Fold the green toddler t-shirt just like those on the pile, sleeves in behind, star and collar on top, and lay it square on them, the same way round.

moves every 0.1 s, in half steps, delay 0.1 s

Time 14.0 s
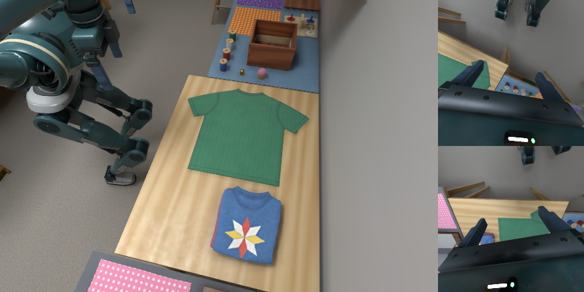C558 R432601365499600499496501600110e370569331 L431598444501600500496500600110e399557511

hold
B501499499
B503495497
B505490495
B507486492
B510481490
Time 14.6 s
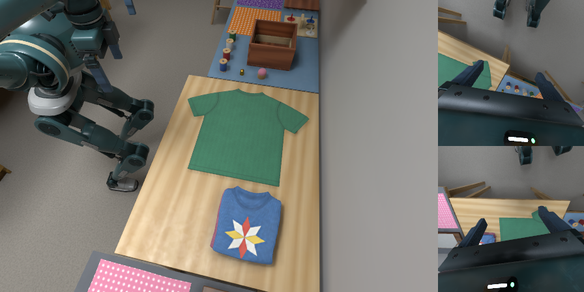C558 R433601361499600499497501600110e370569327 L432598440501600500497500600110e402557507

B513477488
B515473486
B516471483
B517468482
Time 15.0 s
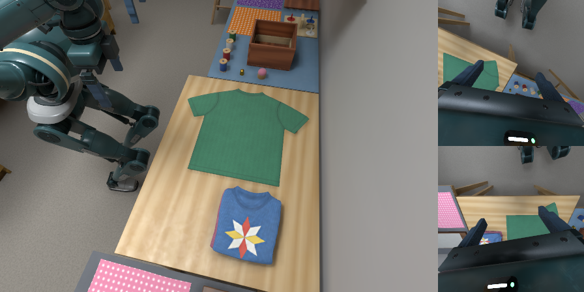C558 R436601347499600499501501600110e372569315 L438598426501600500501500600110e411557493

B518465481
B519463480
B519463479
B519463479
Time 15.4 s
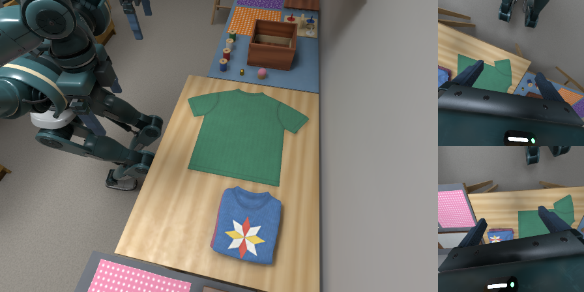C558 R438601327499600499507501600110e372569298 L445598405501600500507500600110e423557473

B520463480
B520463480
B519465481
B517467482
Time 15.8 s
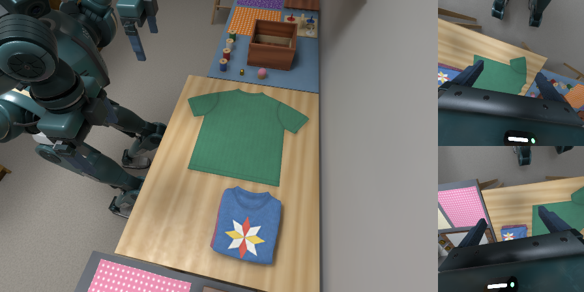C558 R440601305499600500513501599110e372569280 L452598383500600500513500599110e433557453

B516470483
B514473484
B512476487
B511480489
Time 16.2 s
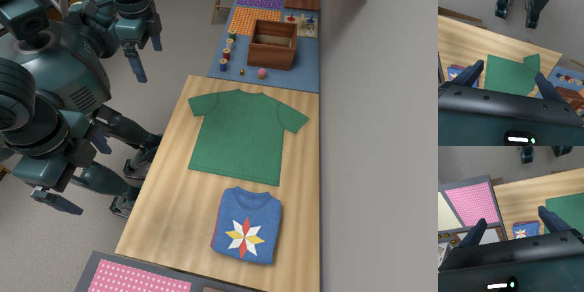C558 R440601288499600500518500598110e371569267 L456598365500600500518500598110e440557436

B509485492
B506489494
B503494497
hold
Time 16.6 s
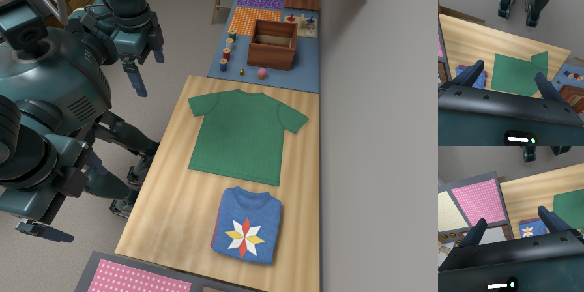C558 R440601279499600500520501598110e371569262 L458598356500600500520500598110e443557429

hold
hold
L499500498
L496502495497498503500
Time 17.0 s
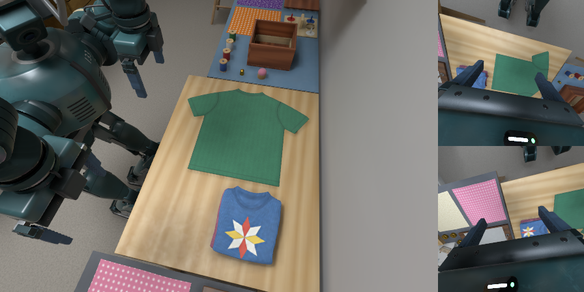C558 R440601280499600500520501598110e371569262 L458598357500600500520500598110e443557430

L492504488491498507500
L489504482486496510500
L483502476483494513500e505504509
L479502469478492517500e505504511
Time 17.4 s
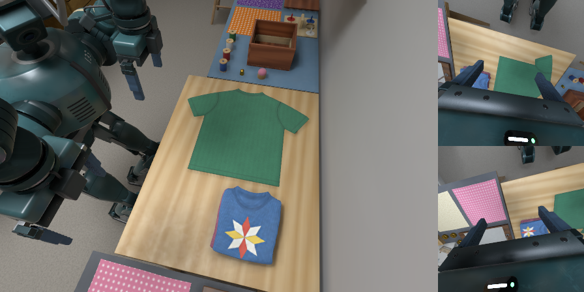C558 R440601279499600500520501598110e371569262 L456599353495600492518509598110e445558431

L474500462475490522500e510508514
L469494457470486527500e515510515
L466488454468482532500e516512518
L467478449464478535500e516516520
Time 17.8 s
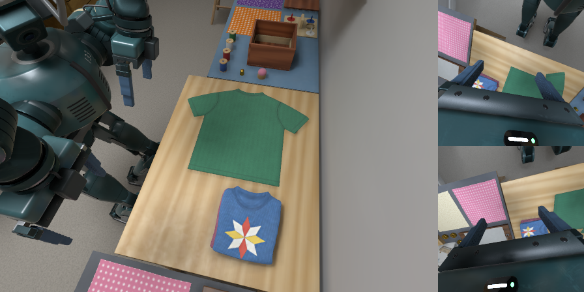C558 R440601279499600500520501598110e371568262 L449598345479594471506530595110e447560434

L468468447464476542500e519518524
L472456448463472546500e520520526
L479446450463468552500e518522528
L489436453463464559500e519524530
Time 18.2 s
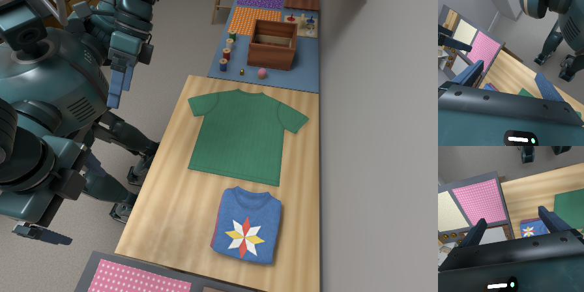C558 R440601279499600500520501598110e371569262 L443590333461572443474551582110e451564439

L504428457464460564500e520526532
L521422465466456570500e520528534
L540420474467452574500e520530534
L562424482471452579500e518530534
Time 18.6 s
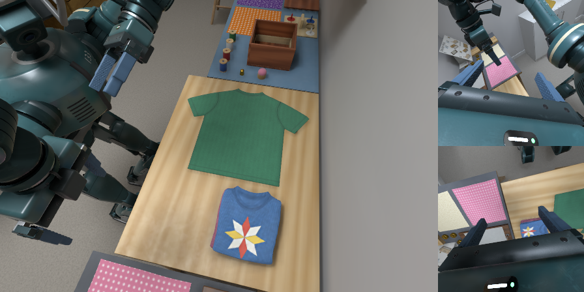C558 R440601279499600500520501598110e371569262 L445574325457531415427544553110e455570446

L581434493474450584500
L600452507479448587500
L614472519482448588500
L623494531484448590500
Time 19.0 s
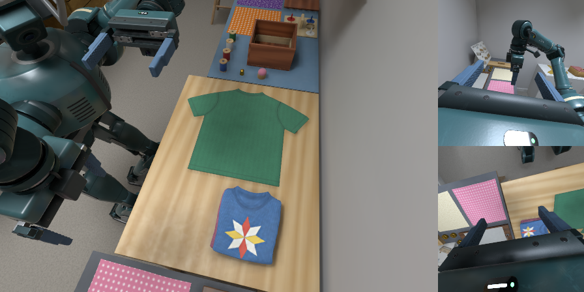C558 R440601279499600500520501598110e371569262 L464561325486495401401492514110e459577454

L627522543487446593500
L623552552491446592500e508536535
L614578563497448592500e506536534
L600602571501448591500
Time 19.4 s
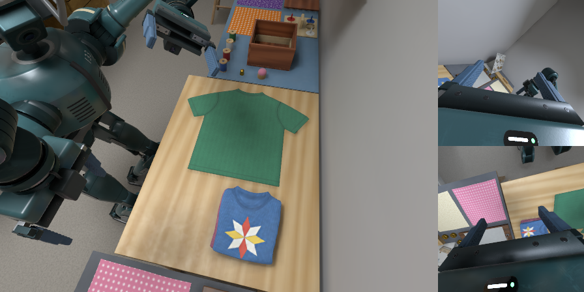C558 R440601279499600500520501598110e371569262 L491568335531493405431430483110e460585461

L577620578505448588500e501532533
L555632584508450587500e501532531
L532640589512452584500e498532530
L508642591514452579500e496528528
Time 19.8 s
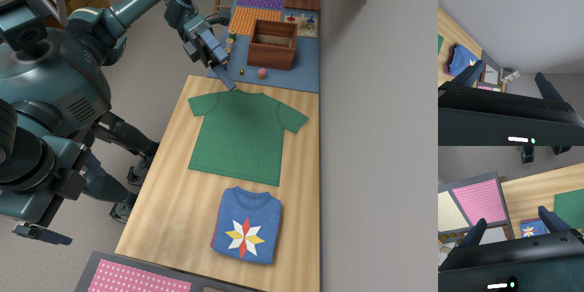C558 R440601279499600500520501598110e371569262 L506595352558528424499406466110e460592469

L485638594519454574500e495528526
L467626595522460569500e493526527
L452614593525464564500e493524525
L441600590527466559500e494522523
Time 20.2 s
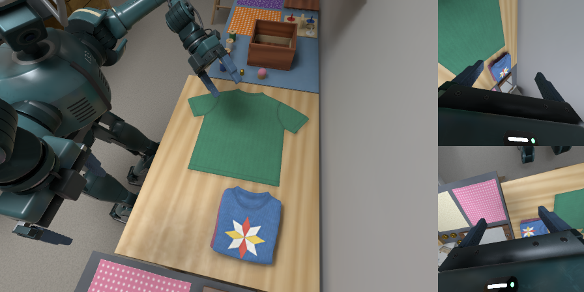C558 R440601279499600500520501598110e371569262 L502624373553568449559428464110e458598475

L435586585528470554500e495520518
L432572582526474549500e491516519
L432558576527478542500e492516517
L436544568525482536500e494516514
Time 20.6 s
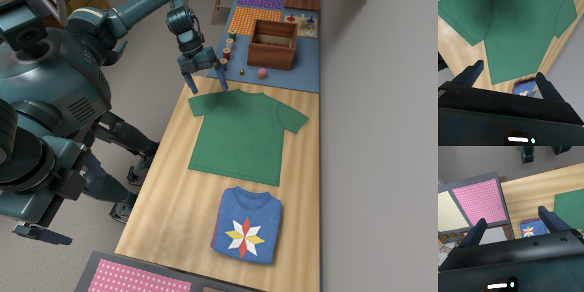C558 R440601279499600500520501598110e371569262 L487642391529592474588464469110e457602479

L440532561524484533500e495514512
L449524554522488527500
L456518544519492522500
L464512535516494518500
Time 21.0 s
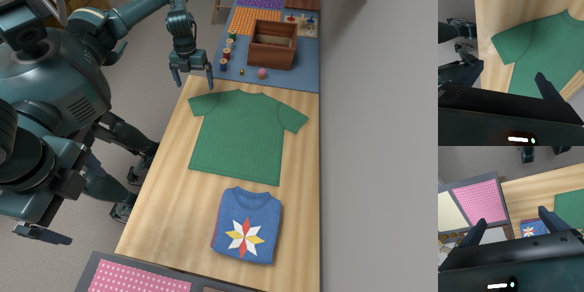C558 R440601279499600500520501598110e371569262 L475649404509599492596490476110e455605482

L474506526512494513500
L486504517507496509500
L494502508
L499500502
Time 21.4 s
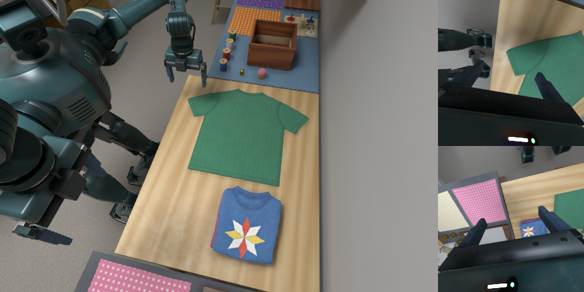C558 R440601279499600500520501598110e371569262 L470650409500600500598500479110e454605483

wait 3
L500500500
hold
R500500500502502499500
R500500500505504496500
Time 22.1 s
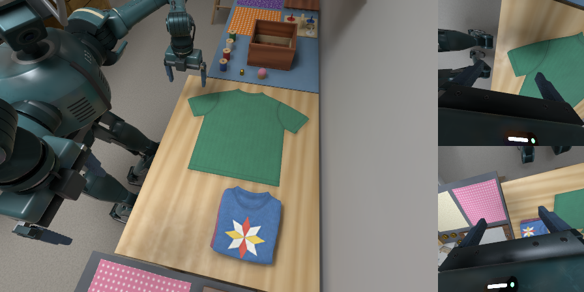C558 R440601280499600500521500598110e371569262 L470650409500600500598500479110e454605483

R502502499511508495500e488506495
R504502501516514491500
R505502503521522488500e477514492
R507502502527526486500e470518490
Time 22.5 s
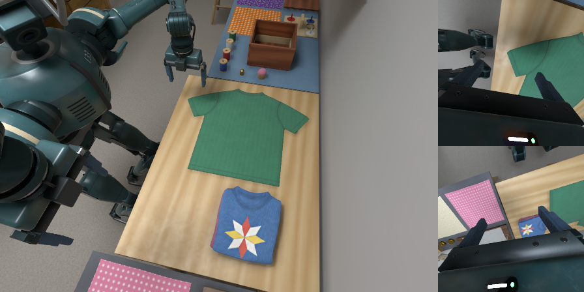C558 R441602280506599511530487594110e367571260 L470650409500600500598500479110e454605483

R511498503535530484500e469524486
R516494504543534483500e466532483
R520490505549538482500e465538481
R524482504557542481500e463542481
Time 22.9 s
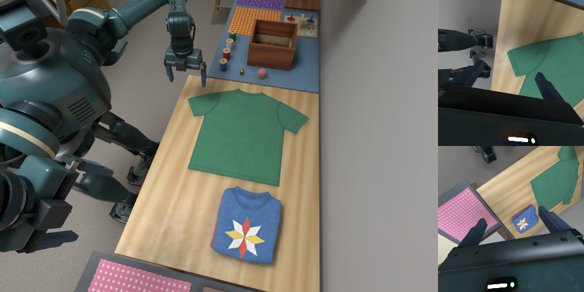C558 R444601281525590537549456575110e360578257 L470650409500600500598500479110e454605483

R527476501564544484500e465550479
R534468496571546486500e471558477
R539460491580544489500e477562478
R541454484587542492500e483566478
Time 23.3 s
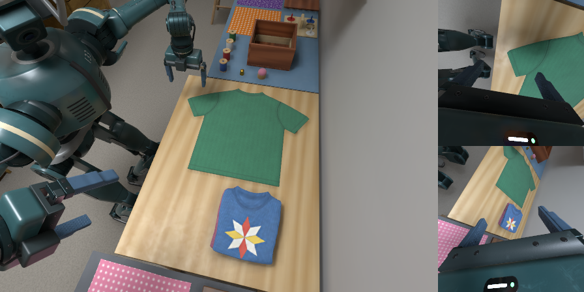C558 R451594280551558564560423522110e353589252 L470650409500600500598500479110e454605483

R543450477593540496500e491570477
R547450470597534503500e500570479
R554452462602530508500e511570480
R558460456604524514500e520568482
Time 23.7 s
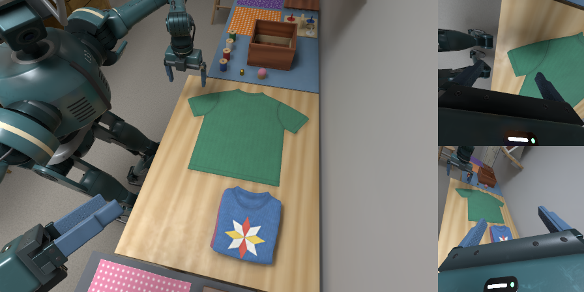C558 R462584274570507571558435450110e353605247 L470650409500600500598500479110e454605483

R564468455605516518500e530564483
R571480457604510522500e540552486
R577494463602506529500e547546489
R584506474599500534500e554540491 Le498500501
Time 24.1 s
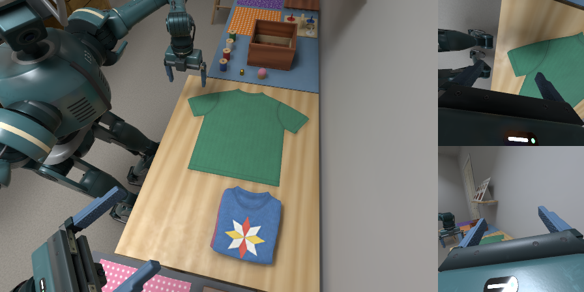C558 R477579265579470554557502418110e362617244 L470650409500600500598500479110e454605483

R590518487593496536500e560530493 Le500502500
R592526503588494539500e563518494
R592538517581492543500e564510498
R588544531573490544500e563500501
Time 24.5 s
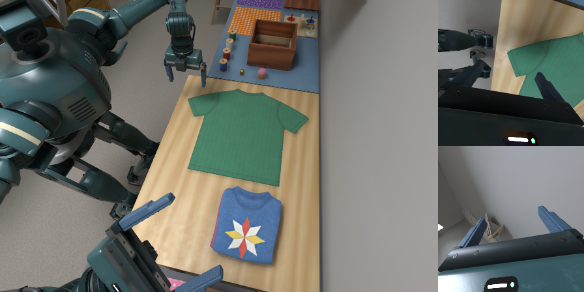C558 R497584266587465534549567444110e376622243 L470650409500600500598500479110e454605483

R581548541565492544500e561492503
R572552548558494544500
R563554553550494544500
R553552553541496542500
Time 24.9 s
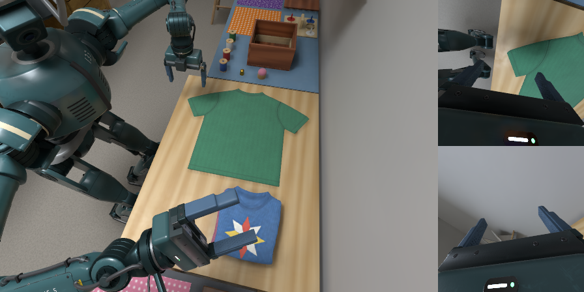C558 R513596276595482527523596484110e389619245 L470650409500600500598500479110e454605483

R542548550534498540500
R532548545529500537500
R523542537523502531500e530478510
R516536533518504528500e521474508
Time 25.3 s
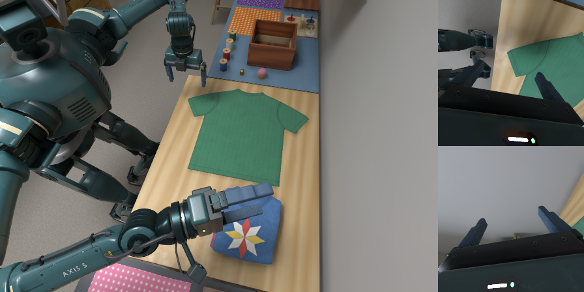C558 R521606286597503525495600507110e397614247 L470650409500600500598500479110e454605483

R512528526513504523500e517474508
R507524519509502518500
R506518513508502512500
R502510506
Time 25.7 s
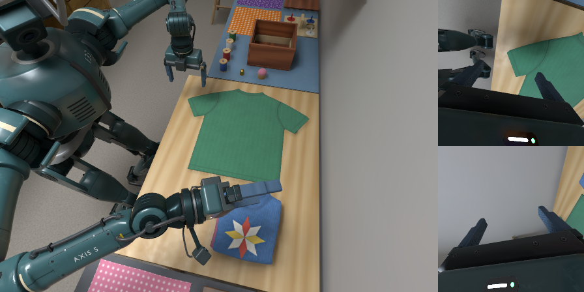C558 R522611290596515523482597516110e400611249 L470650409500600500598500479110e454605483

R501502504501500502500
hold
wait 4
R499500498
hold
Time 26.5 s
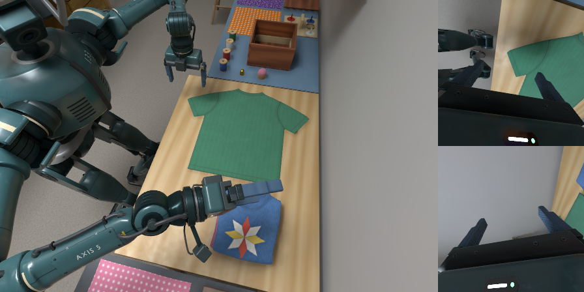C558 R523611291596515523481597516110e401611249 L470650409500600500598500479110e454605483

hold
hold
R501500502
R502506508504500505500
R506516519506502513500
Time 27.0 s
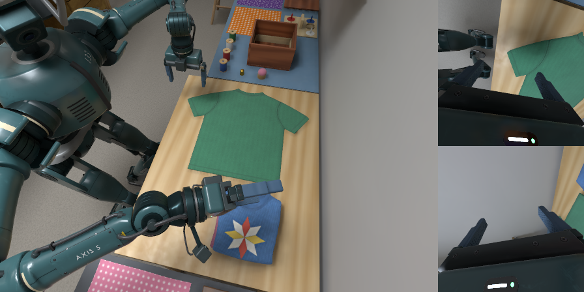C558 R523612291596516523479596517110e401610249 L470650409500600500598500479110e454605483

R507528533509504523500
R506544548513506532500
R499556563514506542500
R487568579512506551500
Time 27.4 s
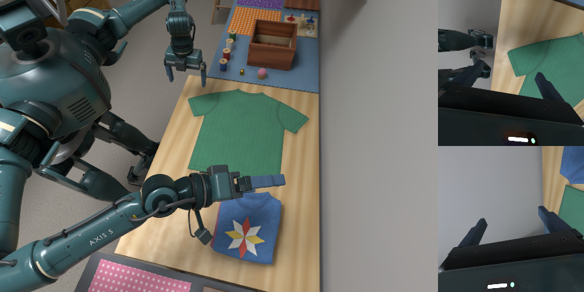C558 R524621301591536522459587526110e408608252 L470650409500600500598500479110e454605483

R472574589510506557500e556488534
R455580596508504562500e557492538
R435580598502502566500e558488544
R415572595497502568500e555484547
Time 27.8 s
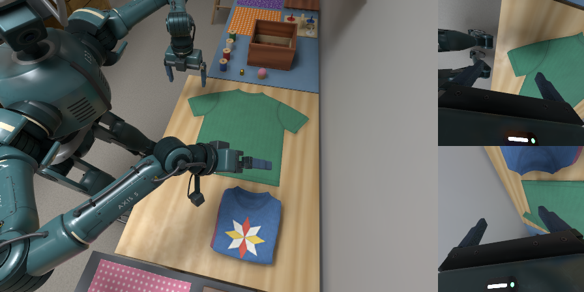C558 R514637321566572521426559532110e420605261 L470650409500600500598500479110e454605483

R402562586490500565500e551486548
R396550574485496563500e547488549
R394536560481494557500e543490548
R401524545481494551500e536492544
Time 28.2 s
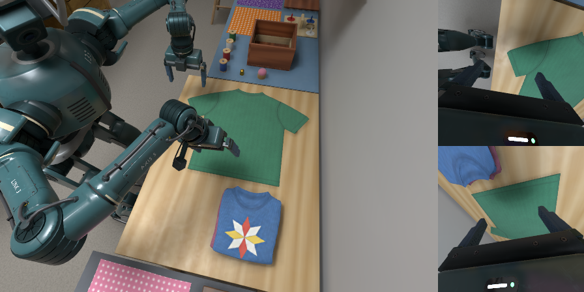C558 R492648337527596513406523527110e431602271 L470650409500600500598500479110e454605483

R415514531481494541500e530494539
R433506519482494532500
R451502512488496522500
R474500505493498512500
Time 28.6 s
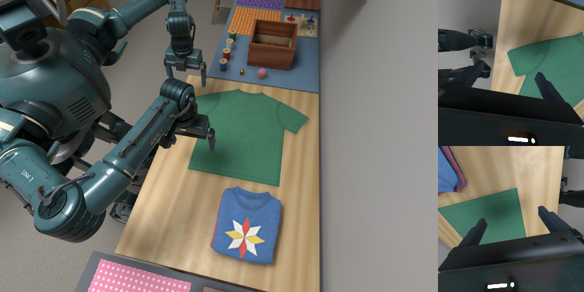C558 R476650342502600501402502522110e436601278 L470650409500600500598500479110e454605483

R492500500
hold
R500500500
hold
R500502500500500500492 L500502500500500500492
R500512500 L500510500
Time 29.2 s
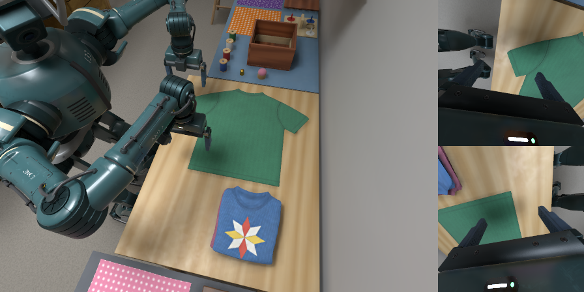C558 R475650343500600500402500522109e436601279 L470650409500600500598500479110e454605483

R502522499500500500484 L501522498500500500481
R502530499 L501530498
R500536500500500500482 L501534498500500500468
R500540500 L501536498
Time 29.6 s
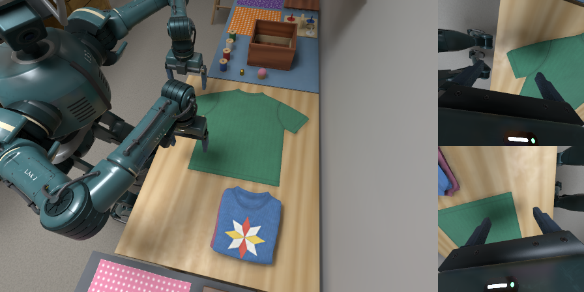C558 R475655343500600500402500522085e436604278 L470655409500600500598500479104e455608483

R502540499500500500480 L501538498502500499466
R502542499 L501538498
R502542499500500500482 L501538498500500500472
R500540500 L501536498
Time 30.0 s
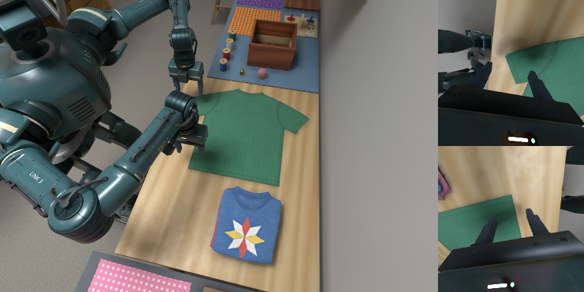C558 R476664343500600500402500522056e437609278 L471664408500600501598500479068e456611482

R500536500500500500488 L501534498500500500483
R500532500 L501530498
R500524500 L501522498
R500512500 L500512500
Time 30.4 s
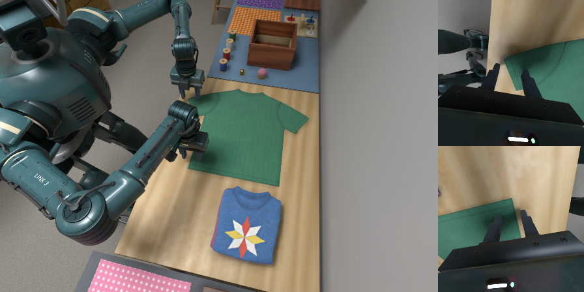C558 R476672343500600500402500522040e438612278 L471671408500600501598500479046e457614482

hold
hold
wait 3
L501498498
hold
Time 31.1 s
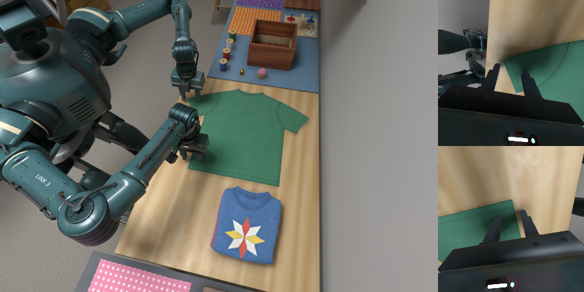C558 R476673343500600500402500522040e438613278 L471672408500600500598500479046e457614482

hold
L500502500
R500504500 L500504500
R500508500 L500508500
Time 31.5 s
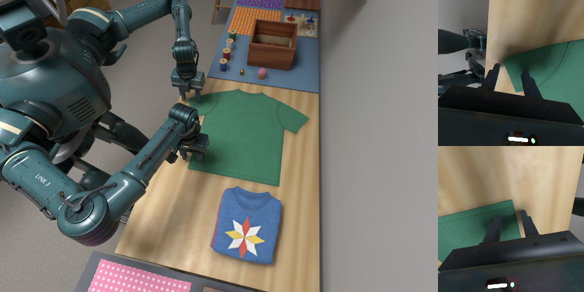C558 R476673342500600500402500522040e438613278 L471672408500600500598500479046e457614482

R500510500 L500510500
R500508500 L500510500
R500508500 L500508500
R500508500 L500508500
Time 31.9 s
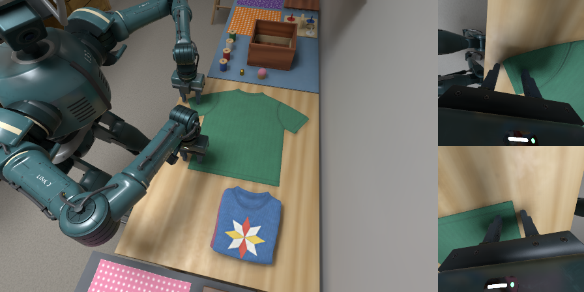C558 R476675343500600500402500522040e438614278 L471674408500600500598500479046e457615482

R500506500
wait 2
R500502500 L500502500
L500504500
R500502500
hold
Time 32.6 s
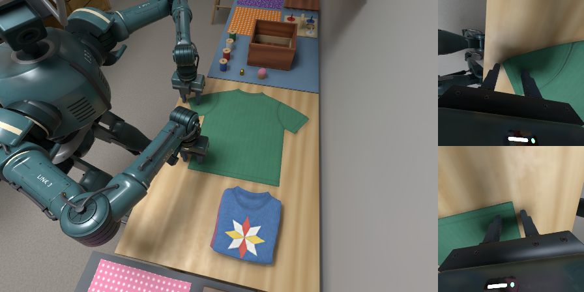C558 R476676343500600500402500521040e438614278 L471675408501600500598499479046e457616482

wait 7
R500504500 L499506502
R500506500
L500508500
hold
hold
R502506499501500502495 L502506501501500502494
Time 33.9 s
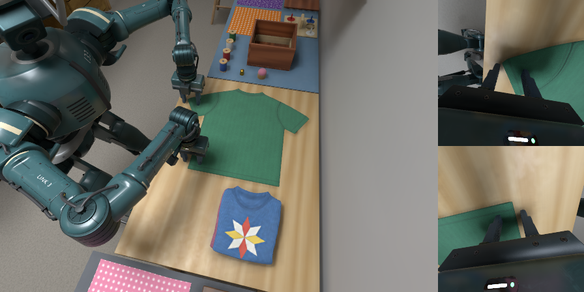C558 R476676343501600500402501521040e438614278 L471675408501600500598499479046e457616482

R504506499501500502490 L504506501501500502488
R504506499 L504506499
R502504499501500502495 L502506499501500504490
R504504499501500502492e500498500 L504506499
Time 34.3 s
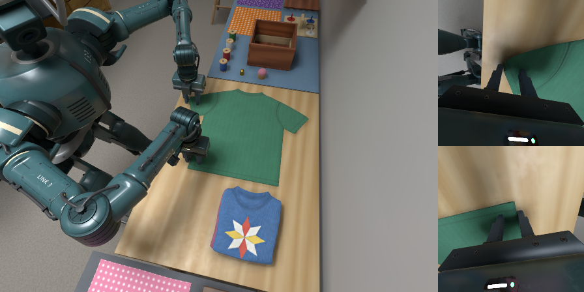C558 R477676342500600500402500522025e438614278 L472675407501600500598499479026e457616481

R504506499501500502492e500498500 L504506499501502502496
R506506498e500500500 L504506501
R506504498500500500496e500502500 L504506501501500502493
R506504500e500500500 L506506498
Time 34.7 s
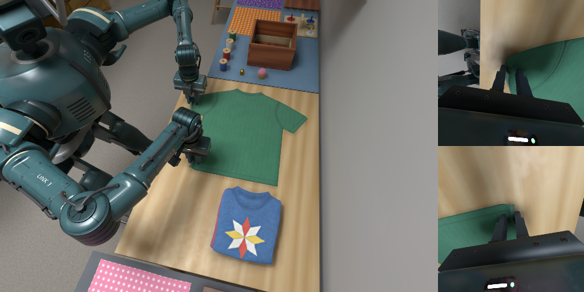C558 R478676342500600500402500522013e438614278 L473675407501600500598499479015e457616481

R504504501501500502496 L504506499501500502495
R506504498 L506506500
R506504498500500500497 L504506501501500502497
R506504498 L506506498
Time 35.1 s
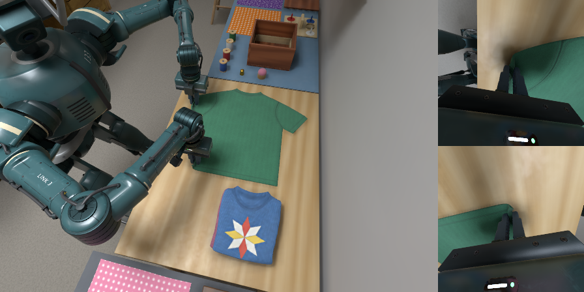C558 R479676342500600500402500522003e438614278 L475675407500600500598500479005e458616481

R506504500 L506506498
R508504500 L506506500
L506506500
R504504499
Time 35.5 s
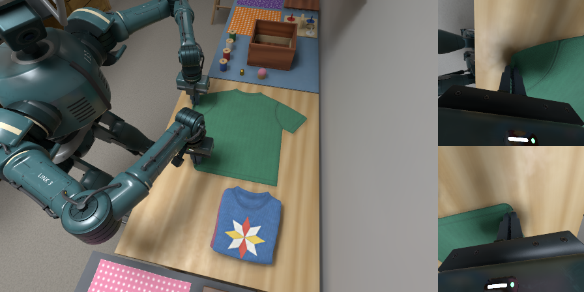C558 R479676342500600500402500522003e438614279 L476675407500600500598500479004e458616480

hold
hold
hold
R500498500 L502494499
R502492499 L502482499
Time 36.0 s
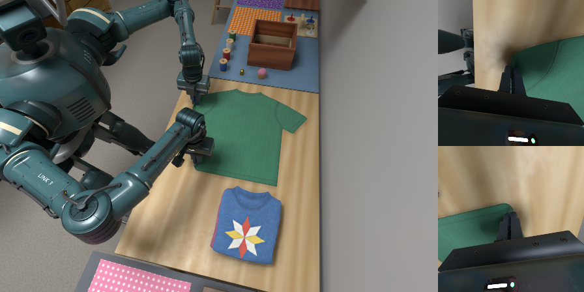C558 R480676342500600500402500522003e438614279 L476674407500600500598500479004e458616480

R502490499 L504474499
R502488501500500500495 L506468498
R502486501 L510464497
R504484499 L514462498
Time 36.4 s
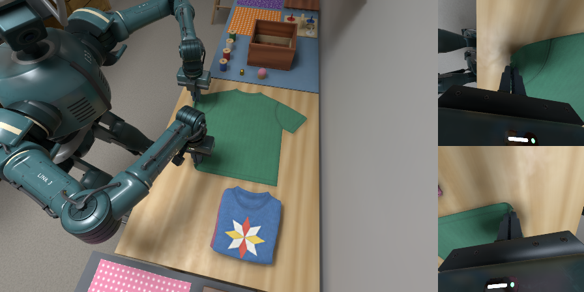C558 R480673342500600500402500522002e438613279 L477667406500600500598500479004e458613479

R506486498 L520460496e504476491
R508486498501500502500 L524460495
R510486497 L527462494
R510486499 L533464493
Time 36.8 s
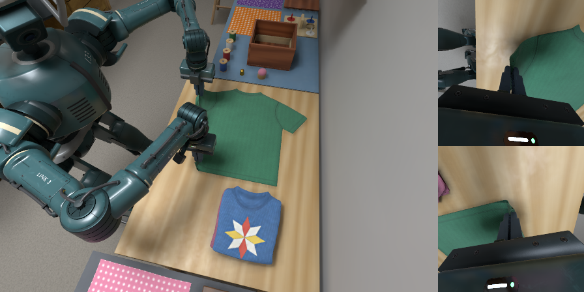C558 R482670341499600500402499522002e439612280 L482659405500600500598500478004e459609477

R512488499 L537468491
R512490497501498502500 L539472491501500502500
R513492496 L541476490
R515492496 L543480492
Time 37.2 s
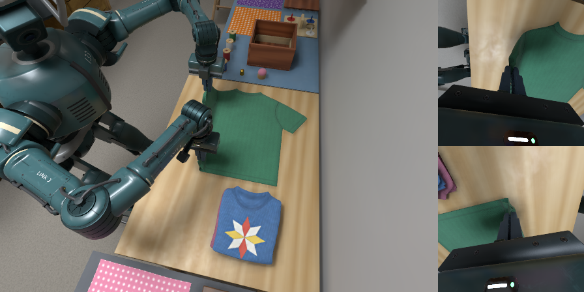C558 R484668341498600501402498521002e439611281 L490652403499600501598502479004e462607472

R516494498 L547486491500500500500
R514496498501500502500 L549490490
R514498498 L547494489501500502500
R513498496501500502500 L547498489
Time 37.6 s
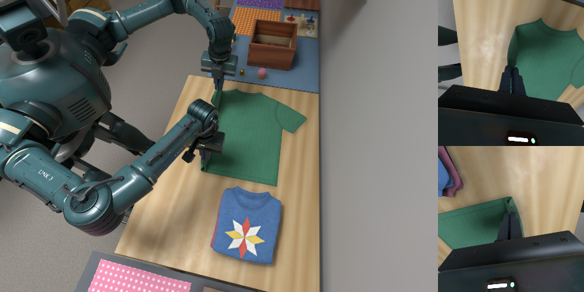C558 R488667340497600501402497521002e440611282 L501650401497600501598503479004e465606466

R515500496 L547504489501500502500e513492467
R514502498501500502500 L541506492e512492469
L526504495e506498484
Le503504495
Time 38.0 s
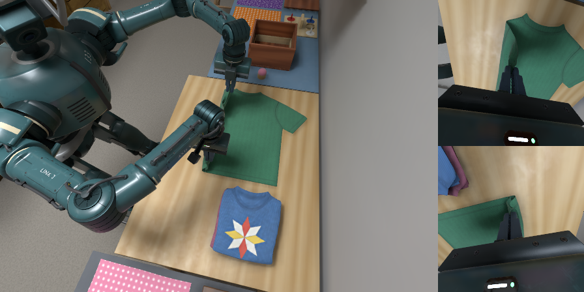C558 R490667339496600501402496521002e441611284 L509650399496600501598504479004e468605460

hold
hold
hold
hold
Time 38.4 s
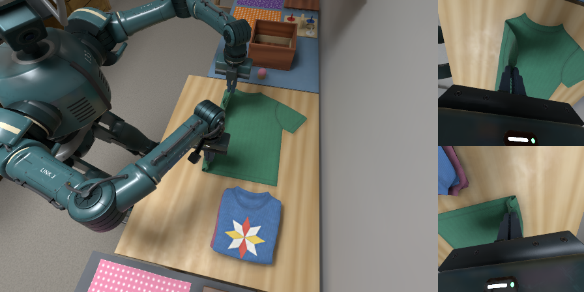C558 R490667340496600501402496521002e441611284 L509650399497600501598504479004e468606460

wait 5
R502500499 L504502499
R512500497502500506500 L522506496501500502500
R520500496503500512500 L541510492501500504500
R524502495502500514500 L549520490501500504500
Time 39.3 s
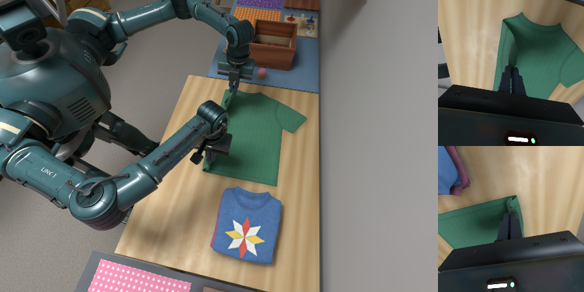C558 R493667339492600502403492521002e442612286 L513652399495600501598505479004e469606457

R520506496502500514500 L545528489501500504500
R517508495504500513500 L541534490501500504500
R517510495503500512500 L539536491501500504500
R518514497501500512500 L535540492501500504500
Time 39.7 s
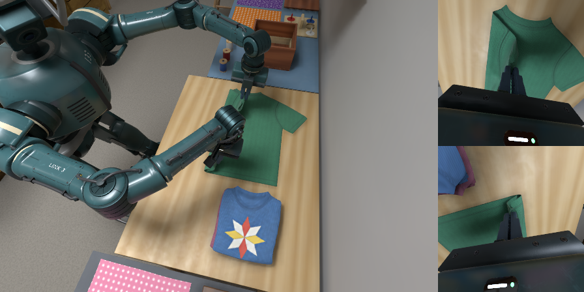C558 R497668338482598504404482521002e445614292 L523659396491600502597509479004e472610447

R514516498502500514500 L527542494
R510518497504500513500 L522542496501500504500
R508518498503500512500 L518540497501500504500
R506518498502500514500 L512536497501500504500
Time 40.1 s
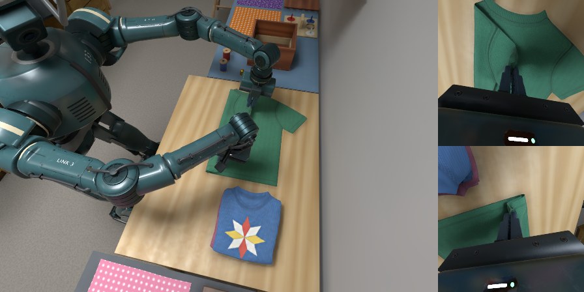C558 R499672337473596506406472520002e448617299 L528668395488599503597512479004e474615439

R502514499502500514500 L506530498
L502518499501500502500
R500502500
hold
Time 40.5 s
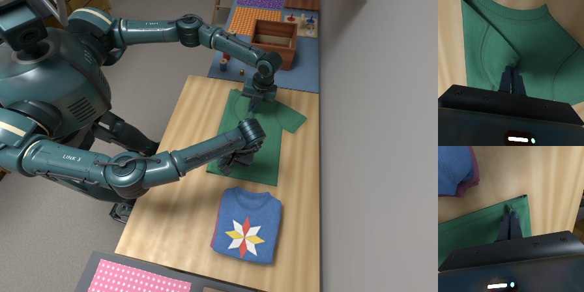C558 R499674337467594507408466520002e449619303 L528672395486599503597514479004e474617436

hold
hold
R498496501 L492480502e498480513
R496492501e499490496 L481462506e496474530
R492488502 L469456509e495474541
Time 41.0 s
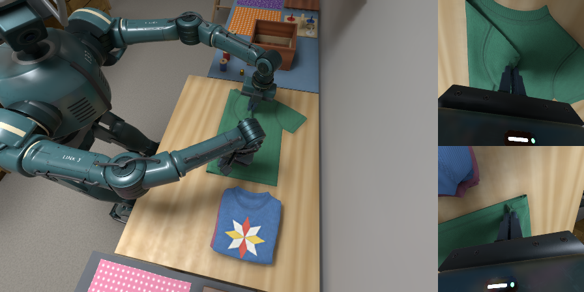C558 R499673337467594507408466520002e449618303 L527668396487599503597514479004e474614439

R492488502 L465460508e495482541
R492492500501500502500 L463468509e495488539
R492492500 L465476508e493488535
R494496502 L474488505501500502500
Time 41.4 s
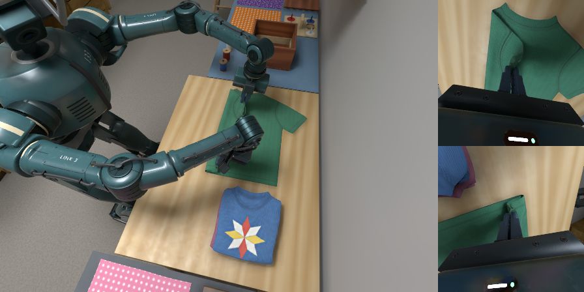C558 R497671338466594507408466520002e448617301 L519661397487599503597514479004e472611448

R498500501 L490500501501500504500
R502506499501500502500 L510516497502500508500
R506510498501500504500 L522530496503500510500
R506510500502500506500 L526538495501500510500
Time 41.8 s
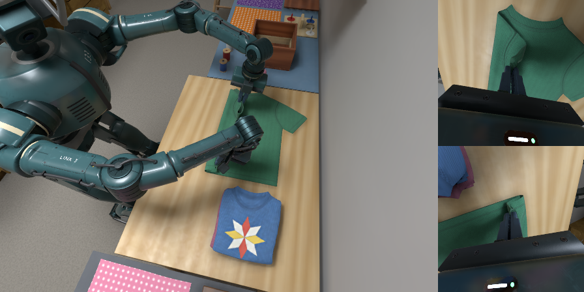C558 R498672338465593508409464520002e449618302 L520663397482598505596519479004e473612444

R506508498 L524538495501500510500
R504508499501500504500 L520536496502500508500
R502508499501500504500 L513532496502500508500
L506520498
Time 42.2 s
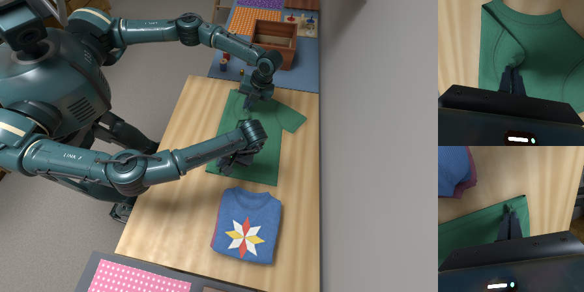C558 R499674338462592509410461520002e449619305 L524671396475597506594526479004e474617434

R502502499
hold
hold
hold
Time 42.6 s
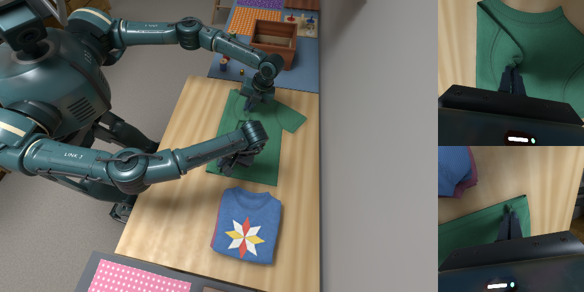C558 R499674338462592509410461520002e450619306 L524672396475597506594526480004e474618433

L508496498501500496500
R502500499 L514494498500500492500
L513498496498500492500
R502500499 L512502499498500494500
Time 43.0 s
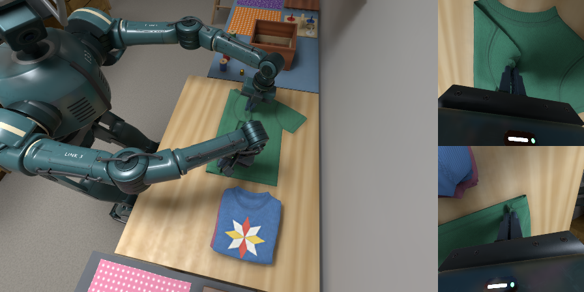C558 R499674337462592509410461520002e450619306 L526671396479598505595522479004e474617433

L512504499499500496500
R502500499500500500510 L510504497499500496506
R504498499500500500508 L510502497499500496500
R508496498499500496518 L512500497499500496512
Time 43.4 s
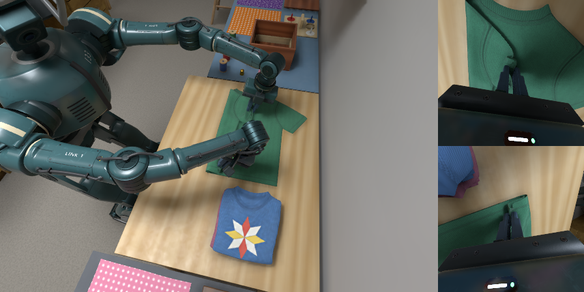C558 R500674337462592509410461520010e450619307 L528672395482598504596519479010e474617432

R513494496498500492500 L513500496498500494500
R515494496497500488517 L515498496498500494515
R518494497498500484500 L518494497500500494500
R518492497497500482509 L520490496500500492514
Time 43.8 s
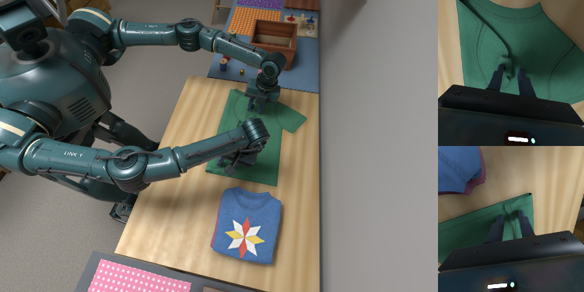C558 R503672337470595507407469520031e449618305 L532672395486599504597515479034e474617429

R518482497496500478500 L520482496497500488500
R514472498495500474500 L520474496496500487500
R512462497495500474500e487464462 L517464495498500486500
R510456497495500476500 L513456494498500486500
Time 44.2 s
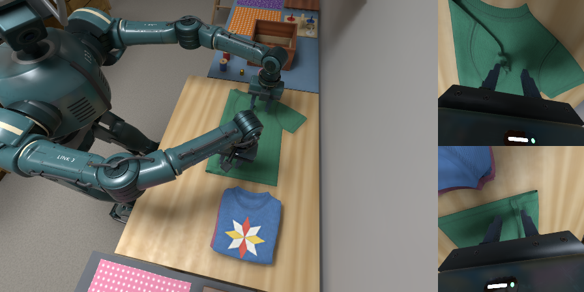C558 R506667336487599503403487521040e447612298 L536666393495600502598505479045e474614431

R506452498494500481500 L510452499497500490500
R504452499495500483500 L506454500498500494500e499472502
R502470499 L502472499e499480498
R502490499499500496500 Le501492498
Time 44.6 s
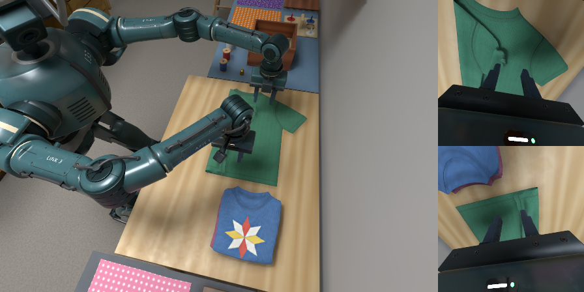C558 R507658336500600500402500521040e445606294 L537657393501600501598500479045e473609433

L500502500
hold
B501500500
B508503498
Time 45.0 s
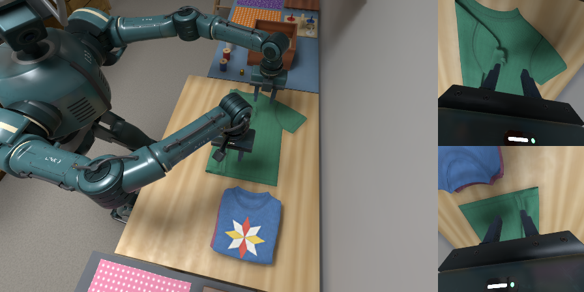C558 R507658336500600500402500521040e445606294 L537657393500600501598500479045e473609432

B521510495
B535517493
B545521491
B550523490
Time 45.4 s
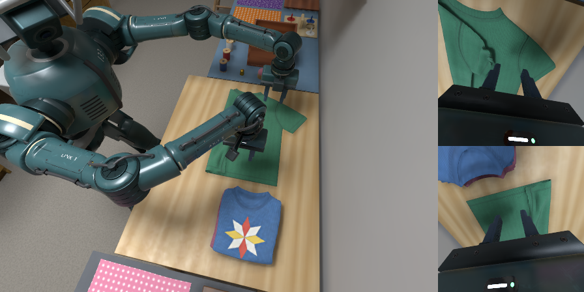C558 R521658336500600500403500523040e458606296 L552657394500600501597500477045e489609434

B549523490
B542520491
B531514493
B517508496
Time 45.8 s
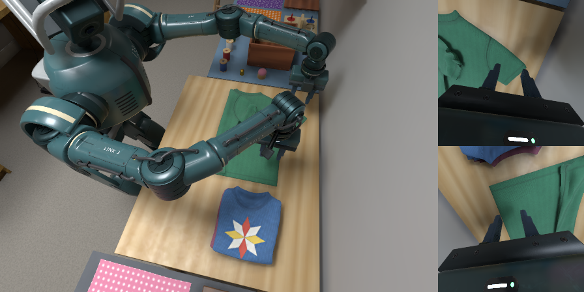C558 R540658337500600500403500526040e475606298 L573657393500600501597500474045e510609435

hold
hold
hold
hold
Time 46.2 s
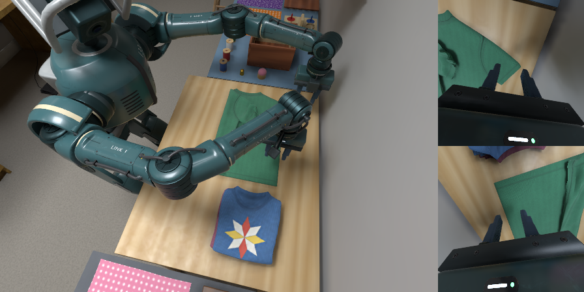C558 R540658337500600500403500526040e476606298 L573657393500600501597500474045e511609435

hold
hold
R500508494 L501508496
R503518489500498500497 L501518489500498500497
R503526482 L504524484
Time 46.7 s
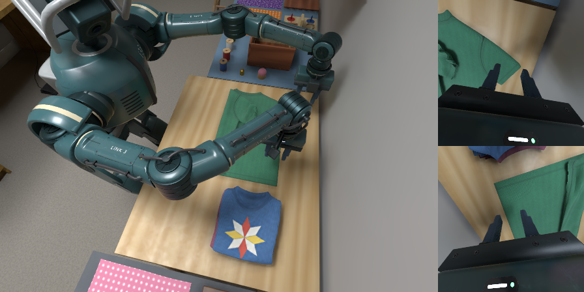C558 R541659336500600500403500526040e476607298 L573658393500600501597500474044e511610434

R505530480500498500500 L506526484500498500500
R504530478500496500500 L505530482500496500500
R506532477 L503532482
R506532477500498500500 L503530482500498500500
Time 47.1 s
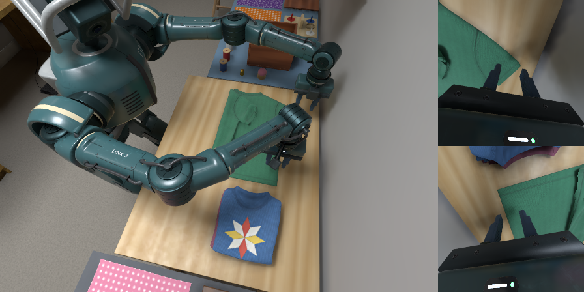C558 R542665332500600500403500523037e476611295 L574664389500600501597500477042e511613429

R505530480500498500497 L504528484498498501500
R503524482 L504524484498498499500
R502520487500498500500 L503520489499498498500
R502514493 L502514493
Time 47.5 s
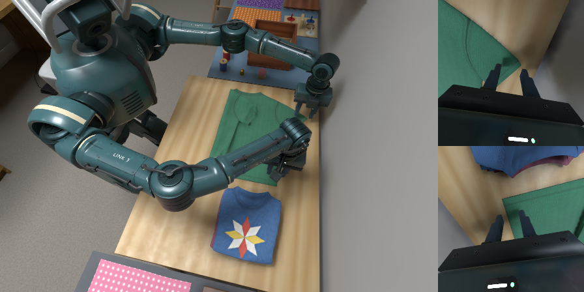C558 R543671328500600500402500522034e475614294 L575670386500600500598500478042e511617425

R501512498 L501510498
R500510500 L500508500
R500508500 L500508500
R500508500 L500508500
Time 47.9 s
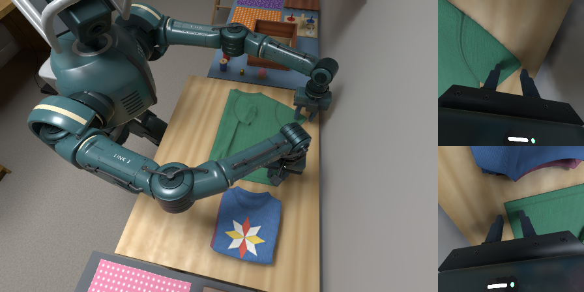C558 R543674327500600500402500521034e475615294 L575673385500600500598500478042e510618424

R500508500 L500508500
R501508502 L500510500
R500508500 L500508500
R500506500 L500506500500500500497
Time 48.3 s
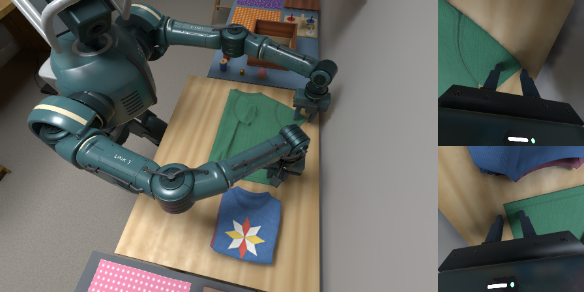C558 R543676327500600500402500521034e476616294 L575674385500600500598500478042e510619424

hold
hold
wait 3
R500504500 L500504500
R500506500 L500506500
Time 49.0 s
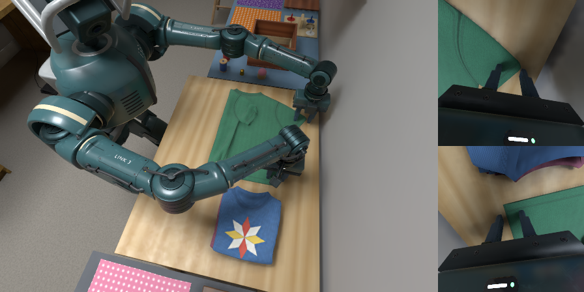C558 R543676327500600500402500521034e476616294 L575675385500600500598500478039e510619424

R498506501 L498506501
R496506501500500500495 L496506501500500500494
R494506502 L496506501
R496506499499500498495 L494506502501498502490
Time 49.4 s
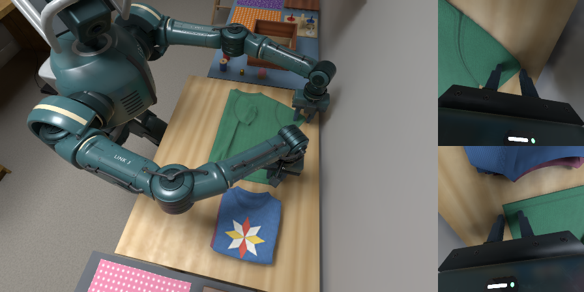C558 R542676327500600500402500521028e475616294 L574675385500600500598500478033e511619426

R496506501 L496506501
R496506499500500500493 L496506501500500500493
R494506500e496494495 L494506502
R496506499500500500496 L497506503500500500495
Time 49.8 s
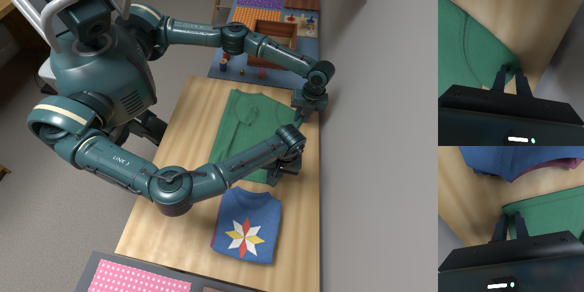C558 R541676328500600500402500521017e475616292 L573675385500600500598500479021e511619428

R496506499 L495506504
R496506499500500500496 L496506501500500500494
L494506502
R496506501500500500497 L496506501500500500497
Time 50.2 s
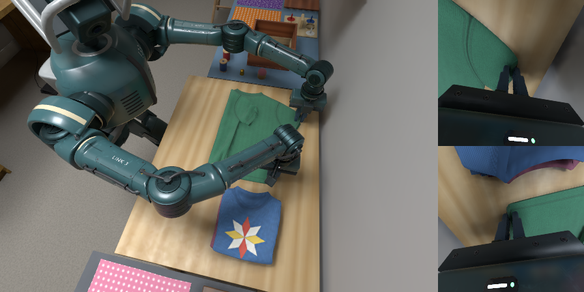C558 R540676328501600500402501521008e474615292 L572675386500600500598500479010e512619430

R494506502 L494506502
R494506502500500500503 L497506503500500500503
L497506503
R498506499501500502497
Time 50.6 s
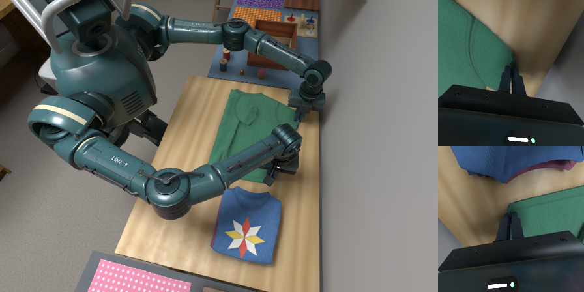C558 R539676328501600500402501521005e474615291 L571675386500600500598500478006e512618432

hold
L500506500500500500495
hold
hold
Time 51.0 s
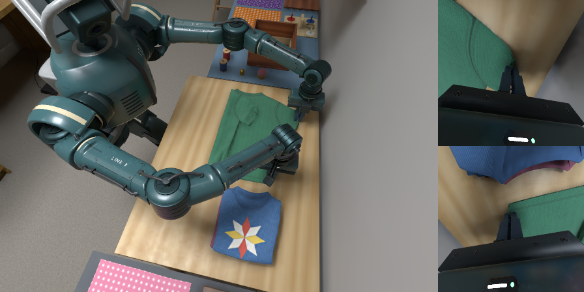C558 R539676328500600500402500521003e474615291 L571675386500600499598500478003e512618433

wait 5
R500498500 L500496500
R499492498 L500484500e500482500
R498488501 L498474501e502480501
R498486501499500498500 L496468501e500480506
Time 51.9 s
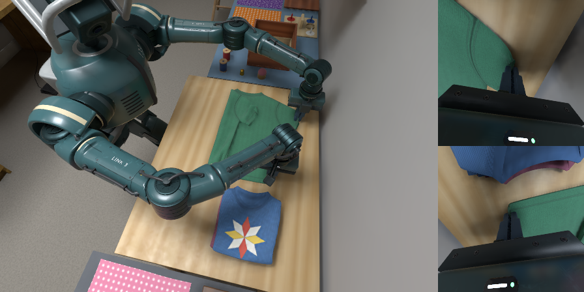C558 R539675328500600500402500521003e474614291 L571672386500600500598500478003e512616433

R496486501 L490466503e499482517
R494486500 L487462504499500498500
R494482500499500498500 L483460505
R492486502499500496500 L476462505499500498500
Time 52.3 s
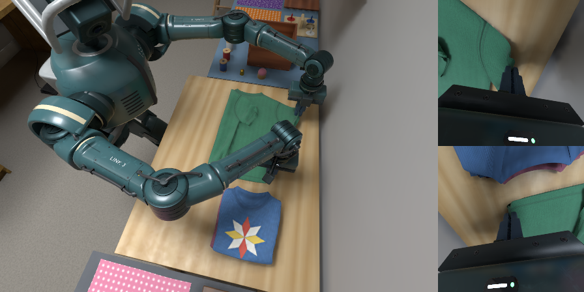C558 R538672328501600500402501521003e473613289 L569665386501600499598499478003e512612438

R490486503499500496500 L473462506499498496500
R487486504499500496500 L469466507500498494500
R484488502498500494500 L465468508498500494500
R484490502498500494500 L461472509499500496500
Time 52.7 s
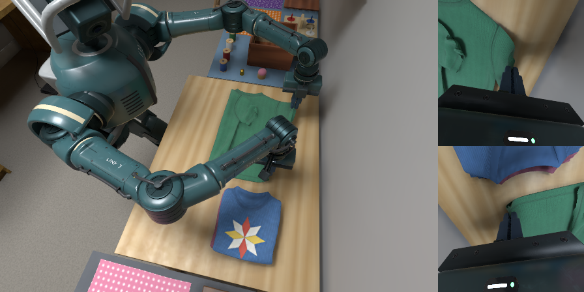C558 R536669329504600499402505521003e471611286 L562657388505600499598495479003e511608447

R484490502498500494500 L459476510498500494500e491478542
R485492504500500492500 L457482510498500494500e490484545
R482494503500500492500 L453484511498500492500e490490545
R483496505498500492500 L453488509498500492500e489490541
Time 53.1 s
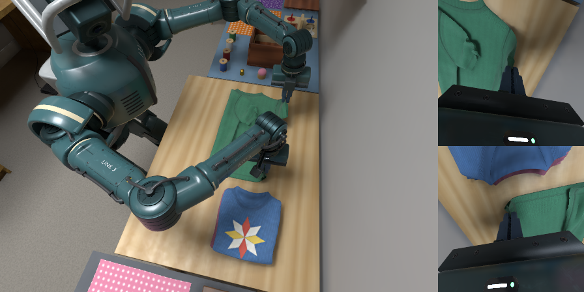C558 R532667330510599498403510521003e468609282 L553652390510599498597490479003e509605457

R482498503497502490500 L453492509497500490500
R482498503497502490500 L453496511497500490500
R482498503497500490500 L453502509499500490500
R481500506497500488500 L453506509499500490500
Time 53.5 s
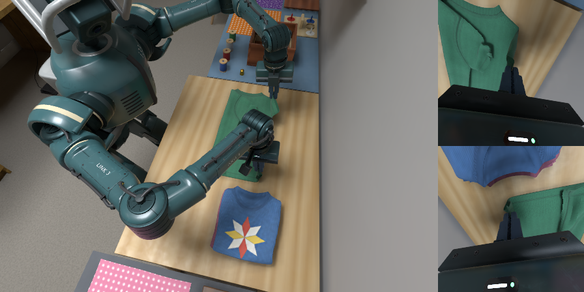C558 R528666330517598496404518521003e465608279 L543650392518598496596482479003e506603466

R482504503496500487500 L453510509497500488500
R482506503496500487500 L455514511496500487500
R484506502496500487500 L459518510496500487500
R484508502498500486500e485496485 L461522509498500486500
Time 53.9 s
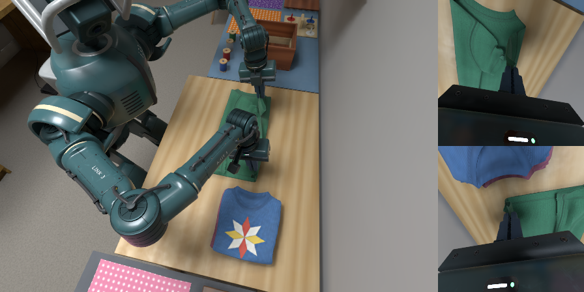C558 R524667331527596494406528521003e462608276 L533653394527596494594472480003e503605473

R487510504498500486500 L464526506498500486500
R488510501496500485500 L466530506496500487500
R490510501495500483500 L473532508496500485500
R490510503497500482500 L475534507497500482500
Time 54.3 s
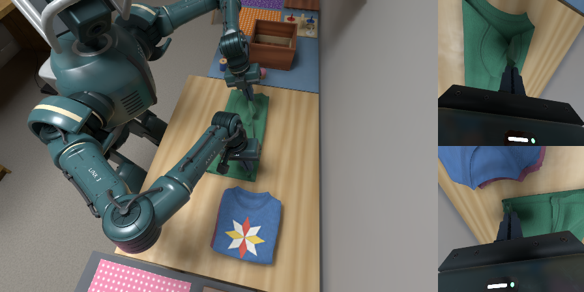C558 R521669332538592491410539520003e459608273 L525659396537592492590462481003e502607477

R492512502497500482500 L480536504497500482500e499512504
R494514502495500483500 L484538502497500482500e501514504
R496514501494500481500 L488540503496500480500
R496514501496500480500 L492536502494502481500
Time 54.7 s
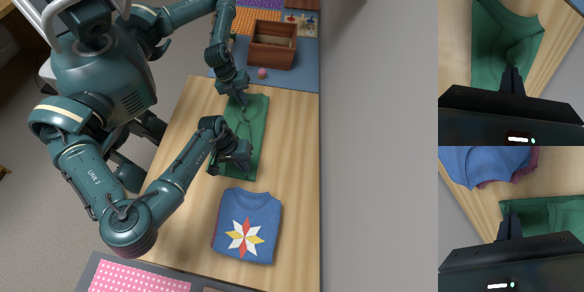C558 R520671332550586489416551518003e459611272 L521667397550586490584449482003e502611477

R498508501499500488500 L496522501497500488500
L500508500499500496500
hold
hold
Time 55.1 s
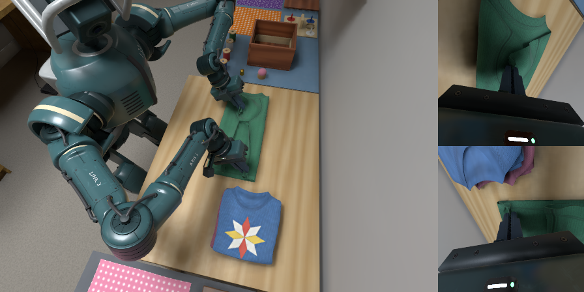C558 R519673333556582488420557518003e458612272 L521671397556582488580442483003e502613477

hold
hold
hold
R500502500 L498500501
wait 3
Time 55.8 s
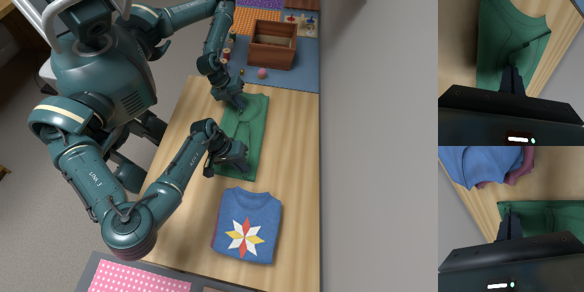C558 R519673333556582488420557518003e458612272 L520671397556582488580443483003e502613477

R498498501500500500510 L498498501500500500510
R496496501500500500516 L496496501500500500516
R492494500 L492494502
R490494501500500500509 L490492503500500500513
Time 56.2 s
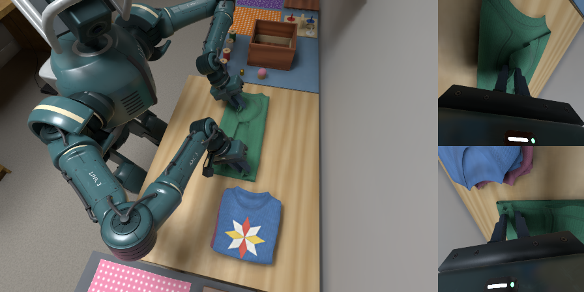C558 R518672333556582488420557518019e458612272 L520670397556582488580443483019e502613478

R487492504501500502500 L487492504501500504500
R483490505500500508508 L482492503502500508508
R480488504502500514500 L480488504504500513500
R478484504503500518504 L478484504505500517505
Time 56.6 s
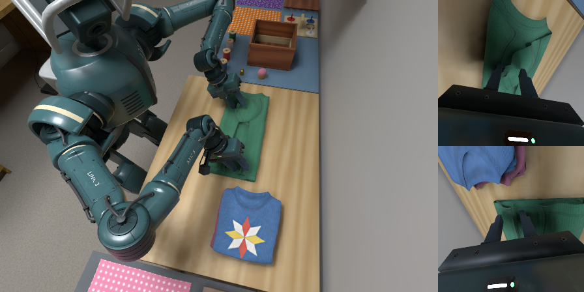C558 R515670334551585489417552518036e457610271 L516668398551585489583448482036e502611478

R476476505505500524500e496474499 L479476506505500524500
R477466507506500527500 L479468506506500529500
R481456506507500531500 L481458506507500531500
R487450504507500531500 L486452502506500529500
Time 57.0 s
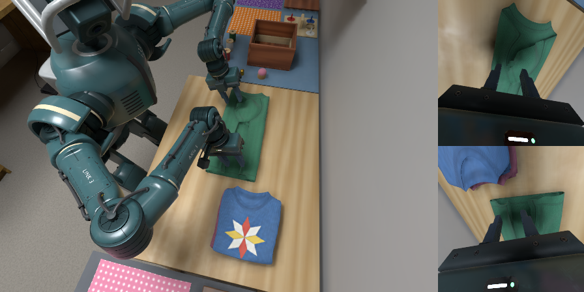C558 R510663334533594492408534520040e457605272 L511661399533594493592466480041e501607478

R490448503508500527500 L490448501506500527500
R492452502507500523500 L494450502507500523500
R496470501504500513500 L498468501504500513500
hold
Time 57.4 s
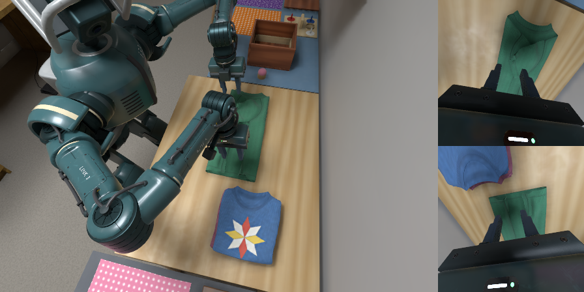C558 R508654335517598496404518521040e458601274 L510651399517598496596482479041e501603477

R500500500
R500500500 L500502500
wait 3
L500502500
Le498494501
hold
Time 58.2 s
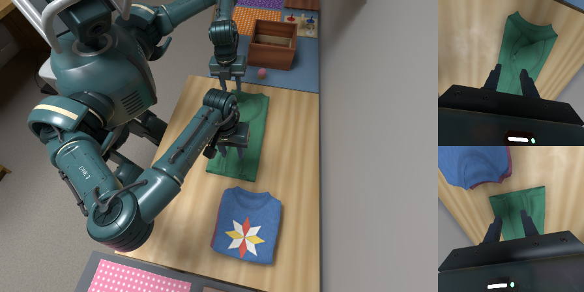C558 R508654335518598496404518521040e458601274 L510651399517598496596482479041e501602477

hold
R498500501501504502497 L511500495501504502496
R496500499502510501496 L522500490501510502500
R496500499502516499500 L531500485502516501500
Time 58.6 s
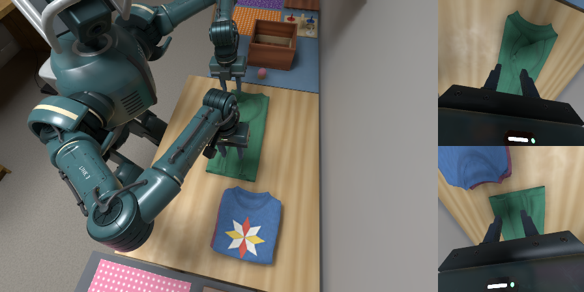C558 R508654335517598496404517523036e458601274 L511651399516599496596483477041e501602476

R496500499502518499500 L534500480502518499500
R494502500502518499500e495492497 L537500477502520499500
R491502498504520499500 L540500472501522502500
R491500498504524501500 L541502468502522501500
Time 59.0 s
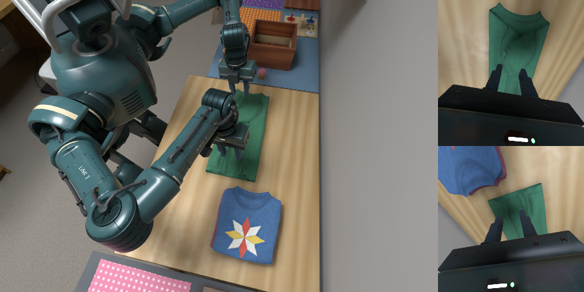C558 R507654335517598496409517536036e457600273 L519651394515599496591484463037e504603471

R492502500504526501500 L541502463502524501500
R492502500504526501500 L542502459502528501500
R491502498504528499500 L541502455502528501500
R491504498504530499500 L538504450502530501500e514498448
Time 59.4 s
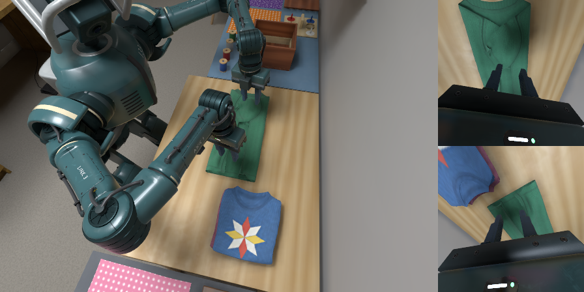C558 R505654335516599496418516554036e456600273 L528652386512599495583487445037e508604461

R489504499504530501500 L534504444502532501500e513496442
R489504499506532500500 L528504440502532501500
R489504497506532498500 L524506437502532501500
R489506497506532498500 L519506436502532501500
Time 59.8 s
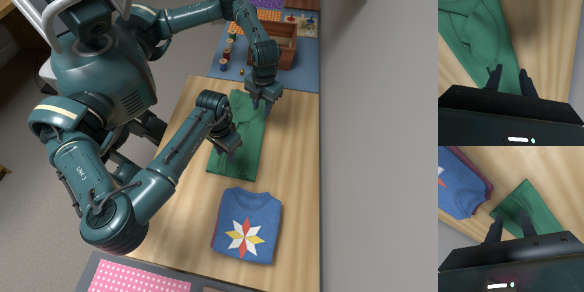C558 R503655334516599496433514573036e455600272 L535653373509599495568490427037e510605447

R489508499506534500500 L515506435502534501500
R489508499504534501500e498496499 L508508435502534501500
R489510499504532501500e495494497 L502510435502534501500
R488510501506532500500 L496510437502534501500
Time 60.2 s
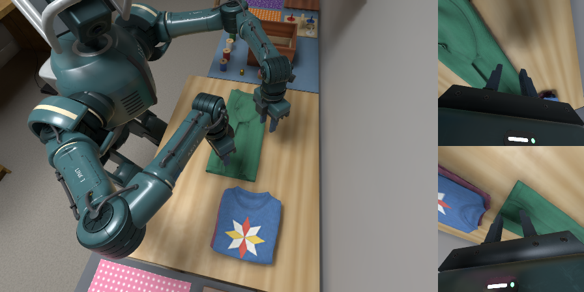C558 R500656334515599495454511588036e454600271 L538654359506600495547493412037e511606432

R487510499506532498500 L492512438502532501500
R489512499504532499500 L489512441502532501500
R489514499504532501500 L483514442502532501500
R491514498506530500500 L479516448502530501500e483502449
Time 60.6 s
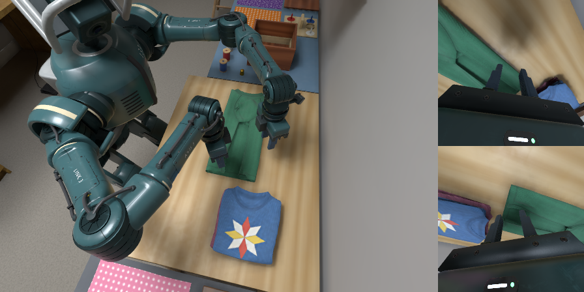C558 R498659334514599496476508597036e453601270 L535657346503600496524496403037e508609417

R491516498506528498500 L476516453502528501500
R491518498504526499500 L475516457502528501500
R492520500504526501500 L474520462502526501500
R492520500504524501500 L475522465502524501500
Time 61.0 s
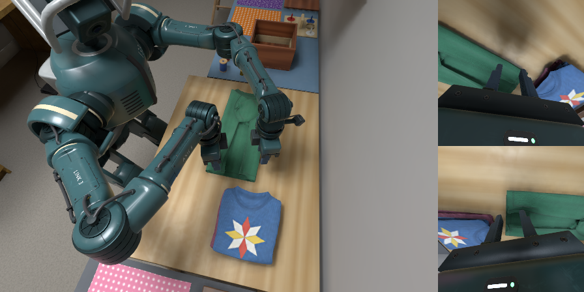C558 R496663333514599496497504600036e453603269 L530661336501600498502498400037e504610407

R493522498504522499500 L477524469500522500500
R493524498502520499500 L476526476500520500500
R494526500502518499500 L477526479502518501500
R496528501502516499500 L480528483502514501500
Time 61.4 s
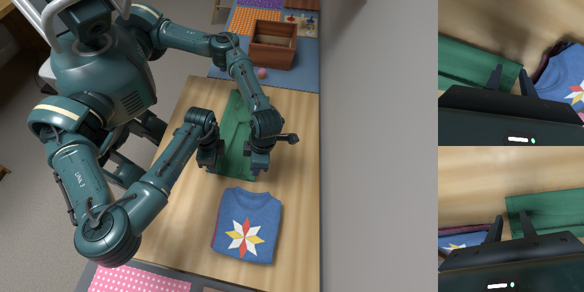C558 R494668333514599496514502599036e453605268 L525666329501600499486499401037e502613401

R496526499502512501500 L483528486501512502500
R498516501502506499500 L491518492500508500500
hold
R500500500500500500500
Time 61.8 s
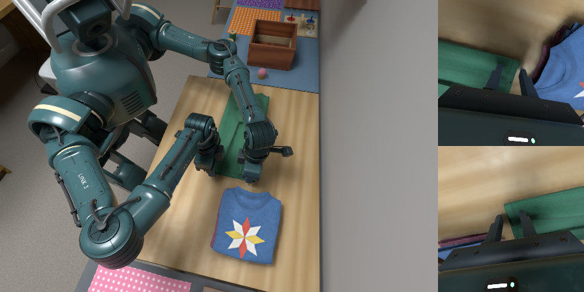C558 R494672333514599497522500598036e453607268 L522671327500600500478500402037e501616399

hold
R500500500
R500504500501500502500 L500504500
R500508500 L500508500
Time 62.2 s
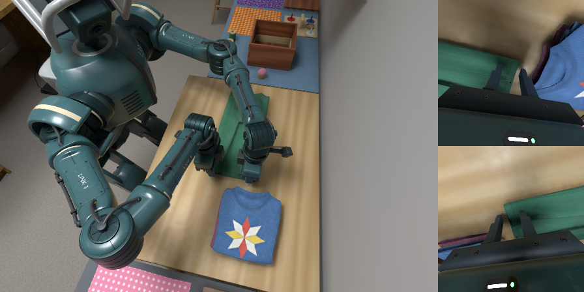C558 R493672333513599497522500598036e453608268 L522671327500600500478500402037e501616399

R500510500501500504500 L500510500
R500510500 L500510500
R500510500501500504500 L500510500
R499510498 L499510498
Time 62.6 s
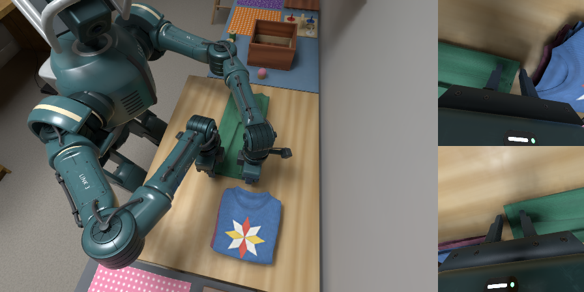C558 R493674333511599498522500598036e453609268 L522673327500600500479500402037e501617399

R499508498501500504500 L499508498
R500508500 L500508500
R500508500499500502500 L500508500
hold
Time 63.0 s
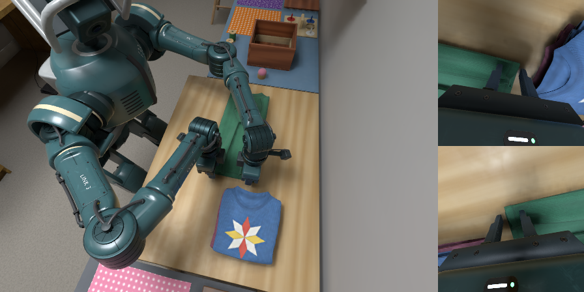C558 R493675333509600498522500598035e454609268 L522674327500600500479500402037e501618399

hold
hold
R499508498506500498500 L500508500504500501500
R499510498510500499500e484504488 L500510500510500499500
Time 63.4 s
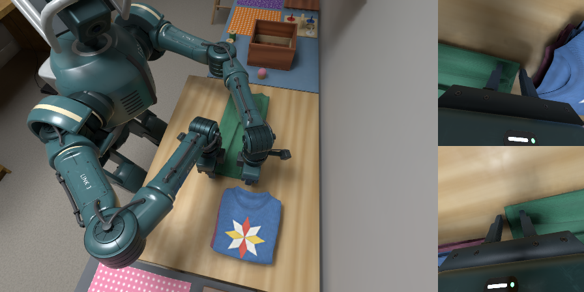C558 R493675333509600500521498598036e453610268 L522674327500600501479502402037e500618398

R500510500
R501508504502500499495 L501508504502500499494
R502508506500500500500 L502508506
R501508504498500501490 L501508504500500500493
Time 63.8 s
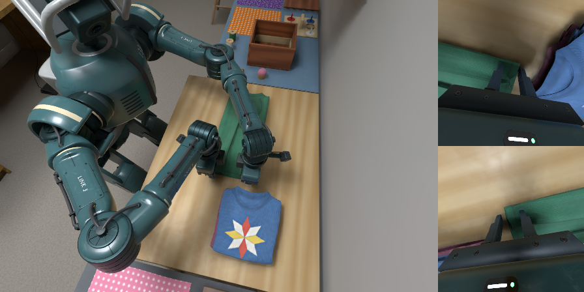C558 R494676334510599504521494597035e452610267 L522674328502600505479505402031e499618397

R501508504 L501508504
R501508504498500501487 L501508504499500502492
R501508502 L502508506
R501508502501500502492 L501508504501500502495
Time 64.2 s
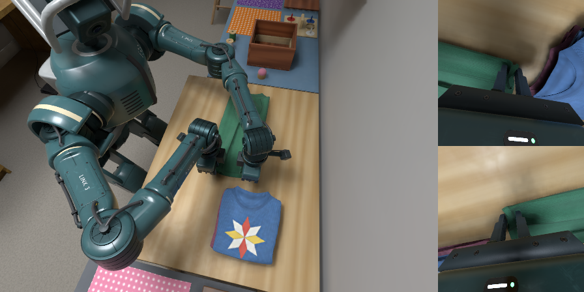C558 R494676335510599503521495598020e453610268 L522674329501600505479505402018e500618398

R501508504 L501508504500500500500
R501508504498500501496 L501508504500500500495
R501508504 L502508506
R501508504498500501496 L501508504498500501497
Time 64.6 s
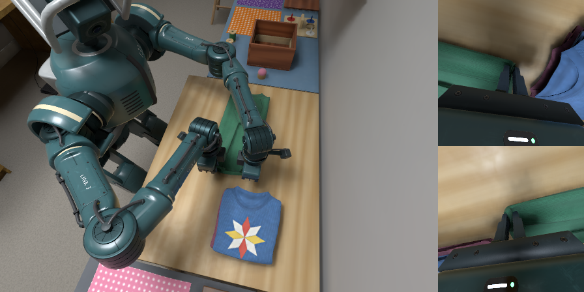C558 R494675336510599503521495598010e454610268 L522674329502600505479506402009e500618399

R501508504 L502508506e507494509
R501508504 L504508505501500502500
hold
L501508504
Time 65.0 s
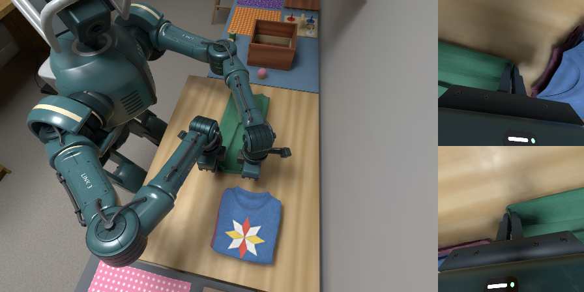C558 R494675337510599503521495598005e455609269 L522674330501600505478505402006e501616400

R500508500501500502490 L503508503500500500490
hold
L502508501
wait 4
R501498502 L502496501
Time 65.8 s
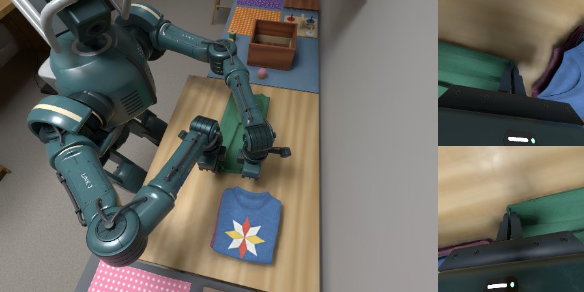C558 R494675337510599503521495598004e455609269 L522674330501600505478505403004e501616400

R501486502 L503486503
R501476504 L503476503
R502468506 L502468506
R503464510499500498500 L503462510
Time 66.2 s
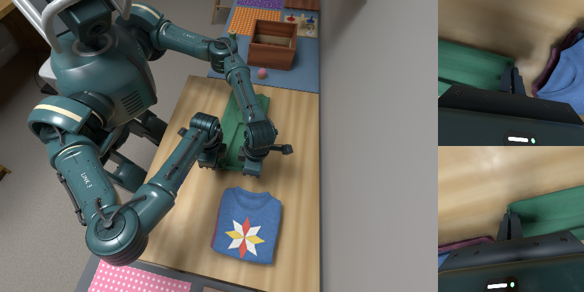C558 R495671337509600503522495598004e455607270 L523669331501600505478505403004e502614401

R502460516 L504460515
R504458522 L506458521
R506458527 L507458525
R506460529498500501500 L509462531
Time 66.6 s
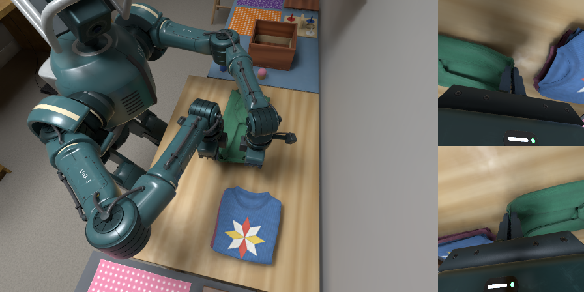C558 R496662342510599503522495598004e457603273 L524660335501600505478505403004e504609406

R509464531 L507462533498500501500
R509466533e518474528 L507466533
R507466533 L509468533e509476531
R507468533 L509468531
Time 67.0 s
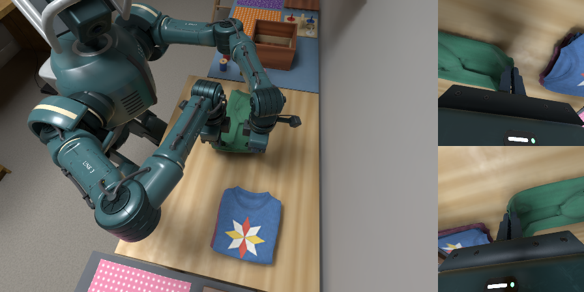C558 R497654349510599502522496598004e462597279 L526653343501600504478504402004e506605413

R507468533 L507466531
R509468533499500498500 L507468533
R507468533 L507468533
R507468533 L509468533498498501500
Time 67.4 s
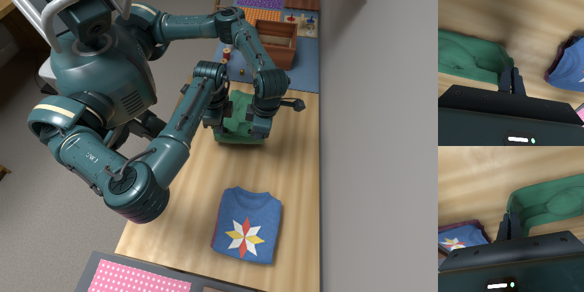C558 R499647356511599501522496598004e465593285 L528645350501600504478504402004e507601420

R508468535 L510468535
R509468537498498501500 L509468539
R509470539 L509470539
R510472543 L510472543
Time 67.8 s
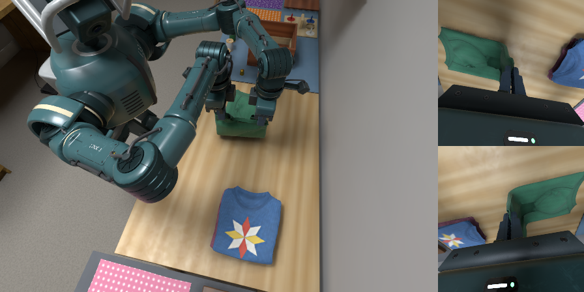C558 R501640364511599501521497598004e469589293 L530638358501600503479503402004e509599427

R510476541499500498500 L510476541
R505486526 L507486525
R502496508 L502496508
L500500500500500500500
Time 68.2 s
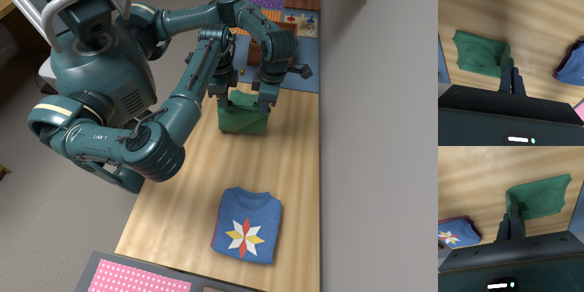C558 R503636370511599500521497598004e471587299 L531635364501600503479503402004e509598432

hold
hold
B499500503
B499500515
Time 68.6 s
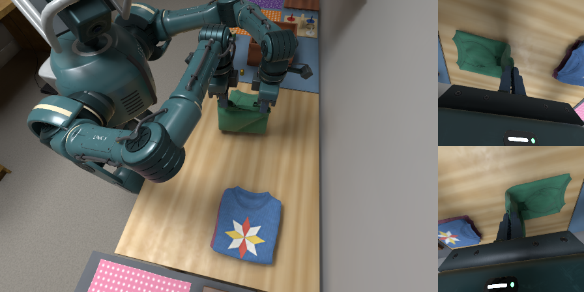C558 R503636370511599501521497598004e471588299 L531635364501600503479503402004e509598433

B500500530
B501500538
B500500533
B500500517
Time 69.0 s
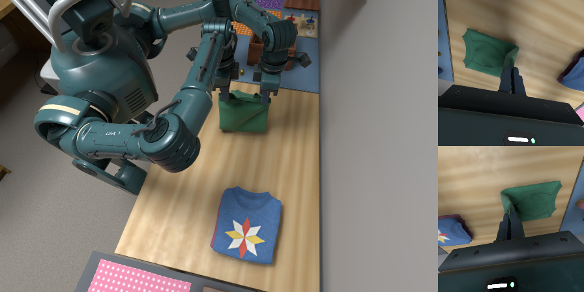C558 R504637379511599502511497599004e479588306 L533635376500600503488503401004e504598442

L499500498
hold
hold
hold
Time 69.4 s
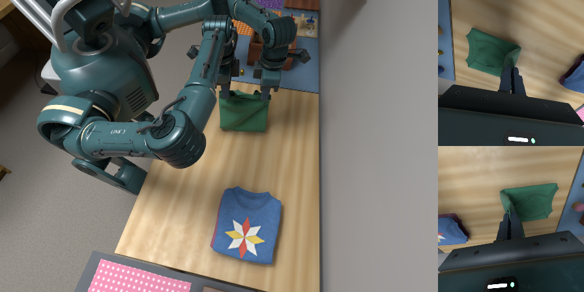C558 R504636380511599502511497599004e479588306 L533635376500600503489503401004e504598442

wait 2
R501500504500502500500 L501500502500502500500
R510500528498512501500 L508502514500512500500
R517504553498520499500 L514504527498520501500
R517514560498516499500 L514514540498514501500
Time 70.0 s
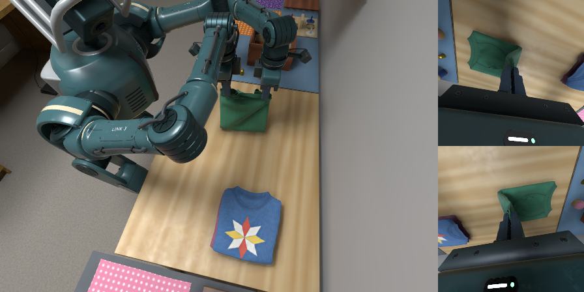C558 R506637386511599500519498598004e481587313 L534635379500600502481502402004e504599445

R513524552 L511524545
R511530545 L511530545
R510534543 L510534543498500501500
R510534541 L509536539
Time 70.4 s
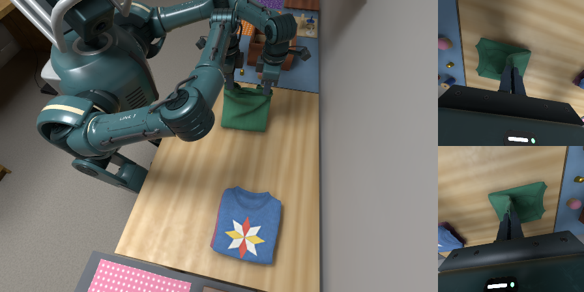C558 R508643396512599499522498598004e484590323 L537642389500600502479502402004e504603454

R511534538499500498500 L511534537
R511534537 L508534535
R509534537e503512539 L508534535e497512532
R508534535498500501500 L508534535e493512533
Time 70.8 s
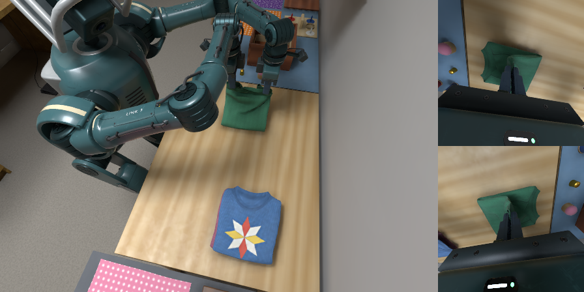C558 R511650404512599499522499598004e486593332 L539649397500600501479501402004e503607462

R509534537 L509534537498500501500e493516533
R511538537499500498500 L508538535
R510540535 L510540535
R507542531 L509540531
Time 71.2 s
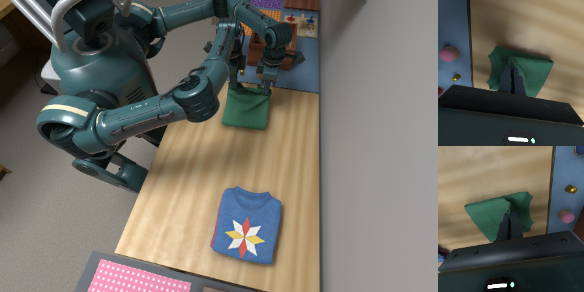C558 R513659412513599498522499598004e486598341 L541657405500600500479500402004e502611469

R506544529 L506542529
R507544523 L504544522
R506540515498500499500 L504542515
R503538510 L503540510
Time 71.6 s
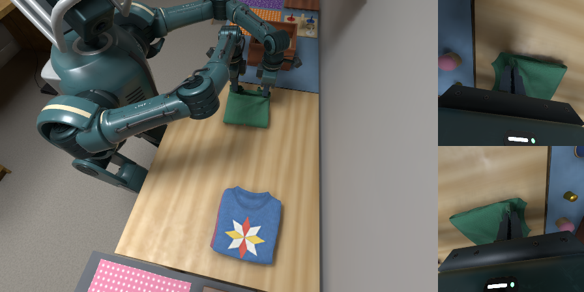C558 R514668417513599497522500598004e486604347 L542667410500600501479501402004e500616472

R502534506 L502534506498500501500
R501522502 L501520502
hold
L500502500
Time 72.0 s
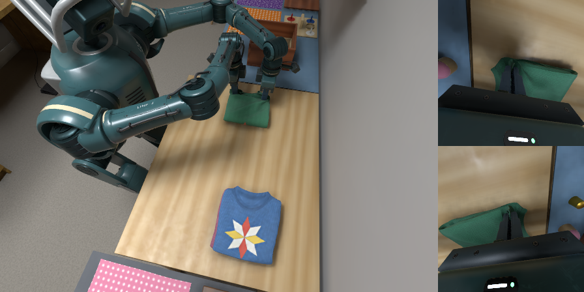C558 R514673418514599497522500598004e487606348 L542671410500600500479500402004e500618473

hold
hold
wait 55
Re501492502 Le500490500
R500502500
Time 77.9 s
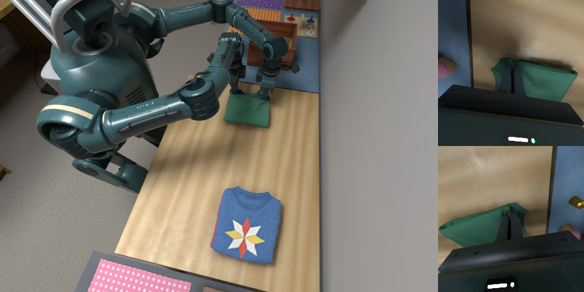C558 R514672418514599497522500598004e487606348 L542671410500600500479500402004e500617473

Re501488502 L500504500e500486500
R502504499e501486504 Le500484500
Re501482504 Le500480500
Re501484504 Le499482498
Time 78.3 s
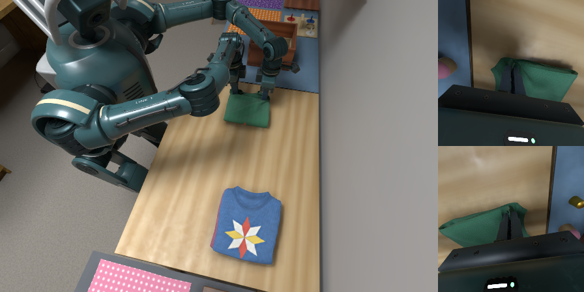C558 R514673418514599497521500598004e487603349 L542671410500600500479500402004e500614473

Re501484504 Le499480498
Re501484504 Le499480498
Re501484504 Le499480498
Re500482506 Le499478498
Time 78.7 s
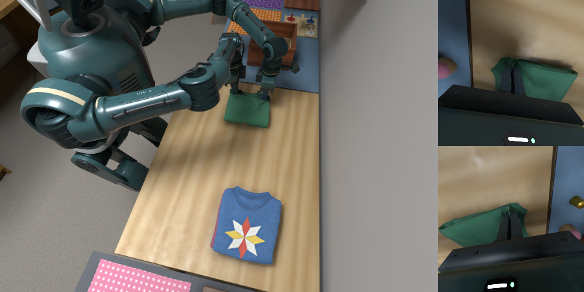C558 R514673418514599497521500598004e487599349 L542671410500600500479500402004e500609473

Re499484504 Le499480498
Re499486504 Le499482496
Re499484504 L500500500e499480496
Re498484507 Le499480496
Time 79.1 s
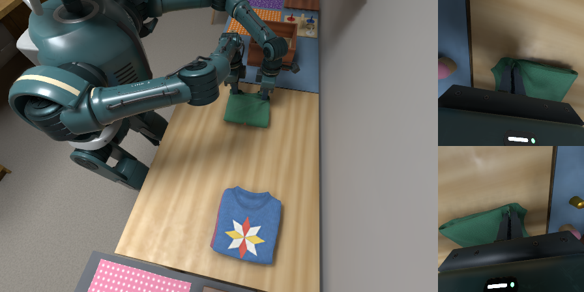C558 R514673418514599497521500598004e487595351 L543671410500600500479500402004e500605472

R501500502
Re499494502 Le499490498
L500500500
hold
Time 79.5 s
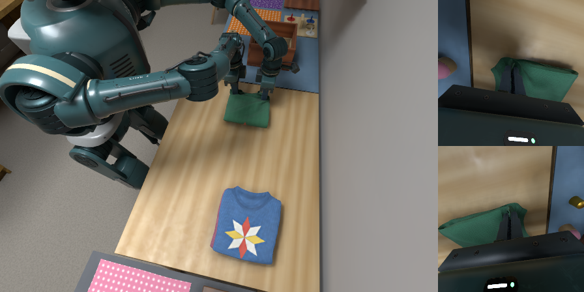C558 R514672418514599497521500598004e487593351 L543671410500600500479500402004e500602471

hold
hold
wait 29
R501502498 L499500498
R500500494 L500500494 B500503500
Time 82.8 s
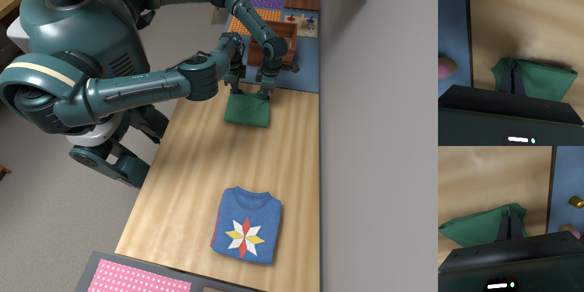C558 R514673418514599497521500598004e487594351 L542671410500600500479500402004e500602471

R499500488 L501500489 B499506499
R501500487 L501502487 B499508499
R501502487 L499502488 B499507499
R502502491 L500502492 B499505499
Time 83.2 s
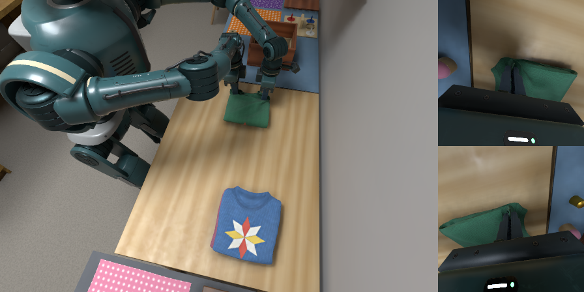C558 R514672418514599497522500598004e487593351 L542671410500600500478500402004e501602472

hold
R499500498
hold
hold
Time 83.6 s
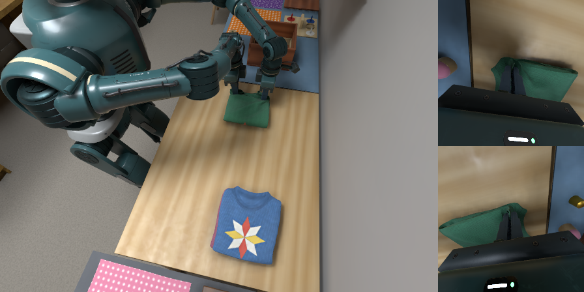C558 R514672418514599497522500598004e487593351 L542671410500600500478500402004e501603472

L500500500
hold
hold
R500500500
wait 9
R500500500 L500500500
hold
hold
hold
hold
R501500504500500500510 L501500504500500500510
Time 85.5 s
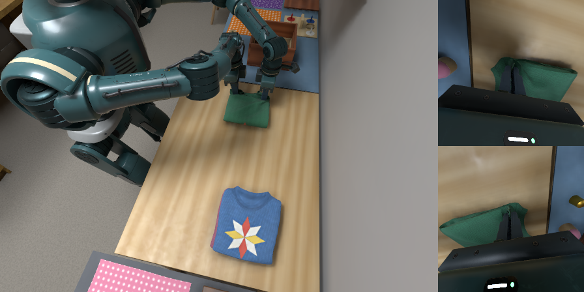C558 R514672418514599497522500598004e487593351 L542671410500600500478500402004e501602472

R502500506500500500518 L502500508500498500518
R498498509498500501500 L503500512498498501500
R497498511496500501514 L503500512496500501517
R496498514494500502500 L504498513494500502500
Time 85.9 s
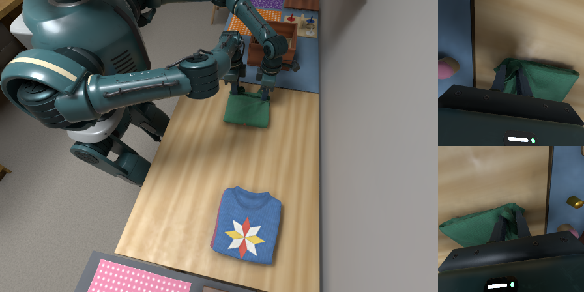C558 R514672419513599495522502598030e487593353 L543671412500600499479499402031e500603474

R496500516494498502509 L504498513492500502510
R497500518494498502500e491542519 L503502512490500501500
R499502511494500502500e490578509 L503504510490500501500
R499508504494500500500e484588502 L502506508492500502500
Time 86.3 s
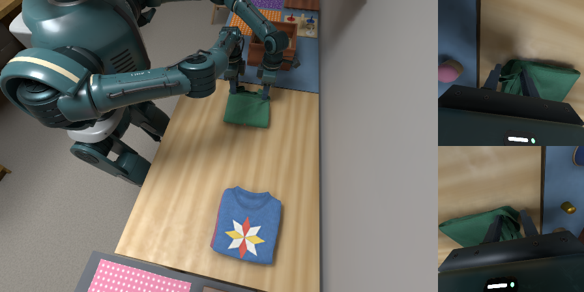C558 R513672423512599491521506598039e485602357 L544671415499600492479492403041e498603478

R501510498496500499500e482582503 L501508504492500502500
R501510496e488552501 L501510502492500502500
R501512496498502501500e492524500 L500512500494500502500
R501512498e494512502 L500512500
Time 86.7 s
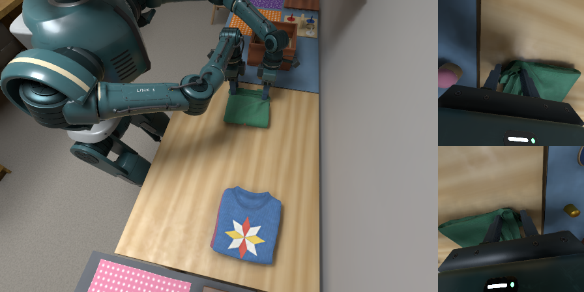C558 R513674422511599489521508597039e482614358 L544673415497599487479486403041e497605480

R500512500 L500510500
R500510500
hold
hold
hold
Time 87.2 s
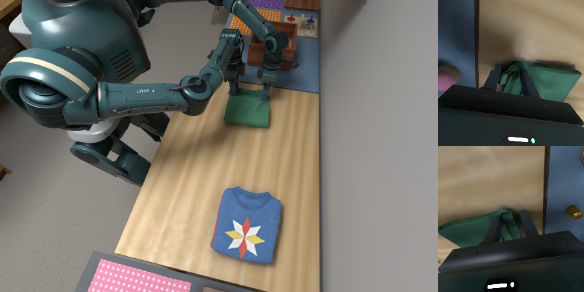C558 R513674422512599488521509597039e481614358 L544674415497599486479486403041e497605480

R500508500502500499500
hold
R503508497 L502506499
R507508496 L506506498 B497501500
R515508494 L513506494 B493502500
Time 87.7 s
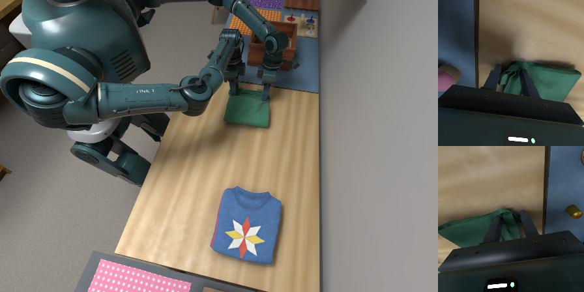C558 R513674422512599489521509597039e481614358 L544674415497599486479486403041e497605479

R521508492 L519504493 B490502500
R524508491 L523506491 B488503500
R524508489 L523506491 B488503500
R522508490 L521506494 B489503500
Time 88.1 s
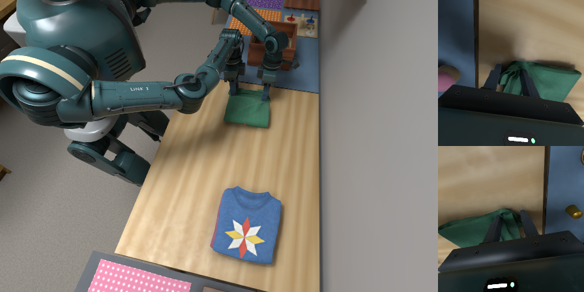C558 R513674422512599488521509597039e477614360 L544674415497599486479486403041e494606477

R519508493e503492497 L517506493 B491502500
R513508494e505488496 L512506497 B494501500
Re501500498 L506506498
L501506498 B500502500
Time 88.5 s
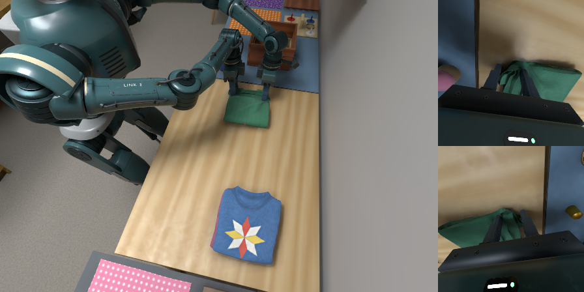C558 R513674422512599488521509597039e475612361 L544674415497599486479485403041e493606476

R500508494 L498506494 B500504500
R499508488 L497506490 B500506500
R499508484 L498506486 B500507500
R499508482 L498506484 B500509500
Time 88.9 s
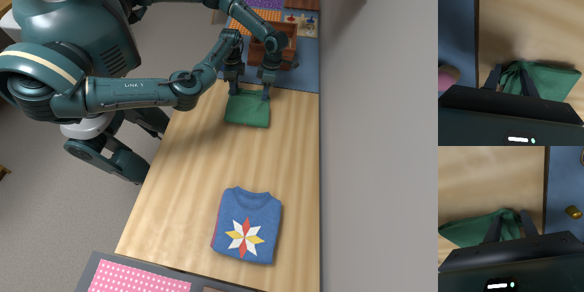C558 R513674422512599489521509597039e476613361 L544674415497599486479486403041e494606476

R499508482 L497506482 B500509500
R499508482 L497506482 B500509500
R499508482 L498506484 B500508500
R500508485 L498506486 B500507500
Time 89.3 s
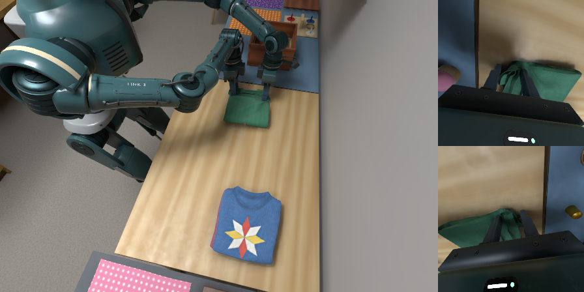C558 R513675422512599488521509597039e477614360 L544674415497599486479486403041e495606478

R499508490 L497506490 B500505500
B500503500
R501508498
L500506500
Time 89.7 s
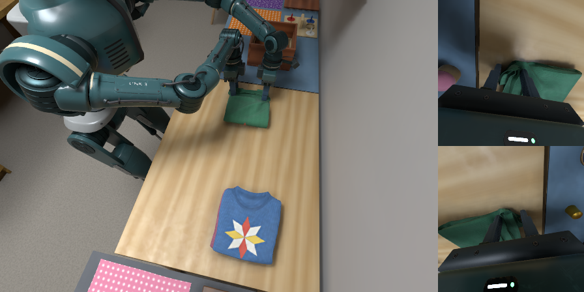C558 R513675423512599488521509597040e478614360 L544674415497599486479485403041e495607478

hold
hold
R502502499500500500500 L502502499500500500500
hold
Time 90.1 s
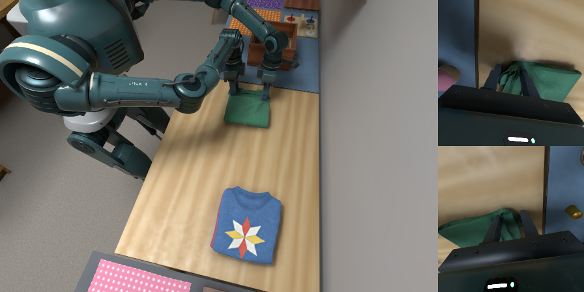C558 R513674422512599488521509597039e478614360 L544674415497599486479485403041e495607478

hold
L500502500
hold
hold
R500502500
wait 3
R500500500500500500500 L500500500500500500500
hold
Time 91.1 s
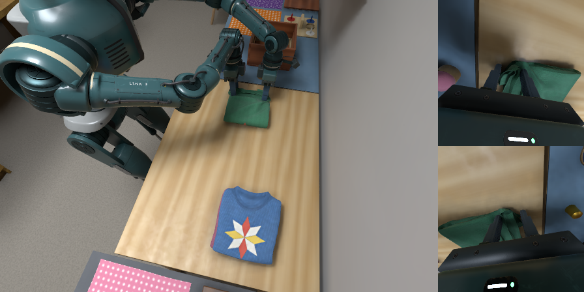C558 R513674422512599488522509597039e478614360 L544673415497599485479485403041e495607478

hold
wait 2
R502508499495500504500 L500506500498500501497
R502510499487500506500 L500510500494500502496
R502510499485500506500e487506541 L500508500492500502500
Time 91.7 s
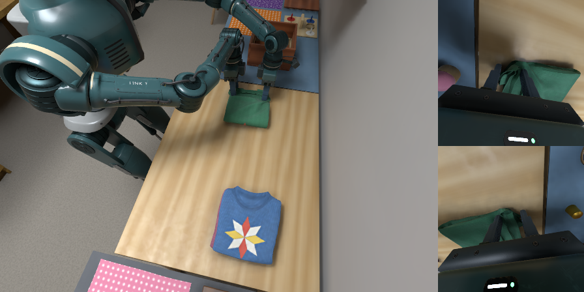C558 R513675422510598485521513597039e477613363 L544674415497599484479484404037e495607479

R501510498485500504500e481518537 L501508502490500503503
R499510496490502503500e487516520 L499508498490500503500
R499510496496502501493 L499510498492500502493
R500512494 L499512496494500502500
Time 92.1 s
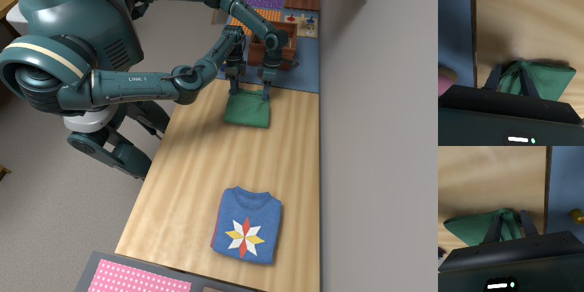C558 R513674422508597477522521595039e475615368 L544673415496597477479477405040e494608481

R499512490497500503490 L498512494494500502490
R500510485495502504500 L496510487492500502500
R499510484492502502493 L498510484492500502491
R500508485 L495510483
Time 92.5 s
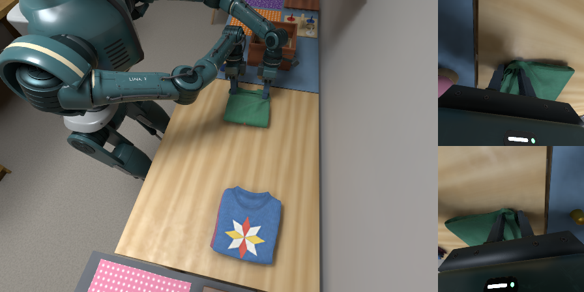C558 R513675422507597476522522595025e475615369 L544674415495596474480473406026e494609482

R499506490496500501495e502496499 L497506488494500502496
R500506492e503494497 L497506488
R500506492498500501495e503496495 L498506492499500502494
R500506492 L498504492
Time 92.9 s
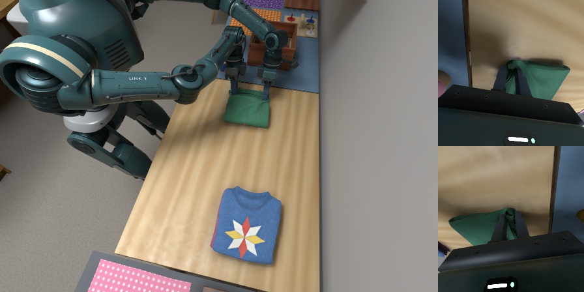C558 R513675420506596473522525594014e475614368 L543674412494596471480471407015e494609481

R500506494 L498504494
hold
R501506496500500500500
R501506496500500500495 L499506498500500500496
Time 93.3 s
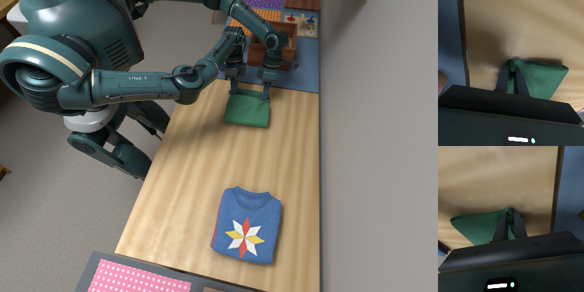C558 R513674419506596473522525594013e476614367 L543674412494596471480471407013e494609481

hold
hold
R502506499500500500495 L500506500500500500495
hold
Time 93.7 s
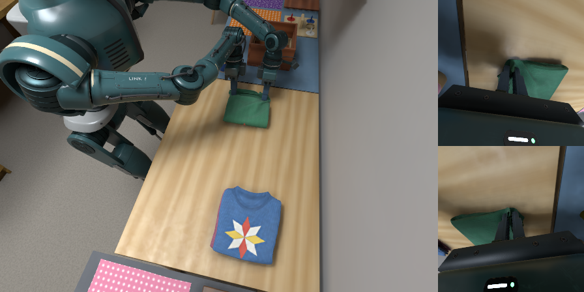C558 R513674419506596473521525594005e476613367 L543673411494596471480470407006e494609481

L501506502
hold
hold
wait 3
R501502502508500498510 L501500504510500499510
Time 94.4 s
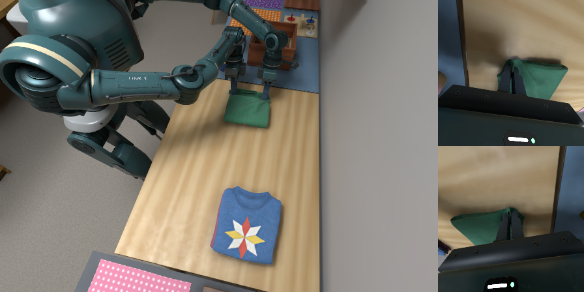C558 R513674419506596473521525594005e476613367 L543673411494595471480470407005e494610481

R501498504516500498517 L503494510516500498517
R502494508516500498500 L503492512516500498500
R503492512512500497512 L502490516512500499525
R504486515512500497500 L502486516512502497500
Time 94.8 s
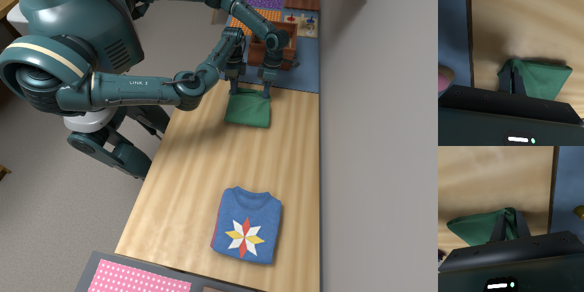C558 R513673421508598482522516596029e477614362 L544672414496598481479480404005e495607479

R504480513513500496506 L504480513513500496531
R502468508516500498500 L502470508515500496500
R501458502518500497500 L501460502518500497500
R497452490516496498500 L501452496516494498500
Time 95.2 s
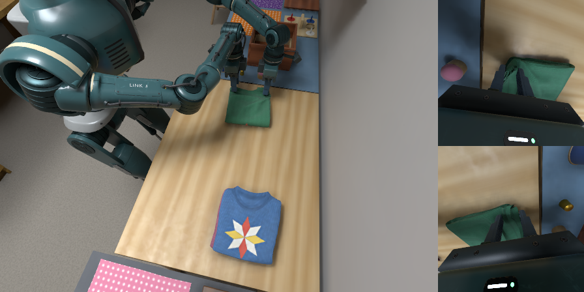C558 R514666423511599494522504598035e478614357 L544665416499600492479492403034e496602478

R496454480513490496500 L500454492514490498500
R498472484508492498500 L500472494508492498500
R498492494
L500500500
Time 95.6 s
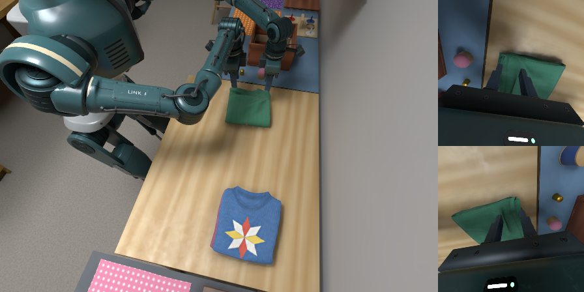C558 R513660420512599501517497598035e480613349 L544659414500600498484498401036e497599475

L500500500
hold
hold
hold
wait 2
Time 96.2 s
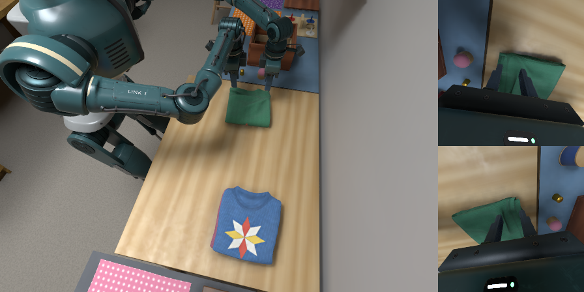C558 R513660420512599500517497598035e480613350 L544659414500600498484498401036e497599475

R494496481498484501500 L499498498502486501500
R491492461496470499500 L498494494505472503500e506490484
R493492452496464499500e503490447 L498492492503468503500
R495494454498464501500e502490448 L496492493501466504500
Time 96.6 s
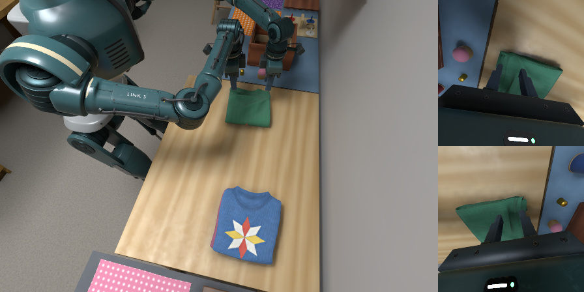C558 R511659413512599500499500600035e480612342 L544658413499600500500500400036e498597473

R496494457500466500500e500492448 L494494495501466502500
R496496457500468500500 L494496493501466502500
R500494458500466500500 L493494496499466502500
R501494460500466500500 L491494496499466502500
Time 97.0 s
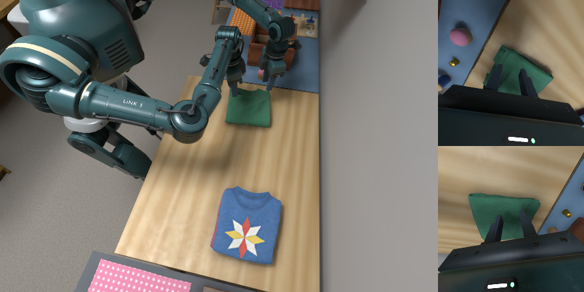C558 R511658404512599504474500596035e480611331 L542656412497600499526500403036e498597473

R501496460498466501500 L491496496499466502500
R504496462498468501500 L490498495499468502500
R505496461500468500500 L488496495499468502500
R506496463500466500500 L486496496499466502500
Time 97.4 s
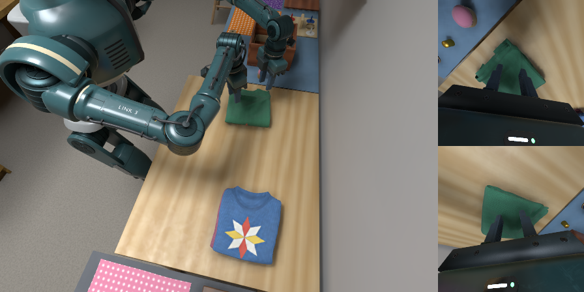C558 R512657395511599506450500587035e478610322 L540656411495600497549500413036e498598474

R508496464498466501500 L486496496498466501500
R509496466498466501500 L486498496500466500500e498492509
R509498466500466500500 L484498496498466501500
R509498466500466500500 L484498496498468501500
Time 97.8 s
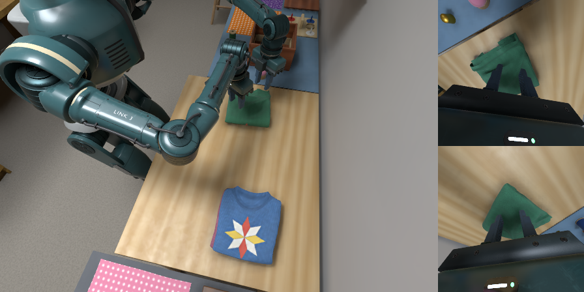C558 R514656388509599508430501571035e476608316 L537655410496600495570499429036e497597476

R510498470498468501500 L482498495499468502500
R513498471498468501500 L482498495498466501500
R513500473500466500500 L482500495498466501500
R514500475499466498500 L481500493498466501500
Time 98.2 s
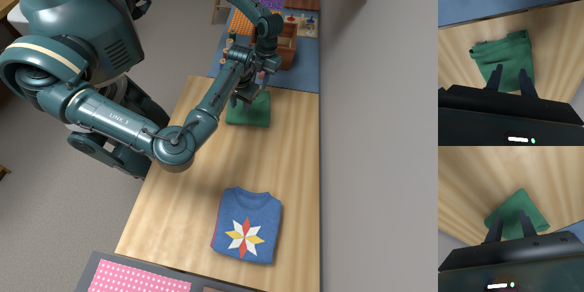C558 R516656381506599509414501551035e475607312 L533655409497600492586498449036e497598479

R516500475498466499500 L481500491498466501500
R516500477498466499500e497488488 L479500492498468501500
R515500479500468500500e497490490 L481502491498468501500
R515502481500468500500e498494494 L481502491499466498500
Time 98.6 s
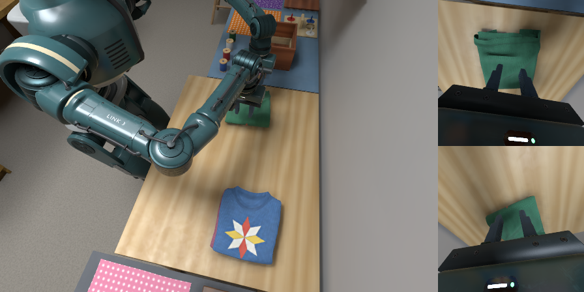C558 R519656376505599509404502528035e474606309 L529655407499600490596498472036e496598481

R516502483498466499500 L479502492499466498500
R518502484498466499500 L478502490498466501500
R517502487499466498500 L480504487498466501500
R518504489499466498500 L480504487499468498500
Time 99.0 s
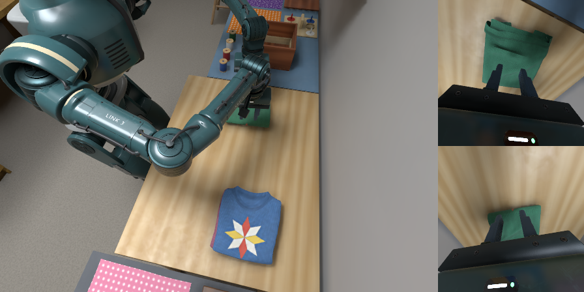C558 R523656373503600509400503503035e474605309 L524655405502599489600497497036e496599482

R518504489498466499500 L480504487499466498500e501496498
R516504491498466499500 L480504487499466498500
R517504493499468498500 L479504485500466500500
R517506495499468496500 L481506485500466500500
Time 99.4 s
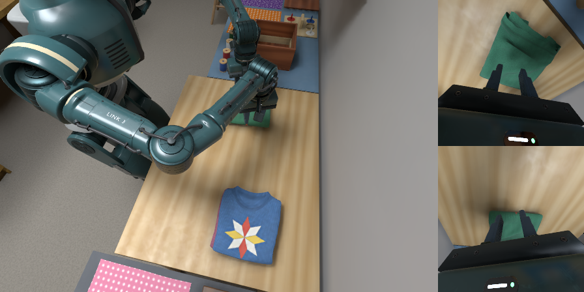C558 R527657371501600509403503477035e475604311 L520656402506599490597496523036e496599480

R518506497499466496500 L483506484499468498500
R516506499499466498500 L483506484499468498500
R515506500499466498500 L482506482499466498500
R515508502499466496500 L482508482499466498500
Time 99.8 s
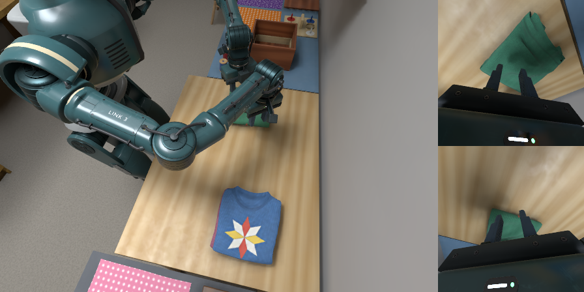C558 R530659370501600509412505453035e476604313 L516657398510599492588495546036e497600477

R514508504499468496500 L484508482501466498500
R514508504499468496500 L486508481501466498500
R514508504499466496500e506496513 L486508481500466500500
R512510507499466498500e506494515 L486510481500466500500
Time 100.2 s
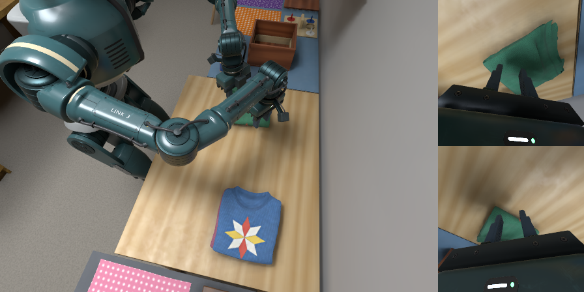C558 R533660371501600508427506432035e477604316 L513659394513599495574494567036e498602472

R511508509499468498500 L488510481501468498500
R511510509499468496500 L490510480501468498500e505500467
R510510512501466496500 L492508479502466499500
R508510512501466498500 L493508481502466499500
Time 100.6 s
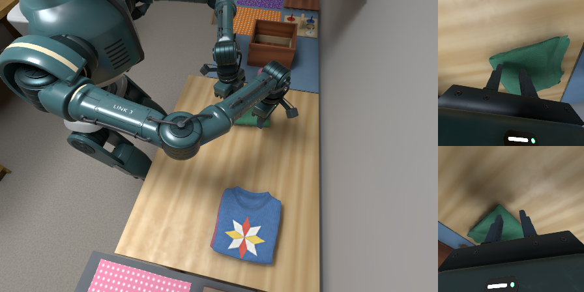C558 R536663373501600508446507416035e478604320 L510661390514599500554492584036e499603466

R508510512501468498500 L493510481501466498500
R506510515501466496500 L494510481501466498500
R506512515501466496500 L496510480502466499500
R504512515501468498500 L498512480502466499500
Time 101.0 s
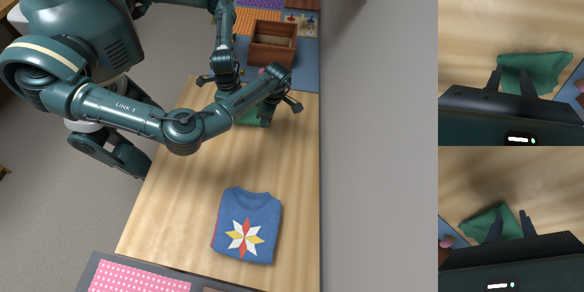C558 R537665376501600509469509405035e479605323 L509664386515599505531491595036e499605459

R502510516501468498500 L499512482502468499500
R502510514501470496500 L499510484502470499500
R503506510501480498500 L499506490500482500500
L499502496500494500500
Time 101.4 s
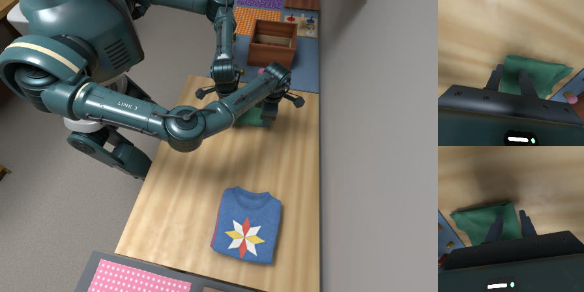C558 R538667379501599510490510401035e480607326 L509666382513599509511490599036e498608453

R500500500
hold
R500502500
R500508500 L500508500
R500514500 L500516500
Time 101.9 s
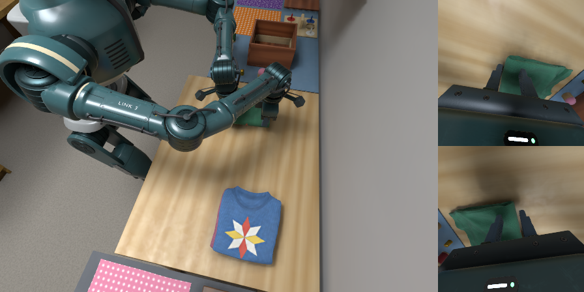C558 R538667379501599510490510401035e480607326 L509666382513599509510490599036e498608453

R500518500 L500518500
R500518500 L500518500
R500518500 L500518500501500502500
R500516500 L500516500
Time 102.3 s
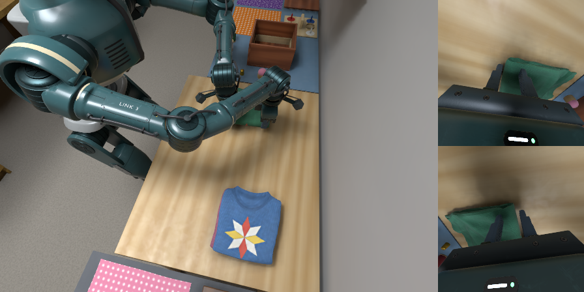C558 R538671379501599510490510401035e479609327 L509670382513599509511490599036e498610453

R500514500 L500514500499500502500
R500512500 L500512500499500502500
R500512500 L500510500501498502500
R500510500 L500510500501498502500
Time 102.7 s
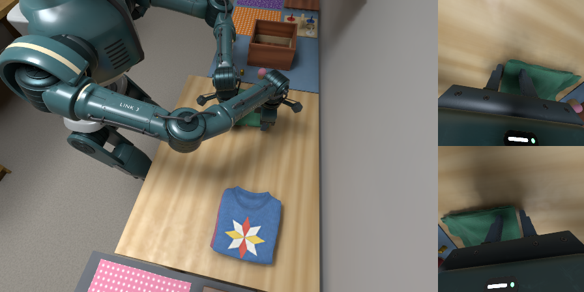C558 R538674379501599510490510401035e479610327 L509673382511599509511490599036e497611453

R500508500 L500508500501500502500
R500506500 L500506500
hold
hold
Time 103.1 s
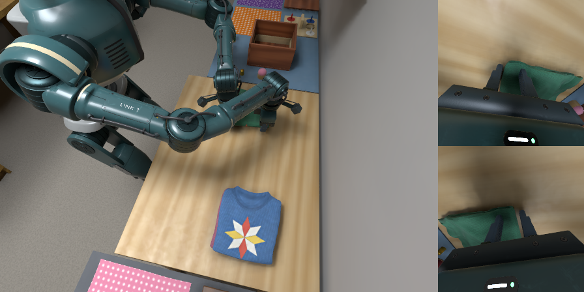C558 R538675379501599511490511401035e479611327 L509673382510599509510490599036e497612452

hold
R501504502 L499504504
R501504504500500500496 L500504506500500500496
R501504504 L500504506
R502502506498500501494 L500504506500500500492
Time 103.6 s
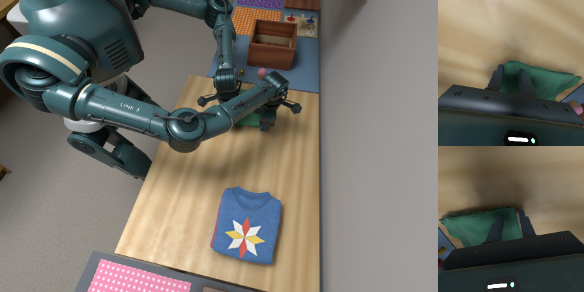C558 R538675380501599511490511401031e479611328 L509673383511599509510489599032e497612453

R500502506 L502504506
R501504504500500500493 L502504506499500502497
R501504504 L500504506e502494506
R501504504500500500496 L500504506500500500494
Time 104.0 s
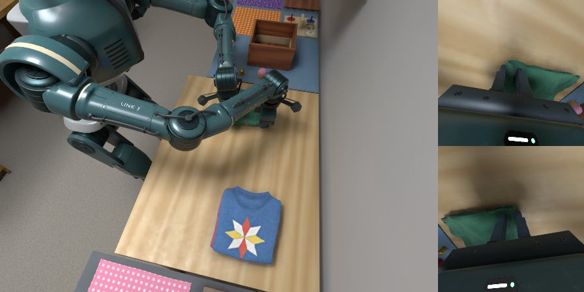C558 R538675381501599511490511401020e479611329 L509673384510599509510490599022e497611454

R501504504 L502504506
R501504504498500501494 L502504508500500500495
R501504504 L502504508
R502504506 L500504506
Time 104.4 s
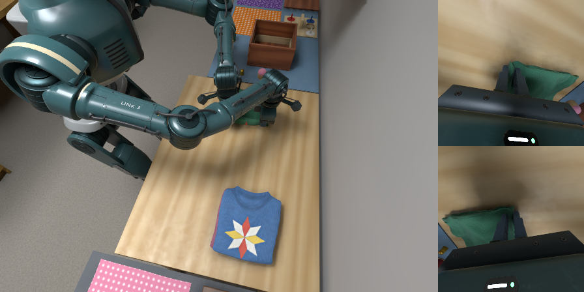C558 R538675382501599510490510401013e479610330 L509673385510599509510490599013e498611455

hold
L501504504
hold
R500500500 L500500500
hold
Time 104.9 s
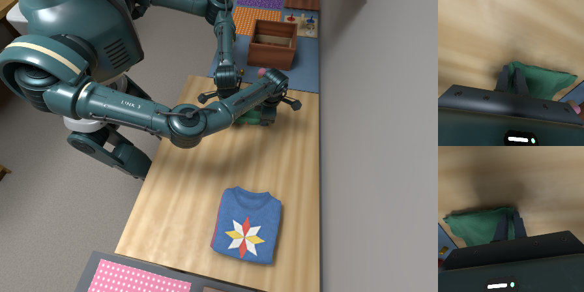C558 R538674382501599510490510401013e480610330 L509673385510599509510490599013e498611455

hold
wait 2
R501506502500500500494 L501504502500500500494
R501506504500500500494 L501506504500500500494
R501506504500500500495 L501506504500500500494
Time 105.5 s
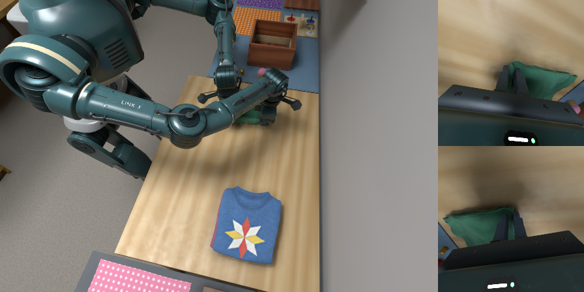C558 R538674383501599510490510401008e480610330 L509673385510599509510490599009e498611456

hold
hold
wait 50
R502504499 L501502502
R502498499 L501496502
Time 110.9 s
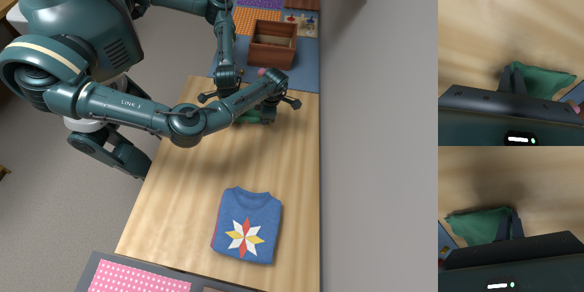C558 R538674383501599510491510401007e480610331 L509673386511599509510490599007e498610456

R500490500498500501500 L501490502499500502500
R500484500496502501500 L501484502496500501500
R501476502496502501500 L501476504496500501500
R502470506496500499500 L501470504496500501500
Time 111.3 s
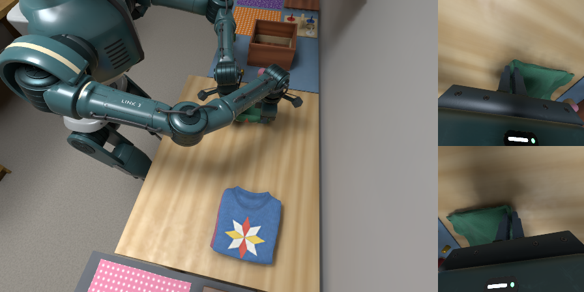C558 R538671383500600508490508401006e480608331 L509669386510599507510492599007e498609458

R502464508496498499500 L502464506494500502500
R503460510496500501500 L500460508
R501456510496500501500 L501458512496498499500
R501454510496500499500 L501456510494500500500
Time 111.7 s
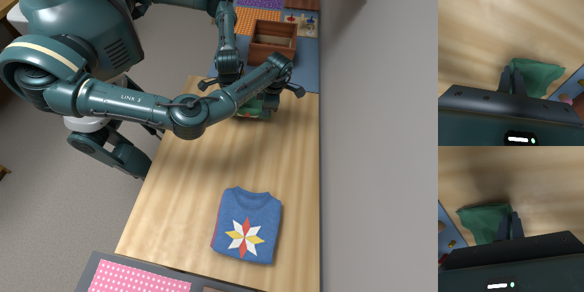C558 R539662385500600505490505401006e481604333 L509661388509599504510495599007e499606461

R501456512494500500500 L501456512496500501500
R500454515494500502500 L501454512496500501500
R500456515496500501500 L502454514496500501500
R501458512496500501500 L502458514496500501500e501476518
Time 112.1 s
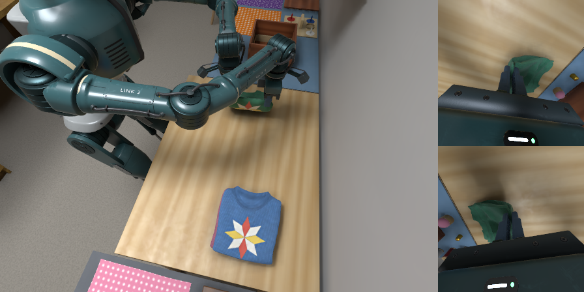C558 R539652388500600501490501401006e483598337 L510651391509600500510499599007e499602466

R500474508 L500476508
L501492502
hold
hold
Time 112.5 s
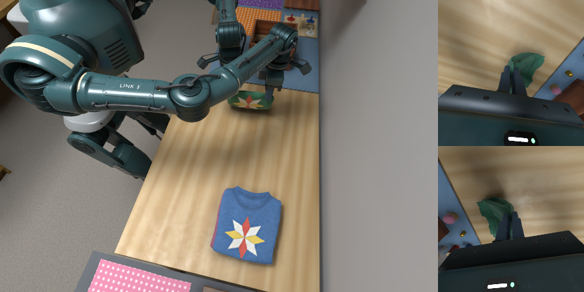C558 R539649389500600500490500401006e483596339 L510647392509600499510500599007e499600467

hold
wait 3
R501498502 L498498501
R502486506 L499486504
R501472510 L501472510
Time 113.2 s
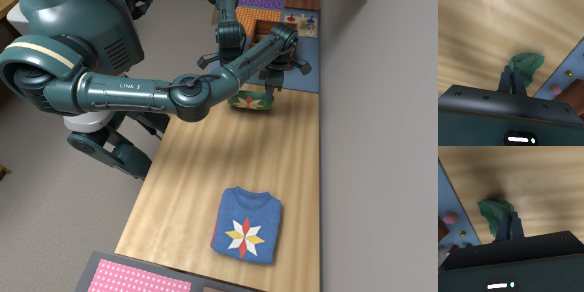C558 R539648389500600500490500401006e483596340 L510646392509600499510500599007e499599468

R501464510 L501466512
R501466510 L501466512499500498500
R501468510e501476512 L503468510
R501470510 L501470510499500498500
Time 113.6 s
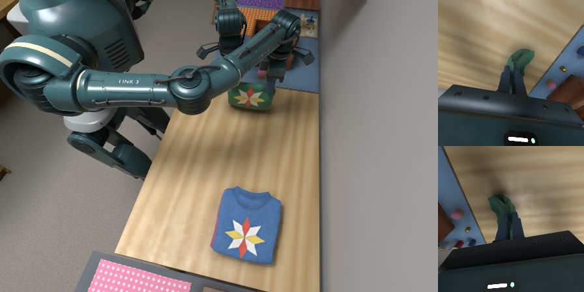C558 R539640392500600500490500401006e483592342 L510639395509600499510500599007e499596470

R502470508 L500470508
R500472508 L502472506499500498500
R500474506 L502474506499500496500
R500476506 L500476506
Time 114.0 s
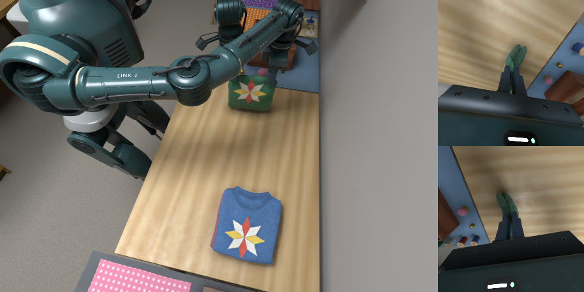C558 R540634393500600500490500401006e483588344 L510633396511599498510501599007e499593471

R501474504 L501476504
R501474502 L501474502
R500474500e497492503 L500474500e499476498
R500474500e499482504 L500474500e498466501
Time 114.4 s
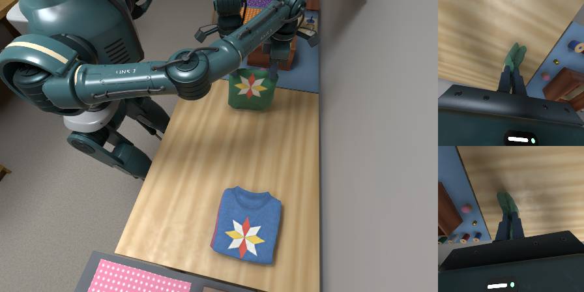C558 R540628394500600500490500401006e483585346 L510627397512599498510501599007e499589472

R500472500 L499472498e498462501
R499470498 L499470498
R499472496 L499470496
R501472496 L501470496
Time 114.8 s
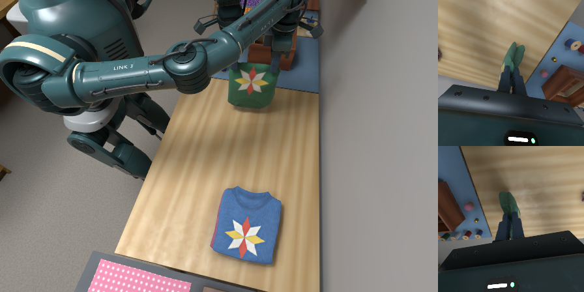C558 R540622393500600500490500401006e483581347 L510621396512599498510501599007e498583471

R500472494 L500474494e498478494
R498476494 L498478494e498474492
R498482494 L498482494e496472495
R501488496 L501488496e497478497
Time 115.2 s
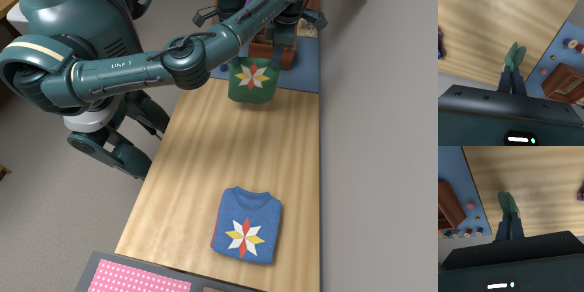C558 R539617392500600500490500401006e482579347 L510616395512599498510500599007e498578470

R501494498 L501492498
R500498500
hold
hold
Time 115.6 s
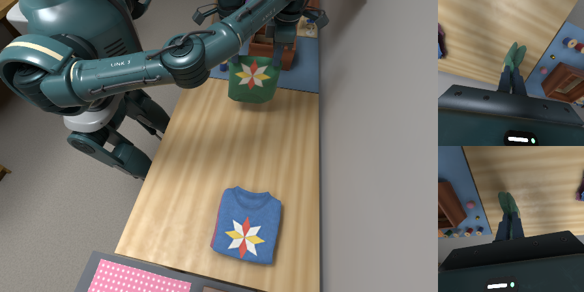C558 R540616392500600500490500401006e482578347 L510615395512599498510501599007e498576470

hold
hold
hold
hold
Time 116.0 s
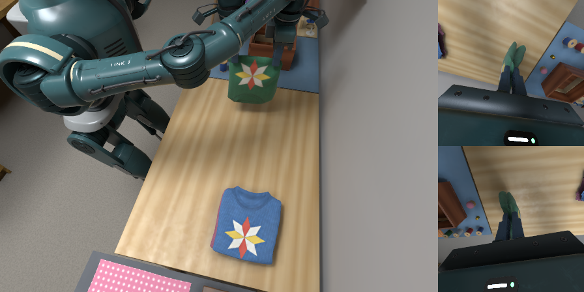C558 R540616392500600500490500401006e482578347 L510615395512599498510501599007e498576470

hold
hold
hold
hold
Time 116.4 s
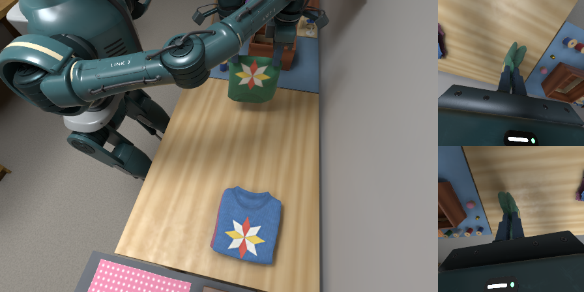C558 R540616392500600500490500401006e482578347 L510615395512599498510501599007e498576470

hold
hold
R499498496500504500500 L501498502500504500500
R498496494500510500500 L501498504500510500500
R500496494500512500500 L500498506500514500500
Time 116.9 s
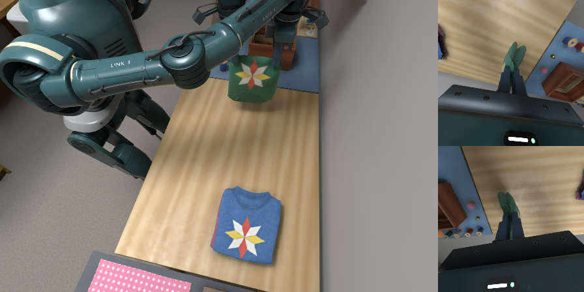C558 R539616391500600500486500401006e482578346 L510615395512599498514500599007e498576470

R500496494500514500500 L500496508500514500500
R500496492501516502500 L503496510500514500500
R497496490501516502500 L502496508501516502500
R497498490500518500500 L502498508501518502500
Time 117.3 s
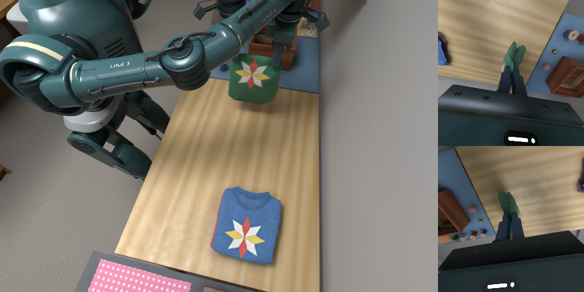C558 R539615390499600500475500403006e482578344 L511614397511599497525500597007e497577472

R497498490500518500500 L505498509500518500500
R498496492501520502500 L505496509500520500500
R498496492501520502500 L505496509501520502500
R497496490501522502500 L505498511501522502500
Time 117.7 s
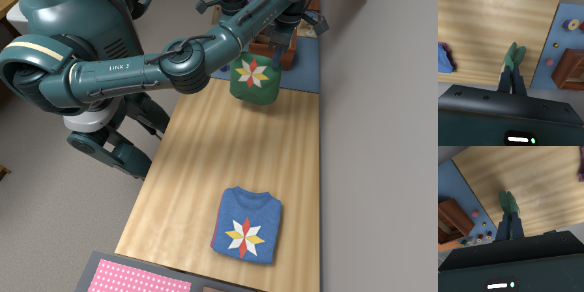C558 R539614388499600501461500408006e482578342 L512613399510599495539500592007e497578474

R497498488501522502500 L505498511500522500500
R495498489500522500500 L505496511500522500500
R495496489500524500500 L507496510501524502500
R495496489501526502500 L507496510501524502500
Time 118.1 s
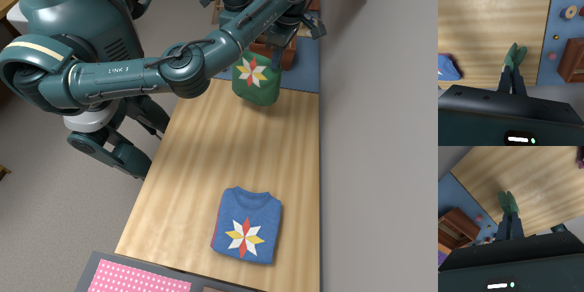C558 R538614385498600501446500416006e482578339 L513612401508599494554501584007e497579477

R493498490501526502500 L509496510502524499500
R493498490501526502500 L509496510502526499500
R493496490501526502500 L509498510501528502500
R491496490501526502500e497496482 L511498509501526502500
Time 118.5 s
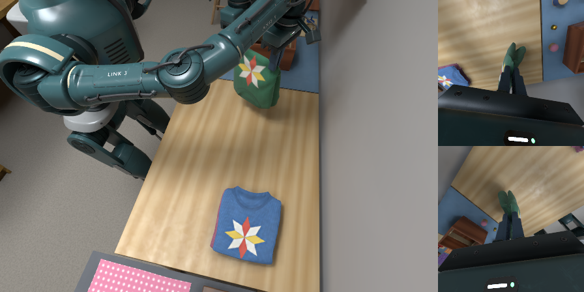C558 R536613383498600502431500428006e482579336 L515612403507600493570500572007e496579478

R491496490501528502500e496496478 L511496509501526502500e496498507
R491496490500528500500 L511496509500528500500
R490498493500528500500 L513498509502530499500
R490500493502528501500e495496476 L515500508502530501500
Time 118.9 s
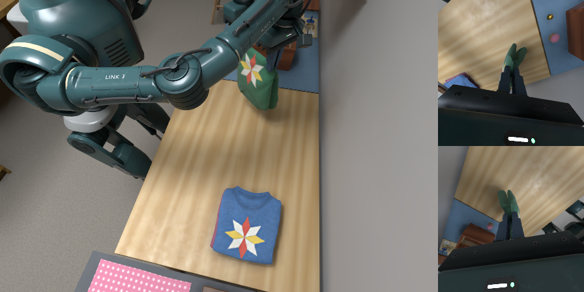C558 R534613381498600503417500444006e481579331 L518611406505600493583500556006e496579479

R488500493502530501500e493486475 L514500506501528502500
R487498491501530502500 L514500506500528500500
R486498494501530502500 L514500506502530499500
R486500496502530501500 L516500506502530499500e498488501
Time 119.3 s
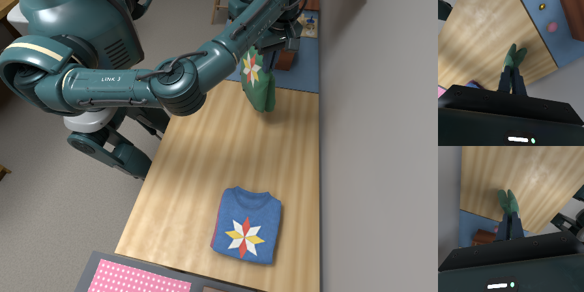C558 R531612380498600505407500464006e480577326 L521611407503600493593500536006e496580479

R486500496502530499500 L516500504502530501500e496478501
R486500496500530500500 L516498504500530500500e498488501
R486500496501530502500 L515500502500532500500e501498496
R487500498501530502500 L518502503502530499500
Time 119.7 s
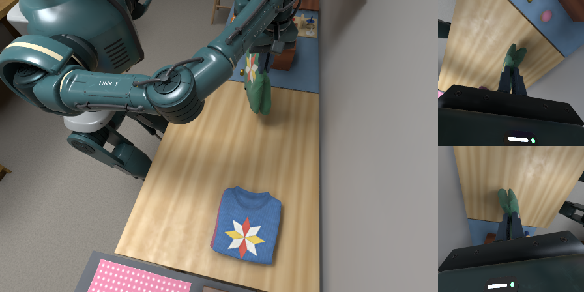C558 R528612379499600506401500486006e479578322 L524611408501600493599500514006e496578479

R485500498502532501500 L517500501502530499500
R485500500502532499500 L516498499502532499500
R485500500502532499500 L516500499502532499500
R486498502500530500500 L516500499502530499500
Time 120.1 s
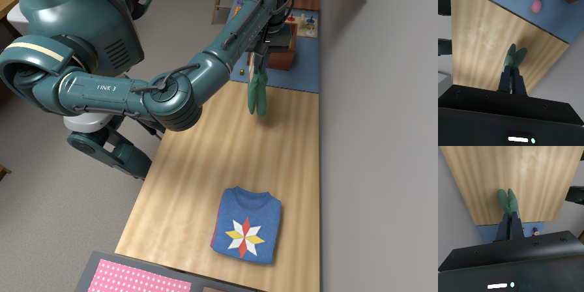C558 R525613379501600508400500510006e478579319 L528611408500600494600500490006e497578476

R486498502501530502500 L516500498500530500500
R487500504502530501500 L518500497500530500500
R487500504502530499500 L518500497502530499500
R487500504500530500500e495492491 L515500494502530499500
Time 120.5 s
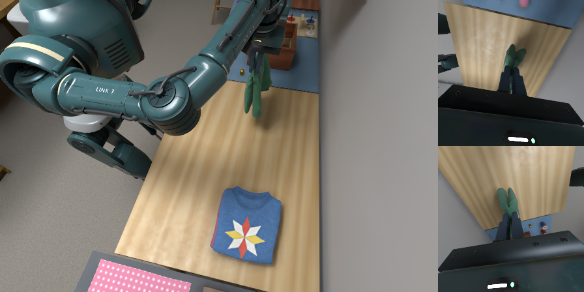C558 R522612379503600508405500532006e478579317 L532611407498600496595500468006e497578473

R487500506500530500500 L515500494502530499500
R488500508502530499500 L515500494502530499500
R488500508502530499500 L515500494502530499500
R488500508502530499500 L514500492499530498500
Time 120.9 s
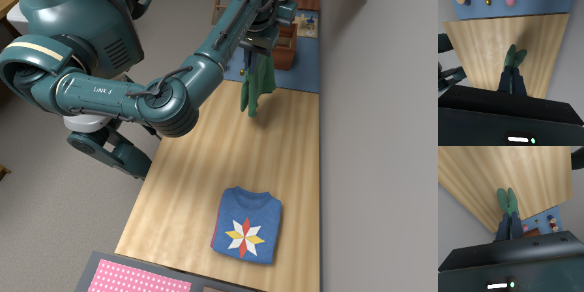C558 R519613381505600508415500552006e477578315 L535611406498600497585501447006e498578469

R488500510502528499500 L514500492499528498500
R490500509500528500500 L512500492500528500500
R492500509500528500500 L512498490502528499500e501490481
R492500509502528499500 L511498488501528498500
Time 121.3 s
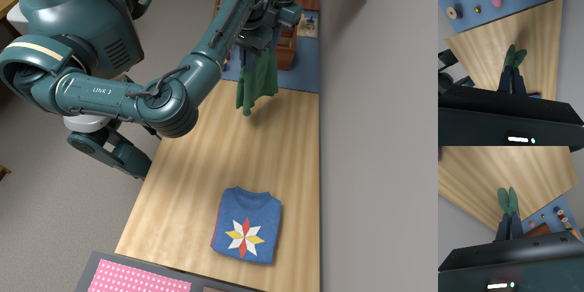C558 R517613383507599507428500569006e477577316 L538611404498600498572500430006e499578465

R490500509502526499500 L509500489501526498500
R493500510500526500500 L510502491500526500500
R493500512500526500500 L510500491500526500500
R495500510500524500500 L507500490500524500500
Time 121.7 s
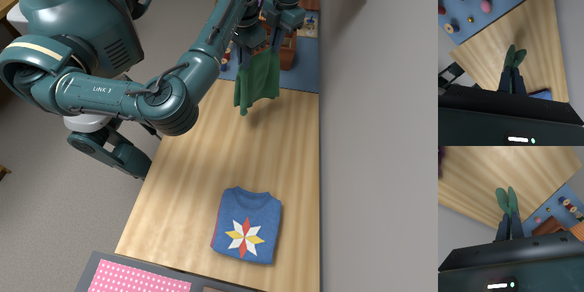C558 R515613385509599507443500582006e477577317 L540611402498600499557500418006e499577462

R495500510501524498500 L507500488501524498500
R495500510501524498500 L507500490501522498500
R495498510500522500500 L505500490500522500500
R496498509500522500500 L506500492500522500500
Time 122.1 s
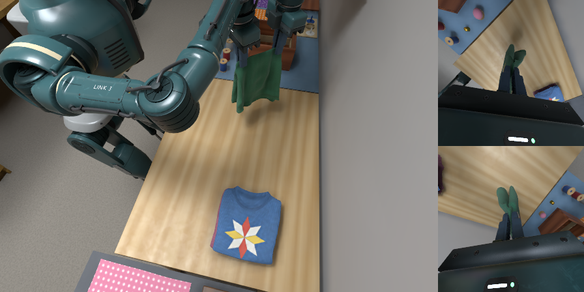C558 R514612387511599505458500591006e478576318 L541611399499600500541500409006e499577458

R497500511500522500500e500488508 L505500490499520498500
R497500511500520500500 L505500490499520498500
R498500509500518500500 L504500491500520500500
R498500507500518500500 L504500491500518500500
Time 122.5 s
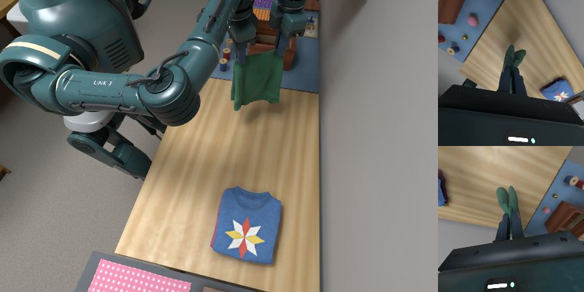C558 R514612390512599503473500596006e478574320 L542611397499600500527500404006e499577456

R498500507501516498500 L502500491500516500500
R498500509501516498500 L502498493499516498500
R500500508500516500500 L502498493499514498500
R500498506500514500500 L502500493500514500500
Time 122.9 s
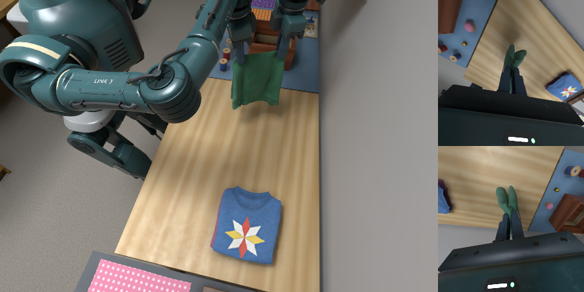C558 R513613391513599502485500599006e478574322 L543611395500600500515500401006e499577454

R500498506500512500500 L503500495502512499500
L501500496
L499500498500502500500
hold
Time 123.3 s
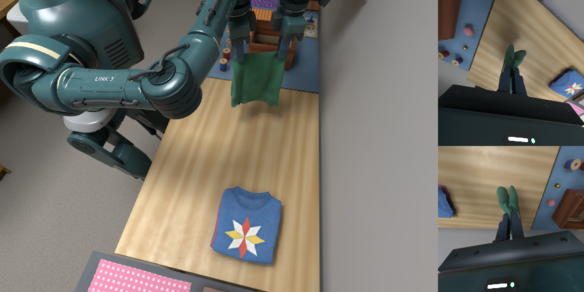C558 R513612392514599502490500600006e479573323 L543611395500600500510500400006e499577452

hold
hold
hold
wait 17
B502496494
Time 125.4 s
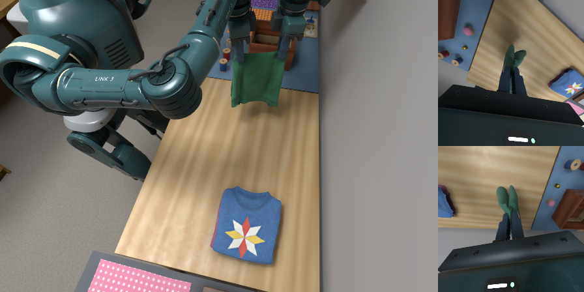C558 R513612392514599502490500599006e479573323 L543611395500600500510500400006e499577452

B504489485
B507482474
B510476465
B512471459
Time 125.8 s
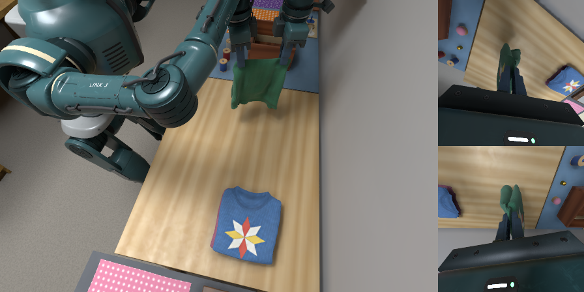C558 R514612380514599501495500600006e474573310 L544611381500600500504500400006e504577438

B513467454
B513466452
B512467453
B511470457
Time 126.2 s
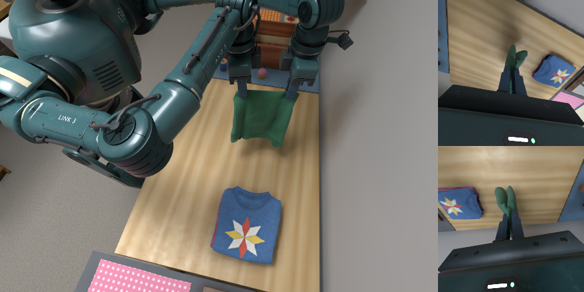C558 R513612349514599499509500600006e464573286 L542611346500600500490500400006e511577408

R499500502 B510474463
B508480471
B505487480
B502494491
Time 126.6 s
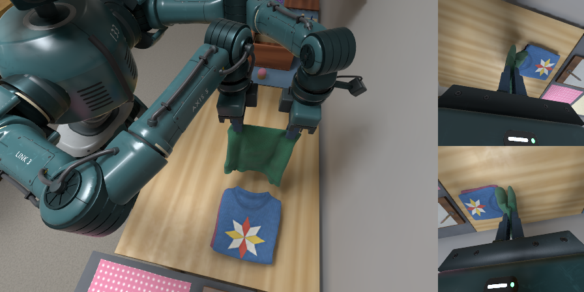C558 R509612327514599498520499598006e455574270 L538611321500600501480501402006e513577388

hold
hold
hold
hold
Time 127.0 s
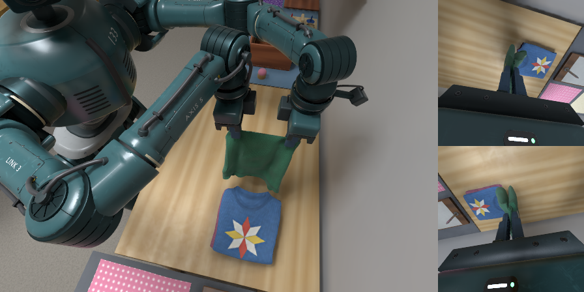C558 R509612326513599497520500598006e454573270 L538611320500600500479500402006e513577388

hold
hold
R501500502 L501500504
R502500506 L502500508 B500499498
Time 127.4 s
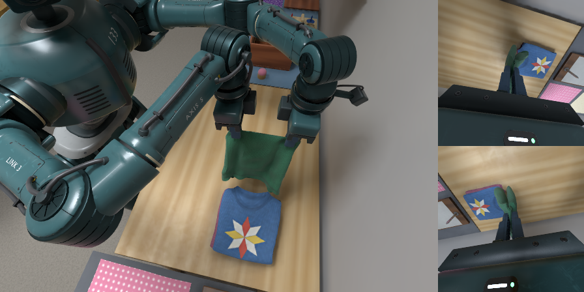C558 R509612326513599497520500598006e454573270 L538611319500600500479500402006e513577388

R503500512500498500500 L503500512500498500500 B500499495
R504500513 L504500515 B501498493
R505500517500496500500 L506500521500496500500 B501497492
R508500521500496500500 L507500525500496500500 B501496491
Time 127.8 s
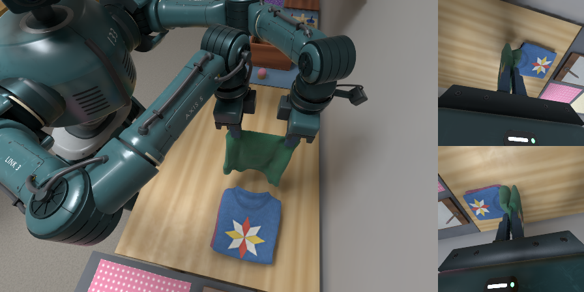C558 R509612326513599497521500598006e454573271 L538611320500600500479500402006e515577389

R507500525500496500500 L509500531500496500500 B501496489
R508498529500496500500 L509500533500496500500 B502496487
R509500531500496500500 L511500537500494500500 B502495486
R511500532500494500500 L511500538500494500500 B502495485
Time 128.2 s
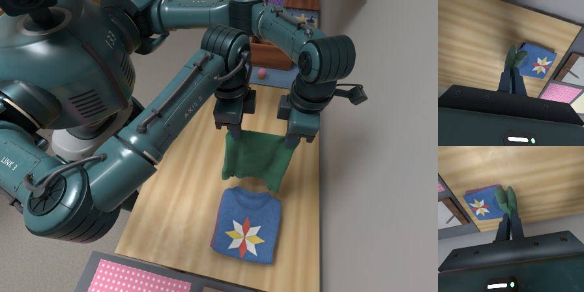C558 R509612326513599497520500598006e453573272 L538611320500600500479500402006e518578389

R510500535500494500500 L512498540500494500500 B502495484
R511500537502494499500 L512498542500494500500 B502494483
R511500537502494499500 L513500544502494501500 B501494483
R511500537500494500500 L511502545502494501500 B501494483
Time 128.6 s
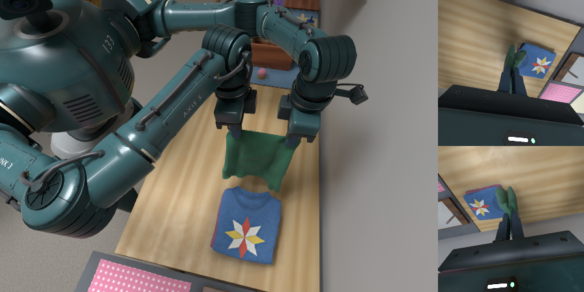C558 R509612326513599498521499598006e451573273 L538611320500600500479500402006e520579389

R511500538499494498500 L511500545500494500500e507498546 B502494483
R511500538499492498500 L513500544500494500500 B502494483
R512500534500494500500 L514500540500494500500 B502495483
R509500533500494500500 L512500540500494500500 B502495484
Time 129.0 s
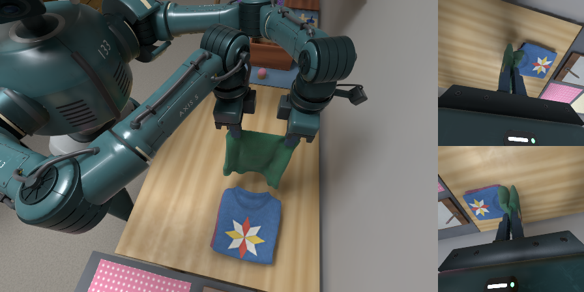C558 R509612326514599497520500598006e449573275 L537611320500600501479501402006e523580390

R509500533500494500500 L511500538500494500500 B502495485
R509500531500494500500 L510500535500494500500 B502495486
R507500525500496500500 L509500531500496500500 B501496488
R507500523500496500500e506492519 L508500529500496500500 B501496489
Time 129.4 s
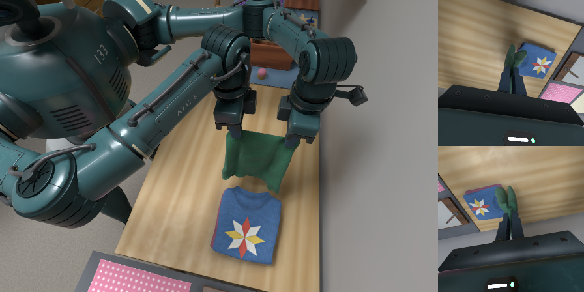C558 R509612326514599497520500598006e447573277 L538611319500600500479500402006e524581390

R506500521 L507500525500496500500 B501497491
R504500515500498500500 L506500519 B501497492
R505500511 L504500513501498502500 B501498494
R504498507 L503500510 B501499496
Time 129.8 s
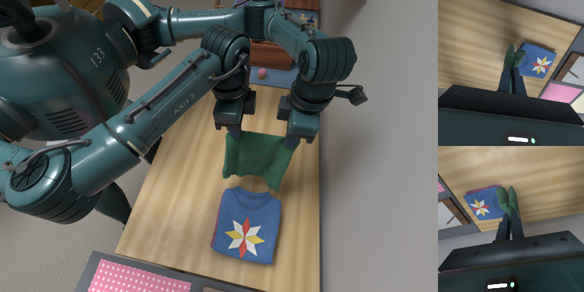C558 R508613326513599497521500598006e446572278 L538611319500600500479500402006e525581389

R501498504
L501500502
hold
R500500500
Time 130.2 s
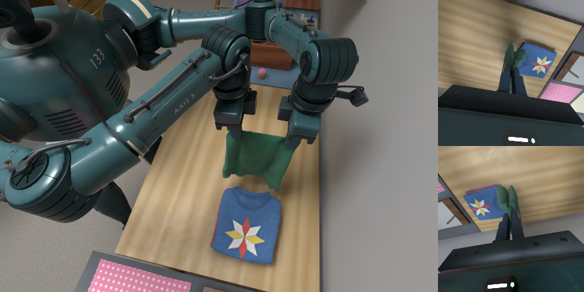C558 R509612326513599497521500598006e446572278 L538611319499600500479500402006e525581390

hold
hold
hold
hold
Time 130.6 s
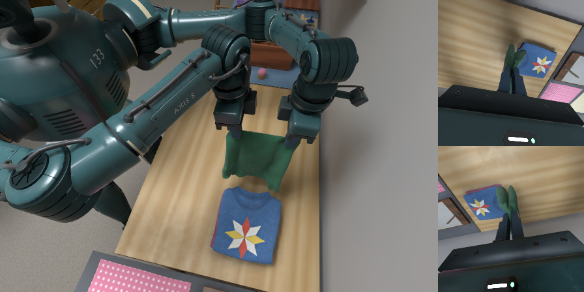C558 R509612326513599497521500598006e446572278 L538611319499600500479500402006e525581390

hold
hold
hold
hold
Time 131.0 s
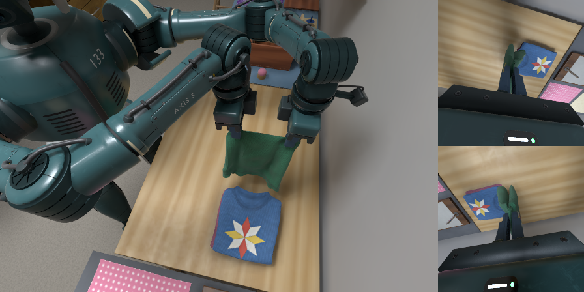C558 R509612326513599497521500598006e446572278 L538611319499600500479500402006e525581390

hold
hold
hold
hold
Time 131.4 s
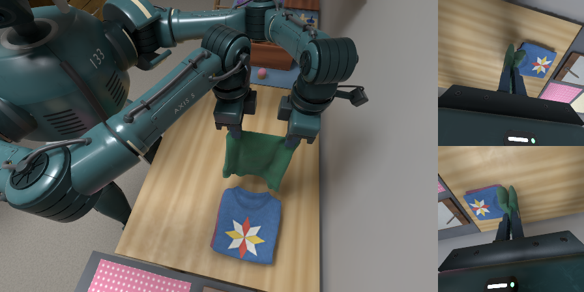C558 R509612326513599497521500598006e446572278 L538611319499600500479500402006e525581389

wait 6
R501504504 L501504504
R504508507 L503508510e500496515
R505514511 L506514513e500496521
R506520513 L508520512e500500521
R508526512 L508526512e501502516
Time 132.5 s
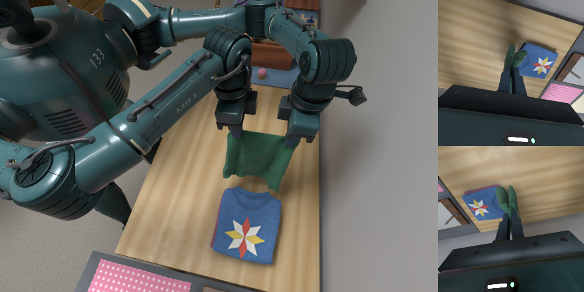C558 R509615328514599497521500598006e447573280 L539614321500600500479500402006e525581393

R508530512 L508528512e501508516
R507530510 L505530511
R505530509 L505532509
R503528503 L503528503
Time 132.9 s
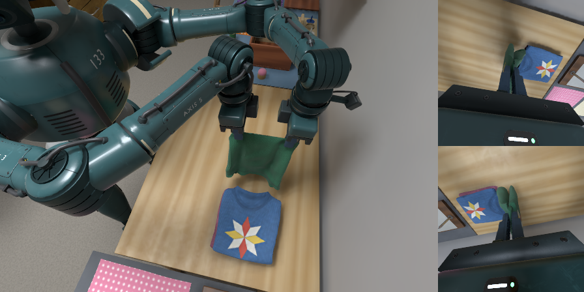C558 R511621330513599497521500598006e448577282 L540620324499600500479500402006e526583396

R499526498 L501524498
R498520492 L498520492
R498514484 L496516487
R496508478 L496508478499502498500
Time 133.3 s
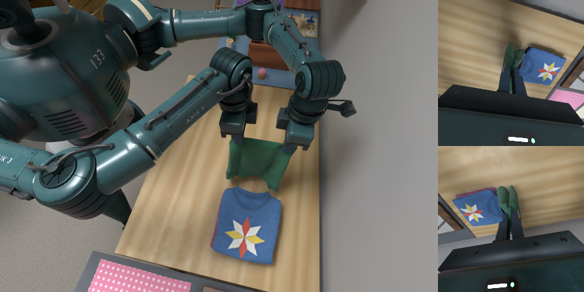C558 R511626329514599497521500598006e448579280 L540625323499600500479500402006e526585395

R494504473 L494504473
R493502469 L493502469
R493500467 L493500467
R492498465503502497500 L492500465501500498500
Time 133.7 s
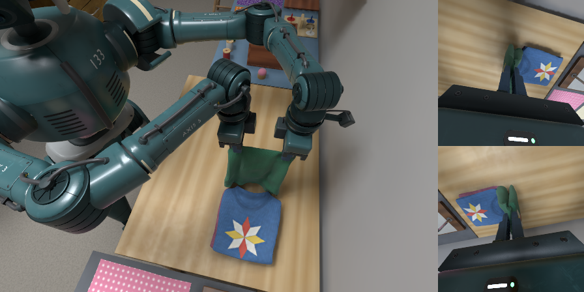C558 R510627323514599497521500598006e446580274 L539626317500600500478500402006e526585389

R492500465507502494500e479500456 L492500465504500493500
R492502465506500492500 L494500464504500493500
R491502463506500492500 L494500464504500493500
R492502465507500494500 L492502465504500493500
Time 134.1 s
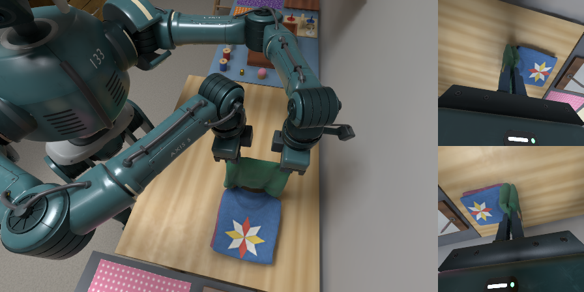C558 R508627316518598501521495598006e441581264 L537626309504600503479504402006e525584380

R492500465507502494500 L492502465504500493500
R492502465507502494500 L494504464504500493500
R494506464507502494500 L494506464504502493500
R493510462507500494500 L492508465504502493500
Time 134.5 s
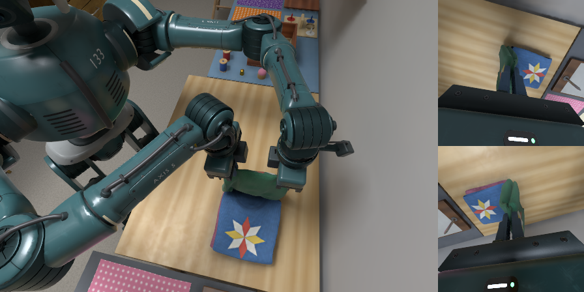C558 R506628308523597506522489597006e435584256 L535627301510599506479508403006e522584371

R492510465506500492500 L492510465504502493500
R492514465506502492500 L492514465504500493500
R493516467507502494500 L493516467502500493500
R493518467507500494500 L495518468502502493500
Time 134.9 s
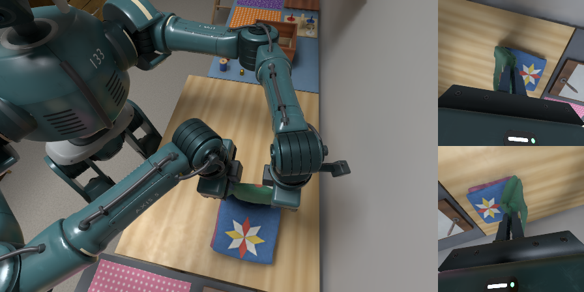C558 R505631300528595510521483596006e429588248 L533629294515598509479512403006e519584363

R493518469505500494500 L495520468504502493500
R493520469505502494500 L493522469504500493500
R494520473505502496500e471512477 L494522473503500495500
R498512484503502497500 L498514484501502498500
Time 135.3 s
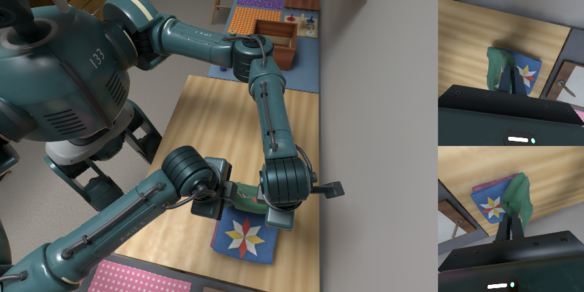C558 R503635293532594514521478595006e423592243 L532634287520597512479516404006e515586355

R499504496 L498504494
L500498500
Le500492500
hold
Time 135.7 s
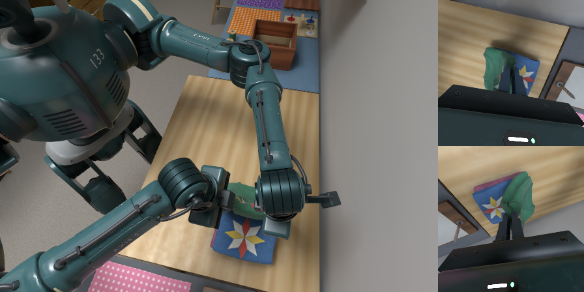C558 R503636292533593515521478595006e422592243 L532635285521597512478517404006e515585354

hold
R500500500
hold
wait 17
R496512487503500497500 L497512488501500498500
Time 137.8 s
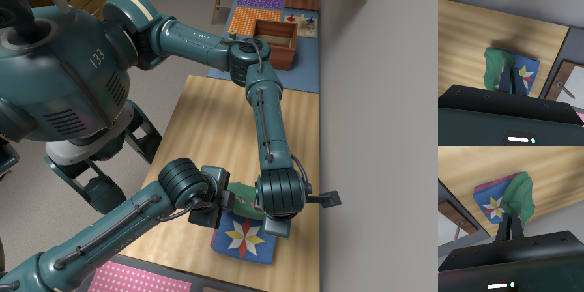C558 R503636292533593515521478595006e422592243 L532635285521597512478516404006e515585354

R495524474505500494500 L495524474503500495500
R493530469507502494500 L493530469505500494500
R494528473 L494530473504502493500
R495528474503500497500 L495530476
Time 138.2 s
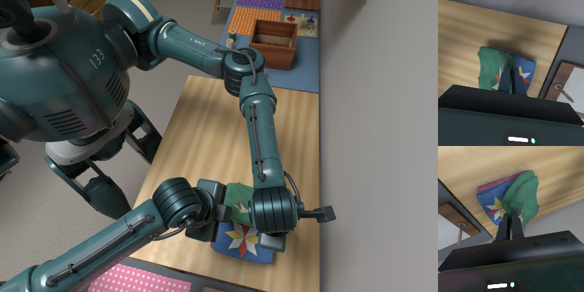C558 R502642286536591518521473594006e417597239 L531641280524596515479520404006e510588347

R495532474501500496500 L495532476499502496500
R495532476501502496500 L495532476499500496500
R494532479499502496500 L496532478499500496500
R494532481 L496532480499502496500
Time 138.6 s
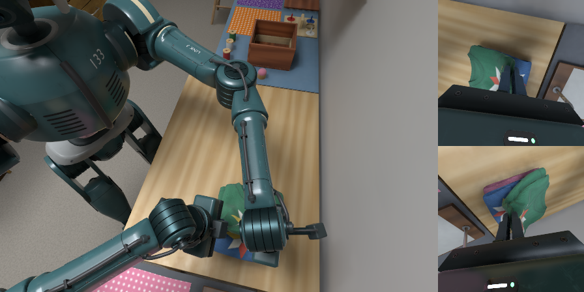C558 R501649281539590518520472594006e412601237 L530648275527595514479520404006e506592342

R497532482499502498500 L497532482499502496500
R497532482 L498532484499500496500
R496532485499500498500 L498532484499500496500
R496530487499500498500 L496530485
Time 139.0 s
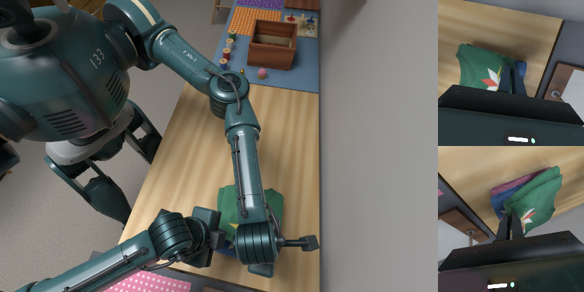C558 R500656278540590517520473594006e409605237 L529655271529595513479520404006e502596338

R497526488499502498500 L497528488499502498500
R499524488e491504496 L499524490
R497520490 L500520492499500498500
R498516492499500498500 L498516492
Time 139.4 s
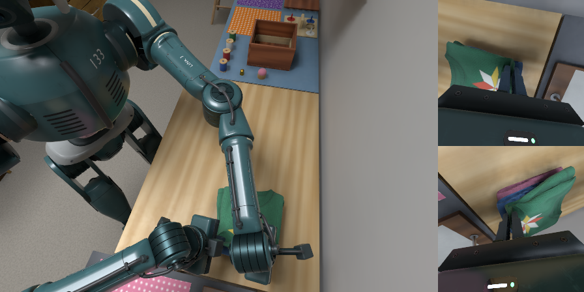C558 R499661275541590517521473594006e408606236 L528660269530594513479520404006e499599336

R498514492 L498512492499500498500
L501508496
hold
hold
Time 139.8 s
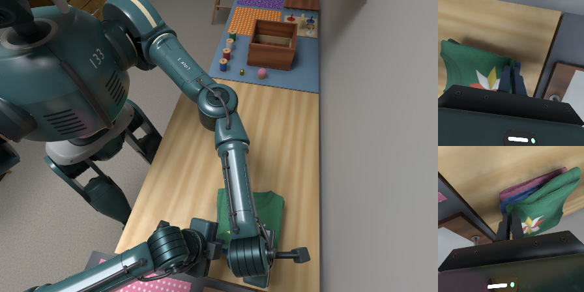C558 R499662275542589517520472594006e407607236 L528661268531594513479520404006e498600334

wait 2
R500502494500502500506 L501500496500500500506
R500500492500500500514 L500498494498500501514
R497498488498500501500 L497496490
R497496490496500501510 L499494490496500501508
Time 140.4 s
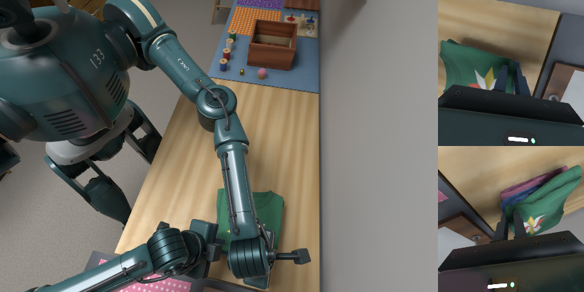C558 R499662273542589517520472594020e406607235 L528661267531594512479519404020e497599334

R499494490494500502500 L497494488492500502500
R499494490494500502504 L497494488490500503504
R497490490492500502500 L499490490490500501500
R497486490492500502500 L497486490492500500500
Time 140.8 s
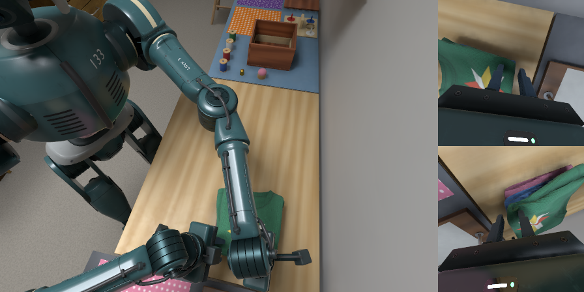C558 R498661271541590514521476595031e406605235 L527660265529595507479514403032e498599335

R498480492490500503500 L498480492492500502500
R499474496486500502504 L499476496490500503504e521480515
R500466500486500502500 L501466502490500503500
R501460504487500504500 L501460504492500502500
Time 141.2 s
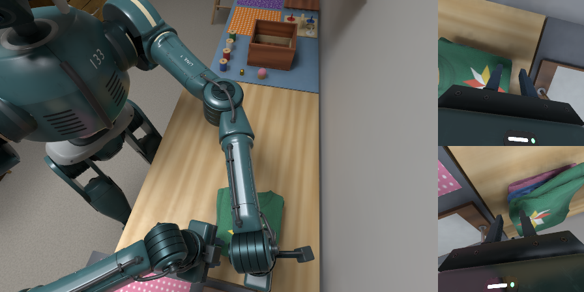C558 R498656270540592506521485597035e408601235 L527655263529596501479507403036e503595338

R502454508487500504500 L502454508492500502500
R501454512488500503500 L503454512492500502500
R500472508492500502500 L503472510494500502500
R501492504496500501503 L499492502498500501503
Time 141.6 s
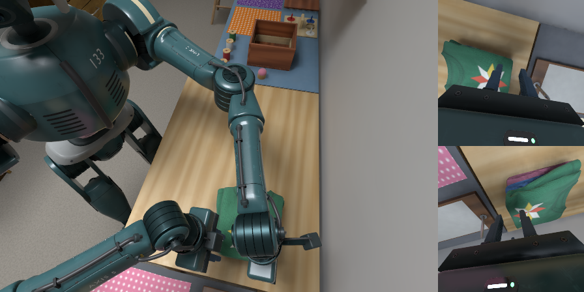C558 R498647271538593497521494598035e412596237 L528645265527596495479501402036e508591344

hold
hold
hold
hold
hold
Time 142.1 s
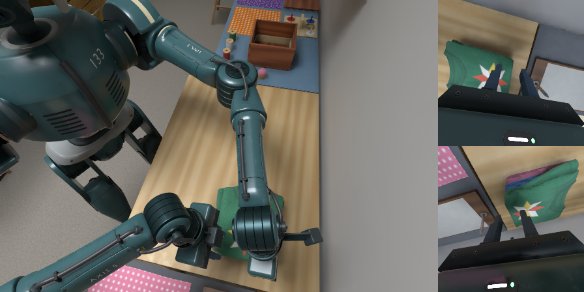C558 R498646272537593496521495598038e412595237 L527645265527596494479500402039e508591344

R495502510499500502500 L500492529501498502503
R488504522497500505497 L500482558501494504506
R485504529497500505500 L501476570499492504500
R483504528497500505500 L499478569500492506504
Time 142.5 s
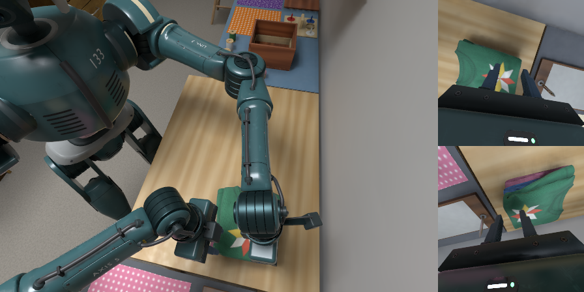C558 R496647275535594495522497598035e414595237 L528642275525597495482500402045e515590353

R485506527498500507500 L498478567502492506500
R486508531498500507497e517492510 L498478567502492506504e528482561
R485512534498500507500 L498478567502492506500
R485512535500500508500 L499478569502492506504
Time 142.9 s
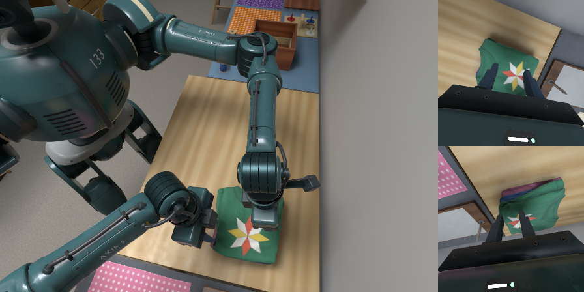C558 R493649282531595493522500598032e417594239 L527637290522598497488500401053e521587367

R485514535503500510500 L499478569502492506500
R487514535502500508497 L498478567501492504504
R487516535502500508500 L498478565501492504500
R488516537502500508500 L498482565502490506504
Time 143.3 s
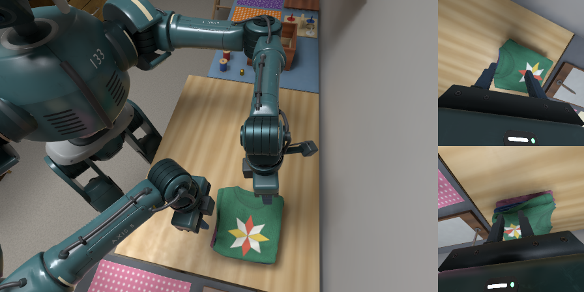C558 R490652290525597495522500598029e421596242 L527632304519598498494499400061e525585380

R492520536502500508500 L492488560502488506500
R493522535502500506497 L489492555501488504506
R493522535502500506500 L485494563499484504500
R495522535500500506500 L483494571500480506507
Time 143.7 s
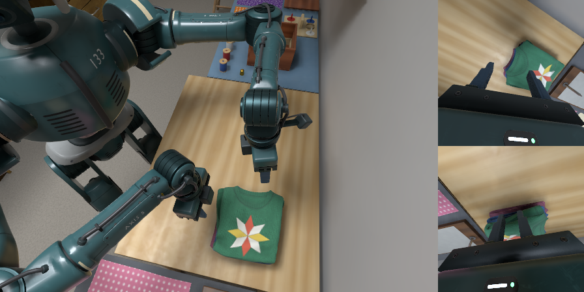C558 R488656298520598496522500598026e425598246 L525630318516599500504499400071e526585392

R498520530500500506500 L481494580500480506500
R499520525502500506500 L479492585500478506508
R502518520 L478492590498476507500e486496587
R503518518501500504500 L478492592498476509507
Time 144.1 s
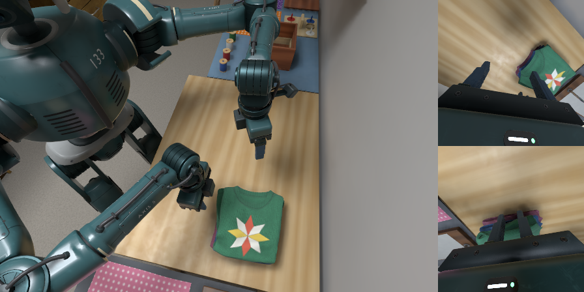C558 R488661303516599496522500598026e429601249 L520628336511599501521498402086e524586410

R504516515 L478492592500476508500
R504516513501500502500 L478490592500476506507
R505514511 L477492588498478507500
R505510509501498502500 L478492583498478507506
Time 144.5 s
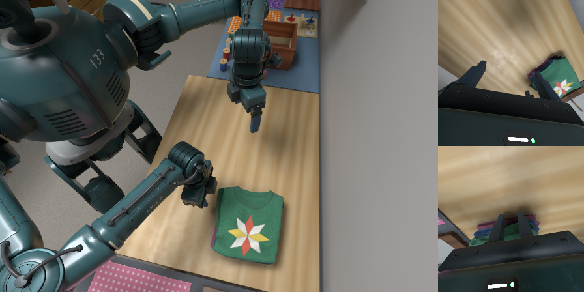C558 R489664306514599497522500598026e431603252 L516626356506600500538498407100e517587430

R506508505 L481492578500480508500
R507506502 L483492571500482506504
R509504502 L485494563499484504500
R507504502 L488496551501486504500
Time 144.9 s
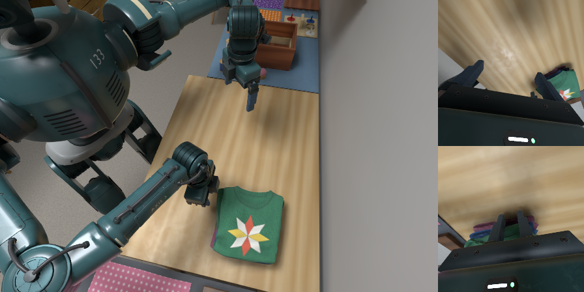C558 R490665307513599497521500598026e432604254 L512625372501600500551499414110e506588445

L492498529501492504500
hold
hold
hold
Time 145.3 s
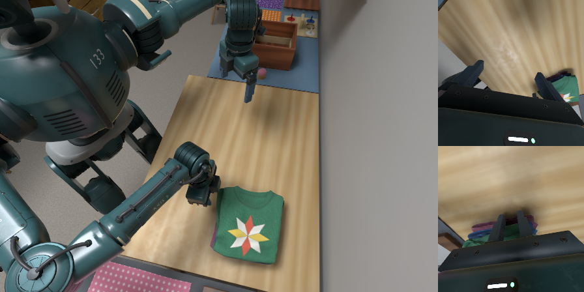C558 R491666307513599497521500598026e433604254 L511625376500600500554500416110e503589449

R504502499
R508504498e506494505
R510506497
R510506497
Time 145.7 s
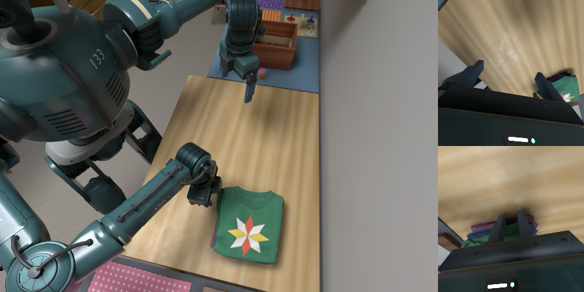C558 R492667307513599497521500598026e433603254 L511625376500600500554500416110e503589449

R508504500
R508500500
R508500500
R508500498
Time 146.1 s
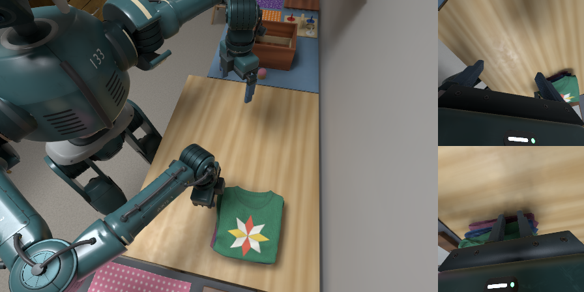C558 R494667307513599497521500598026e434604255 L511625376500600500554500416110e503589449

R508500498
R510500497
R510500499500502500497
R508500500
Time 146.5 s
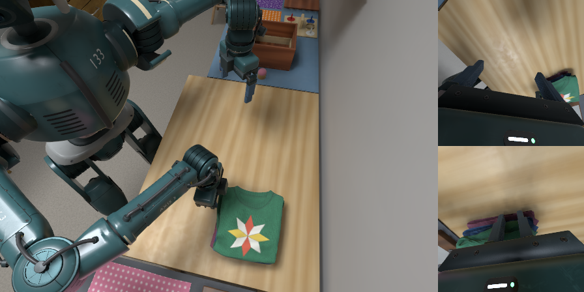C558 R496667306513599497522500598023e435604256 L511625376500600500554500416110e503589449

R508500498500500500500
R508500498
hold
hold
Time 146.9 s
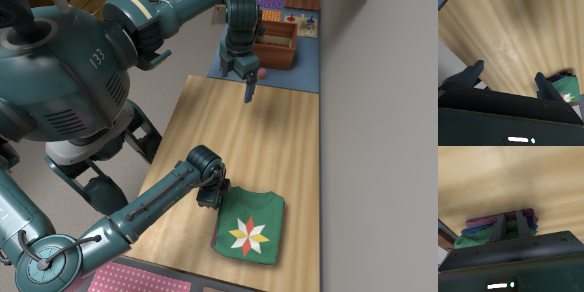C558 R497667306513599497522500598023e435604257 L511625376500600500554500416110e503589449

hold
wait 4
R490498501
R480496502
R476494503
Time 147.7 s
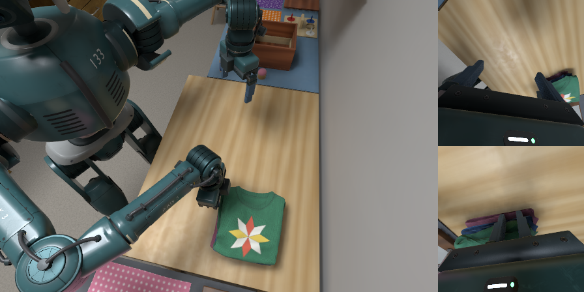C558 R496667306513599497521500598023e434604256 L511625376500600500554500416110e503589449

R476494503
R478494504
R478492502500500500510
R481484499500496500500
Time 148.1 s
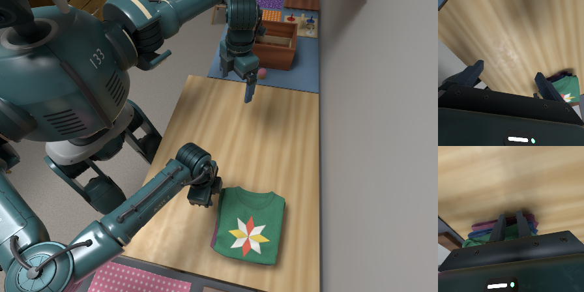C558 R491666307513599497521500598024e432603253 L511625376500600500554500416110e503589449

R484472496501492502518
R482460497501488502500
R480454495501488502518
R479448493501486502500
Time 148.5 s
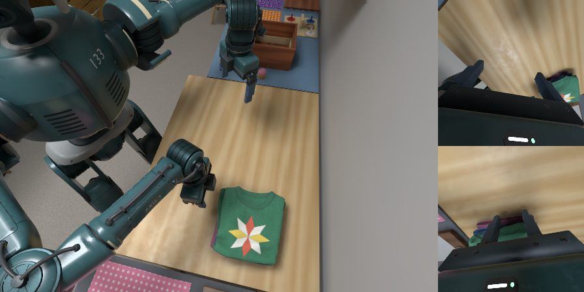C558 R487659306513599498515500599050e430599250 L511625376500600500554500416110e503589449

R477446492499484502520e487464483
R477442492499484504500e487464485
R475440493501484504520e488464487
R475442493501484502500
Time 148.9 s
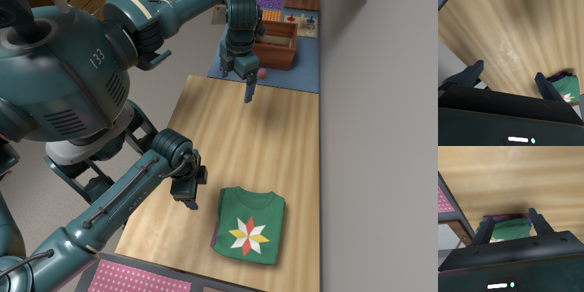C558 R482646304511599499504500600079e427592247 L511625376500600500554500416110e503589449

R477444492501484502518
R479446492499486504500
R479452493499486502512
R482460495501488502500
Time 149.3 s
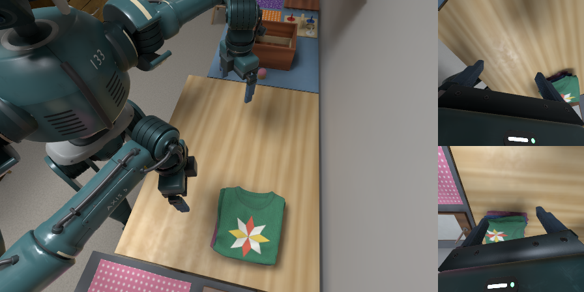C558 R477634303509600500492500600106e424586244 L511625376500600500554500416110e503589448

R486466496501492502500
R493480496
R498494499500498500500
hold
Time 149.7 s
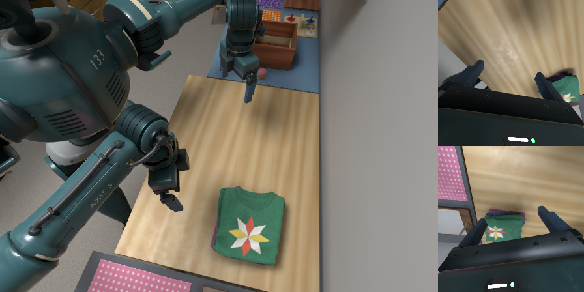C558 R474628302509600501487500599110e422584243 L511625376500600500554500416110e503589448

hold
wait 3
R502500501
hold
R500500500
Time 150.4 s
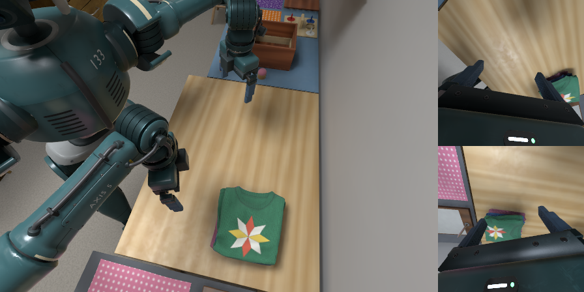C558 R475628302509600501487500599110e423584244 L511625376500600500554500416110e503589448

hold
hold
hold
hold
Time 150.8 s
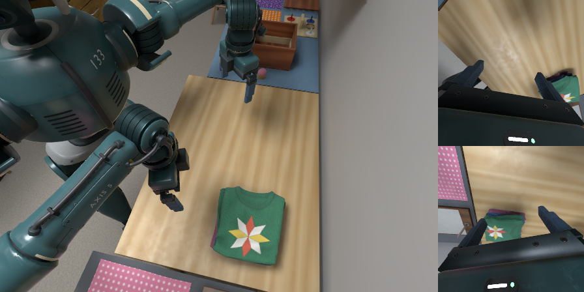C558 R475628302509600501487500599110e423584244 L511625376500600500554500416110e503589448

hold
hold
hold
hold
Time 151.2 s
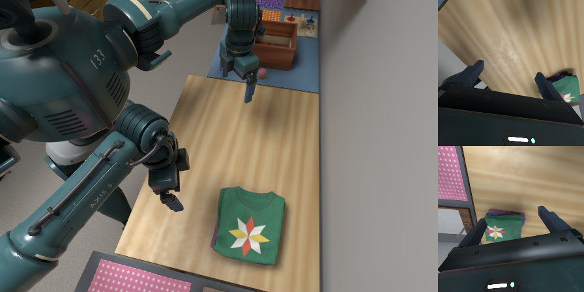C558 R475628302509600501487500599110e423584244 L511625376500600500554500416110e503589448

done
